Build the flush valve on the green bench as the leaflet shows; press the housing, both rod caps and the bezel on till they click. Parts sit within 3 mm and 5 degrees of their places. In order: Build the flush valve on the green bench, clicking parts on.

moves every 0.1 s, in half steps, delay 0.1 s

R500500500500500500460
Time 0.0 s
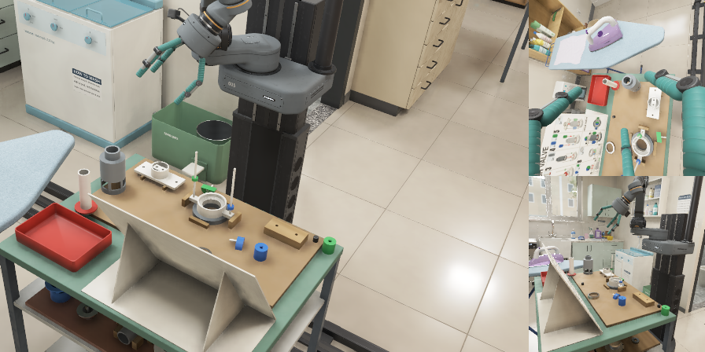C535 R454690611439577482474502596128e484609677

R498500499498496499460
R498500499497490497460
R494502499492482492460
R486504496489474489460
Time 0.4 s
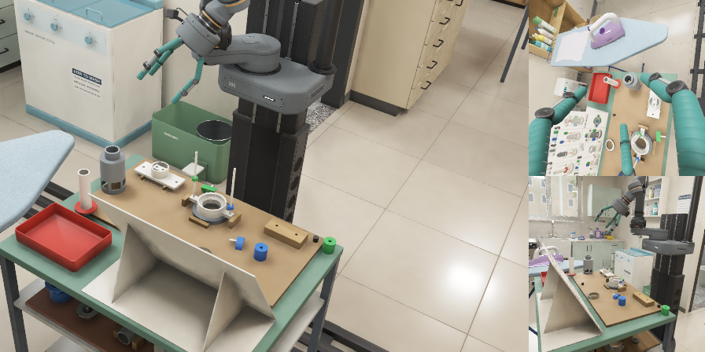C535 R454690611443578475467505594105e482609682

R476514490488470486460
R467526481487466486460
R454542470488466488463
R444560463489466489500
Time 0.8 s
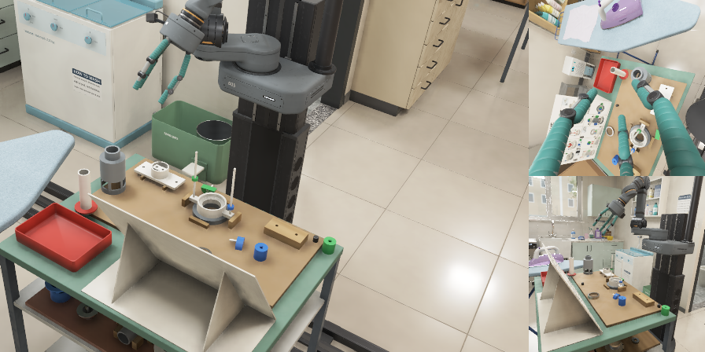C535 R447696607458580457447517583069e481609691

R436572457489470489500
R432576456488474488500
R433576458485476489500
R434574461481478490500
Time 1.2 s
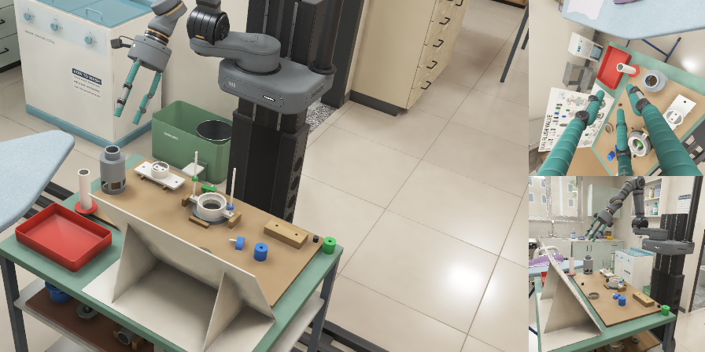C535 R434712597475579443434529569050e470612677

R435572459478480491500
R433574458474482495500
R439572459469484502500
R444566463467484510500
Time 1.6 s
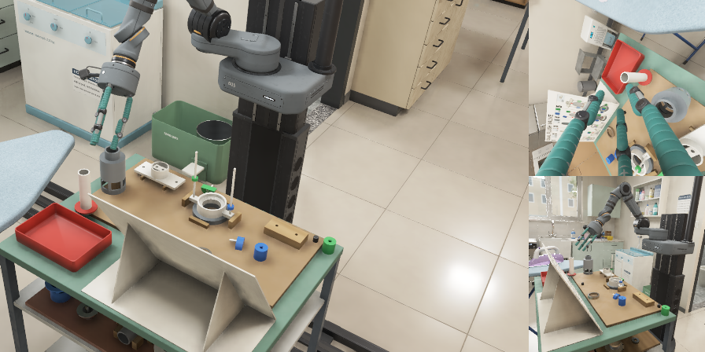C535 R420728588488567427426543552050e449628666

R457548473472488514500
R473530482481494514500
R488514488489498511500
R498506495
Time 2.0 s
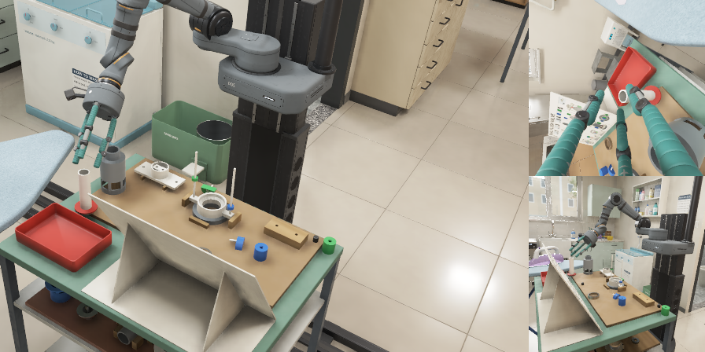C535 R414735583487555417419543541050e440641663

R498502499499500502500
hold
hold
R501504494
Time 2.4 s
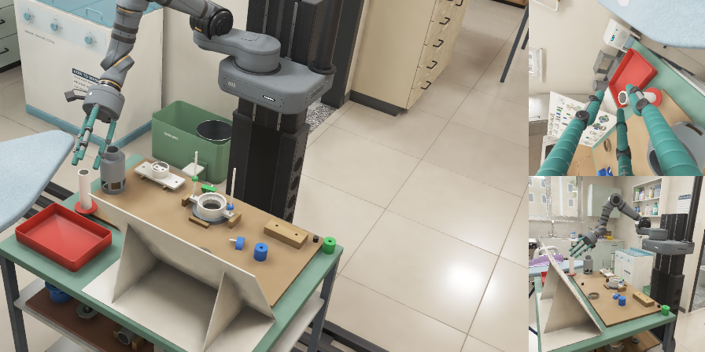C535 R413735583487555417419542541050e439641663

R502512486501500498500
R502522481
R500530480
R498532484
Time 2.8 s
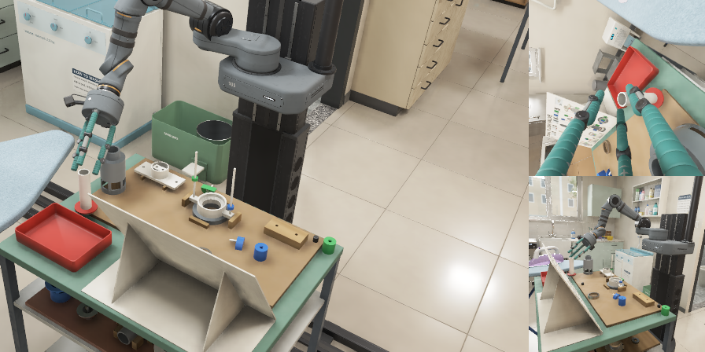C535 R414738580487555417419543541050e439644660

R497530488
R497520492
hold
hold
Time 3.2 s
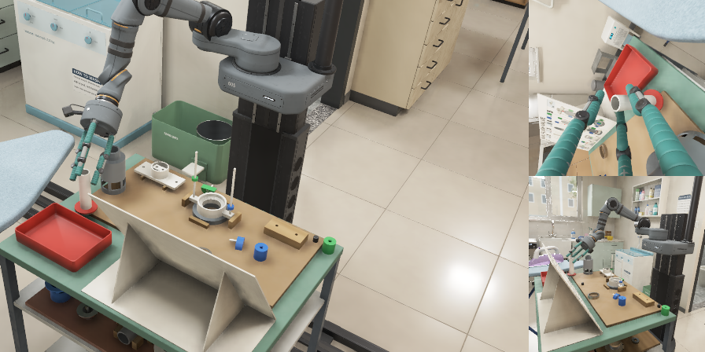C535 R413744578487555417419543541050e437649657

R502500501500500500474
hold
hold
hold
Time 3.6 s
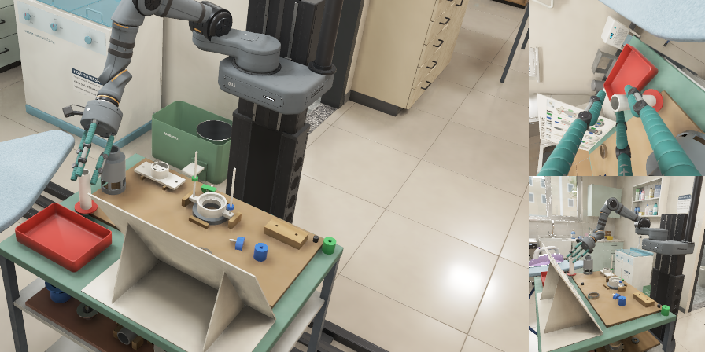C535 R413744578487555417419543541037e437649657

hold
hold
hold
hold
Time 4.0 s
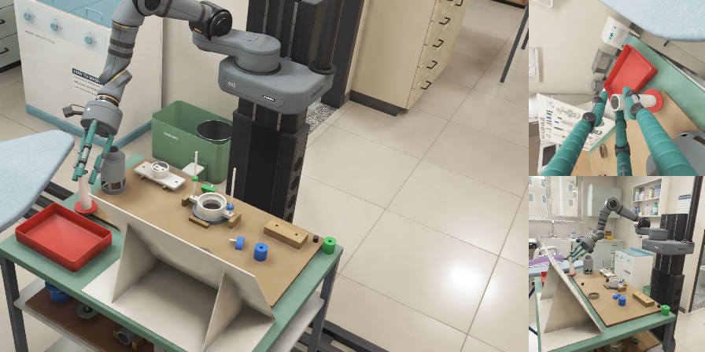C535 R413744578487555417419543541035e437649657

hold
hold
R505486504500502500500
R513472510500504500500
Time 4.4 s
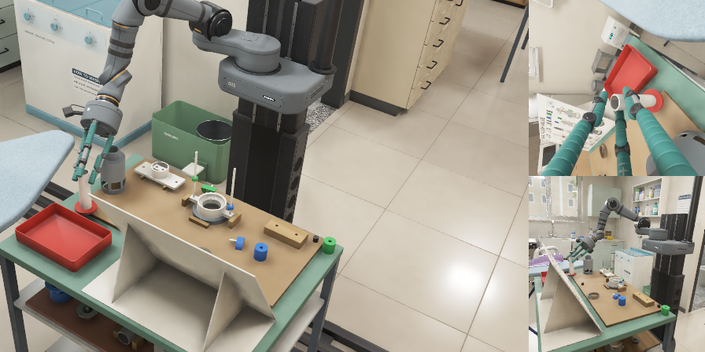C535 R413743578487555417420543541034e438648657

R538466514500508500500
R562466513500510500500
R585468504502512501500
R595474497503512499500
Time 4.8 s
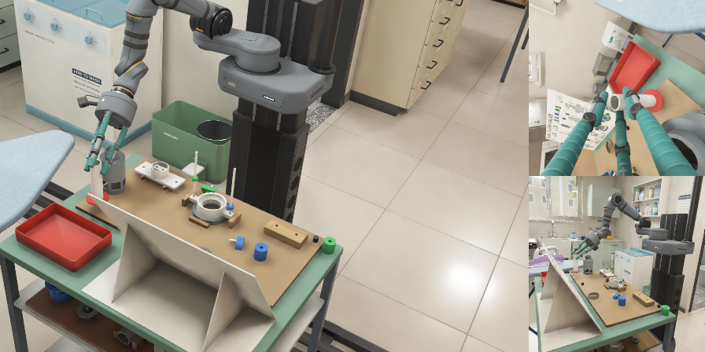C535 R425735581481555419423542547034e449639657

R600478490500510500500
R599480486500508500500
R600482484500508500500
R603486483501508498500
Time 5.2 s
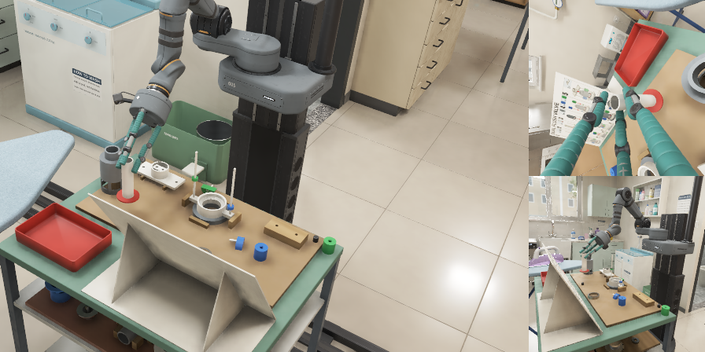C535 R446731579475556421426542553034e468633652

R603488483500508500500
R601488487500510500500
R602490491500510500500
R605492494500510500500
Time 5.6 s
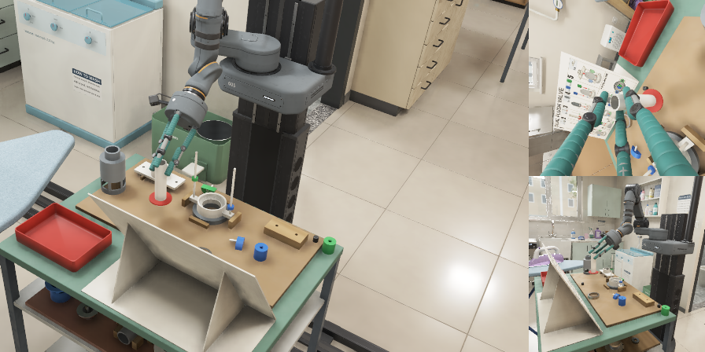C535 R468728576470556423430542558034e488630647

R604494501498510499500
R600496510498510499500
R590500528500512500500
R577504544500512500500
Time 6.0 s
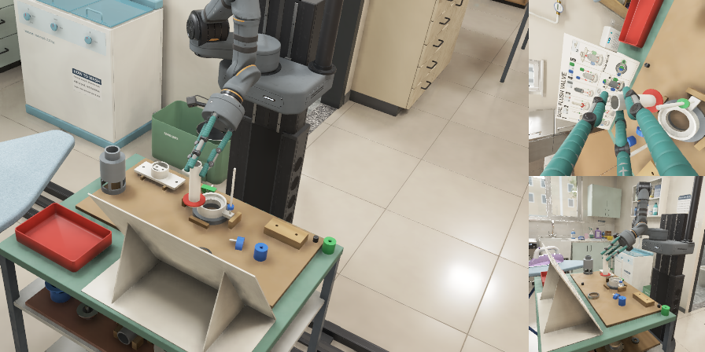C535 R489728579464556425435542563034e507630647

R552506546499510502500
R527506540499508502500
R508506521
hold
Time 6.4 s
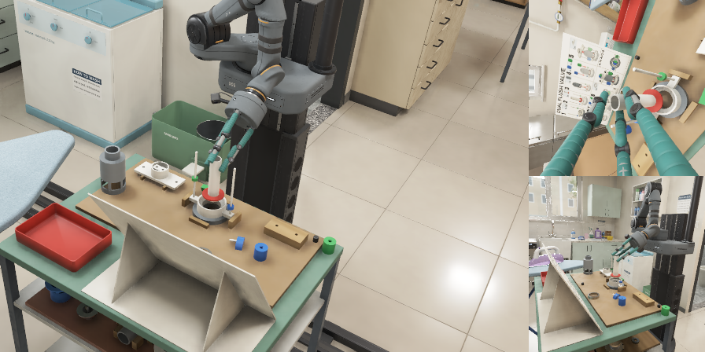C535 R496728587459555427438542566034e516631650

hold
hold
R498510506
R496520509
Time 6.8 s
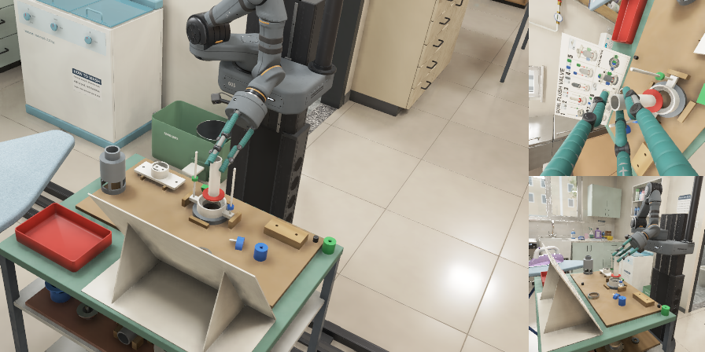C535 R496729587459555427438542566034e517632650

R498528506
R499532502502500501500e511526489
R500534500e508528492
R500530500e508526491
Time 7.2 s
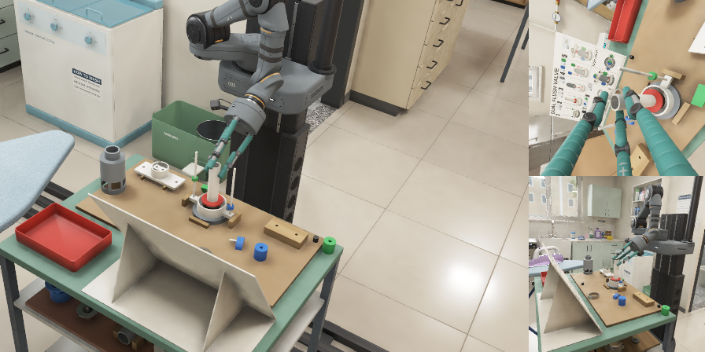C535 R496736588458555427438541567034e520638647

R502518501
hold
hold
R499500502501500498500
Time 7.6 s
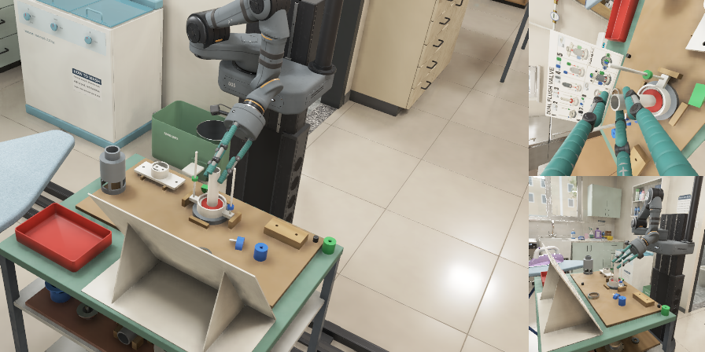C535 R496738588459555427438541566034e521640647

hold
hold
hold
hold
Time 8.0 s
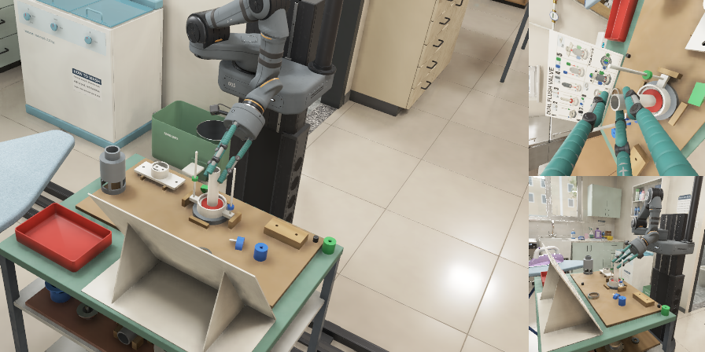C535 R496738588459555427438542566034e521639647

hold
hold
hold
hold
R500502500500500500512
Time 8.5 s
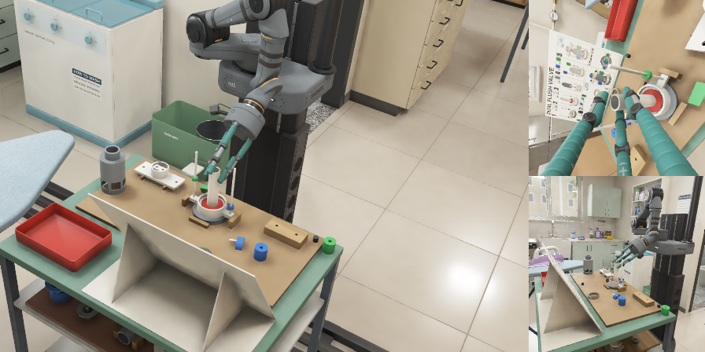C535 R496738588459555427438542566034e521639647

hold
hold
hold
hold
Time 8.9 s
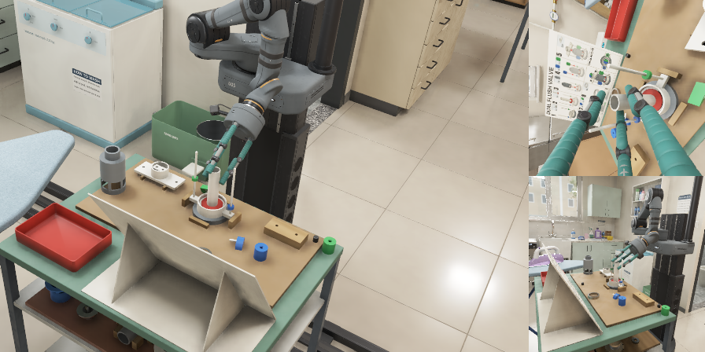C535 R496738588459555427438542566047e521640647

hold
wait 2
R504482506
R507466514500498500500
R507462518499492497500
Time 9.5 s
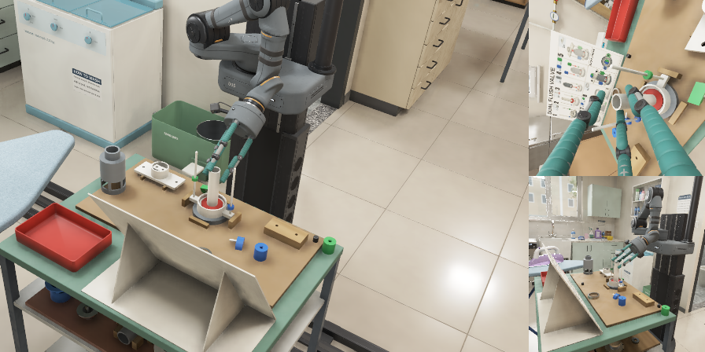C535 R497735589460555427438542566047e520636649

R502466520500486496500
R487466531503482493500
R470462544507482490517e417446571
R447462549507490490500e403454596
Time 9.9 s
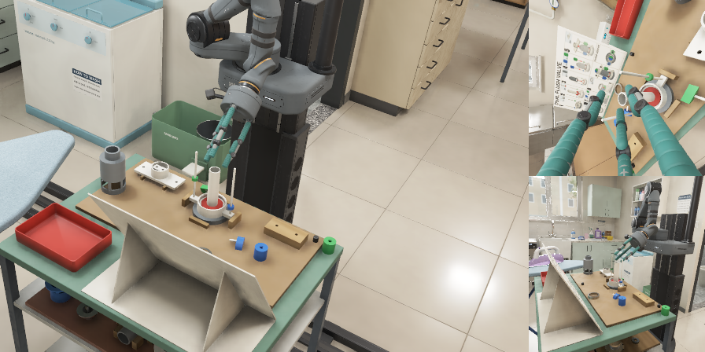C535 R494728596472559424433544559047e509626659

R423464552503500488500e408460598
R408474543502506490500e422476580
R397486532501512492500e436484560
R394494524502514496500e445490537
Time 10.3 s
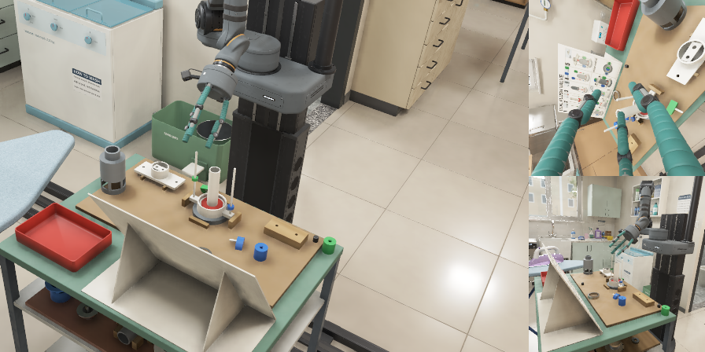C535 R476722605473562426438548562064e493620677

R393500522501512498500e444496520
R391504517502510501500
R390510514
R394514509501502503500
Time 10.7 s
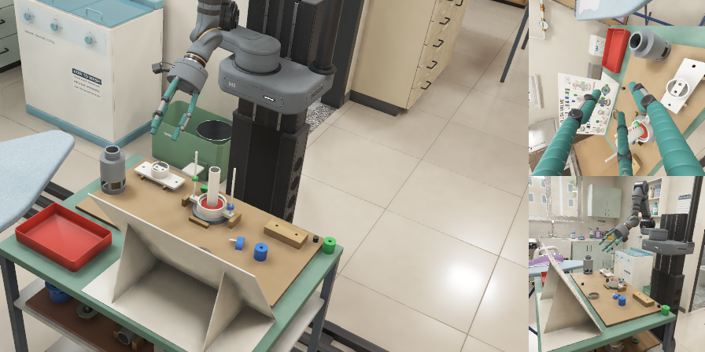C535 R453723609469563429443547567064e479620679

R395518507499498506500
R401524503498490510500
R410530501499482513500
R435526499499480513500
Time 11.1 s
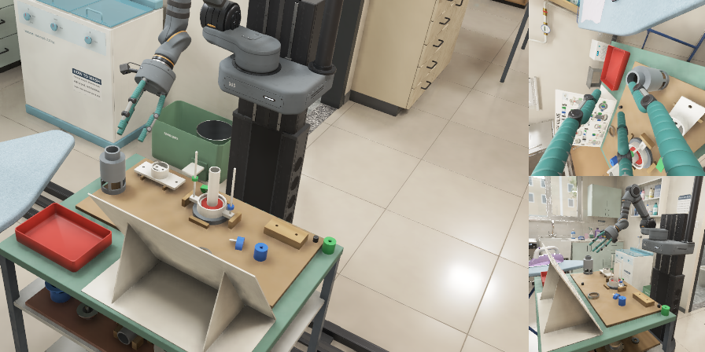C535 R432728610470561426435544562064e462627678

R464518498499484508500
R486508496499490506500
hold
R501500498
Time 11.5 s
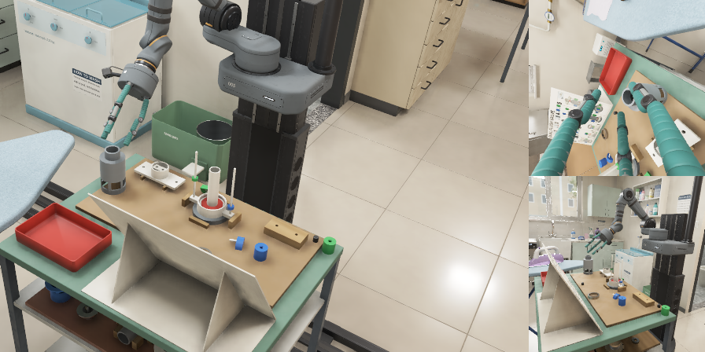C535 R427730609474559424428541556064e456630679

hold
hold
R501508498
R501516494
R497524488
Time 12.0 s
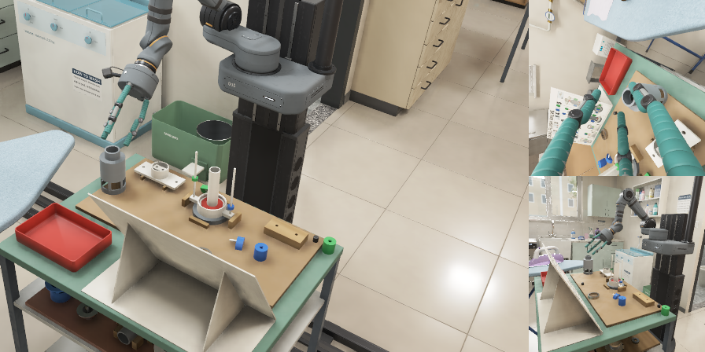C535 R427732609474559424428541557064e455632677

R495530485
R495530487
R496524490498502499500
R498514495
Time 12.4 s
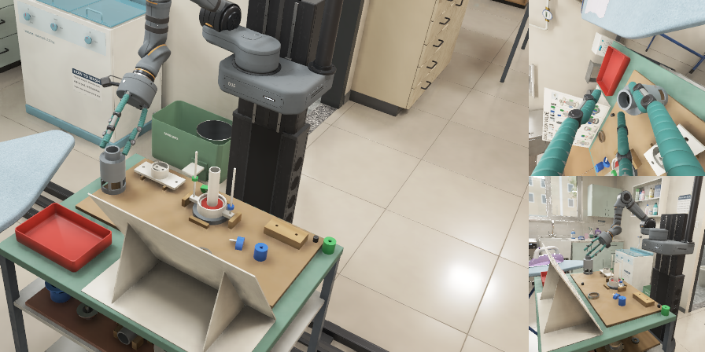C535 R426737606474559424429541557064e453637673

R501506498500500500500
Re496498494
R499500502500500500474
hold
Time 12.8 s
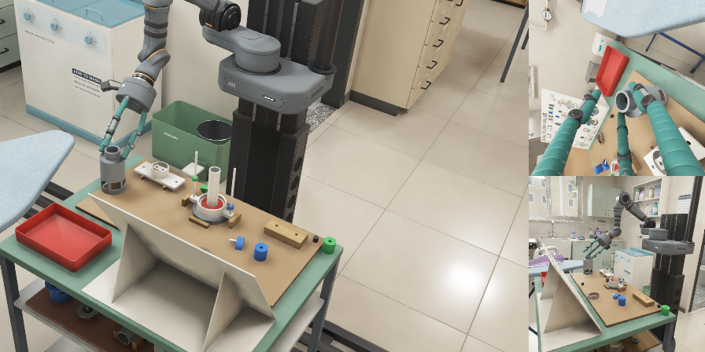C535 R426739606474559424429542557063e452638672

hold
hold
hold
hold
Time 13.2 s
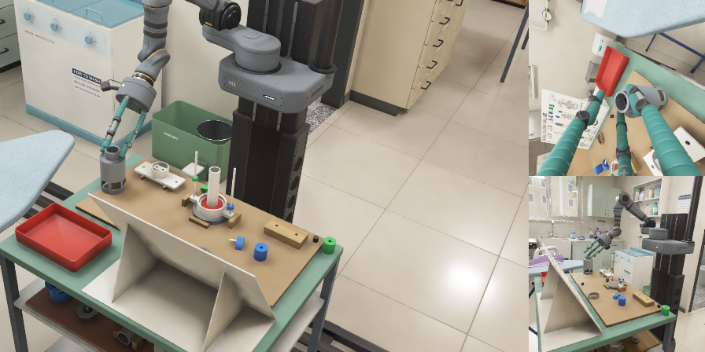C535 R426739606474559424429542557048e452638672

hold
hold
hold
hold
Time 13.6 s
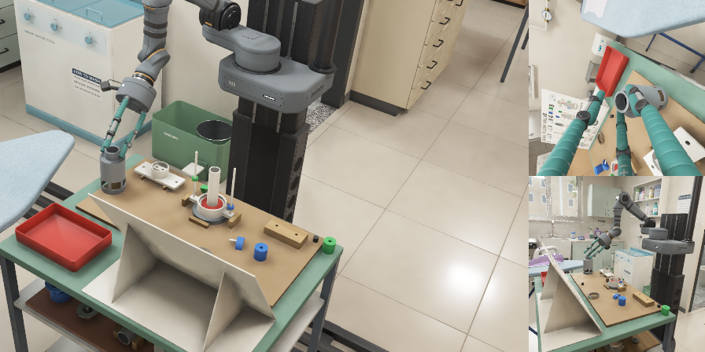C535 R426739606474559424429542557048e452638672

R501488498500502496500
R503476499501502492500
R512468498503504484500
R522464499502506475500
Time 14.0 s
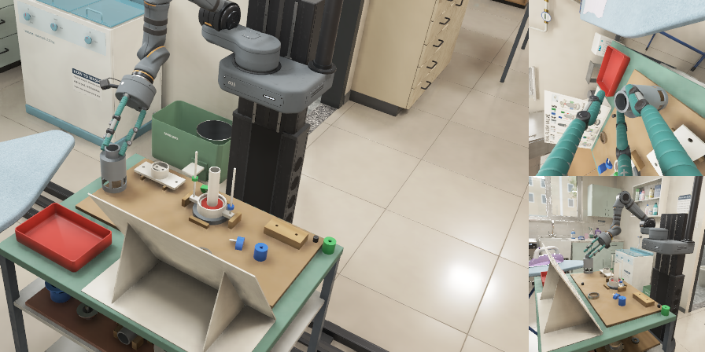C535 R426735606475560424432544558048e453633674

R538454499506506470500
R555444499513504471500
R572438498516502477500e563436536
R581438498518500484500e573442544
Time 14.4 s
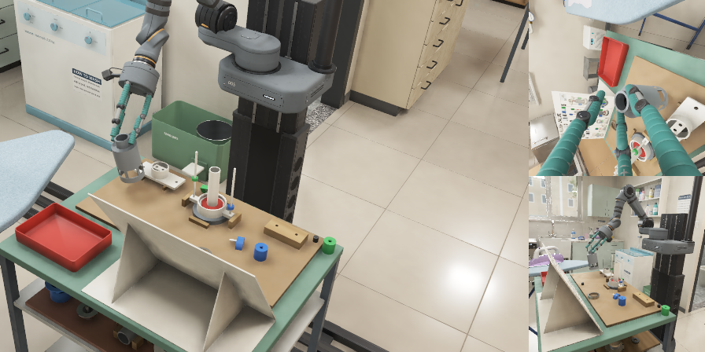C535 R436725606486569429445554564048e463619680

R585440499515498495500e573456548
R588444498514494504500e565468547
R593448496510492507500
R595450492508492508500
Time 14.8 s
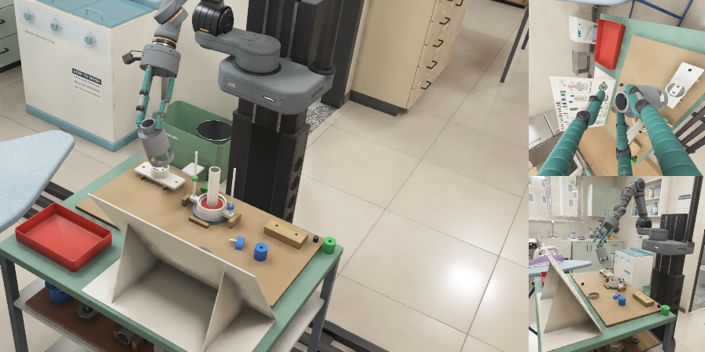C535 R454712605488577437444547568048e477611690

R598456490505492509500
R599460488503490508500
R601460487501488509500
R600464480497488512500
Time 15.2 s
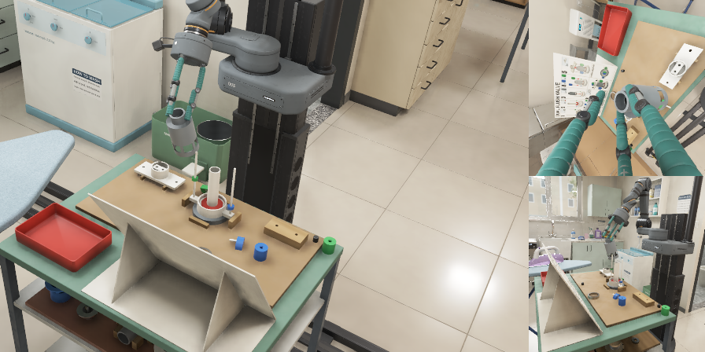C535 R474702604486578439437541567047e483610696

R596474469490492518500e529504482
R588480461481496520500e531506463
R567488450475498518500e531510448
R540502443473502512500e531512437
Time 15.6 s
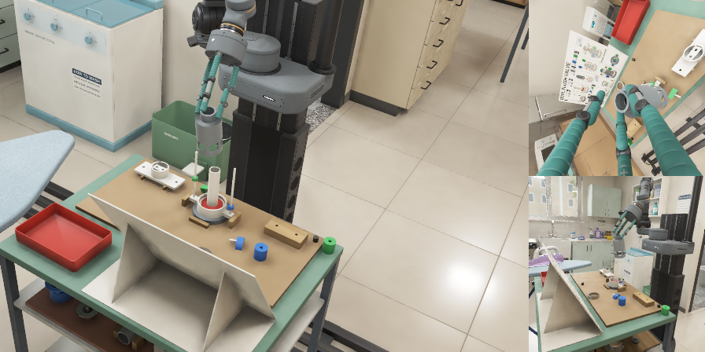C535 R493697597478570432429537560048e490611689

R517520451478502506500e529516436
R503536467486502503500e525516441
R499558487e526518439
R499578497e532526435
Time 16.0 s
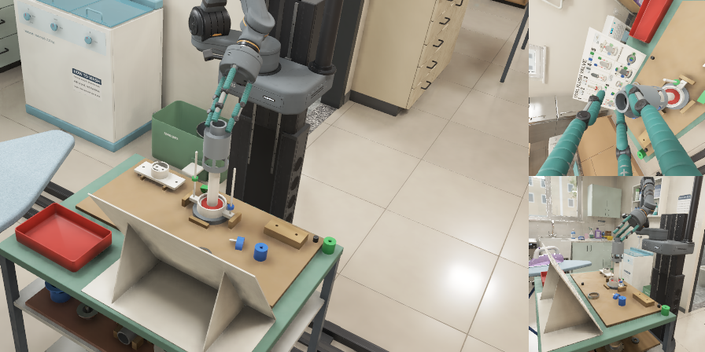C535 R496702588474559423428541556048e496615675

R497588501
R499586502
R498570504
R498552504
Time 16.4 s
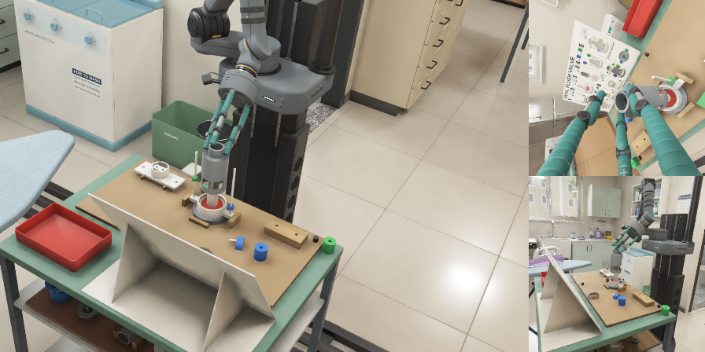C535 R496720587474559423428541556047e504624662

R498528504
R499510502501500498500
hold
hold
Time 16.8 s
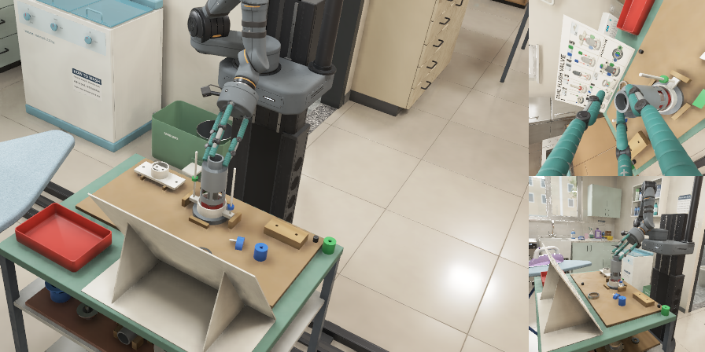C535 R496725588474559424429542556047e505626660

R497506501
R497514501
R499520502499500502500
R501522503
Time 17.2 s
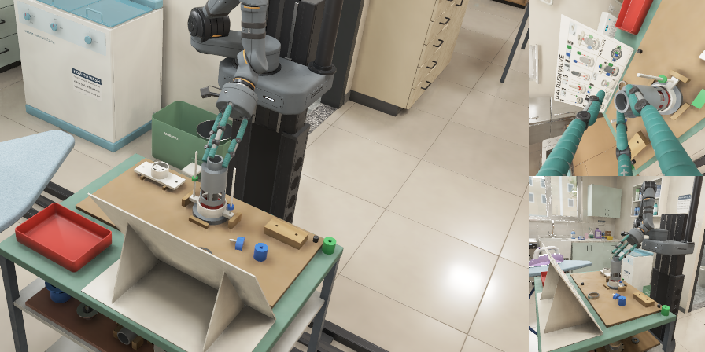C535 R496726588474559424429542556047e505627659

R502524501
R500524500
R498524499
R499524502
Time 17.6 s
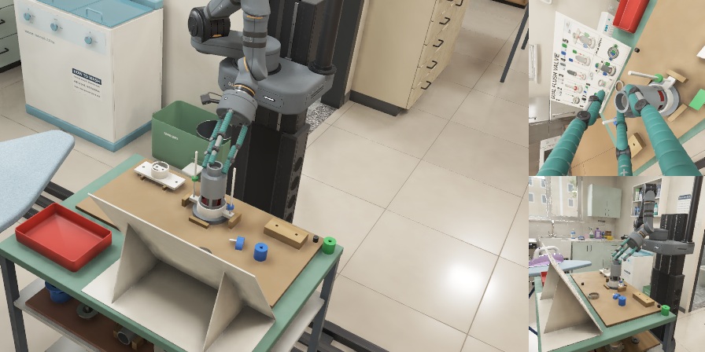C535 R496731588473558423429542556047e508631655

R499526502
hold
hold
R498512499
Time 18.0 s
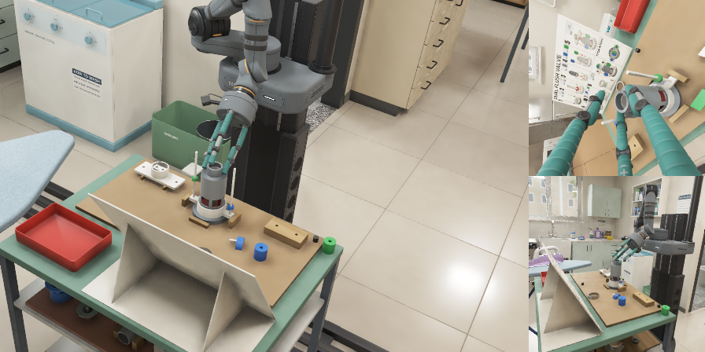C535 R496731588473556422429543555047e509632655

R498504499507498499513
R498502499
hold
R500498500
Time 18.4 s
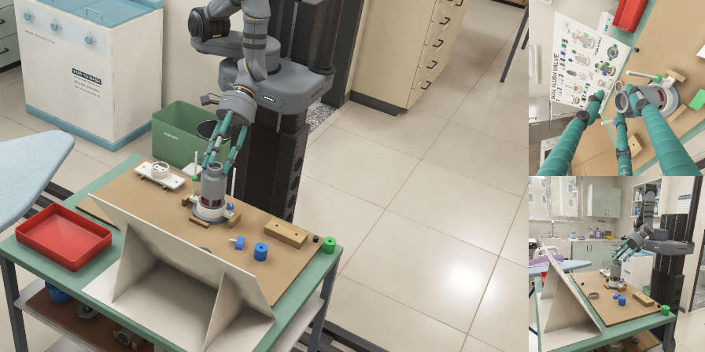C535 R496732588474558423429542556055e508631655

hold
hold
hold
hold
R505482509
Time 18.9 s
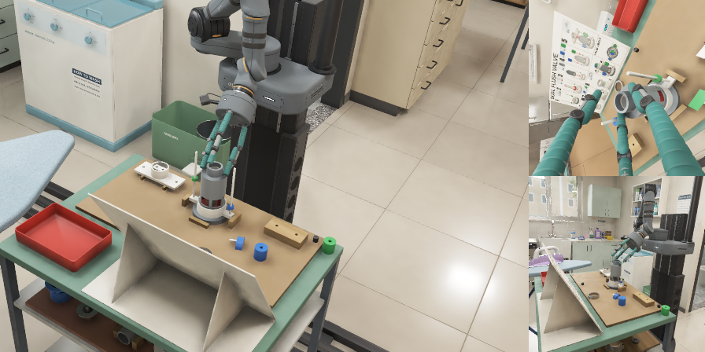C535 R496731588474559423429542556061e508631656

R507460518
R508430521e476448562
R506414518e463442571
R503422512e464454565
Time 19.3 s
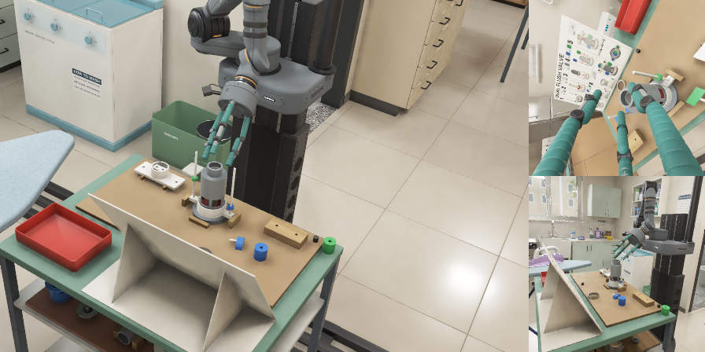C535 R497721591474559423428542556061e503621667

R502444505e472470545
R501470498
hold
hold
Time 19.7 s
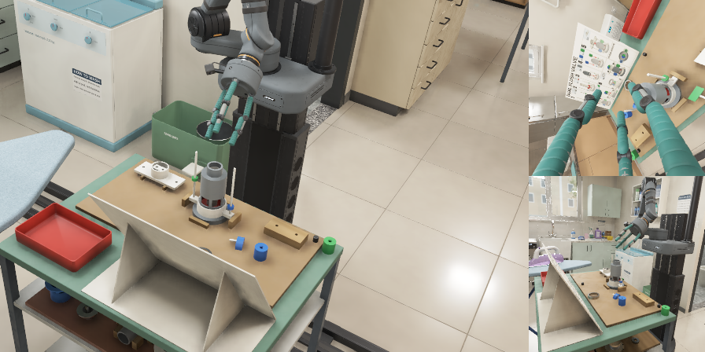C535 R497711593474559424429542556061e499616673

hold
hold
B500506500
B500517500
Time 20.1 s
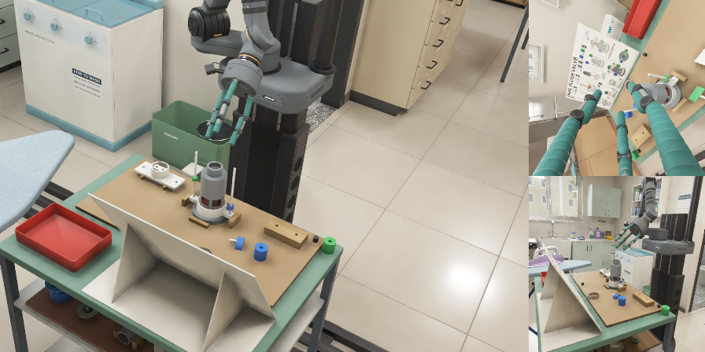C535 R498711593474559423429542556061e500617673

B500529500
B500540499
B500550499
B500557499
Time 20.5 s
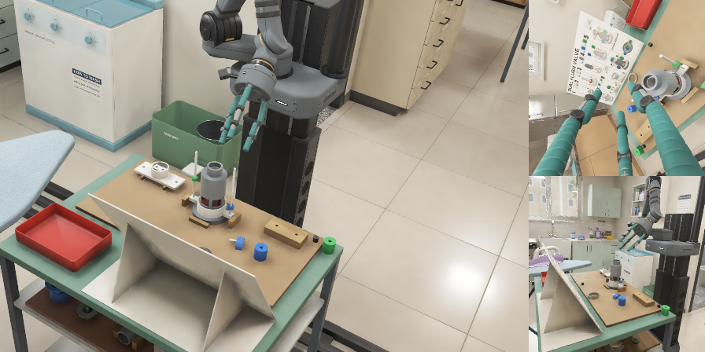C535 R511711585474559423429542556061e514617665

B500562500
B500565500
B500566499
B500564499
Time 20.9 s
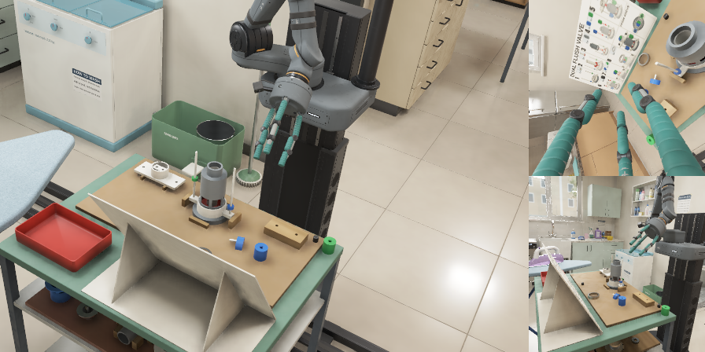C535 R536711570474559424429542556061e538617651

B500560499
B500554499
B500546500
B500536500
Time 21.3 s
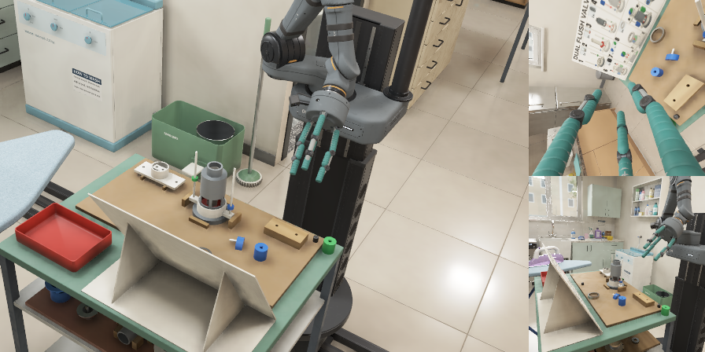C535 R556711558473559424429541557061e558617639

B500525500
B500513500
hold
hold
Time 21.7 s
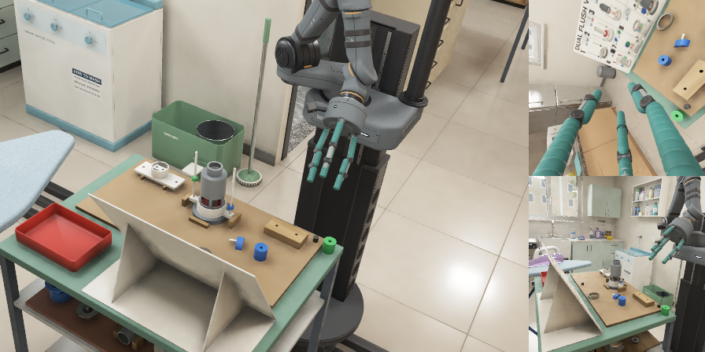C535 R562711555473559424429541557061e564617635

hold
hold
hold
hold
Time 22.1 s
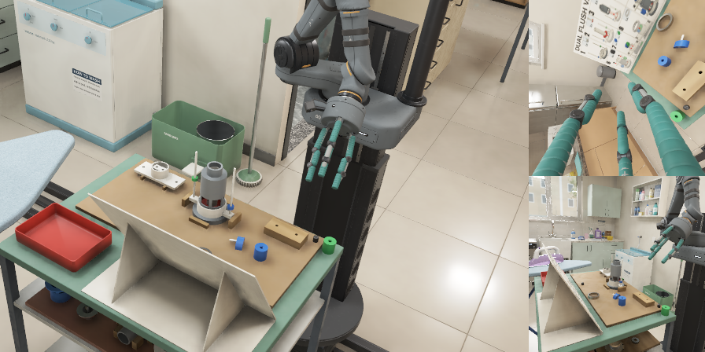C535 R562711555474559424429542557061e564617636

hold
R496502500505500504487
R491504496512502507500
R483514493519506510500
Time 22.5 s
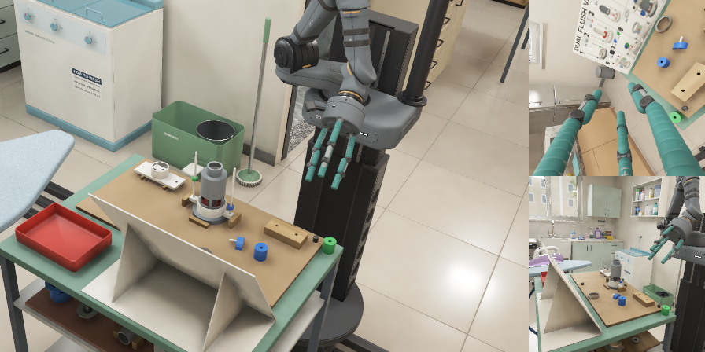C535 R561711555472561426428537559055e564616635

R475528492528508512500
R471542492534510508500e497504445
R466550492535512504500
R463556491534514501500
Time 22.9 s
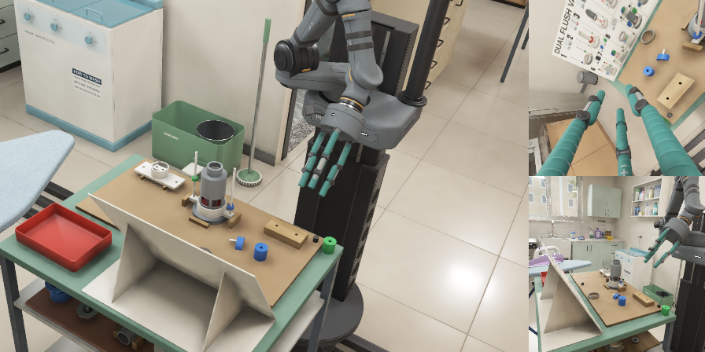C535 R555719553463574444431518570048e563617624

R462560492533514499500
R462562492533514494500
R460564492531516489500
R458566491528518486500
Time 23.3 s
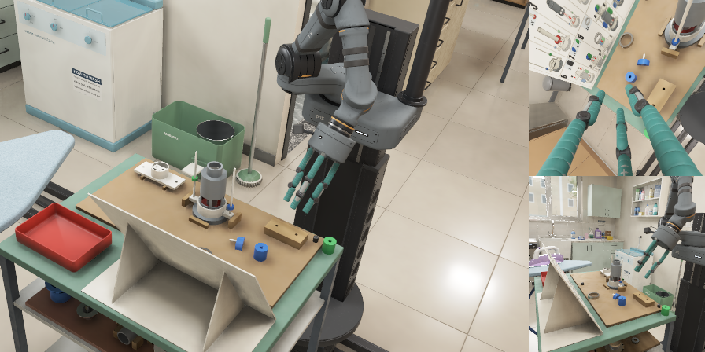C535 R548731552461585466439504579048e562621612

R458566491527518483500
R457564493526518480500
R459562494523518477500
R459558494517518475500
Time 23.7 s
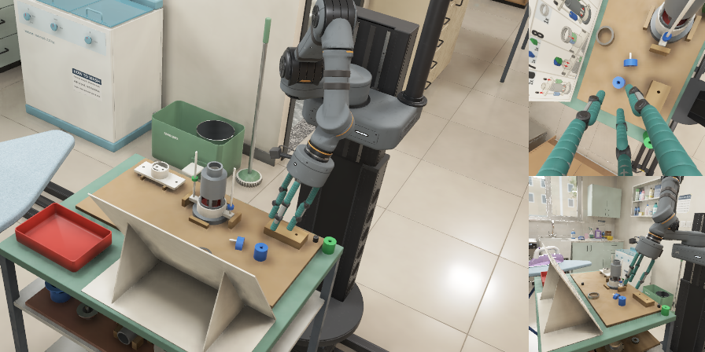C535 R539747550473596491451494587048e554628590

R461554494514518473500
R466546499508518471500
R472538499504516471500
R480526500499510476500
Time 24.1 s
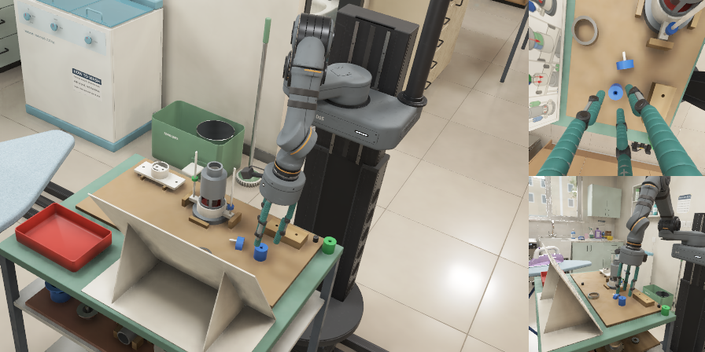C535 R532757549493600501462496593048e541636582

R489514500498506484500
R496504500497504492500
hold
hold
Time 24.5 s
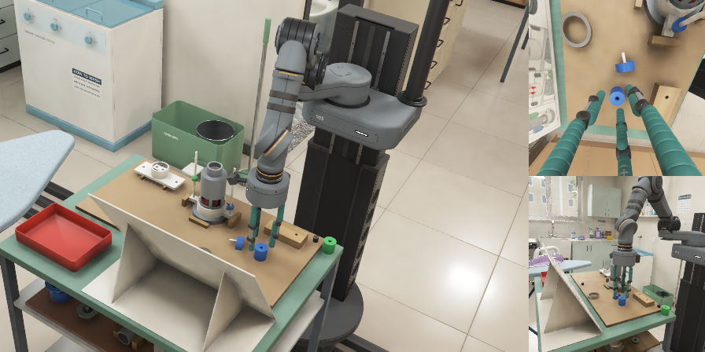C535 R530759549501600500465500594048e536637582

hold
R506512496
R511524494503498499500
R510532496
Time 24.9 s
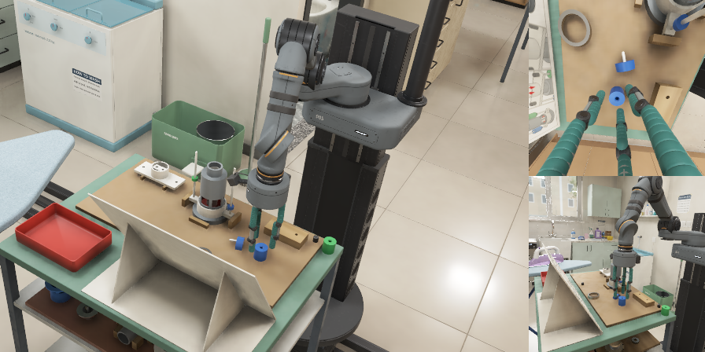C535 R532761548501600501465500594048e537639580

R505532498500500500500
R500520500
hold
hold
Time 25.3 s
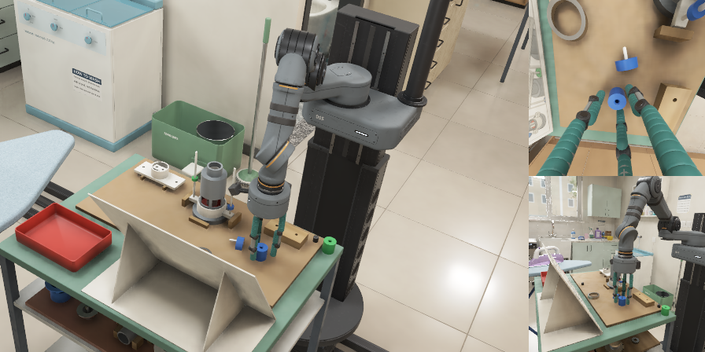C535 R532766548501600501465500594048e537642578

R501500498500500500474
R501500498
hold
hold
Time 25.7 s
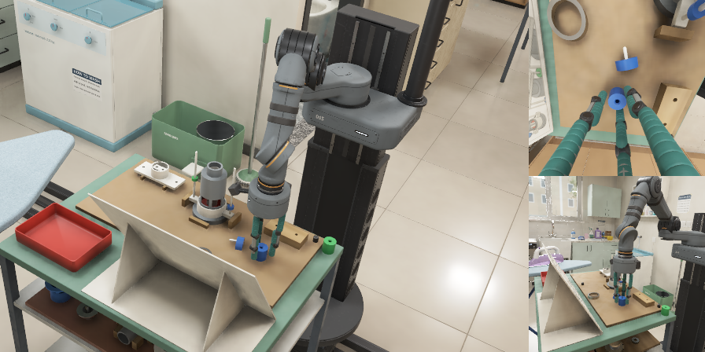C535 R532766548501600501465500594034e537642578

hold
hold
hold
hold
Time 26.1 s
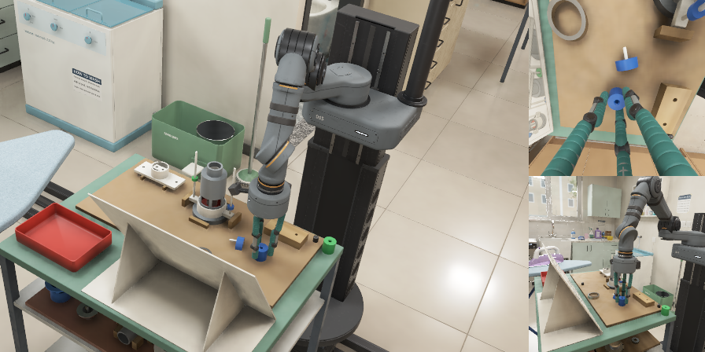C535 R532766548501600501465500594032e537642578

hold
hold
R498484506500504500500
R493466512500506500500
R483444525500510500500
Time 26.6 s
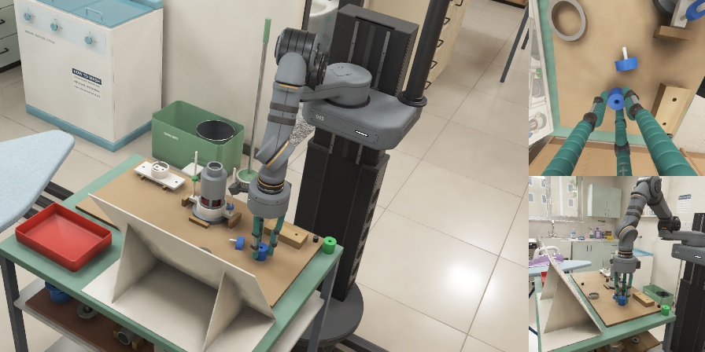C535 R532763548501600500466500594032e537639581

R475428539500514500500
R470416544500514500500
R470414546503512499500
R469414548503512499500
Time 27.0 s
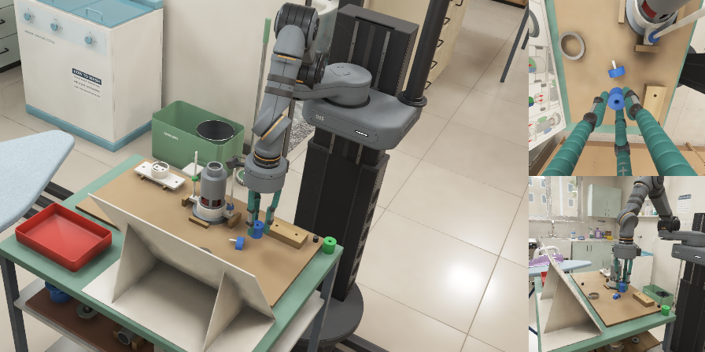C535 R526747556501600499475501597032e535627595

R469414548503512499500
R468414549502510501500
R465416551504510502500
R464422554504512500500
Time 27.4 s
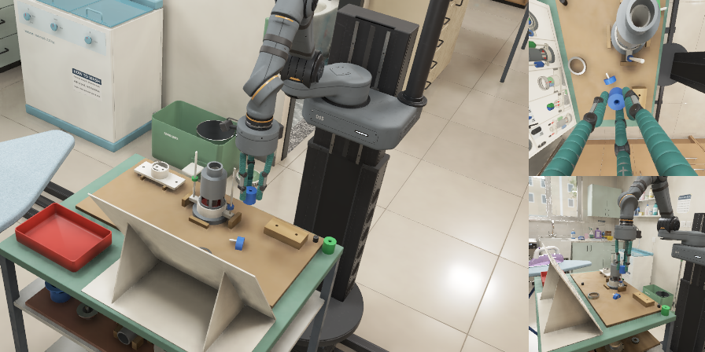C535 R520729567500600499483501599032e535617612

R464428554503514499500
R465450552503516499500
R470474546502516501500
R479504530502512501500
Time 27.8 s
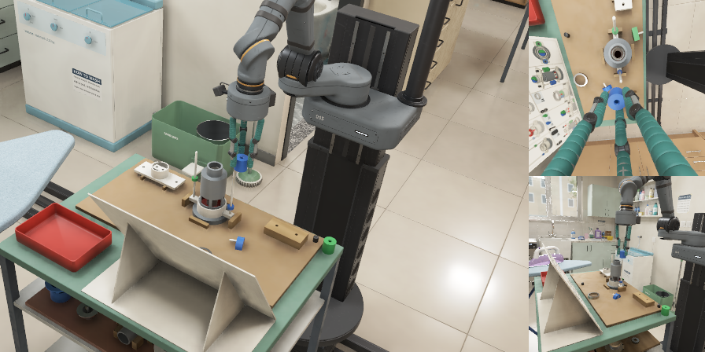C535 R513716578501600500493500600032e535613624

R488522517502508501500
R496518505
R500506500500502500500
R500500500
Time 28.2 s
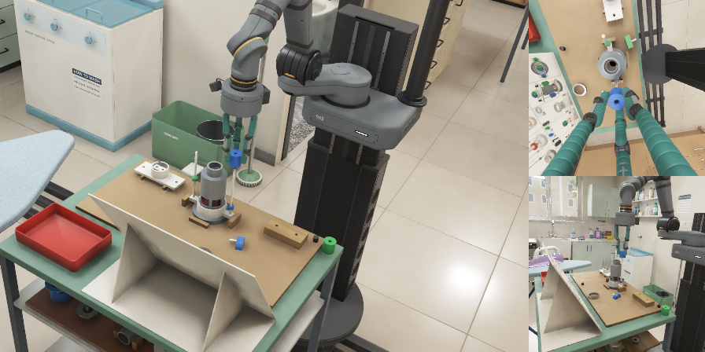C535 R510719581501600501499499600032e534613624

hold
hold
hold
R501506498
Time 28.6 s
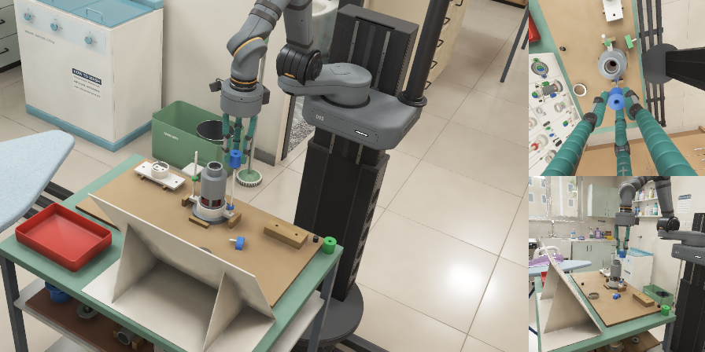C535 R510719581501600501499499600032e534613624

R503514497499500497500
R503520497
R501522498
R500534500
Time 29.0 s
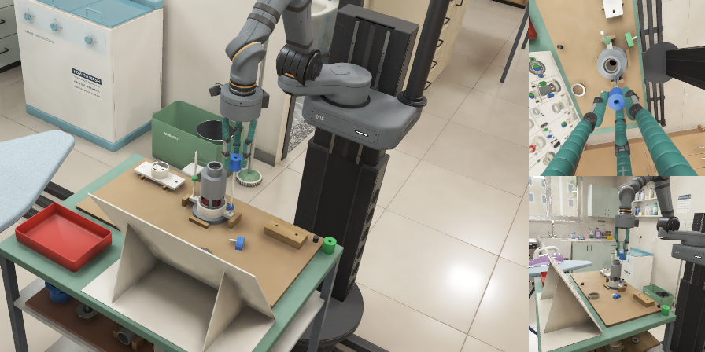C535 R511723580502600500499500600032e532615622

R500552500
R500574500
R501588498
R501592498
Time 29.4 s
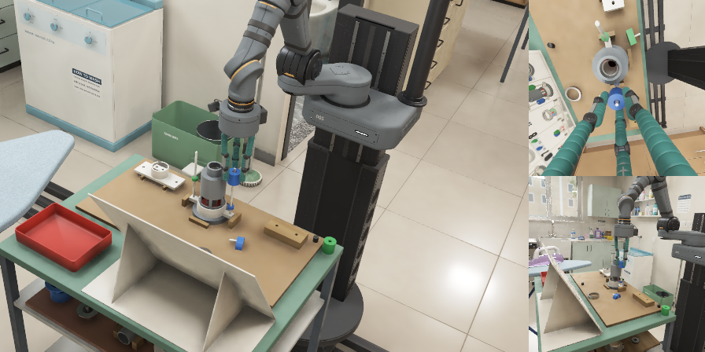C535 R511737580502600501499499600032e528619614

R500586500e470544459
R500564500
R500540500
R502518501
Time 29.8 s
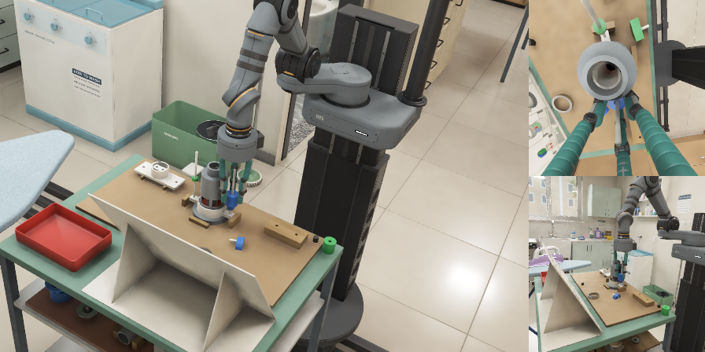C535 R511752580502600501499499600032e523627606

R500506500
hold
hold
R500502500500500500510
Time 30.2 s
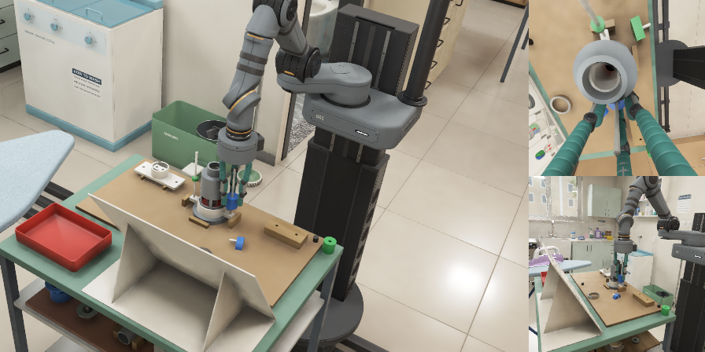C535 R511752580501600500499500600032e523627606

R500502500500500500509
hold
hold
hold
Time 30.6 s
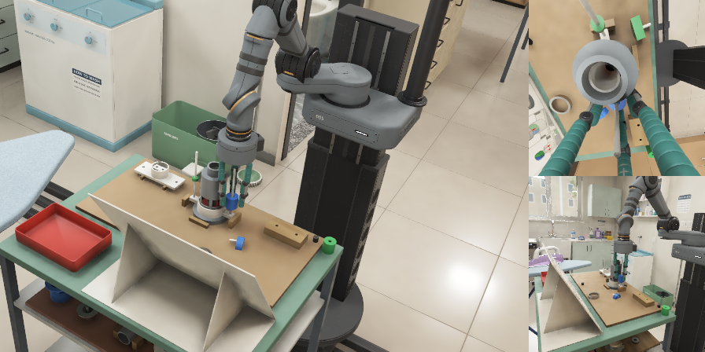C535 R511752580501600500499500600041e523627606

hold
R498484499
R503468499
R517464496500504500500
R536470492500508500507
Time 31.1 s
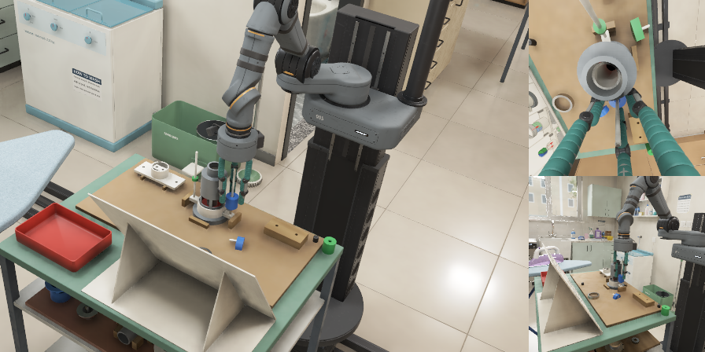C535 R511748580501600500500500600041e525624609

R562482483500512500500
R584496477500514500500
R595508475500512500500
R597516476501512498500
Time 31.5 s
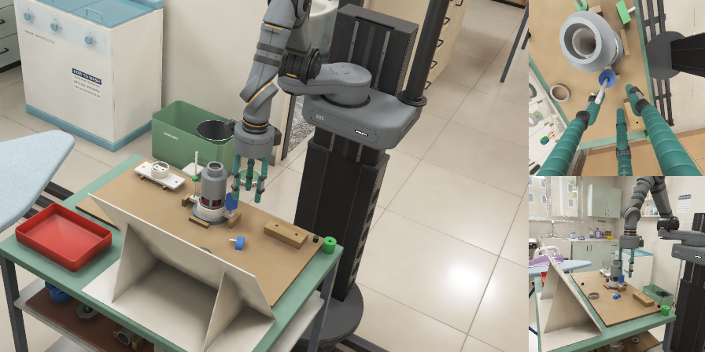C535 R525745577501600500509500600048e535621605

R595520475501512498500
R595524475501510498500
R595526475501510498500
R595528475500510500500
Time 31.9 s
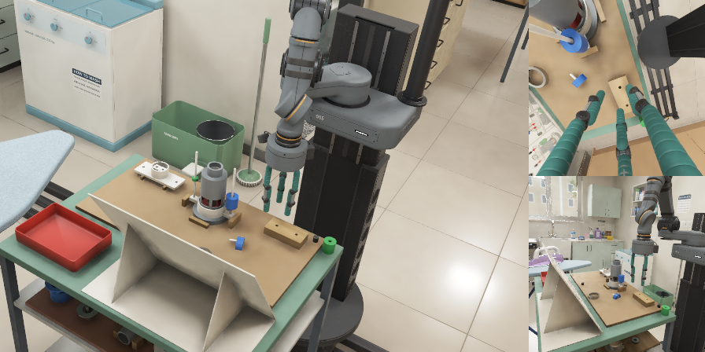C535 R546750571501600500517499599048e548623595

R595530475500510500500
R594532477499512497500
R590532477499512497500
R583530479501512498500
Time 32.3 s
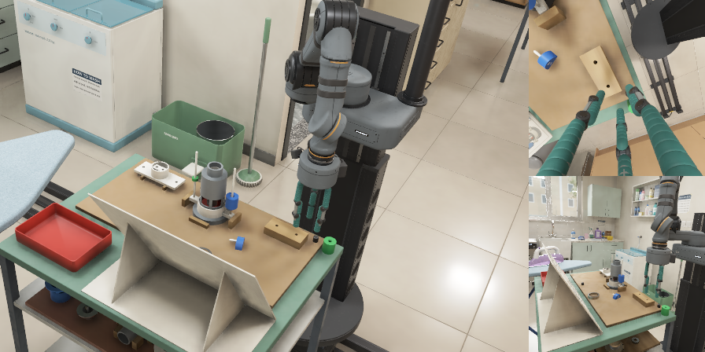C535 R566756566501600501525499597048e563628585

R565524484500512500500
R543518490498510499500
R521510496499506497500
hold
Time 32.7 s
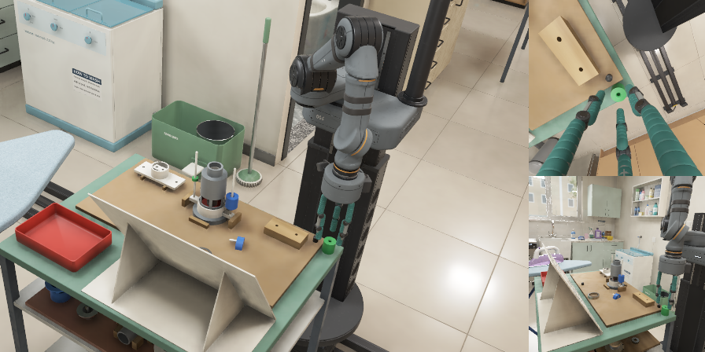C535 R578761563500600501533499595048e571632580

hold
hold
hold
R497512503499500502500
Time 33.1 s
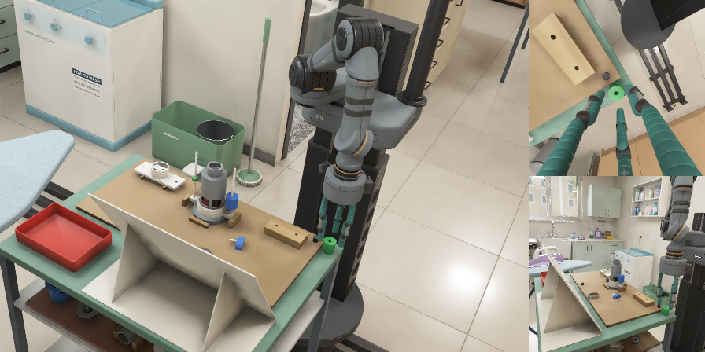C535 R578761563501600501533499594048e571632580

R495526507
R496534505
R497532501
R500520500
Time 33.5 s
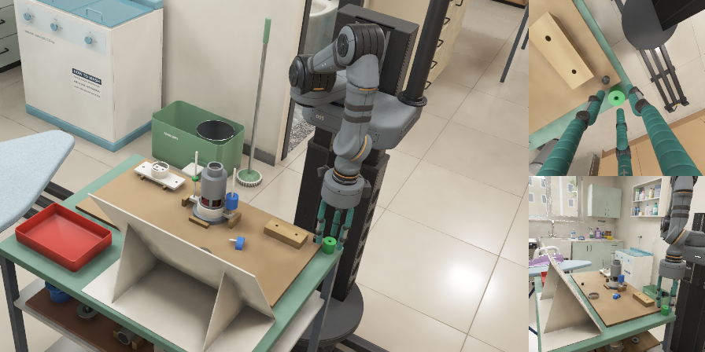C535 R577767564500600500533499594048e572637576

hold
hold
R500498500500500500474
hold
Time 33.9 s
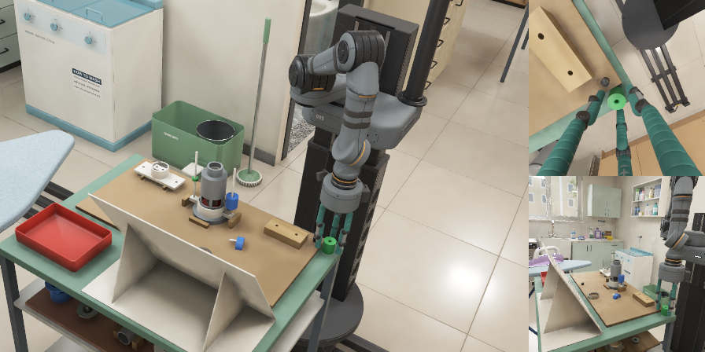C535 R577769564500600500533500594048e572637576

R500500500
hold
hold
hold
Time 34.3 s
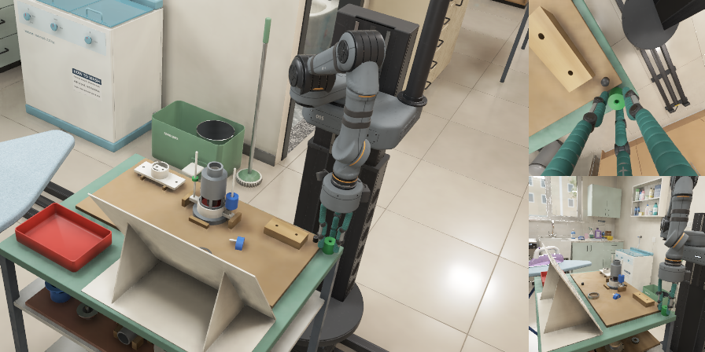C535 R577768564500600500533500594032e572637576

hold
hold
hold
hold
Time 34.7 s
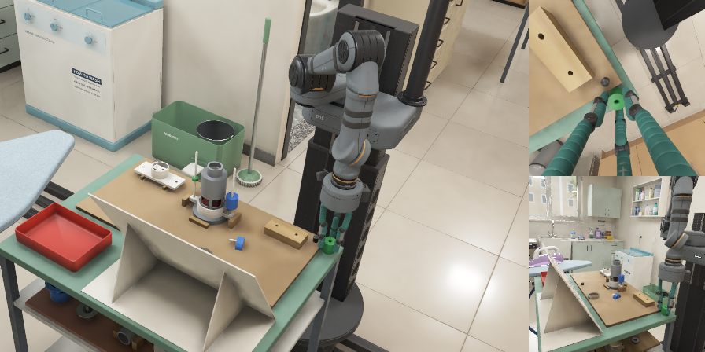C535 R577768564500600500533500594031e572637576

R495484502500504500500
R487466505500508500500
R469452513500512500500
R448442521500516500500
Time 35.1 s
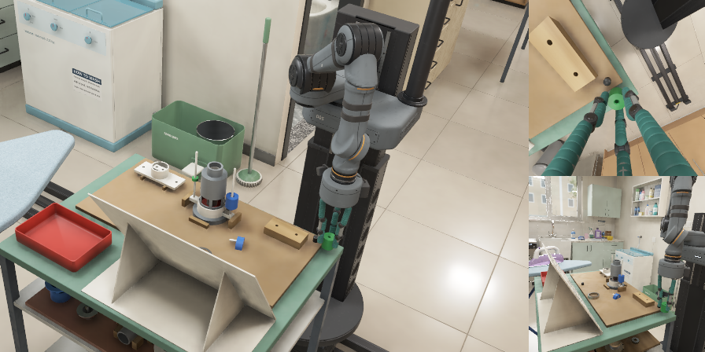C535 R574762565500600500538500592031e569632580

R432438527500518500500
R426438531502518501500
R424442535502518501500e437460577
R422444536502516501500e438468584
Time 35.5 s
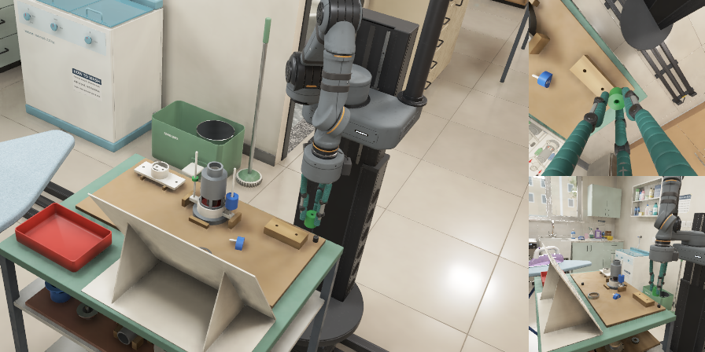C535 R559749572501600500550500587031e555621595

R419446537502514501500
R417448536502514501500
R418450535502514501500
R416452534501514503500
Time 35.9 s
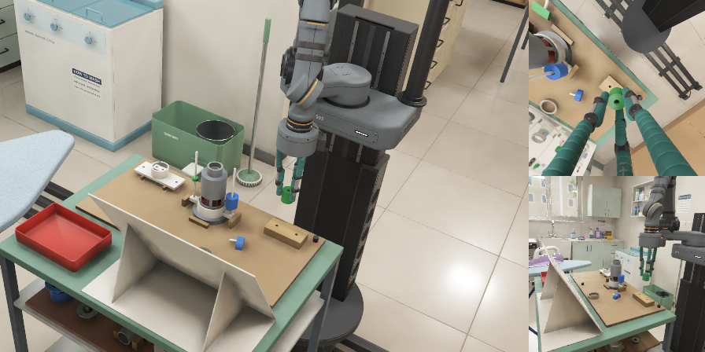C535 R542738580501600500559499581031e544615613

R413452537501514503500
R413454537502514501500
R412456534502514501500
R410458533502514501500
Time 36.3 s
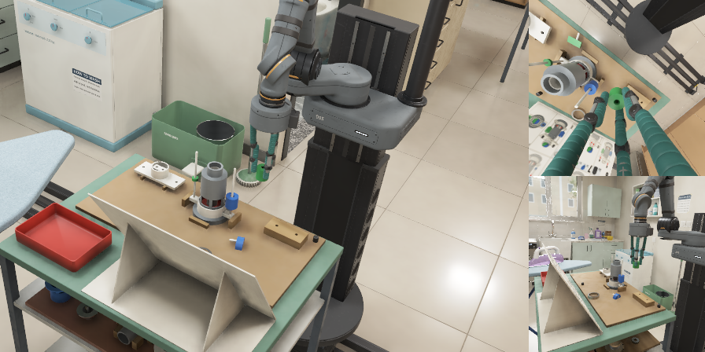C535 R524728587501600500567499574031e538612626

R408462533501516503500
R408464533501516503500
R406468532502516501500
R404472527502518501500
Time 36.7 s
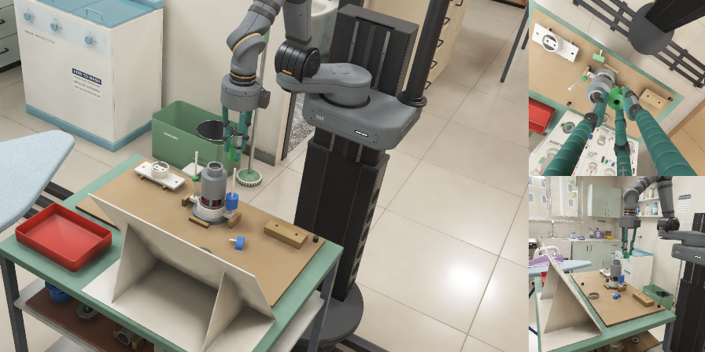C535 R505720594502600500575499566031e532613633

R403482518501522503500
R408492511501522503500
R432506501499518502500
R458514495499514502500
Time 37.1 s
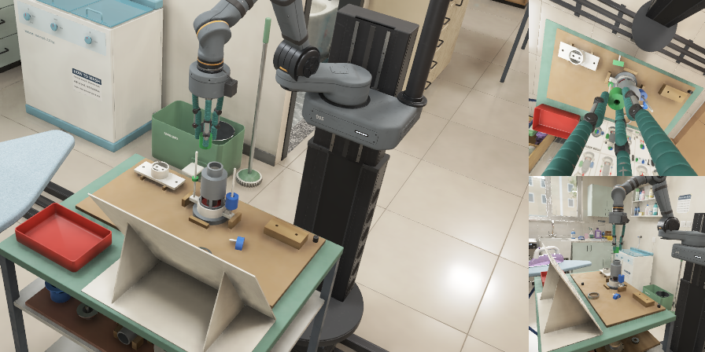C535 R487718596502600500584498554031e523616632

R483510495
R497504497
R501500498
hold
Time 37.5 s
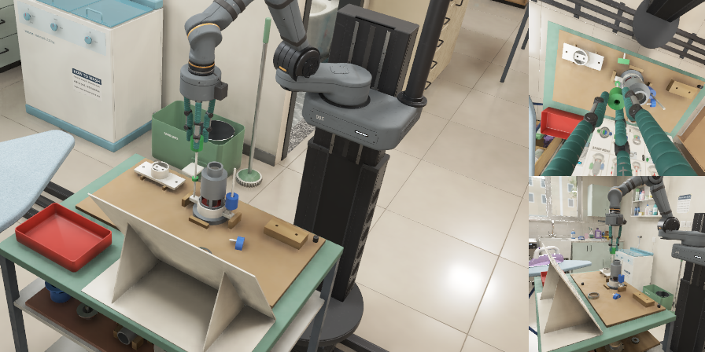C535 R485719596501600500586499551031e521617631

hold
R502504494
R503508493
R503514493
R502522496
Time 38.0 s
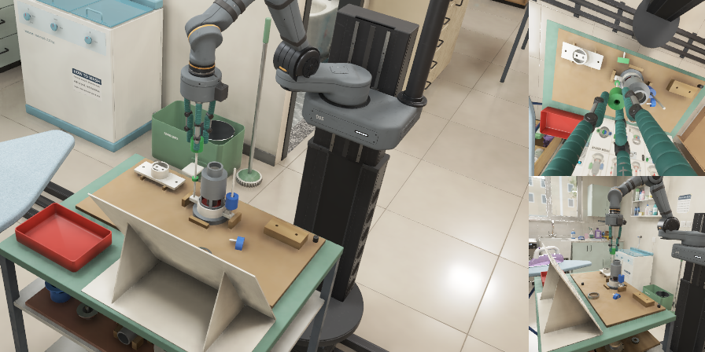C535 R485720595501600500586499551031e521617630

R500538500
R500554500
R500572500
R501580498497500501500
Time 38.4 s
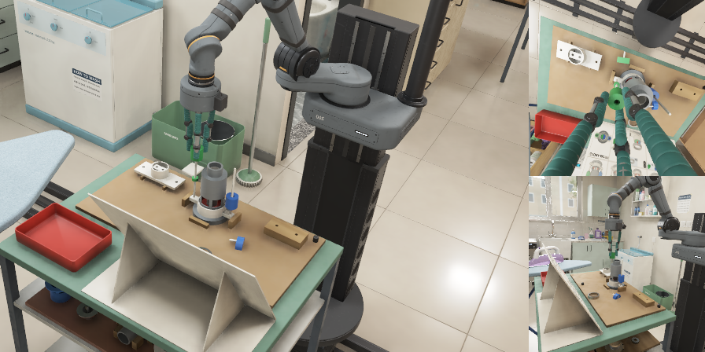C535 R485730594501600500586499551031e516621626

R500566500
R500540500
R500518500
hold
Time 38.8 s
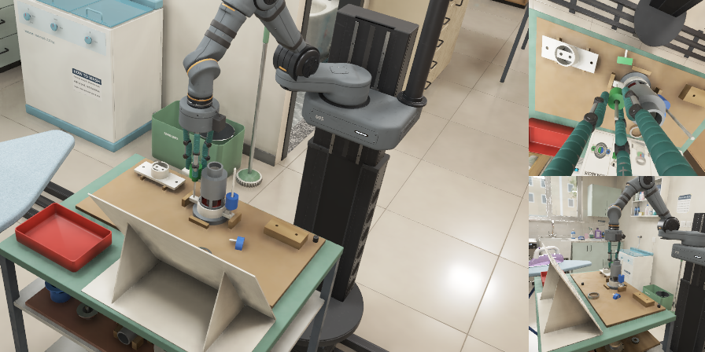C535 R485742594501600499586500551031e512625622

hold
R500500500
R500500500500500500510
hold
hold
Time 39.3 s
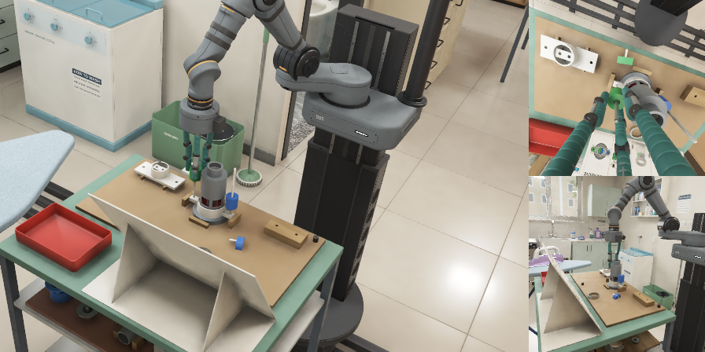C535 R485742594501600499586500551032e512625623

hold
hold
hold
R500482500
R500466500
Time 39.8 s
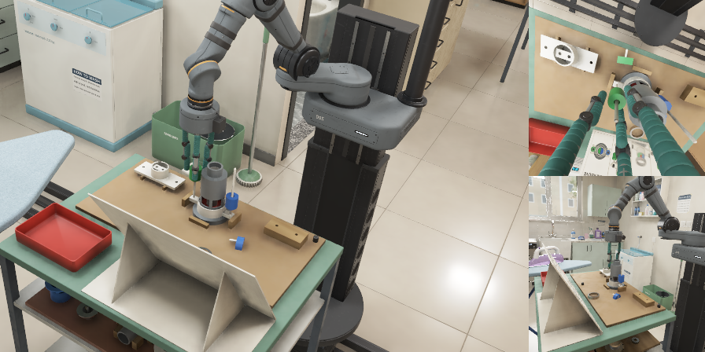C535 R485742594501600499586500551041e513624623

R499466502493500506500
R498476504486500513500
R498478506479498519500
R495476507475496522500
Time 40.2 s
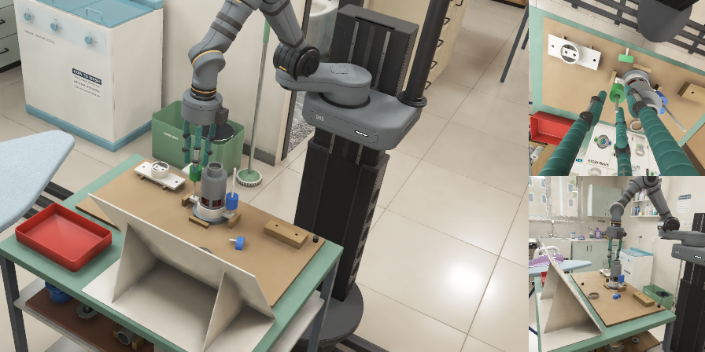C535 R485735595494599492585509551041e519618631

R490474509478492526500
R485476509481490529532
R483480510486486529500
R481484509488482528500
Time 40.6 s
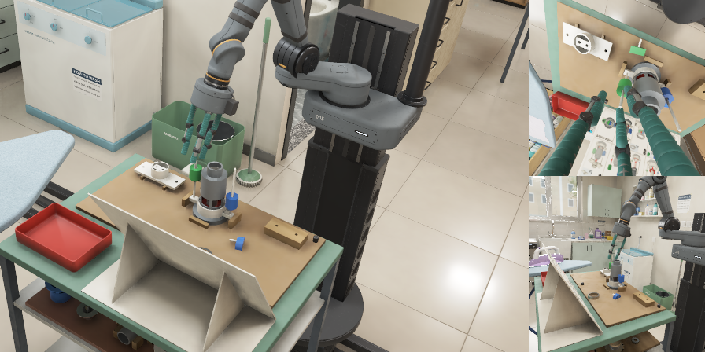C535 R482730597475594476578534553043e526614640

R480486507491480527500
R476490510493478527500e498502525
R470496515494480530500e486512533
R464502524493486532500e480524531
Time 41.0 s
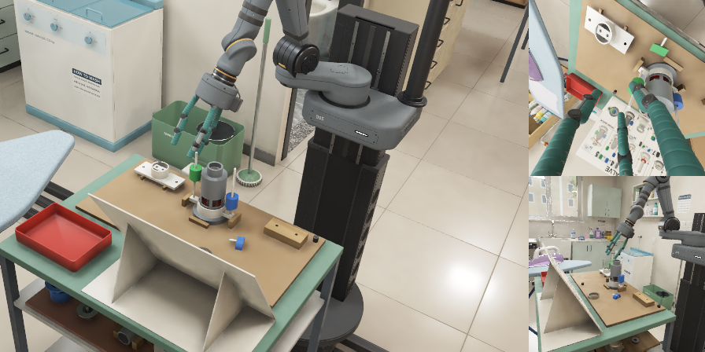C535 R478728598462586466562551560070e527613644

R459508524497490533500e477530512
R457518525503494534500e473536491
R459526526512496533500e471542470
R463534530517496531500e473548467
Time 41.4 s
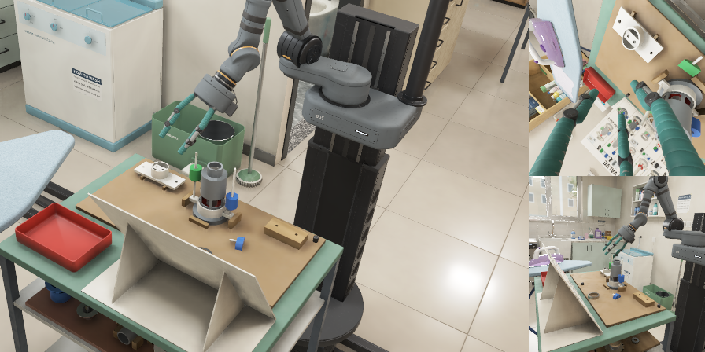C535 R468730605443573462541565564073e521621644

R469538532522496529500e477554462
R474540535526496526500e480558459
R481544533528496525500
R486548533529496523500
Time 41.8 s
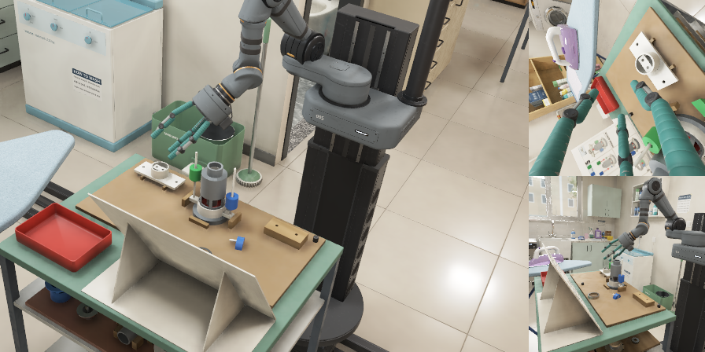C535 R462738612430566471525560576073e516633636

R491550535528496521500
R495552537528496516500
R498544530523498512500
R500532520516500509500
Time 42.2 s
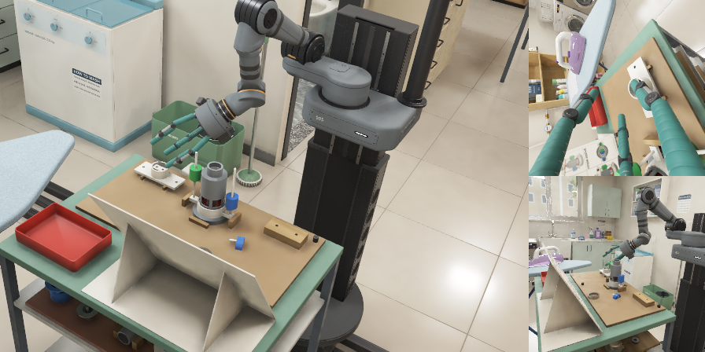C535 R460748619422560482514545588073e512647627

R502516512508502506500
hold
hold
R500502500
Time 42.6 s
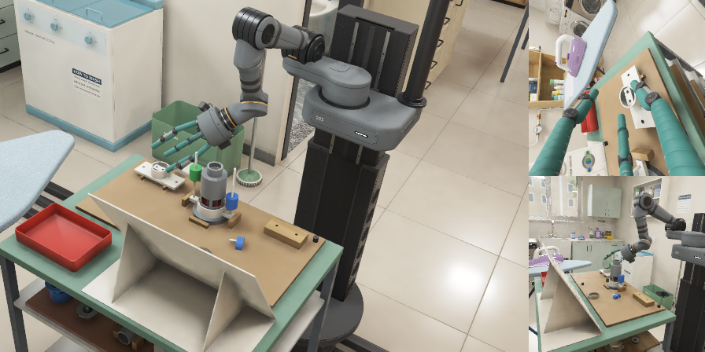C535 R460751621420558485513541590073e512651625

hold
R492508499
R486516498
R483524499
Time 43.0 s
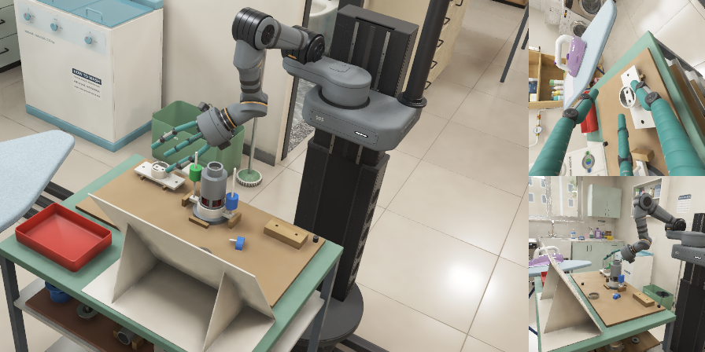C535 R459752621420558485513541590073e512651625

R484528497
R486526498
R488522497
R494512499
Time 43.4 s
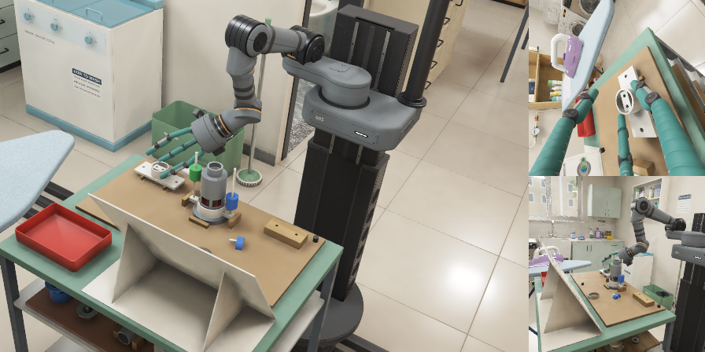C535 R455758621420558485513541590073e507658624

hold
hold
R500500500500500500474
hold
hold
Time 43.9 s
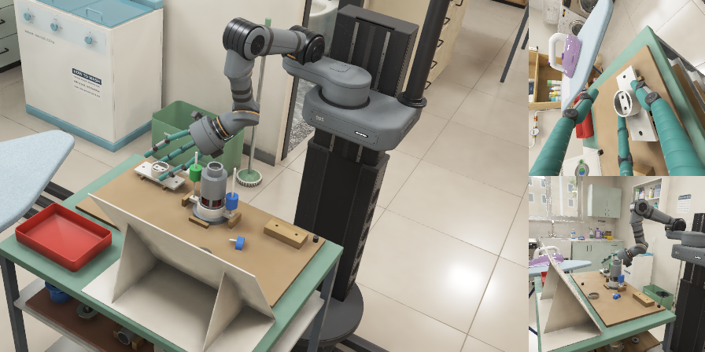C535 R455759621420558485513541590073e507658624

hold
hold
hold
hold
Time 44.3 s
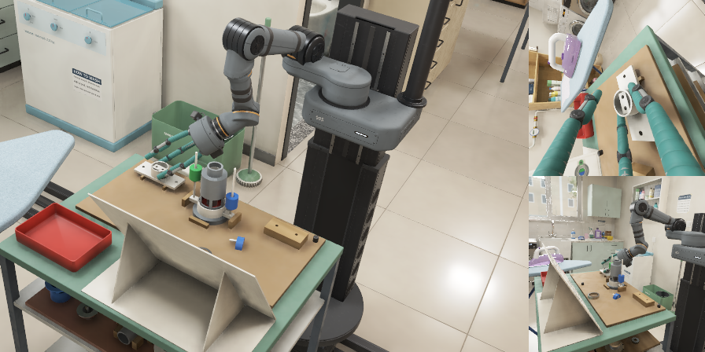C535 R455759621420558485513541590059e507658624

hold
hold
hold
R507486505
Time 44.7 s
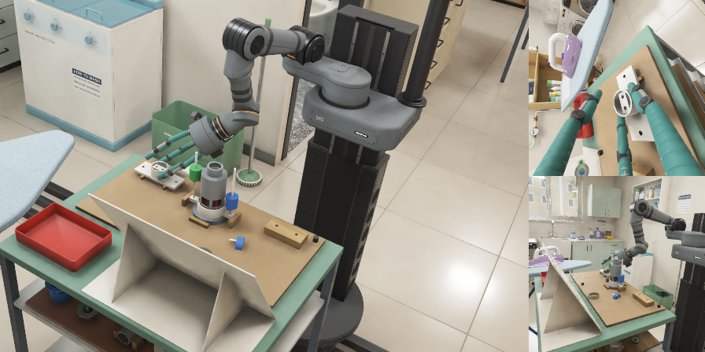C535 R455759621420558485513541590059e507658624

R516468509
R535450510
R553438507
R564430497
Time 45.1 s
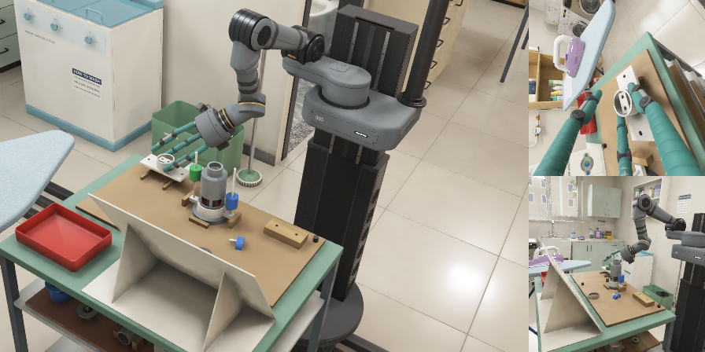C535 R462749623420559485513541590059e514649625

R569428486
R570428478
R572428474
R571430467
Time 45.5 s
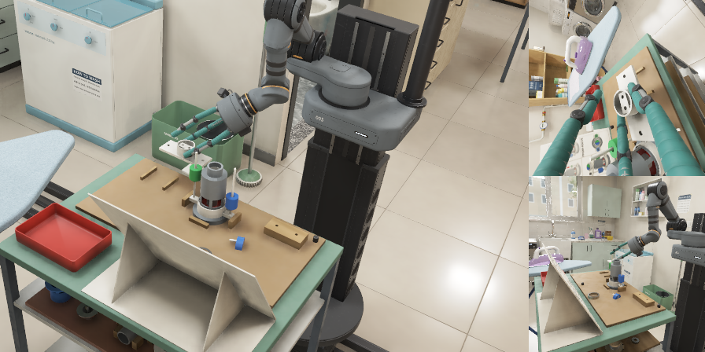C535 R477734619420558485513541590059e535632630

R568434457
R565436449
R562440442e550460521
R557446433
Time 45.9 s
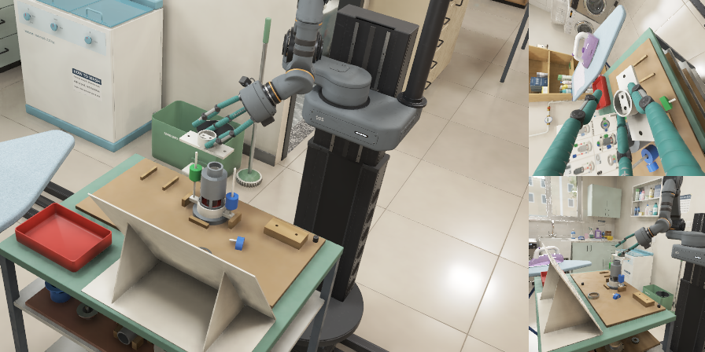C535 R491720609420559485513541590059e549621637

R549454425
R528472419
R508488419
R496502438
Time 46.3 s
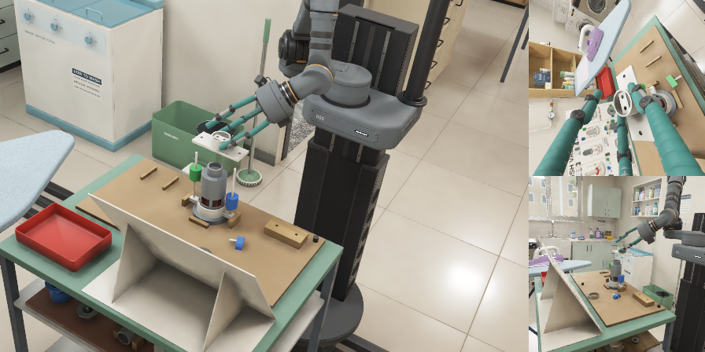C535 R497714593420559486514540590059e552619632

R491510459
R493508480
R498502495
hold
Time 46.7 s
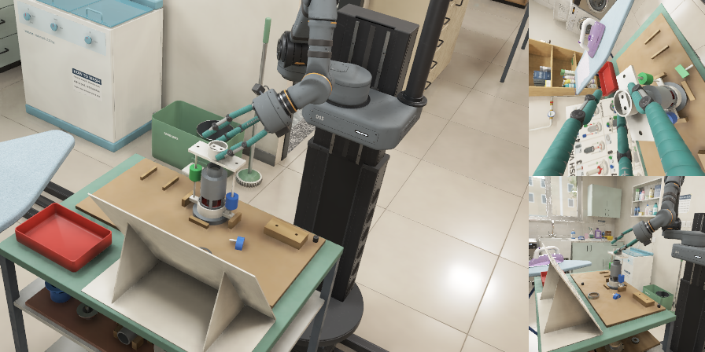C535 R496715587420559485513541590059e551621627

hold
R498506504500498500500
R496514505501498498500
R497516503
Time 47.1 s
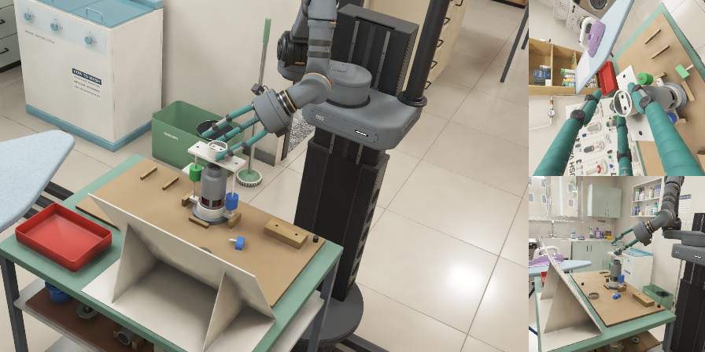C535 R496717588421559485512541591059e551622627

R499516502
R500516500
R500518500
R500520500
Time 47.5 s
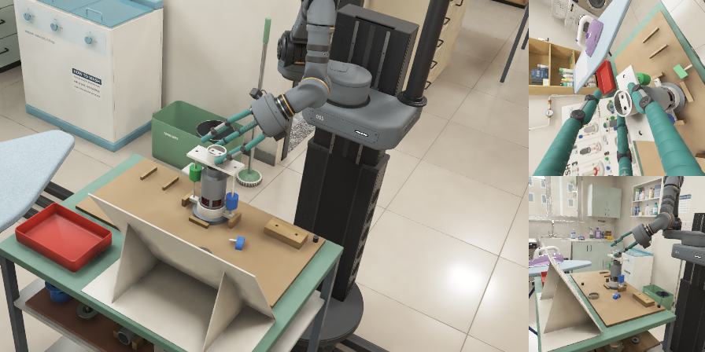C535 R495720588421559485513540591059e551624625

R502518501
R502512501
hold
hold
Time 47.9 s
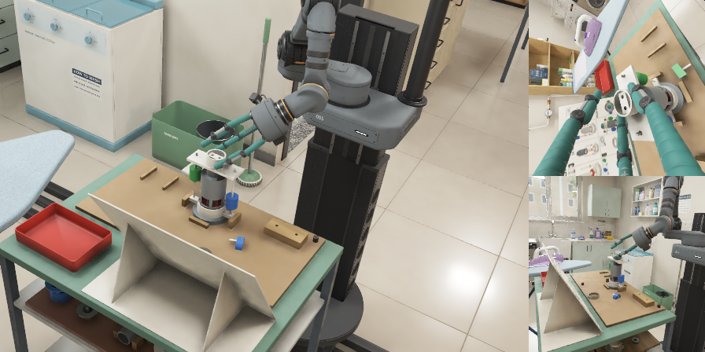C535 R495723588421559485512541591059e551626623

R500502500500500500512
hold
hold
hold
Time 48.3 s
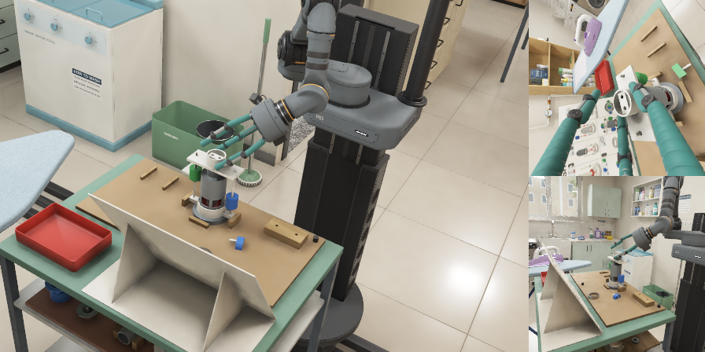C535 R495723588421559485512541591071e551626623

hold
hold
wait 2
R508482501
R516466503498498499500
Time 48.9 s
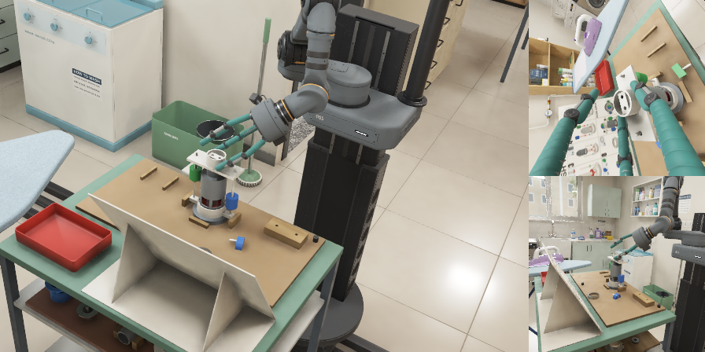C535 R496722588421559485512541591071e552625624

R520468504493492495500
R516480509486488492500
R517486512480486485500
R523490512479486478500
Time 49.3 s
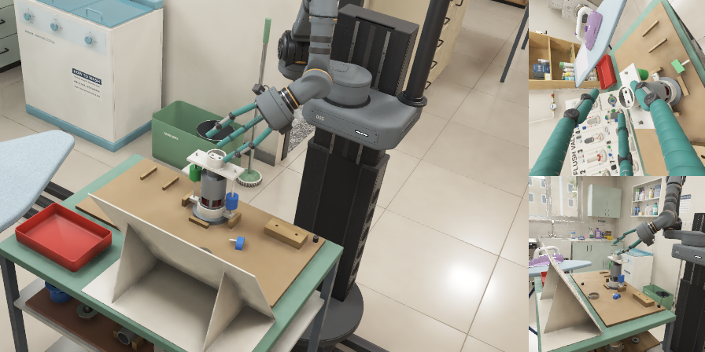C535 R500716590426562473508548587071e551618636

R531496509480488474500e493474584
R538500508479488472460e497480579
R546504504480490470460e498482566
R553510499484490467460e497486553
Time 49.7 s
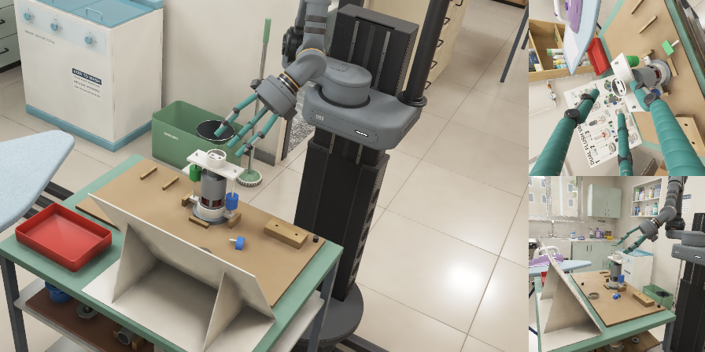C535 R508716591442569457512559579065e551614651

R558520492491486466464e496492540
R564526488498482464500e494496525
R568532483503480467500
R570538480510480467500
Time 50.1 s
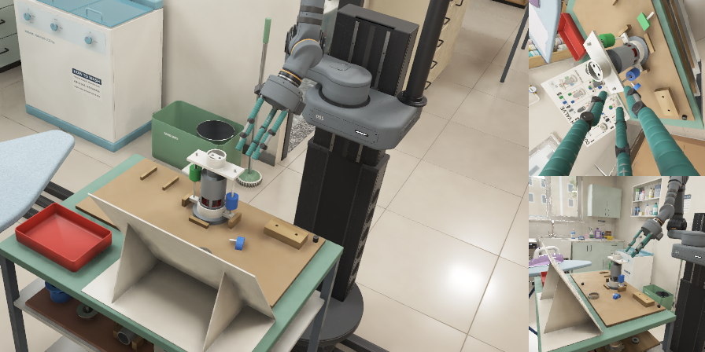C535 R522721589466579449518559579031e550613657

R572544474514486467500
R573548470517492466500
R573550470519496467500
R572550470519498467500
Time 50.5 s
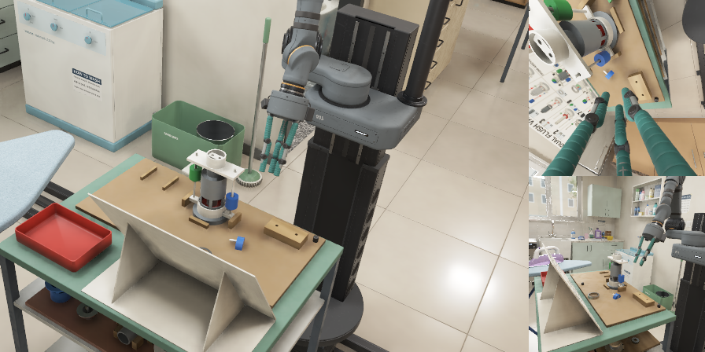C535 R537731583490590457525544587029e547615645

R571554467520498467500
R570558469523494471500
R566556467522484479500
R561554469521476487500
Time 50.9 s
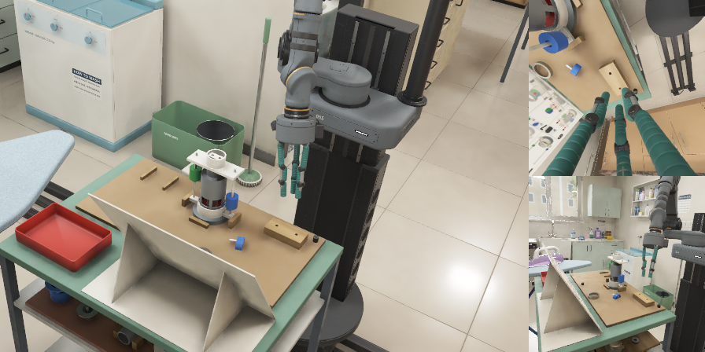C535 R552743577511596473527523594029e544622625

R552548474518470494500
R544544479514466502500
R536540481513466505500
R533536484511466509500
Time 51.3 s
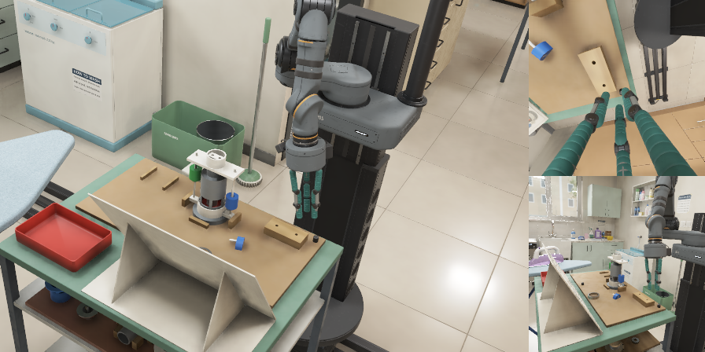C535 R562753572516598489503511599029e548628605

R530534487510466513500
R526532489506466516500
R521528492506468516500e555508421
R516524494505472515500e555502426
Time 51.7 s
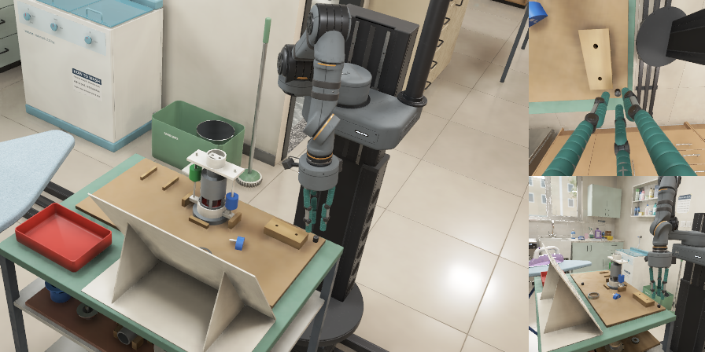C535 R567760570508600499478503597029e557631589

R511520494503478514500e552504439
R509514499500482511500e544502453
R506506502499490506500e529498469
hold
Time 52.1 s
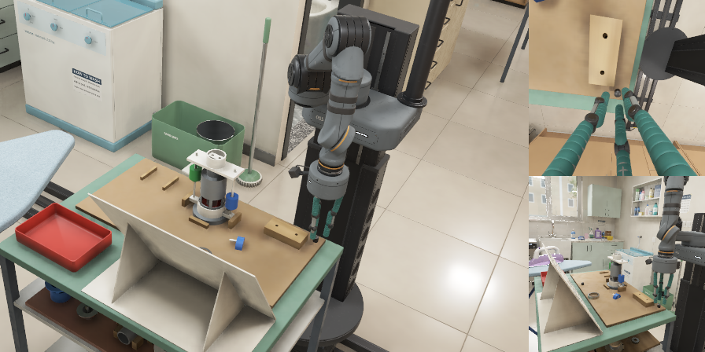C535 R569763569501600500465500594029e565632580

R500502500
hold
hold
hold
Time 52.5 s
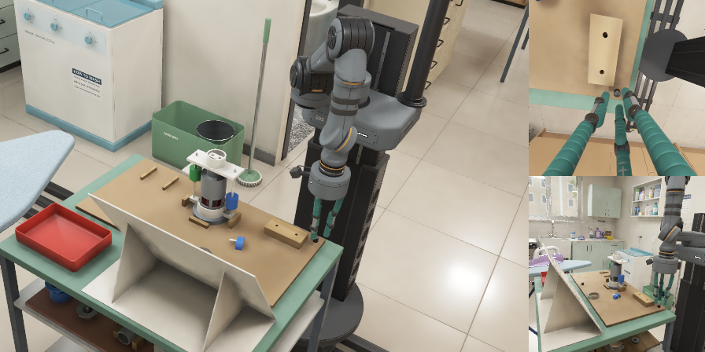C535 R569763569500600500465500594029e566632579

R497500501
hold
hold
hold
R499512502
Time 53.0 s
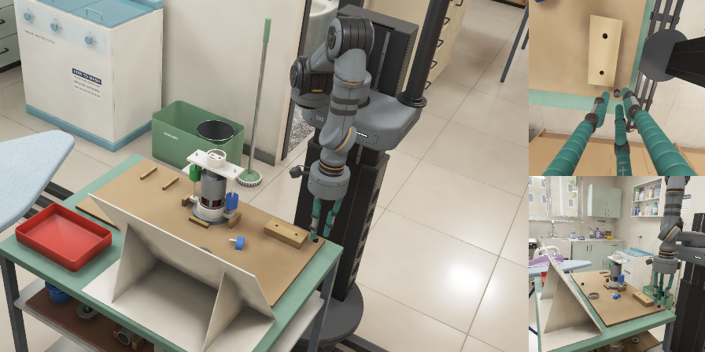C535 R569763569500600500465500594029e566632579

R497524501
R497528501
R500524500
R500514500
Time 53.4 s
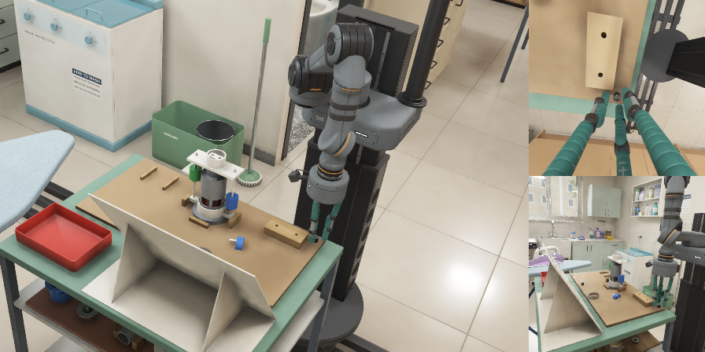C535 R568768569500600501465499594029e565637578

hold
hold
R500500500500500500477
hold
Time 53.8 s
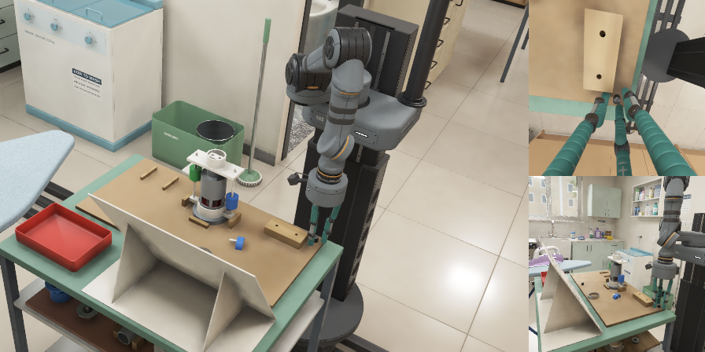C535 R569769569500600500465500594029e565637578

hold
hold
hold
hold
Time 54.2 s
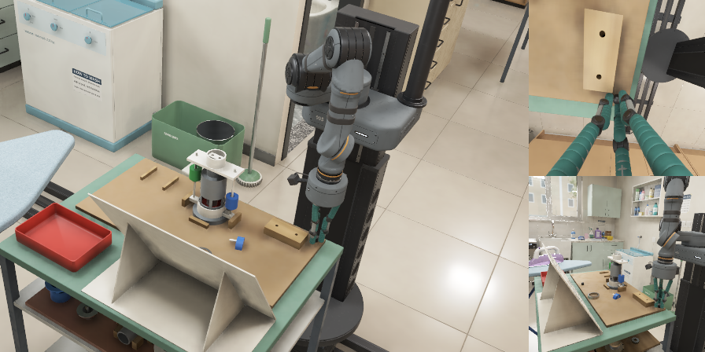C535 R568769569500600501465500594014e565637578

hold
hold
hold
hold
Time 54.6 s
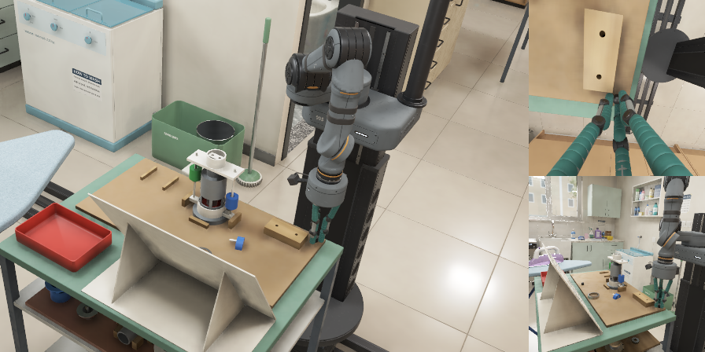C535 R568769569500600501465500594013e565637578

R500482496500502500500e500482500
R495462491500504500500e498462499
R485438485500510500500e486444513
R470424483500514500500e470436544
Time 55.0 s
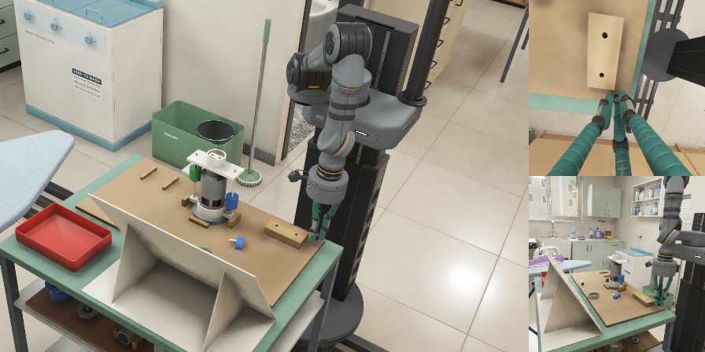C535 R568763568500600500467500594013e563630579

R452416490500516500500e456444568
R439416500502516501500
R429422509502518501500
R423430513502518501500
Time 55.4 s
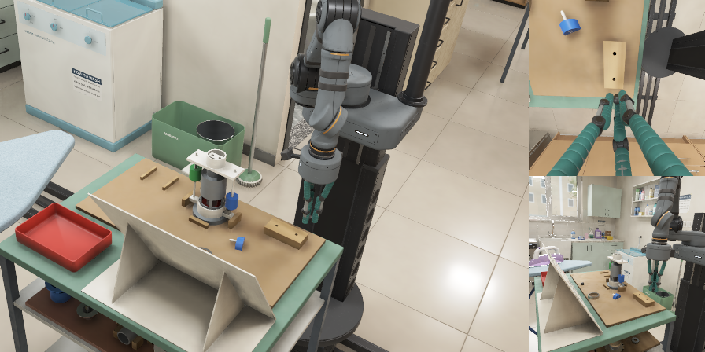C535 R558746566501600500479500598013e554619595

R419438518501516503500
R414442522501516503500
R410446527500516500500
R409450529500516500500
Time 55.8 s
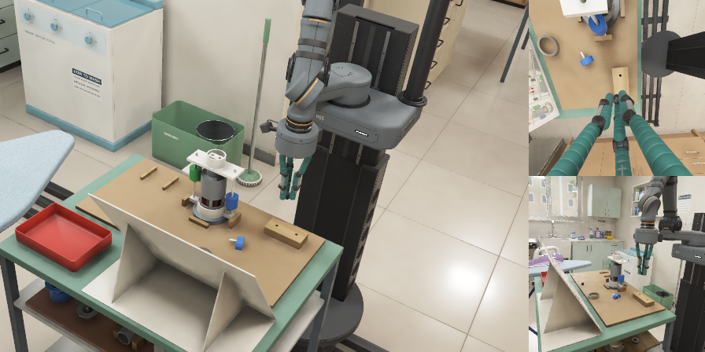C535 R541732570501600500491500600013e545614610

R408456533502518501500
R408462533502518501500
R411472531502520501500
R418480530501522503500
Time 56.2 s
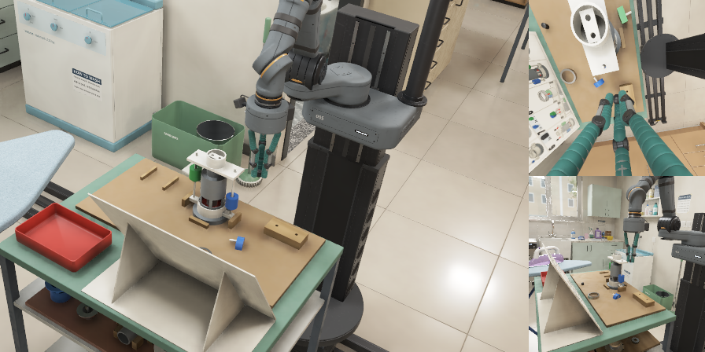C535 R521723577502600500504500600013e538613619

R441494521501520503500
R467504510502514501500
R488506502
R498504499499502502500
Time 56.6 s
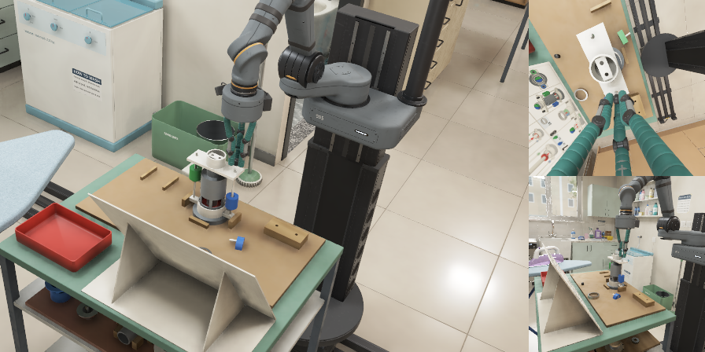C535 R511722580502600501516499599013e534613620

hold
hold
hold
R498500499
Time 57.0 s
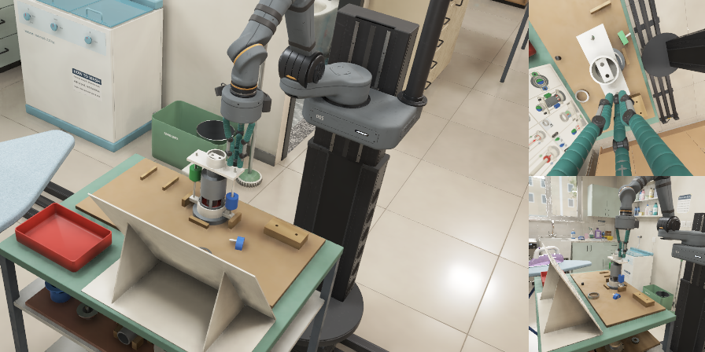C535 R511722580501600500516500599013e534613621

R498502499
R500508500
R501512498
R501514498
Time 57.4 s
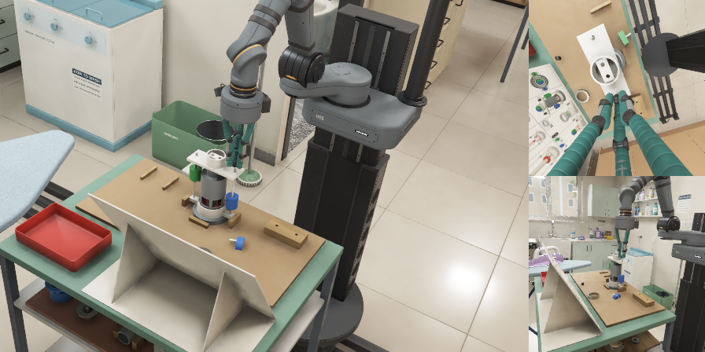C535 R511724580501600500516500599013e534614620

R500516500
R502518501
R500520500
R498520499
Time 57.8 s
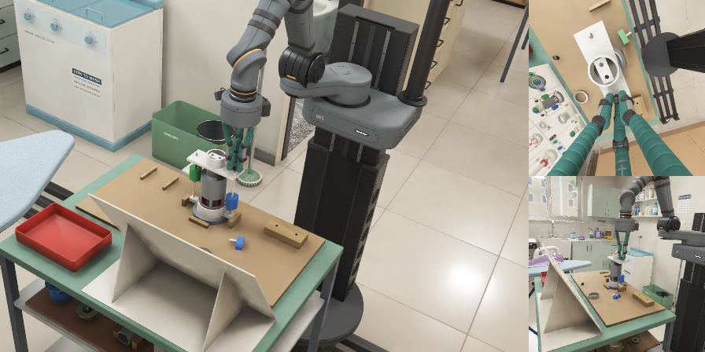C535 R511727580501600500516500599013e533615618

R498514499
hold
hold
R498508499
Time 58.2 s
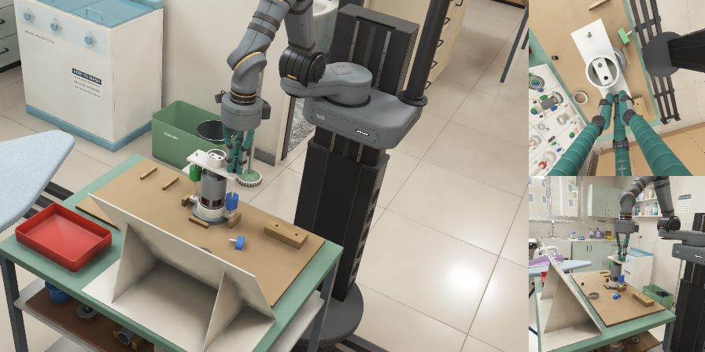C535 R511727580501600500517500599013e533615618

R498502499500500500510
R498502499500500500508
hold
hold
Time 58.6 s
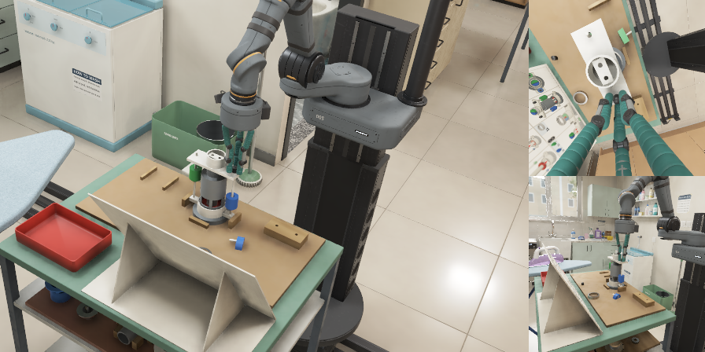C535 R511728580501600500517500599021e533615618

hold
R500498500
hold
hold
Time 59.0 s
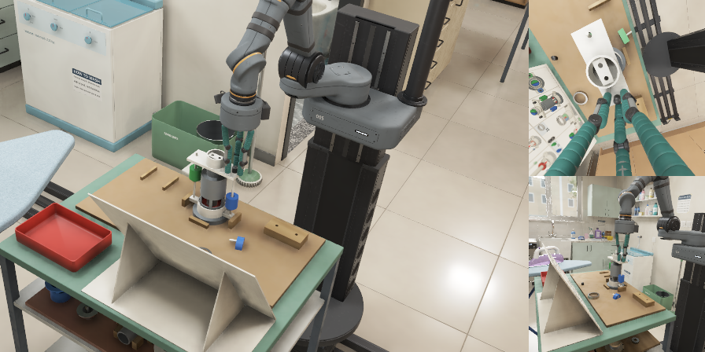C535 R511728580501600500517500599021e533615618

R501482498
R498464495500502500500
R488462477500508500500
R475472461502516501507
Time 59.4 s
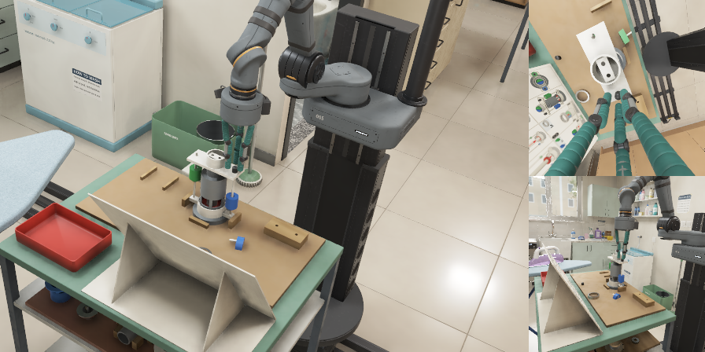C535 R510722578501600500519500598021e534614619

R454496450502520501500
R438520447500520500500
R425540453500520500500
R420554459500520500500
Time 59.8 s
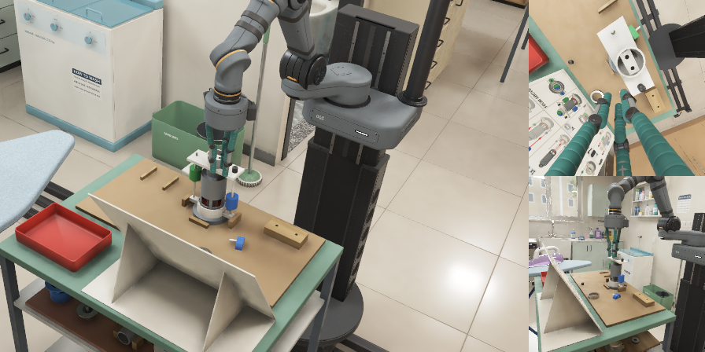C535 R498724568501600501533499594022e526620608

R422564464497518501500
R422570469497516501500
R421572475498516504500
R422574480498516504500
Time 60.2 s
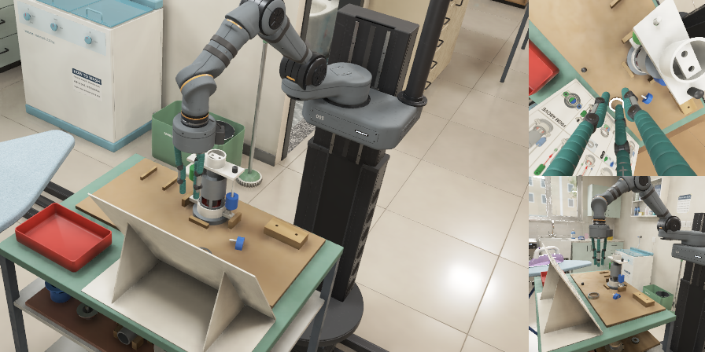C535 R481738561502600501545498589028e512634598

R424576485497516503500
R424576489497516503500
R427576497497518501500
R432574506499520502500
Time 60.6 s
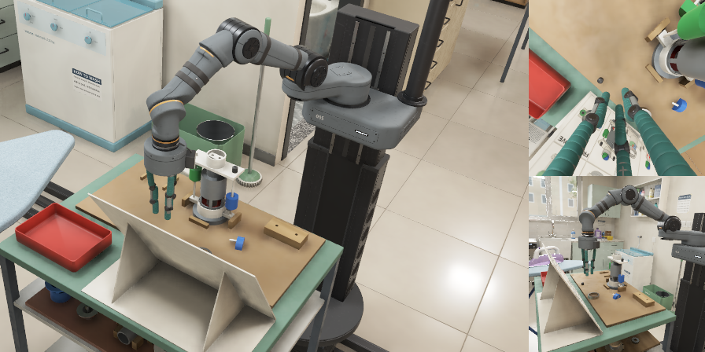C535 R465754558502600501556498583028e500652594

R445558511498516504500
R462538512498512504500
R481518509498508504500
R494508504
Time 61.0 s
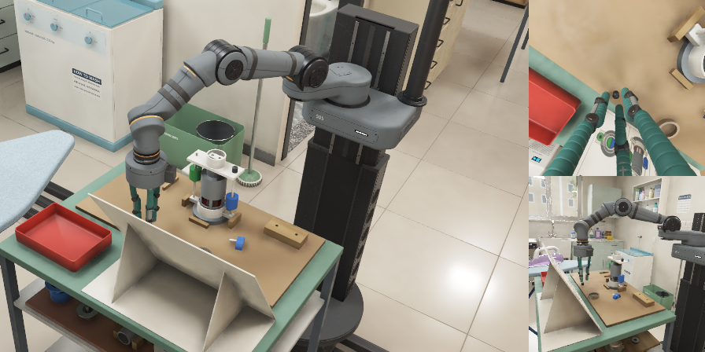C535 R457763561502600501563498578028e496662594

hold
hold
R500510496
R501520492498500499500
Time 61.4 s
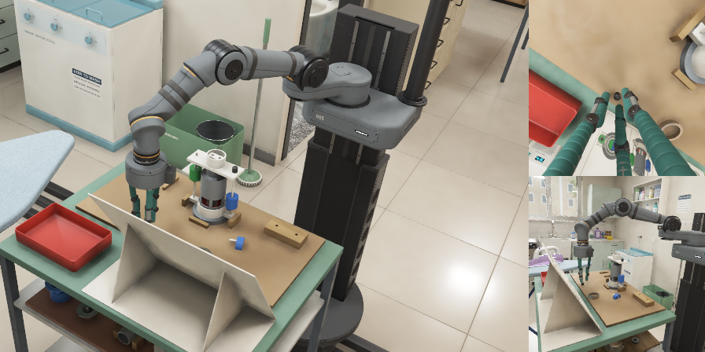C535 R457764561501600500564499577028e495662594

R503526493
R502524496
R500516500
hold
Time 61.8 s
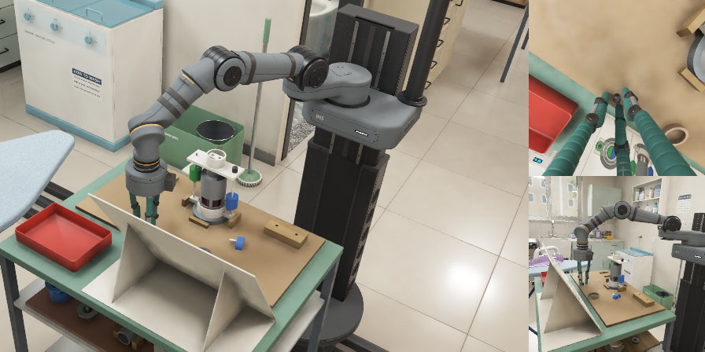C535 R457769560501600500564500577028e495666593

R500500500
R500498500500500500478
R500500500
hold
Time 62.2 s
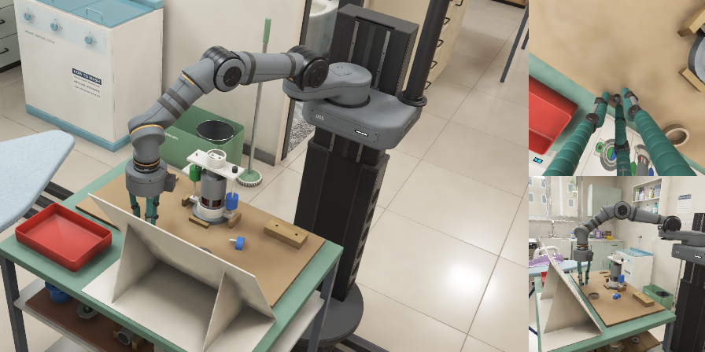C535 R457769560501600500564500577024e495666593

hold
hold
hold
hold
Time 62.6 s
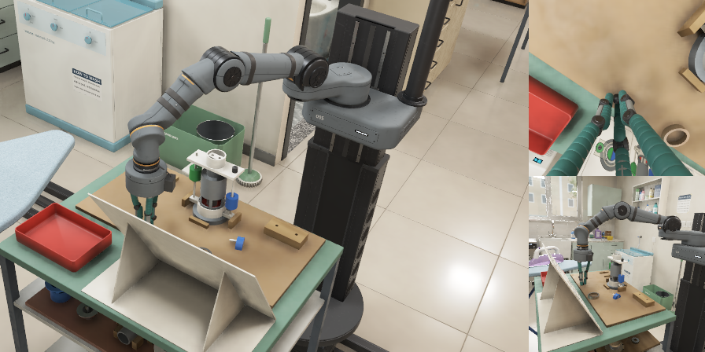C535 R457769560501600500564500577014e495666593

hold
hold
hold
R502482501
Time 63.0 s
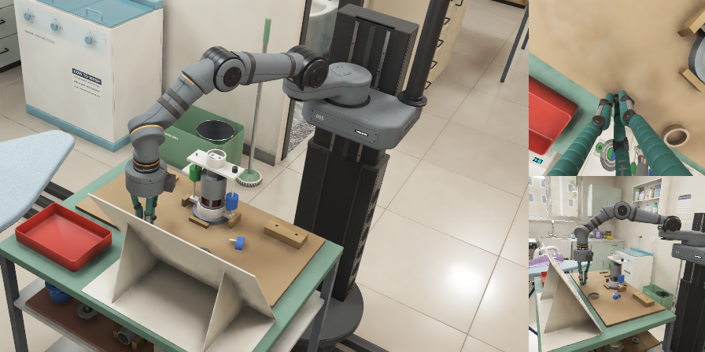C535 R457769560501600500564500577013e495666593

R503460503500502500500
R510436513500506500500
R518418523500510500500
R525410532501512498500
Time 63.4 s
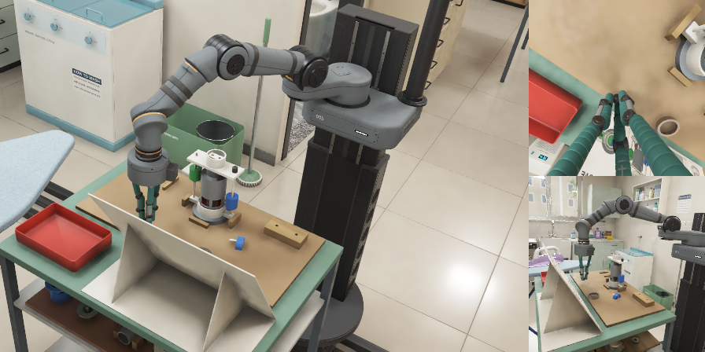C535 R459757562500600499567501574013e497653597

R531410539503512499500
R535414545503512499500
R540416550503512497500
R545422554502512496500
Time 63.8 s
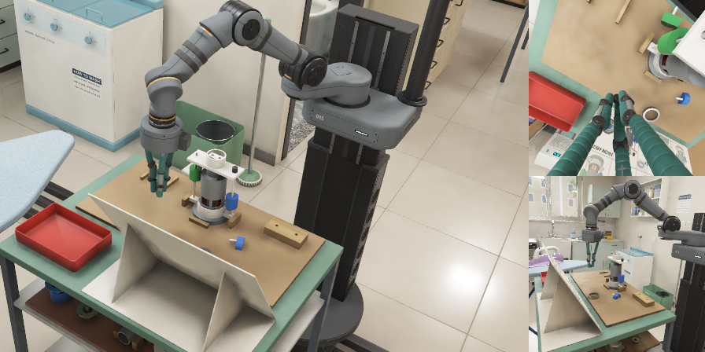C535 R466738571499600499573501568013e505635605

R546426556502512496500
R550432562502514496500
R552440566503516497500
R553456564503516497500
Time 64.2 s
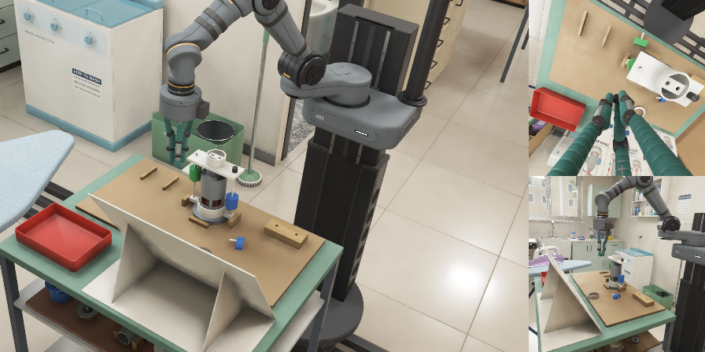C535 R475725582500600499579501562013e513624614

R548474560503518497500
R535498545501516498500
R521516526501512498500
R508516512
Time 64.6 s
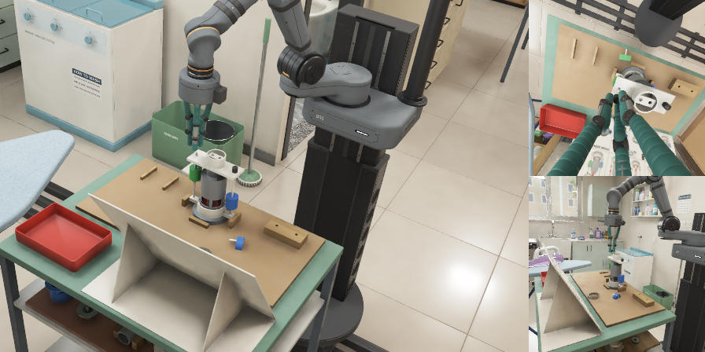C535 R484722594500600499586500551013e523616624

R501506503
hold
hold
hold
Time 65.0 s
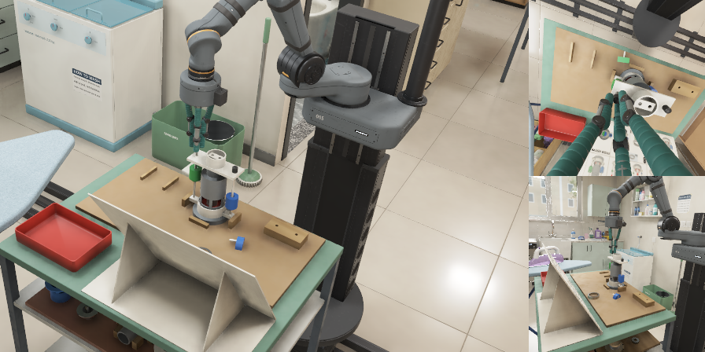C535 R485722594501600500586499551013e523616624

R501506498498500499500
R501512498496500500500
R502514501496500500500
R502514501
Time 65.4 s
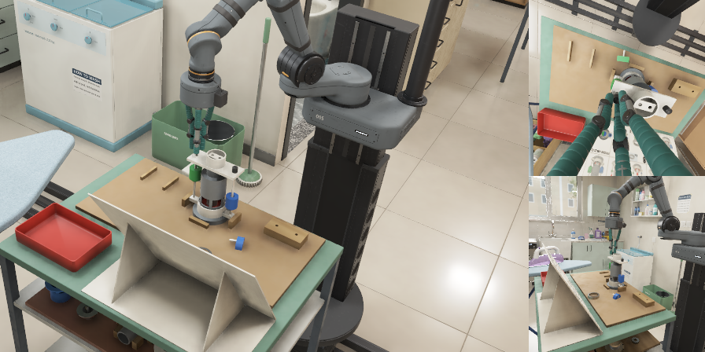C535 R485724594501600498586501551013e522616624

R500516500
R500518500
R500518500
R500516500
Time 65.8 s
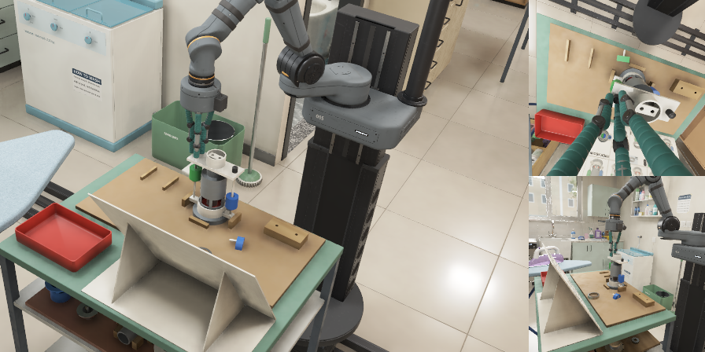C535 R485727594501600497586501551013e521617624

hold
hold
R501508498
R501504498501500498510
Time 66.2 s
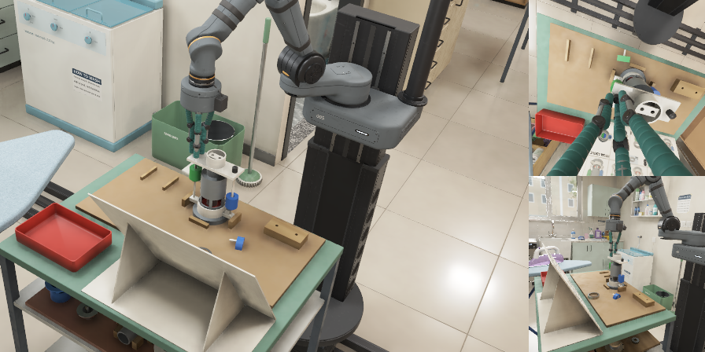C535 R485727594500600497586501551013e521617624

R501502498501500498508
hold
hold
hold
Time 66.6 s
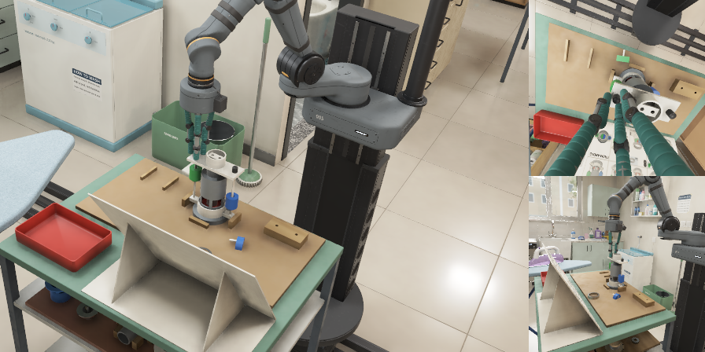C535 R485728594501600498586500551022e520617623

hold
hold
R499484502499500502500
R499470502498502504500
R503474503496506509500
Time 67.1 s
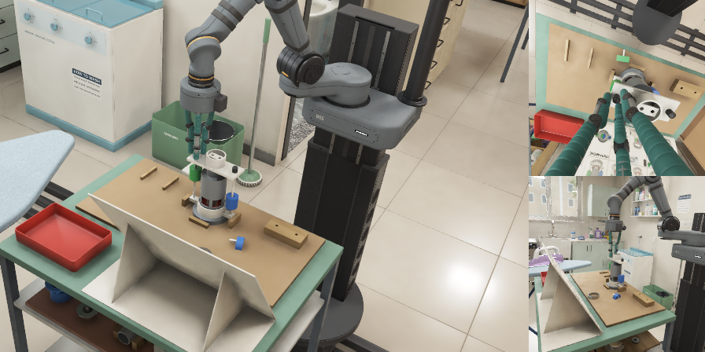C535 R485725594500600497586501551022e523616625

R503488503496512516500
R507492509493518521500
R510488513492522525539
R513486521488524523500
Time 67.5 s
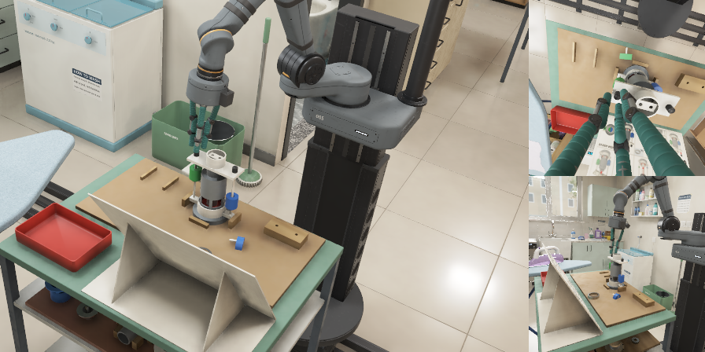C535 R486722596487599494590514541022e533611629

R516488524485524520500
R513492521486516512500
R507496514491506507500
R501500513494500504500e506500531
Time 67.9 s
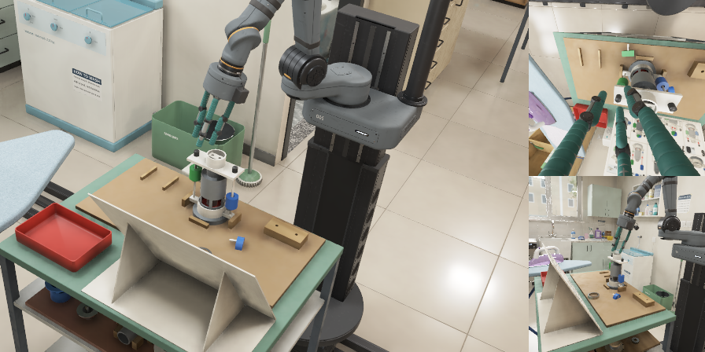C535 R489720600473595487592529526049e543609636

R499500513494500504500e489500547
R501500513492500503500e480500561
R511500515490498502500e483500566
R517508520486494503500e485502572
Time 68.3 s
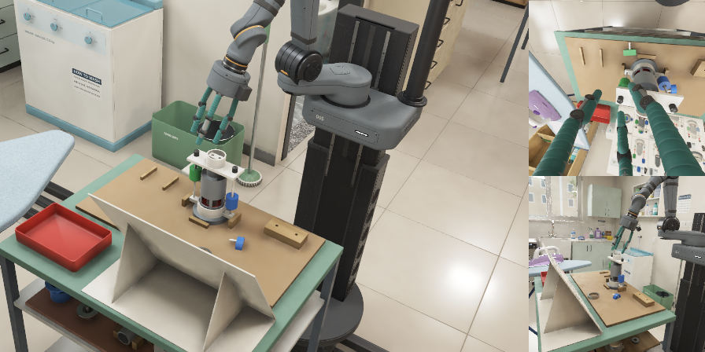C535 R488720603470594482591534524061e540609647

R521516528484490502500e485504572
R520520535482488501500e486508568
R521542533488486497500e476516540
R521572528494484493500e457526499
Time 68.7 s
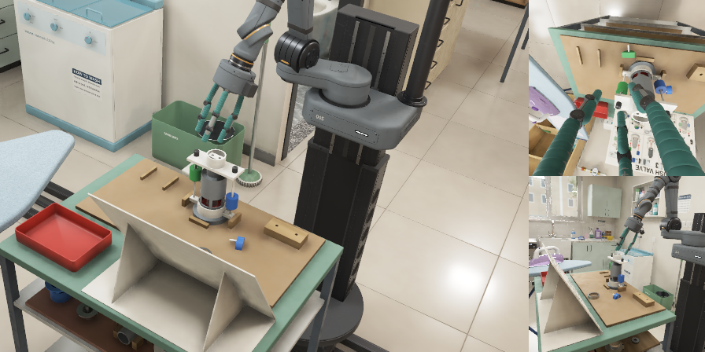C535 R492723610469590470588539526061e537611660

R518598514497492486500e436540462
R511612500499502478500e417556441
R502614490500512474500e412566432
R495608485500520474500e412574430
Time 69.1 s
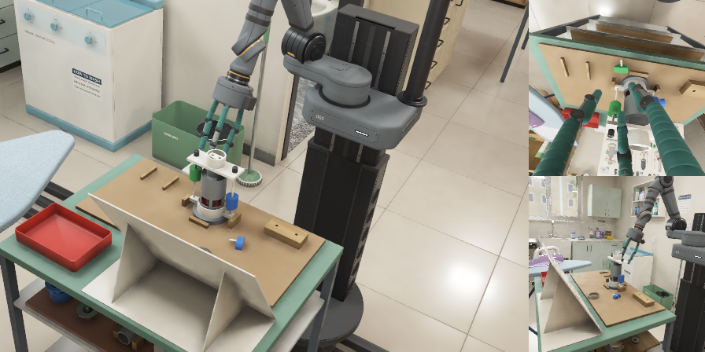C535 R494743612481593468592529528061e521622650

R494588484500520478500
R495564487502516486500
R495538491501510492500
hold
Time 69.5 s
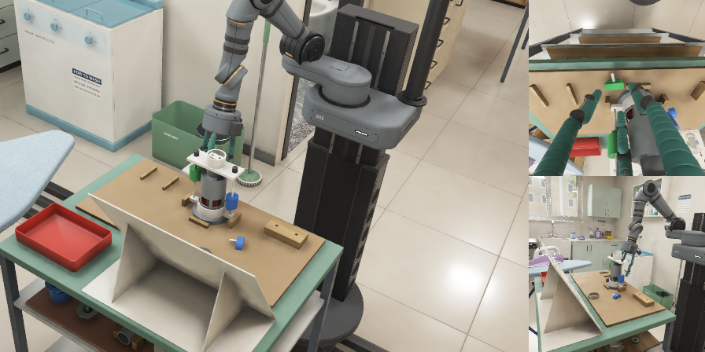C535 R493760609490595471598515516061e509633640

hold
hold
R498502499
R496510498
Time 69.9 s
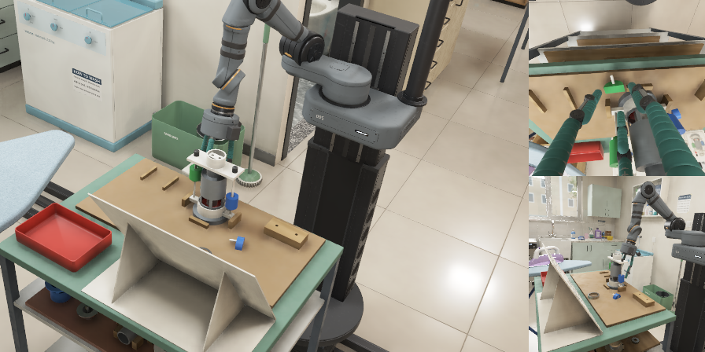C535 R493761609490595471598515515061e509633639

R495518496
R496522494
R496520494
R497512497
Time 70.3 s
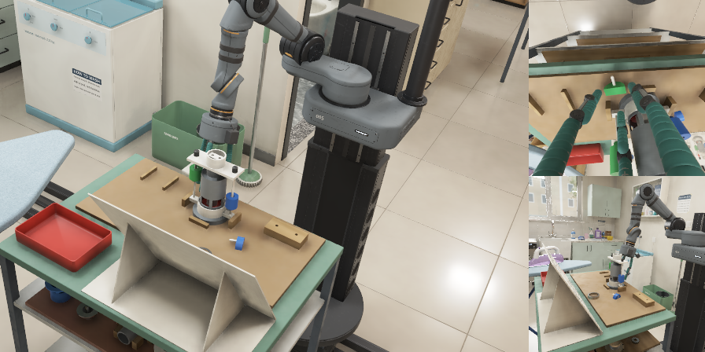C535 R492765608490595471598515515061e507637638

hold
R500500500
R500500500502498501478
R500500500
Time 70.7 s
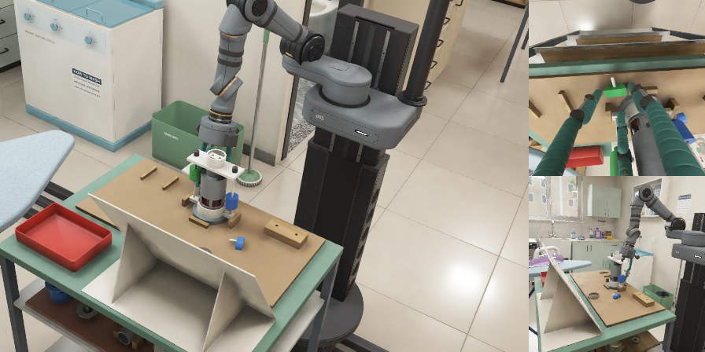C535 R492766607490595471598515515060e507638637

R500500500500500500500
hold
hold
hold
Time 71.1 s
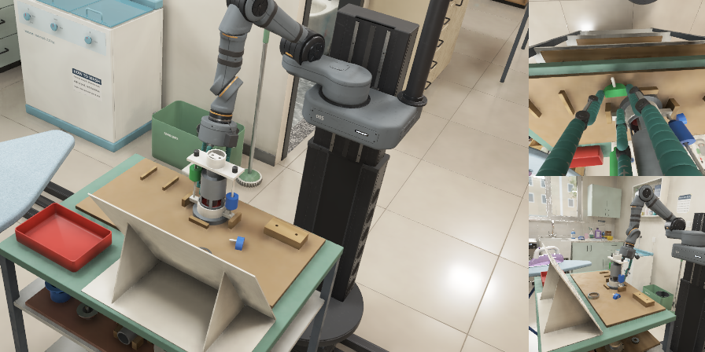C535 R492766608490595471598515515049e507638637

hold
hold
R498494499500504500500
R497488501500510500500
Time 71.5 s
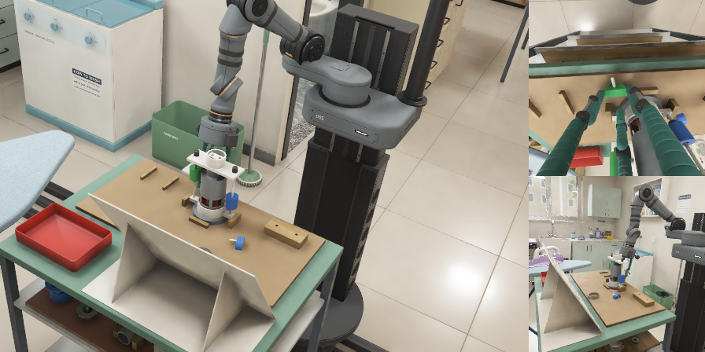C535 R492765607490595471598515514048e507637637

R495486502503522499500
R491490505503532497500
R488492508504536495500
R484492513505536498500
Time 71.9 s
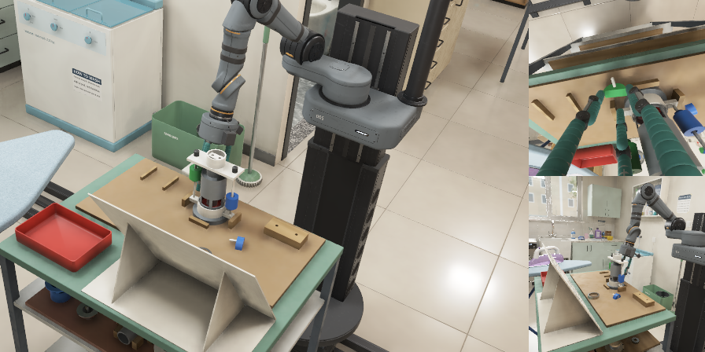C535 R490763609486596476599513494048e510635637

R479494515505538498500
R478494517503538499500e506496507
R475496518503538499500e491494492
R473496517502538501500
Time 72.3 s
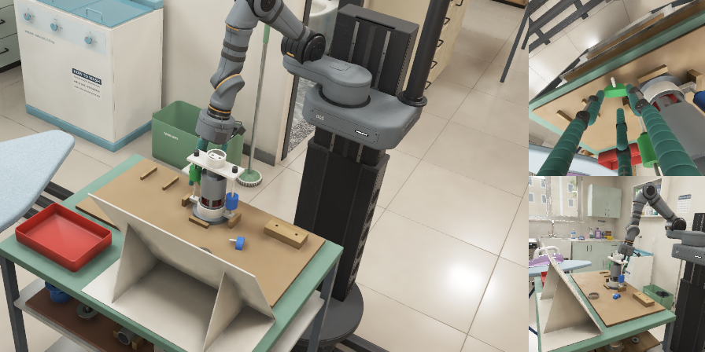C535 R486761612482597483594512467048e511634638

R475498518502540501500
R476502520502540501500
R476504520503538503500
R477504518503538503500
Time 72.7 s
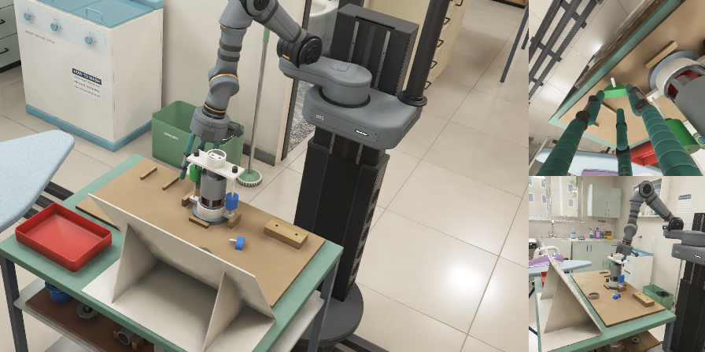C535 R480761616478597490580512441048e507633634

R476504516500540504500
R479506515500540504500
R483506514500538504500
R485508511499536506500
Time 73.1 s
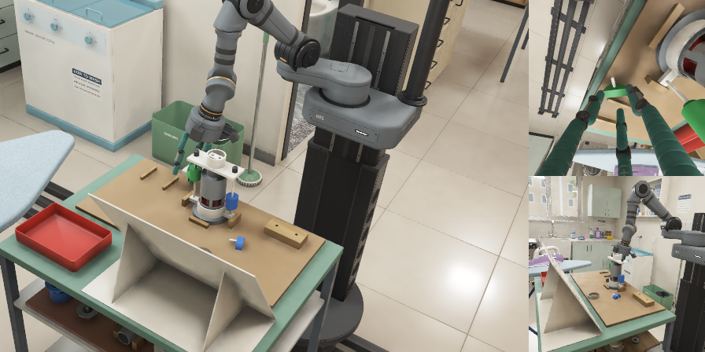C535 R476762619473596497559514421048e504634630

R489508506499534506500
R493508506500528504500
R497510503499518502500
R497514501499510502514
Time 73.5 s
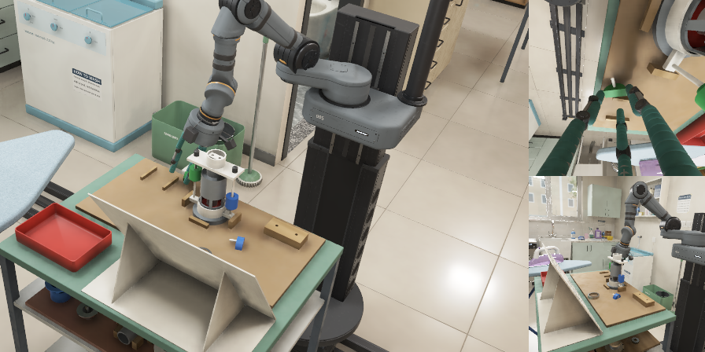C535 R474764620470595503541515410048e503636626

hold
hold
hold
hold
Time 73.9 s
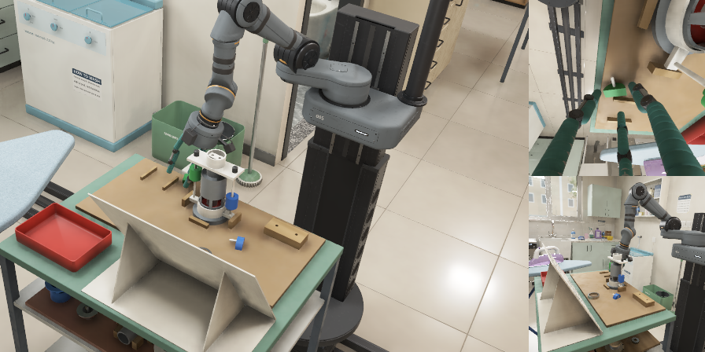C535 R474765620470595503540515410062e502637625

hold
R497502501500500496500
R495502502499500491500
R490502502499500487500
R488502502499500482500
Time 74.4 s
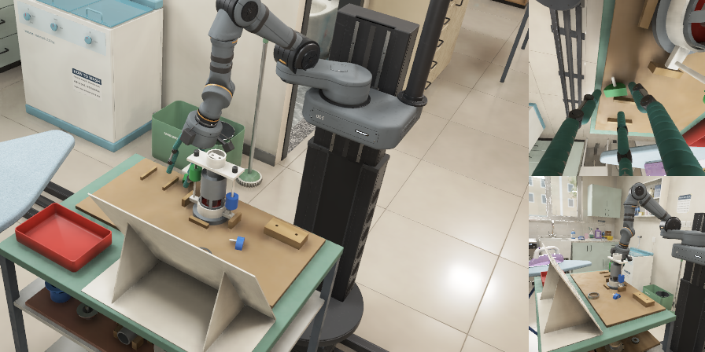C535 R473766621474597503541513410062e499637626

R488502502499500482500
R494502499498500488500
R498500499498500495500
hold
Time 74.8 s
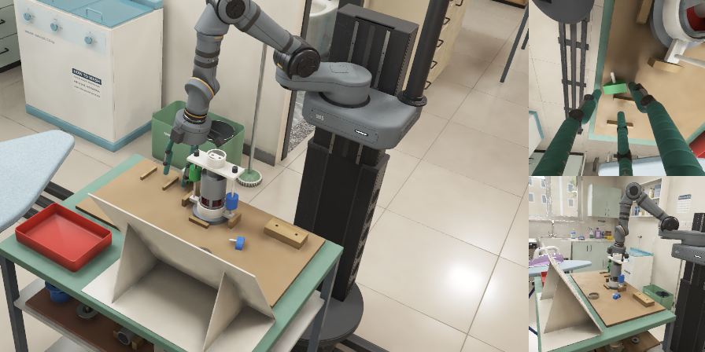C535 R472766620485599501542508409062e494636627

hold
R500500500502500501476
hold
R500500500500500500500
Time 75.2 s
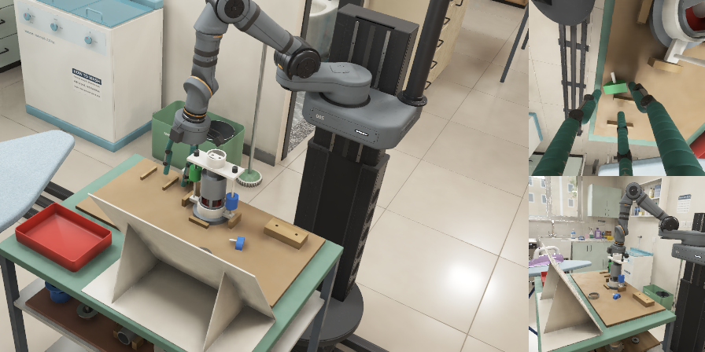C535 R472766621485599501542508410059e494636626

hold
hold
hold
hold
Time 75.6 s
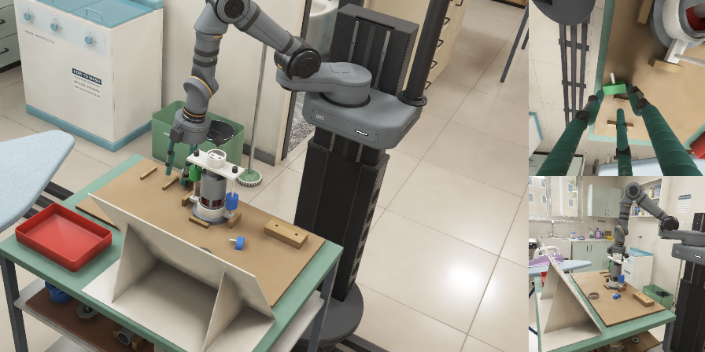C535 R471766621485599501542507409049e494636627

hold
hold
hold
R500488500498504499500
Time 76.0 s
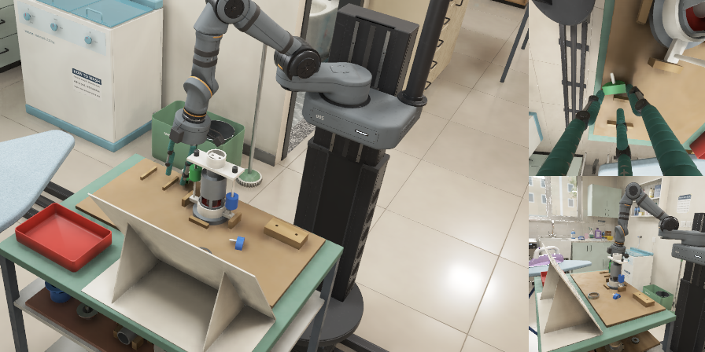C535 R471766621485599501542507409048e494636627

R501476503494508498500
R505470504489514495500
R507470505485520494500
R508466508482526492500e518472534
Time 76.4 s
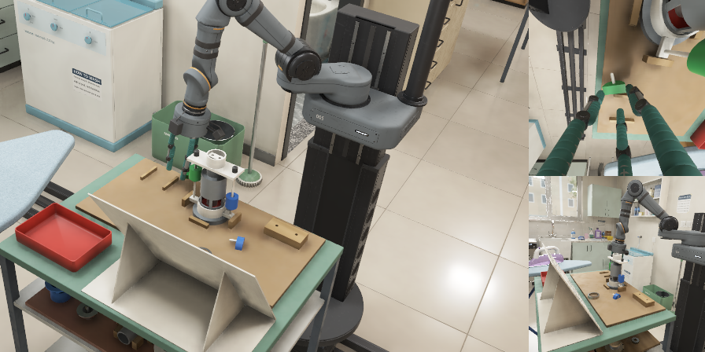C535 R472761621487599496534501406048e496632630

R510462507478528491500e520472539
R514460504477528488500
R512458503478528486500
R512456503478528484500
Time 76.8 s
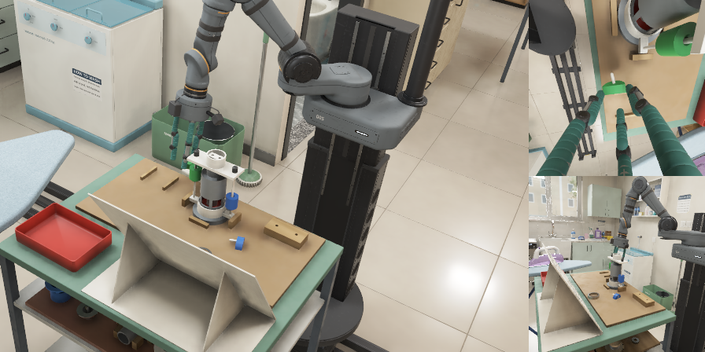C535 R474751622492598481511482402048e502625640

R514454497479526482500
R517448492481524479500
R519440486485524474500
R522434479494520469500
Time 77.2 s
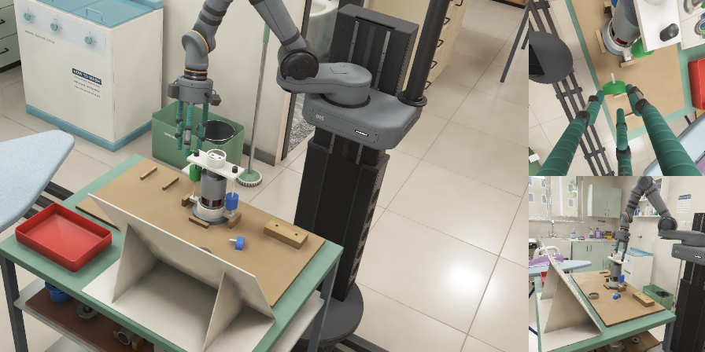C535 R478739620502595468489469406048e507620647

R525430472503514467500
R526434463517506470500
R525442461529502478500
R521452461537500485500
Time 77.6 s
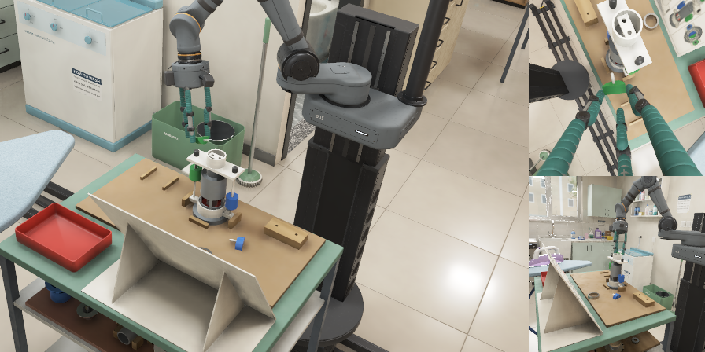C535 R483725613519595477477482404048e513617640

R518460464538500492500
R515468465540500498500
R514472467540500502500
R514476467538502508500
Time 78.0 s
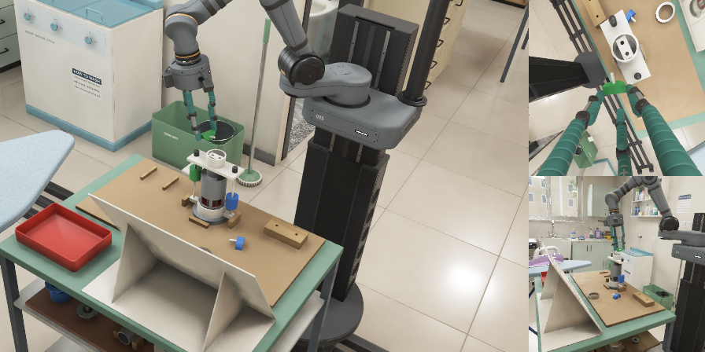C535 R487717607522597505476510404048e517618626

R514478467537502511500
R513482469538502514500
R513484471537504516500
R511486474533504519500
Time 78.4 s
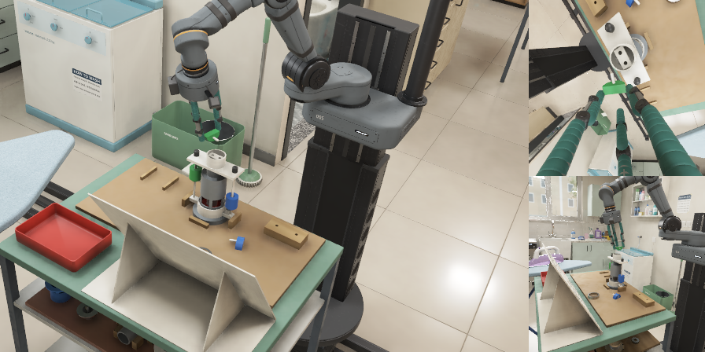C535 R490713601514594531471534410048e521620612

R512488477532504522500
R511488479531504524500
R511490479531504524500
R511492479528502525500
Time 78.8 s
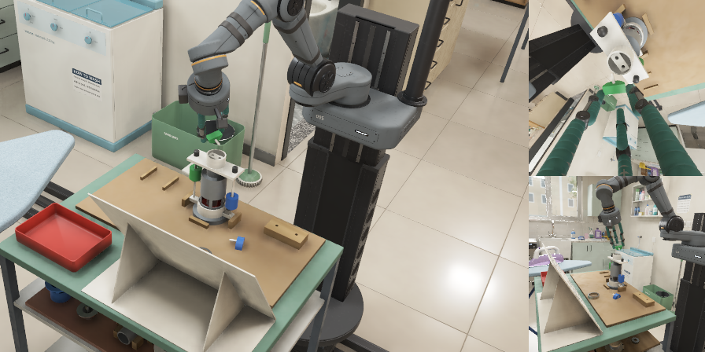C535 R492711596500586552461547421048e527623599

R510494481528502527500
R510494482525500528500
R509496484524500530500
R511496485524498530500
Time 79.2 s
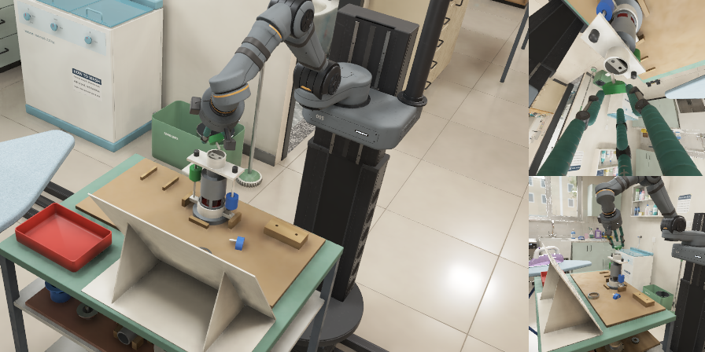C535 R494709593484572567450552431048e532627587

R508498486524496530500
R508498486523496532500
R507500488522494531500
R507500490522490531500
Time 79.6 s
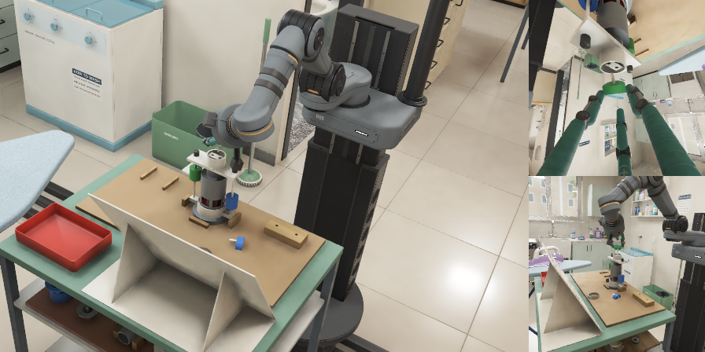C535 R496709590467554577440551439048e539633575

R508502491522488531500
R508502491521488528500
R508502492521486528500
R505502493521484526500
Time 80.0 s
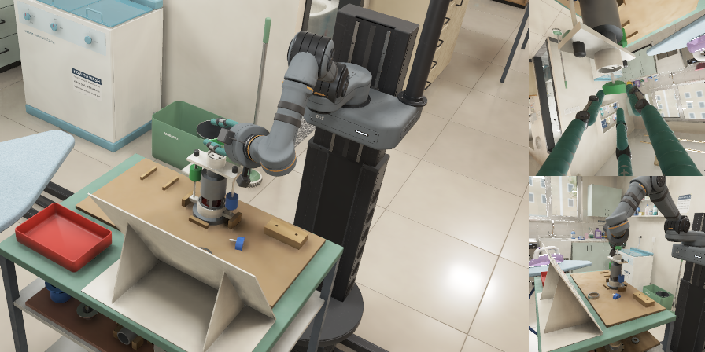C535 R497709588450532580434546441048e545641566

R504504495522480525500
R506504496521480522500
R506504496521478522500
R505504498521478518500
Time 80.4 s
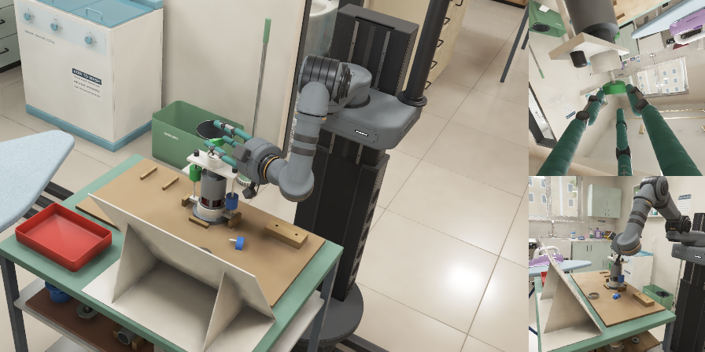C535 R498710587434509575435544438048e551651558

R503504499520480515500
R503504499519482512500
R503504499518484510500
R502506501515486506500
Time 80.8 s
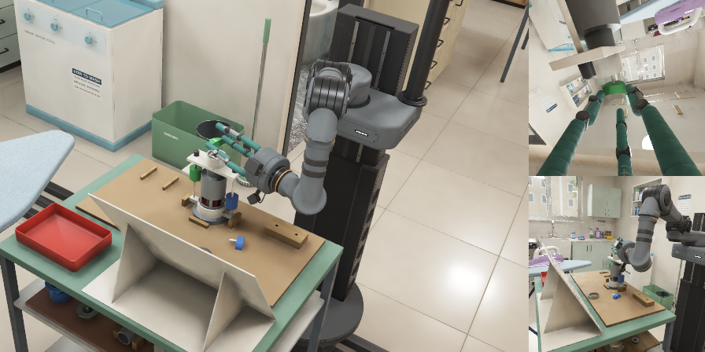C535 R499710587424491564440547436048e556660554

R502508501511490505500
R502506501507494503500
hold
hold
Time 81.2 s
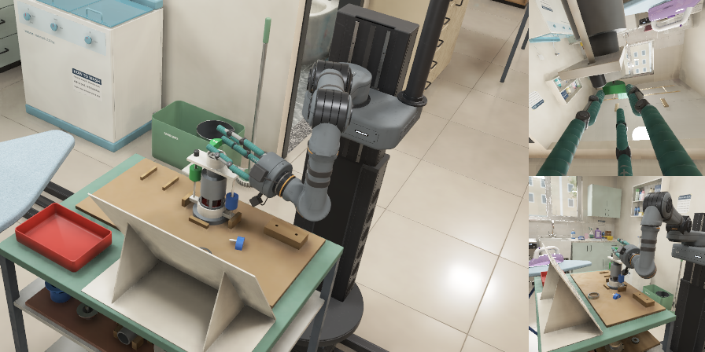C535 R499711587421485559442550435048e557664552

hold
R497502501
R496506500503500499500
R496510500
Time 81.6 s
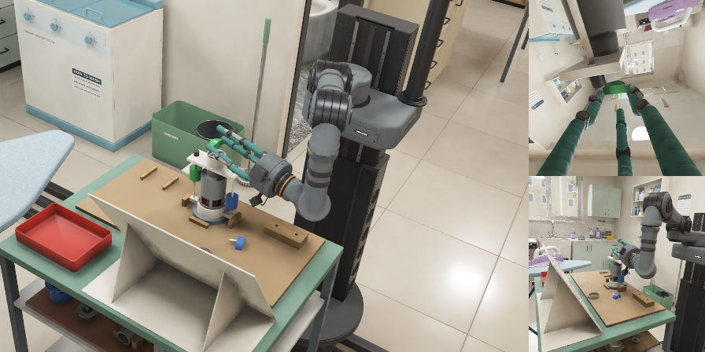C535 R499712587421485559442550436048e557665552

R499514502
R500518500
R500518500
R500518500
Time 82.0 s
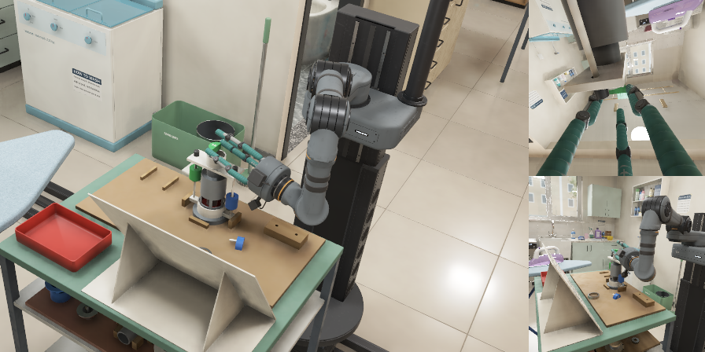C535 R498715587421485559442551436048e557669551

R500516500
R500510500
hold
hold
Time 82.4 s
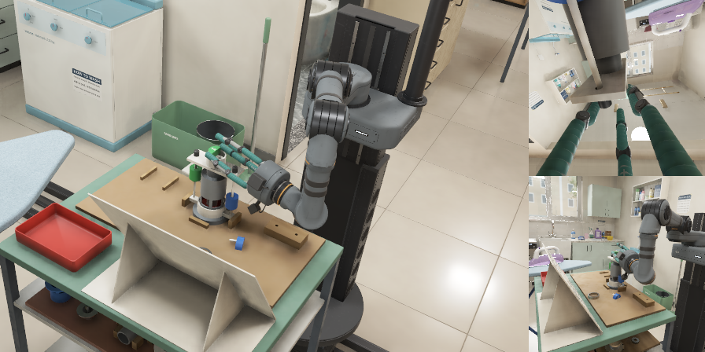C535 R498717587421485559442550436048e557671551

R500500500500500500510
R500500500500500500509
hold
hold
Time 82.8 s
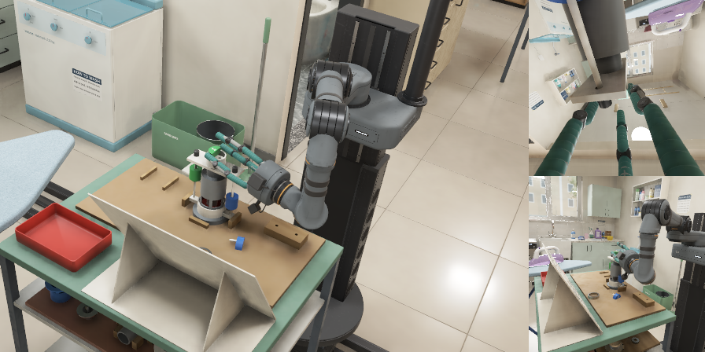C535 R498717587421485559442550436057e557671551

hold
hold
R500488500
R501476498496500498500
R503478497488500493500
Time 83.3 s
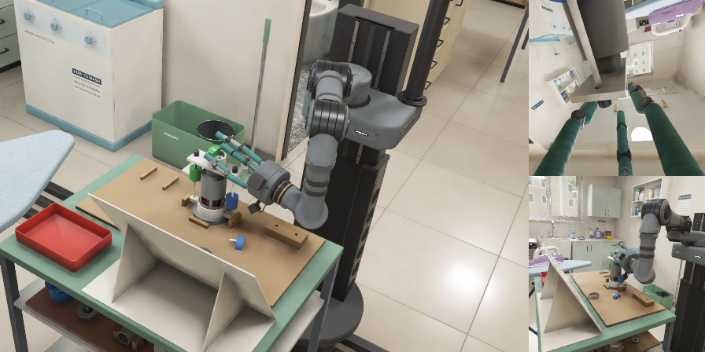C535 R498716587421486559443550436057e557667552

R509488495482500486500
R515494491475500483500
R520496489471500481505
R524498489470500479500
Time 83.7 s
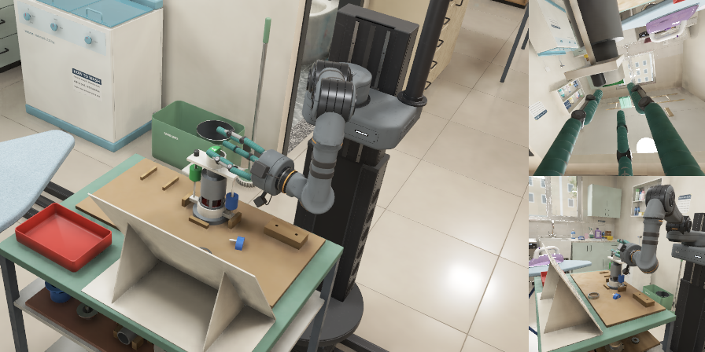C535 R500713586420500560447547429057e559656554

R526502489470502479500
R529504488470504479500
R531508487470504479500
R535510484470504479500
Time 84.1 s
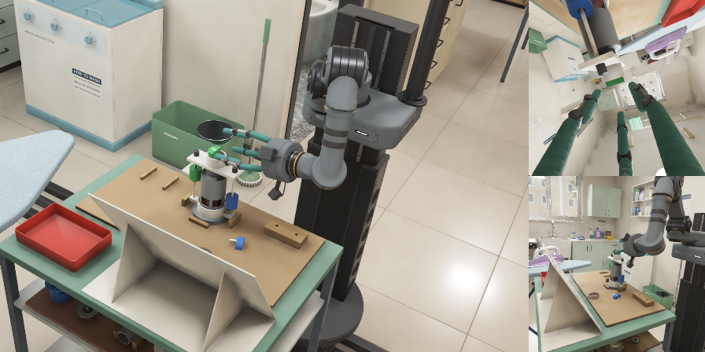C535 R507714583423529557454536419062e563637565

R535512484472506479500
R535516484473508477500
R535522484471508477500
R534526482471506477500
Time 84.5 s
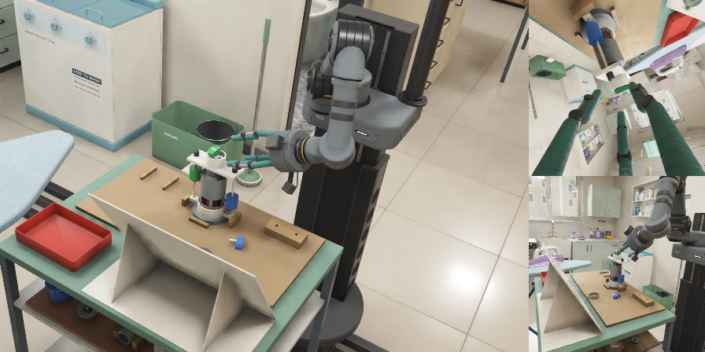C535 R514717580432552551455525414062e564628574

R535528480473508477500
R533530479473508476500
R532534477472508475500
R527538477472510475500
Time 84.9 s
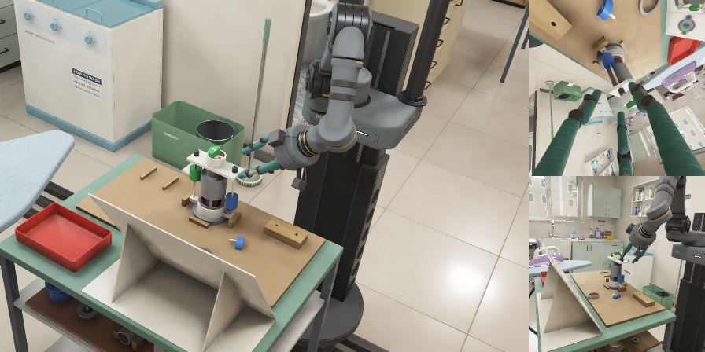C535 R522724575445573541454515412062e562623581

R525542478473510476500
R521548476474510474500
R518552473474510474500
R510554472474512474500
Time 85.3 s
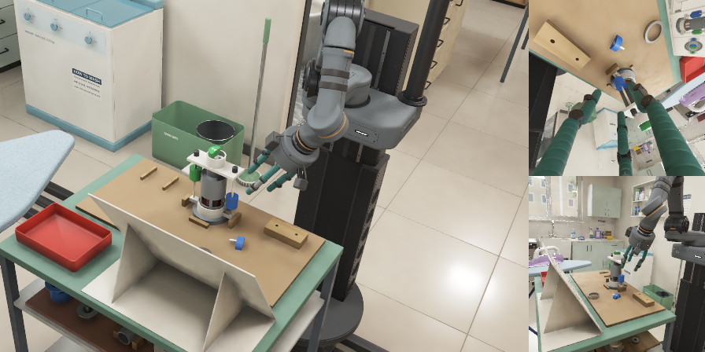C535 R527734570462588529449506414062e557622584

R505558472475512472500
R500564470475510472500
R494568469475510472500
R487570469477512473500
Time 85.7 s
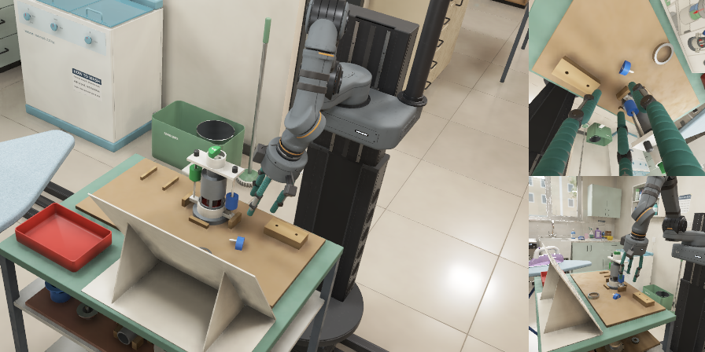C535 R528746563481597515443501418062e546626582

R480568470479510474500
R480556476483508480500
R483540484487506486500
R491520492
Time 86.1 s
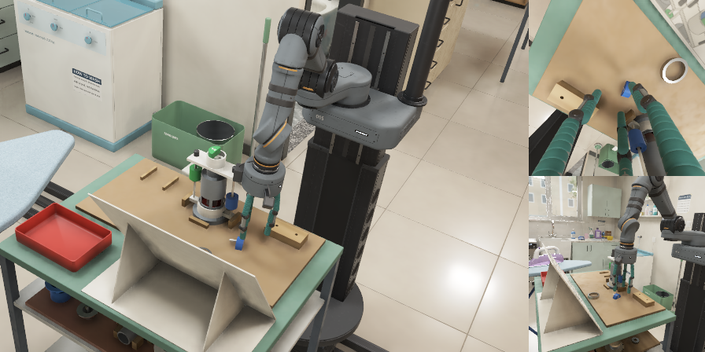C535 R525759557498600502437500422062e534633580

R496506498497500497500
hold
hold
R503518503
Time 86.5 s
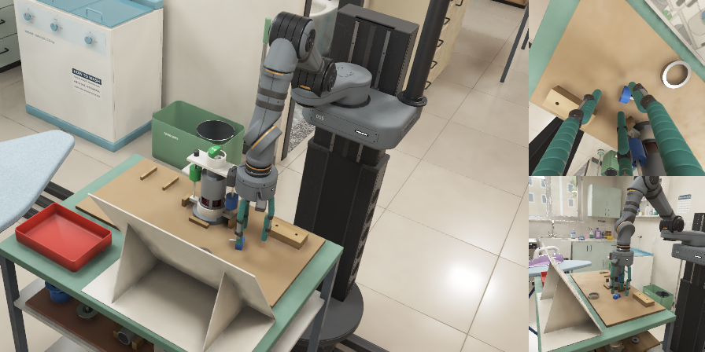C535 R524761557500600500436500423062e532634580

R503534503
R504540502500502500500
R501536498
R500522500500500500500
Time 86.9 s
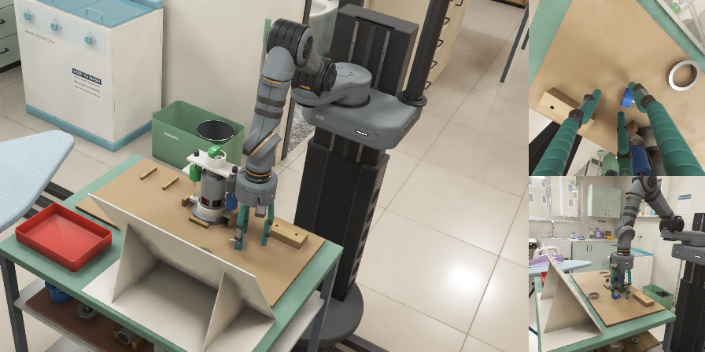C535 R524768557501600500436501423062e531640576

hold
hold
R500500500500500500476
R500500500
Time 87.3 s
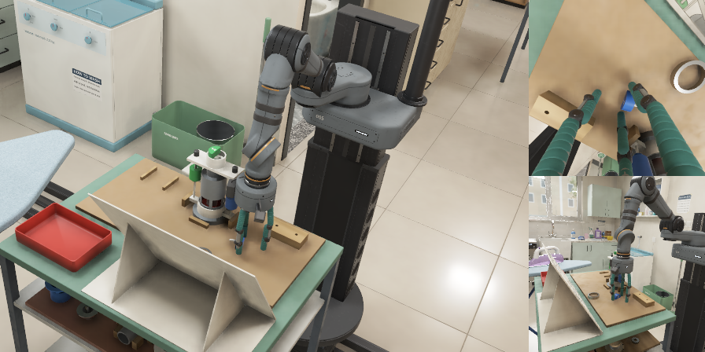C535 R524769557501600500436501423062e531640576

hold
hold
hold
hold
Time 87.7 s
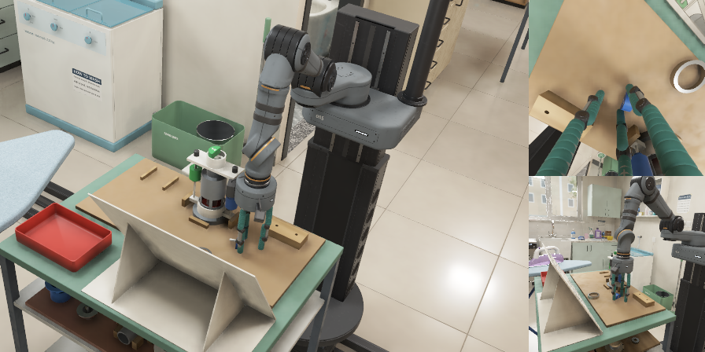C535 R524769557501600500436501423050e531640576

hold
hold
hold
hold
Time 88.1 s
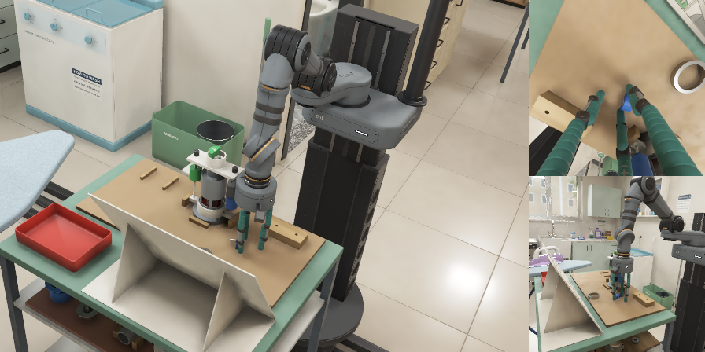C535 R524769557501600500436501423049e531640576

R500488500502496501500
R501478498503492503500
R503474499504486506500
R503474499506478511500
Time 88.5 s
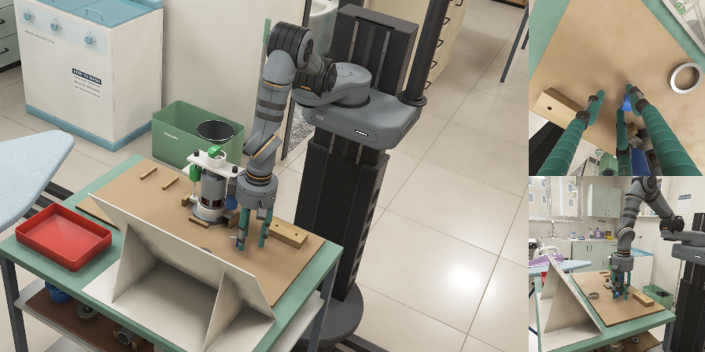C535 R524766557498600502441501419048e533638576

R501470498510472513500
R498466499513470514500
R498464499513468514500
R497462501513466514500
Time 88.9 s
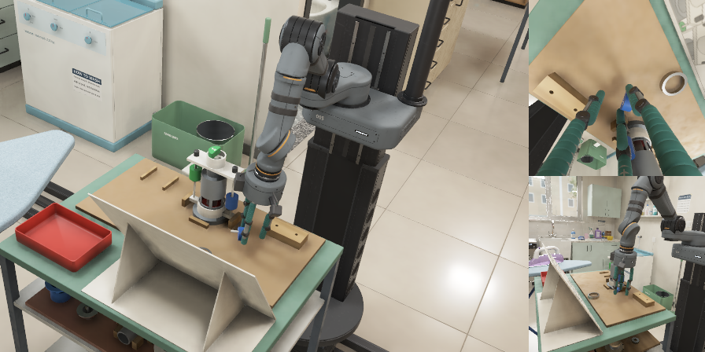C535 R524759557488599508460502408048e540633576

R498462506515466515500
R495462507518468514500
R495464507518468514500
R493464506519468512500
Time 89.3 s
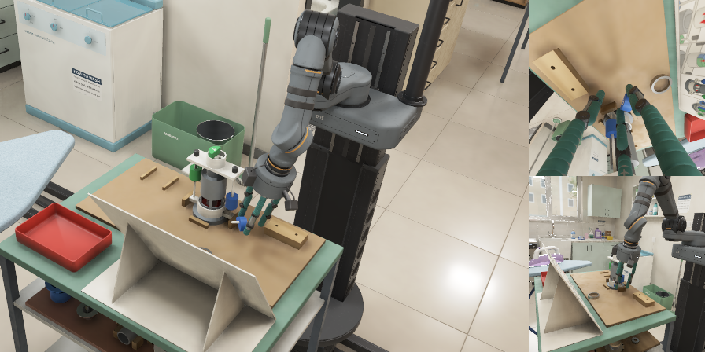C535 R524751558477596514480509402048e546630577

R492462509519470510500
R491462511519470510500
R490464513521470511500
R492464514523470512500
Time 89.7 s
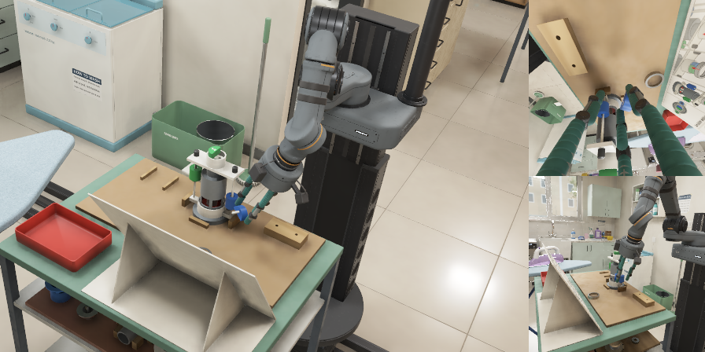C535 R521742561464591521505524403048e552627578

R490464513524470510500
R489464515525472508500
R487466514525472508500
R487466516527472509500
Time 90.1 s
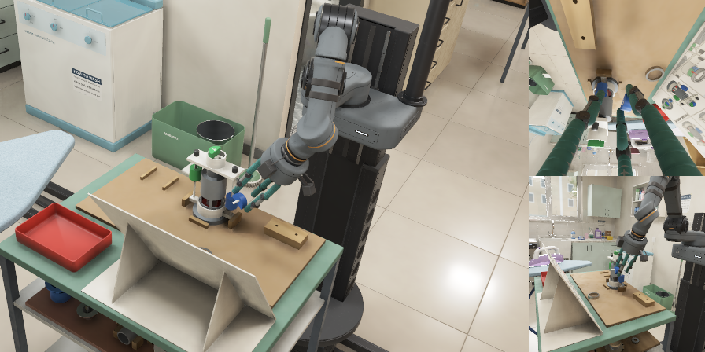C535 R519734564453584527524541412048e556625578

R487466516527474509500
R487466516527474507500
R486468518528476505500
R485468520530476506500
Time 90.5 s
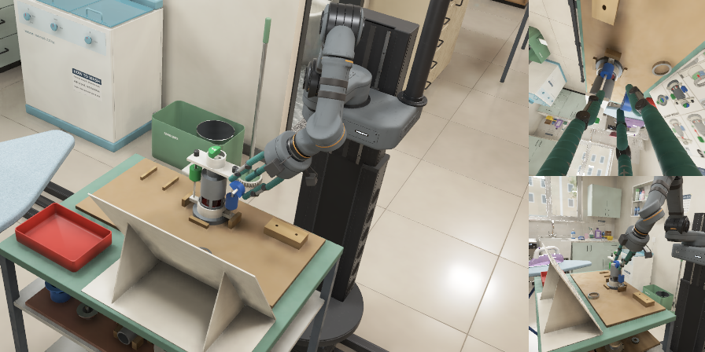C535 R516727568444576533537559428048e559624578

R486470518530476506500
R486470518530476506500
R486472518530478506500
R485474520533480505500
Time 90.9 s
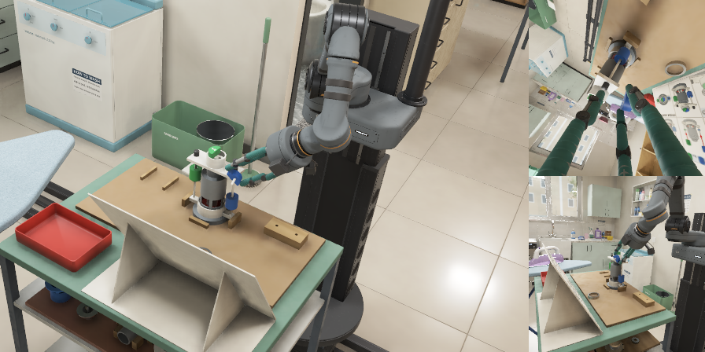C535 R513721571435566537546574451048e562624578

R485474520533480505500
R486476518533480505500
R486476518533480503500
R486478518533482503500
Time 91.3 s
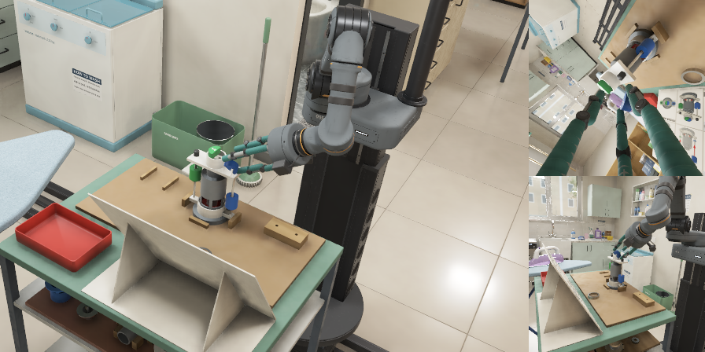C535 R510715576427554542550584478048e563626576

R486480518533484503500
R486482518535486504500
R487484516536486502500
R487486516536486502500
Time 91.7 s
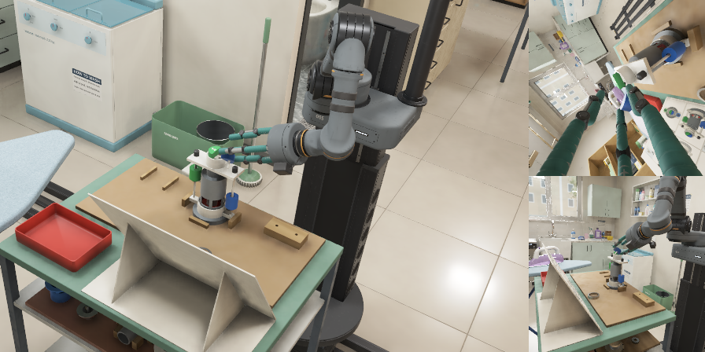C535 R507711579421542545549587506048e564628573

R487488516536488502500
R489490515536488502500
R490494513537490500500
R490496513537490500500
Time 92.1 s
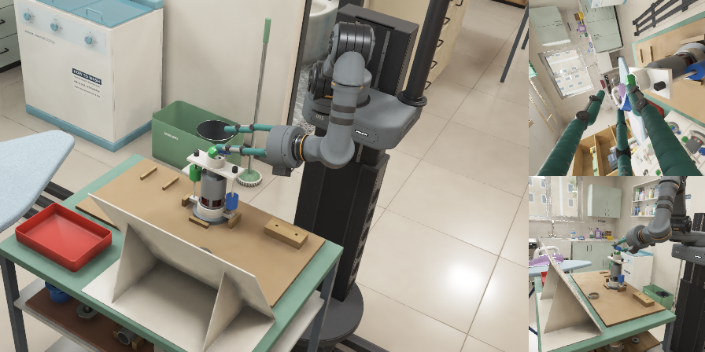C535 R504709583417529547547582533048e565633568

R490498513537492500500
R491498511539492501500
R492502509539494501500
R492504509537496500500
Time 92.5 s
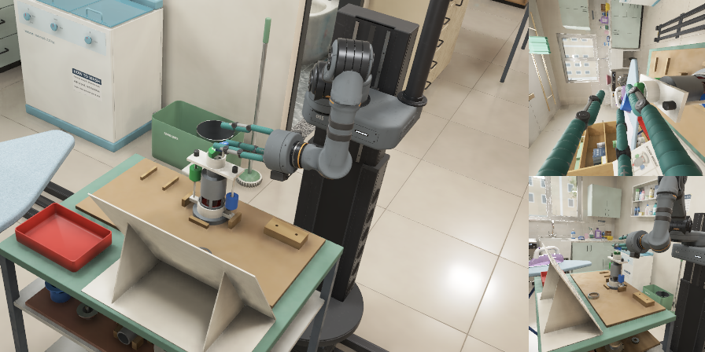C535 R502709585414514549544569558048e565641561

R492506508535496500500
R495508507532496501500
R498510506526498500500
R499512502517500501500
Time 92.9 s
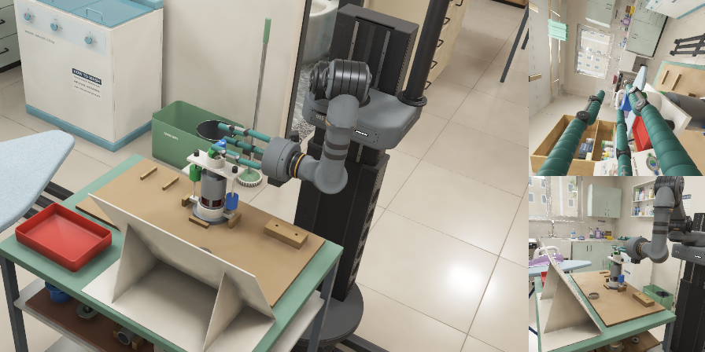C535 R501710586413502549543553573048e564650556

R499508502509500499500
R499502502
hold
hold
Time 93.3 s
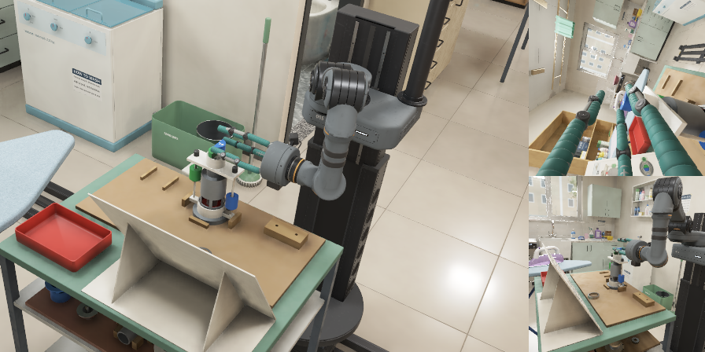C535 R501711586413501549543550575048e564652555

R500502500499500502500
R500504500497502503500
R500510500497502503500
R500514500499500502500
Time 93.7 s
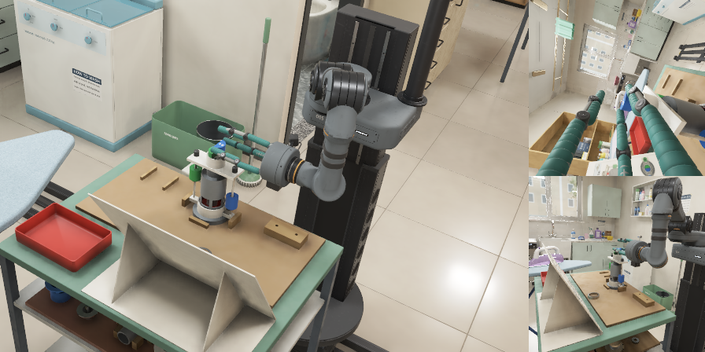C535 R501712586413500550543552574048e564654554

R498518499
R500518500
R500518500
R500516500
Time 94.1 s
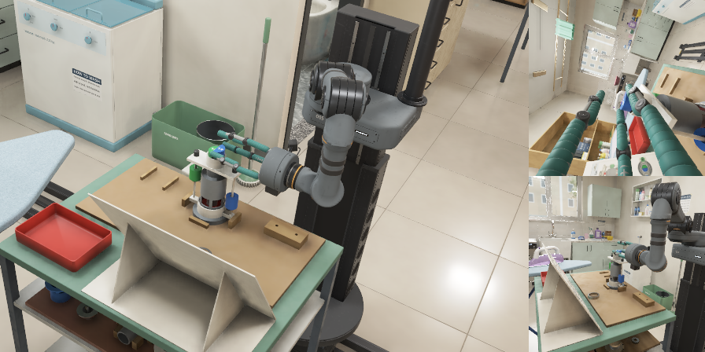C535 R501716586413499549542552575048e564658553

R500510500
hold
hold
R500500500
R500500500500500500510
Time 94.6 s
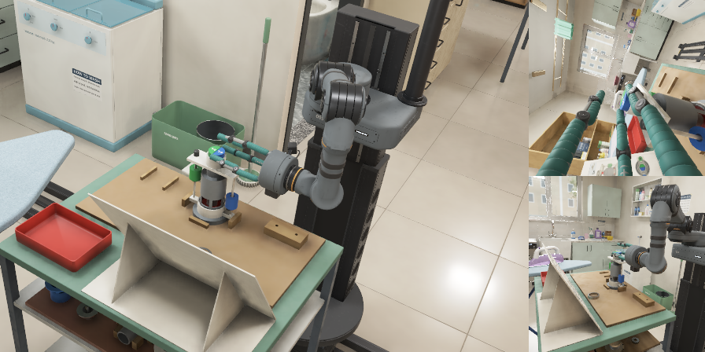C535 R501717586413500549542552575048e564659552

R500500500500500500509
hold
hold
hold
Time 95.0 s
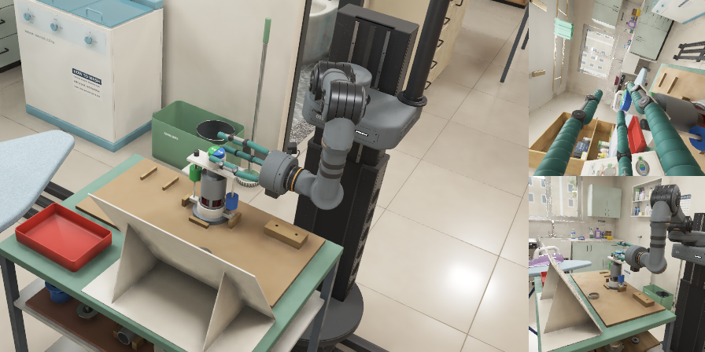C535 R501717586413500549542552575058e564659552

hold
R503486499
R505472493500498496500
R513470484498492488500
R520478469496486483520
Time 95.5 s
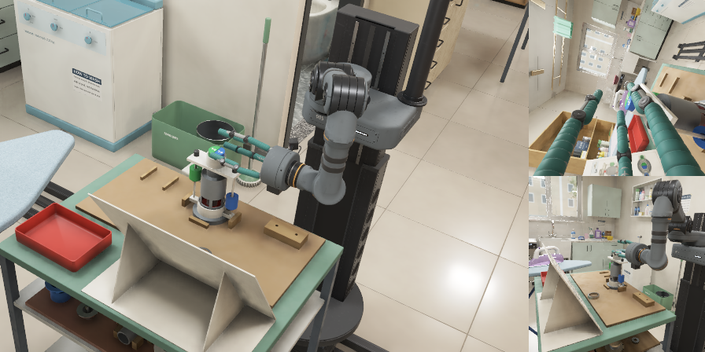C535 R502713585412504547543550575058e566652555

R516490448494482478500
R506504431493480475500
R491522420493480475500
R482538414495478476500
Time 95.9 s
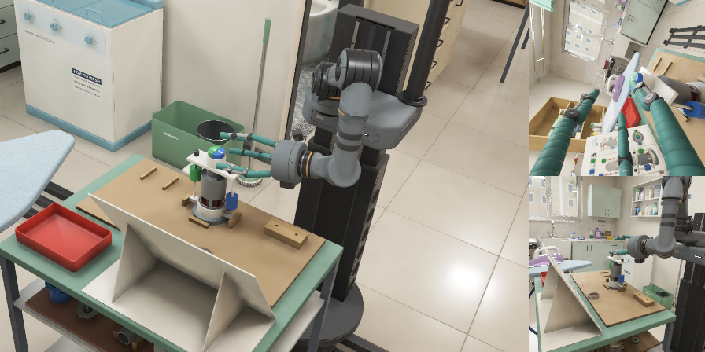C535 R503714571408522534540547579078e569641560

R477552416495478476500
R477562421494480478500
R479572428494480478500
R481580433496480479500
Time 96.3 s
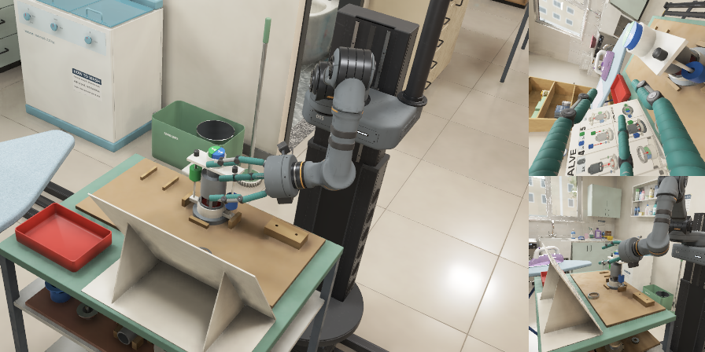C535 R498727554410538519536543583078e565643560

R485586444495480481500
R492592453493480480500
R498594464493480480500
R504590476494484482500
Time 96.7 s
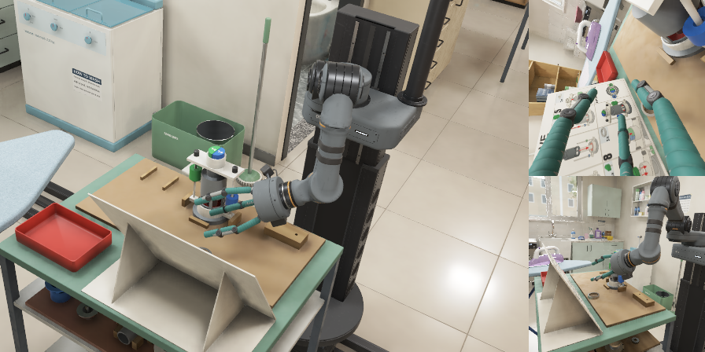C535 R496745544414550506530542586078e560652556

R506572485497488488500
R508550492498490490500
R505526498
hold
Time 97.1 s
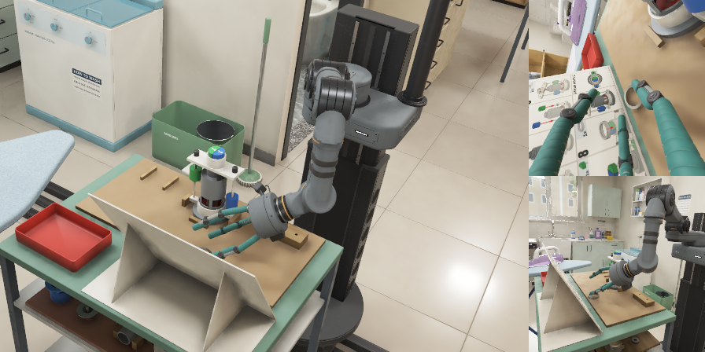C535 R497757542417556499527541587078e558659555

hold
hold
R491514501
R482528501
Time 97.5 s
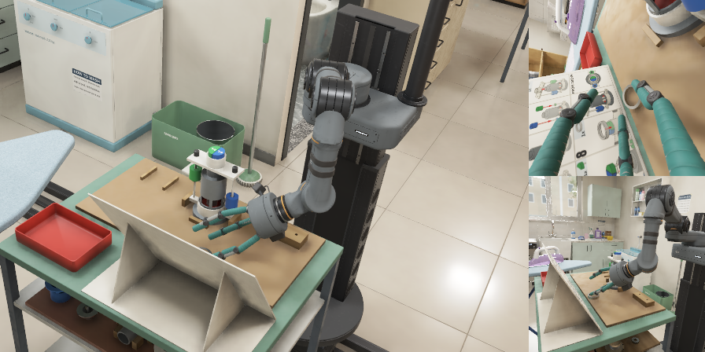C535 R497758542417556499527541587078e557659555

R478536501
R480534500
R489520500498498499500
hold
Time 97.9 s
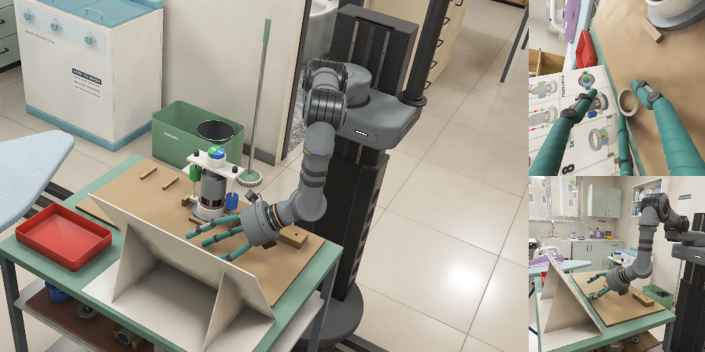C535 R493764542417556499527542587078e554666554

hold
R500500500500500500478
hold
hold
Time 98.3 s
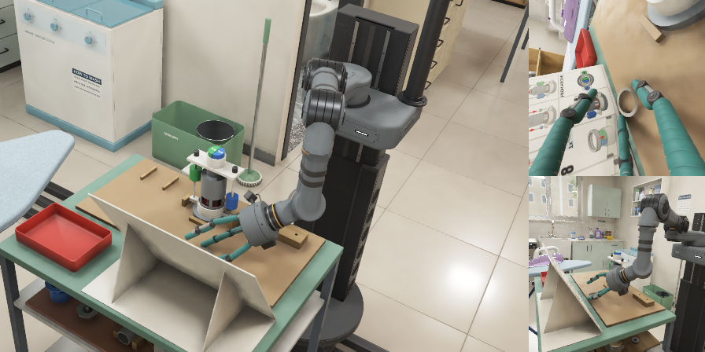C535 R493764542417556499527542587073e554666554

hold
hold
hold
hold
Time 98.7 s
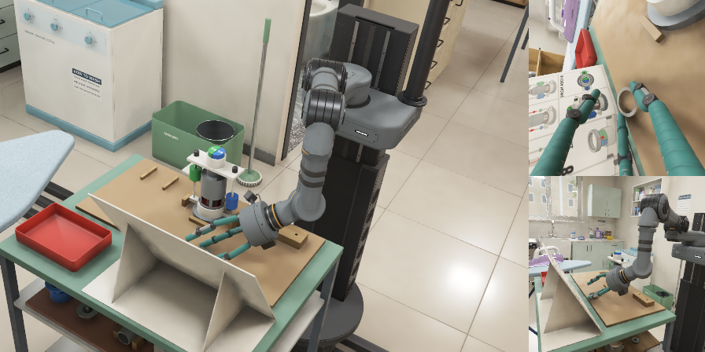C535 R493764542417556499527542587067e554665554

hold
hold
hold
R502480501
R501458503
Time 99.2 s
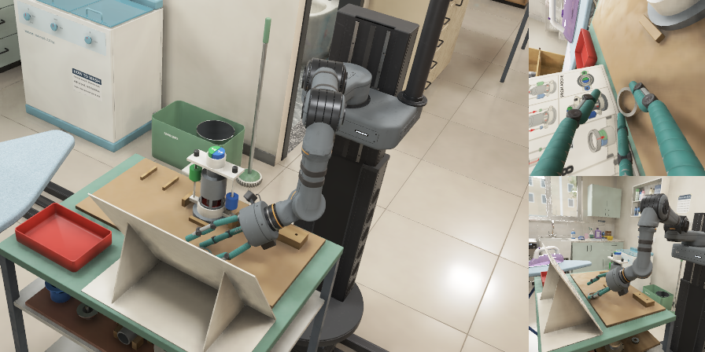C535 R493764542417556499527542587066e554664554

R502432512
R500412522
R500402530
R500400537
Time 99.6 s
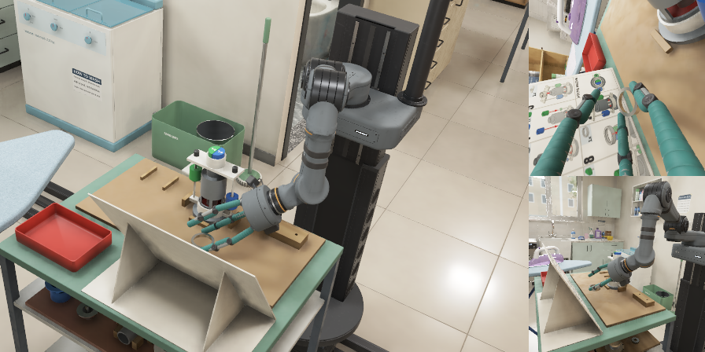C535 R493748545418557498526542587066e554647561

R501402544
R502404551
R502408557
R501412564
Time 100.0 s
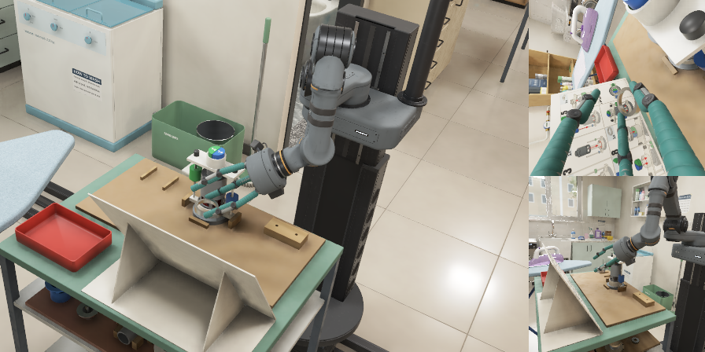C535 R494728555418557497526542587066e556628577

R503418571
R504424573
R504440571e494460600
R504456567e483478597
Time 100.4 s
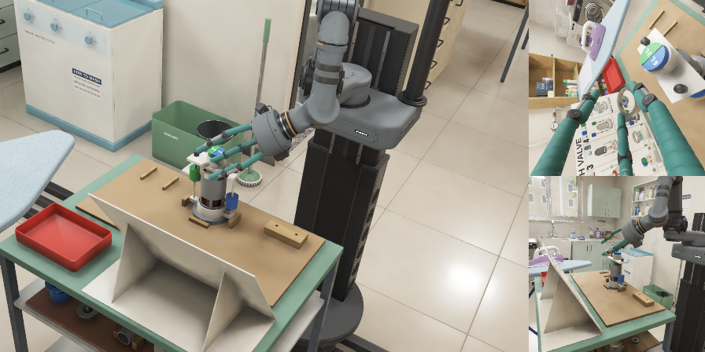C535 R495713568418557497526542587066e557617593

R501470568e477486590
R501488568e477494575
R505508565e482504553
R502526546e491510520
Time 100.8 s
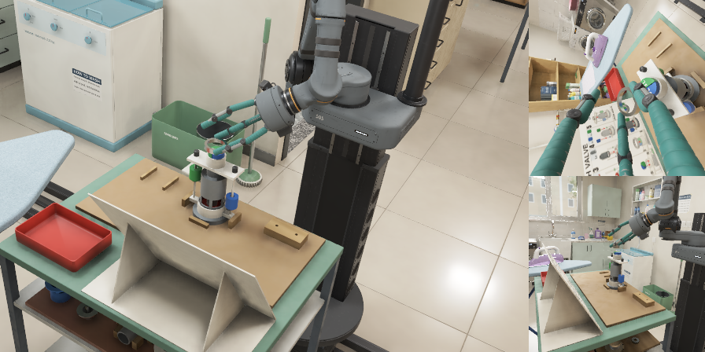C535 R496706584417556498526542587066e553613614

R500532526e497516497
R501522507
R502508501
hold
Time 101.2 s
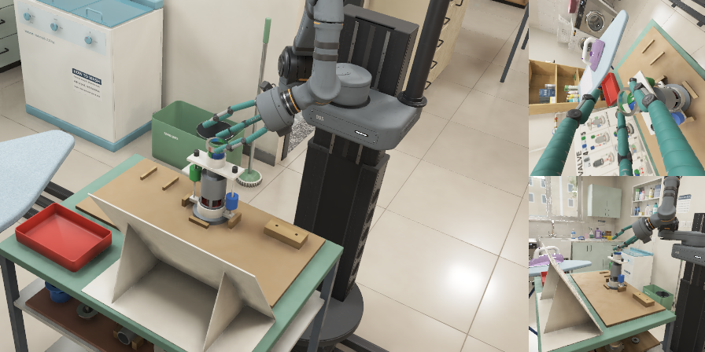C535 R496711588417556499527542587066e552616613

hold
R498506499
R498512499
R498520499e499514493
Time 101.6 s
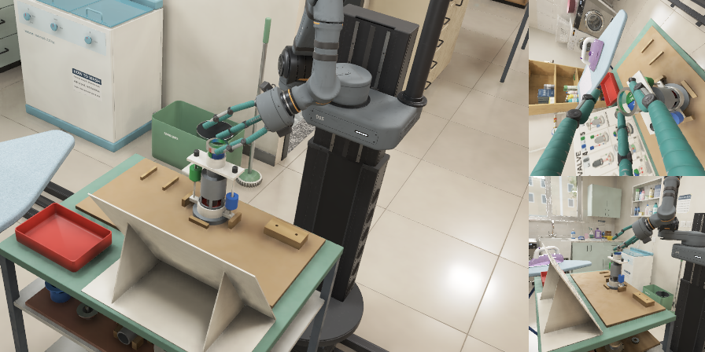C535 R496711588417556499527542587066e552616612

R499524502
R499528502
R500528500
R501528498e499520487
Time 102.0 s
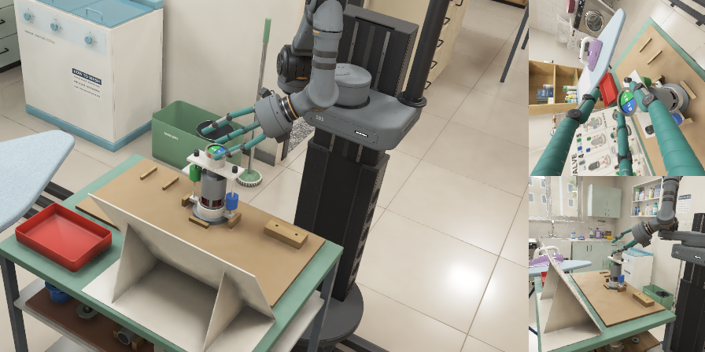C535 R496717588417556498527542587066e553621608

R499526502501500498500e496520494
R499522502
hold
hold
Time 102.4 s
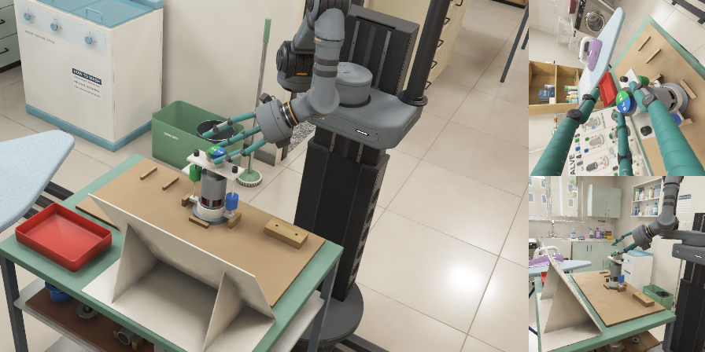C535 R496718589416554498526544586066e553623607

hold
R497512501
R497504501504498495512
R497502501
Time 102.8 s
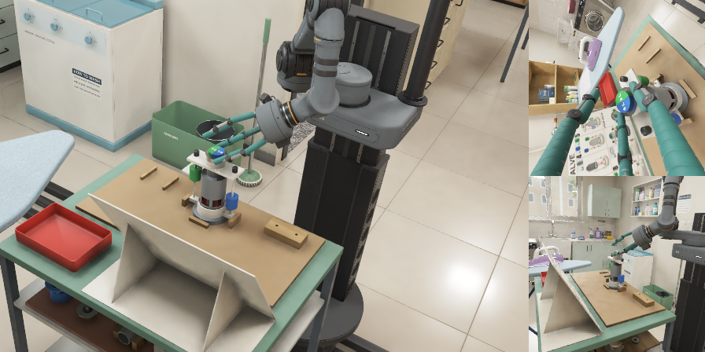C535 R496718588417555498526543586066e553622608

hold
hold
hold
hold
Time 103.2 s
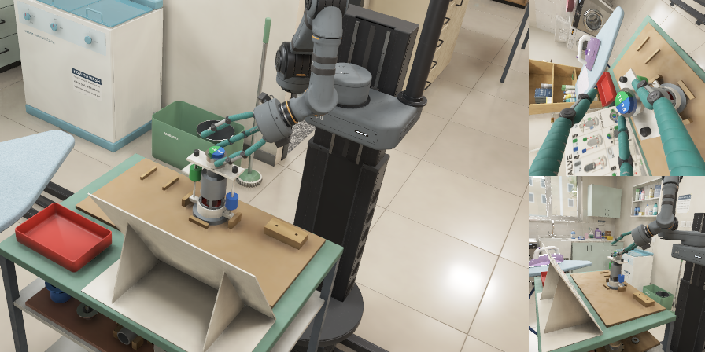C535 R496719589417556498527542587078e553622609

hold
hold
R509484499e503494523
R520466500e505488544
R535450509e508478562
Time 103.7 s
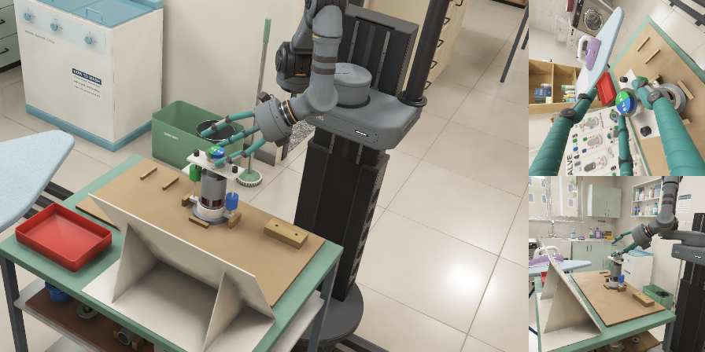C535 R497716588417556498526541587078e553620614

R550440519500502500522e513474566
R562438528
R566438534500500500500
R567440537
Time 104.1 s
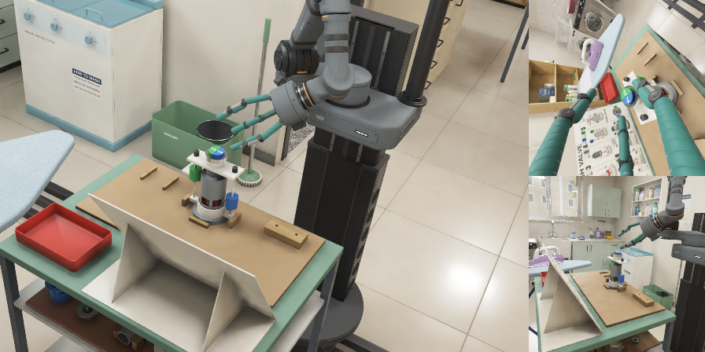C535 R508704593418557498527541587087e556614628

R563446540
R549462532
R534476521
R518490510
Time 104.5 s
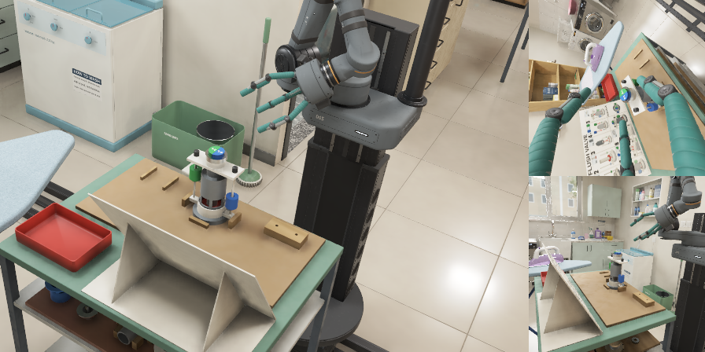C535 R520694600418557497526542587100e555611636

R505498504
R499500502
hold
hold
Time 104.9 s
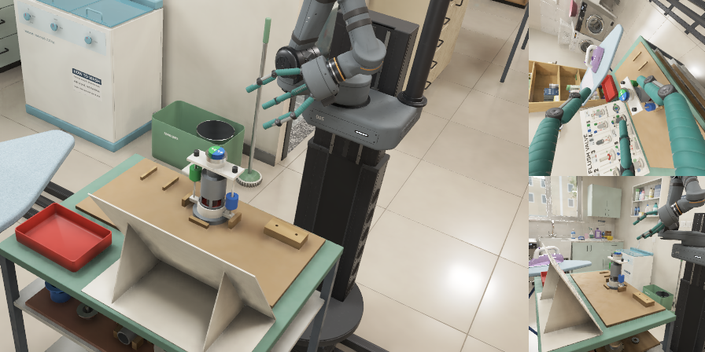C535 R522693601418557498527541587100e556611635

hold
hold
hold
hold
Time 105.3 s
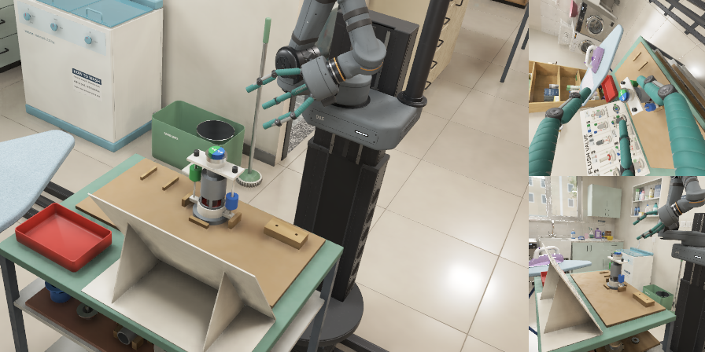C535 R522693601418557499527541587100e556611635

hold
hold
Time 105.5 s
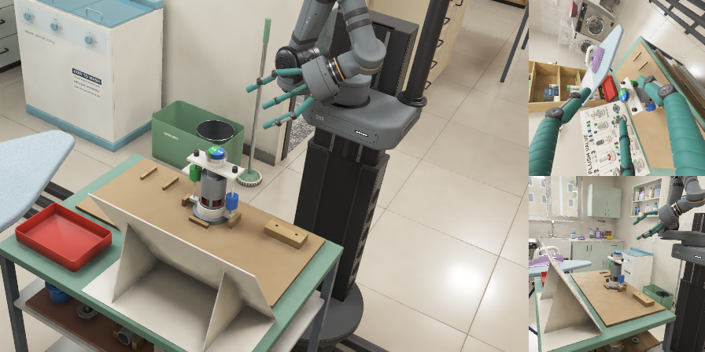C535 R522693601418557499527541587100e556611635

hold
hold
hold
hold
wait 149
done
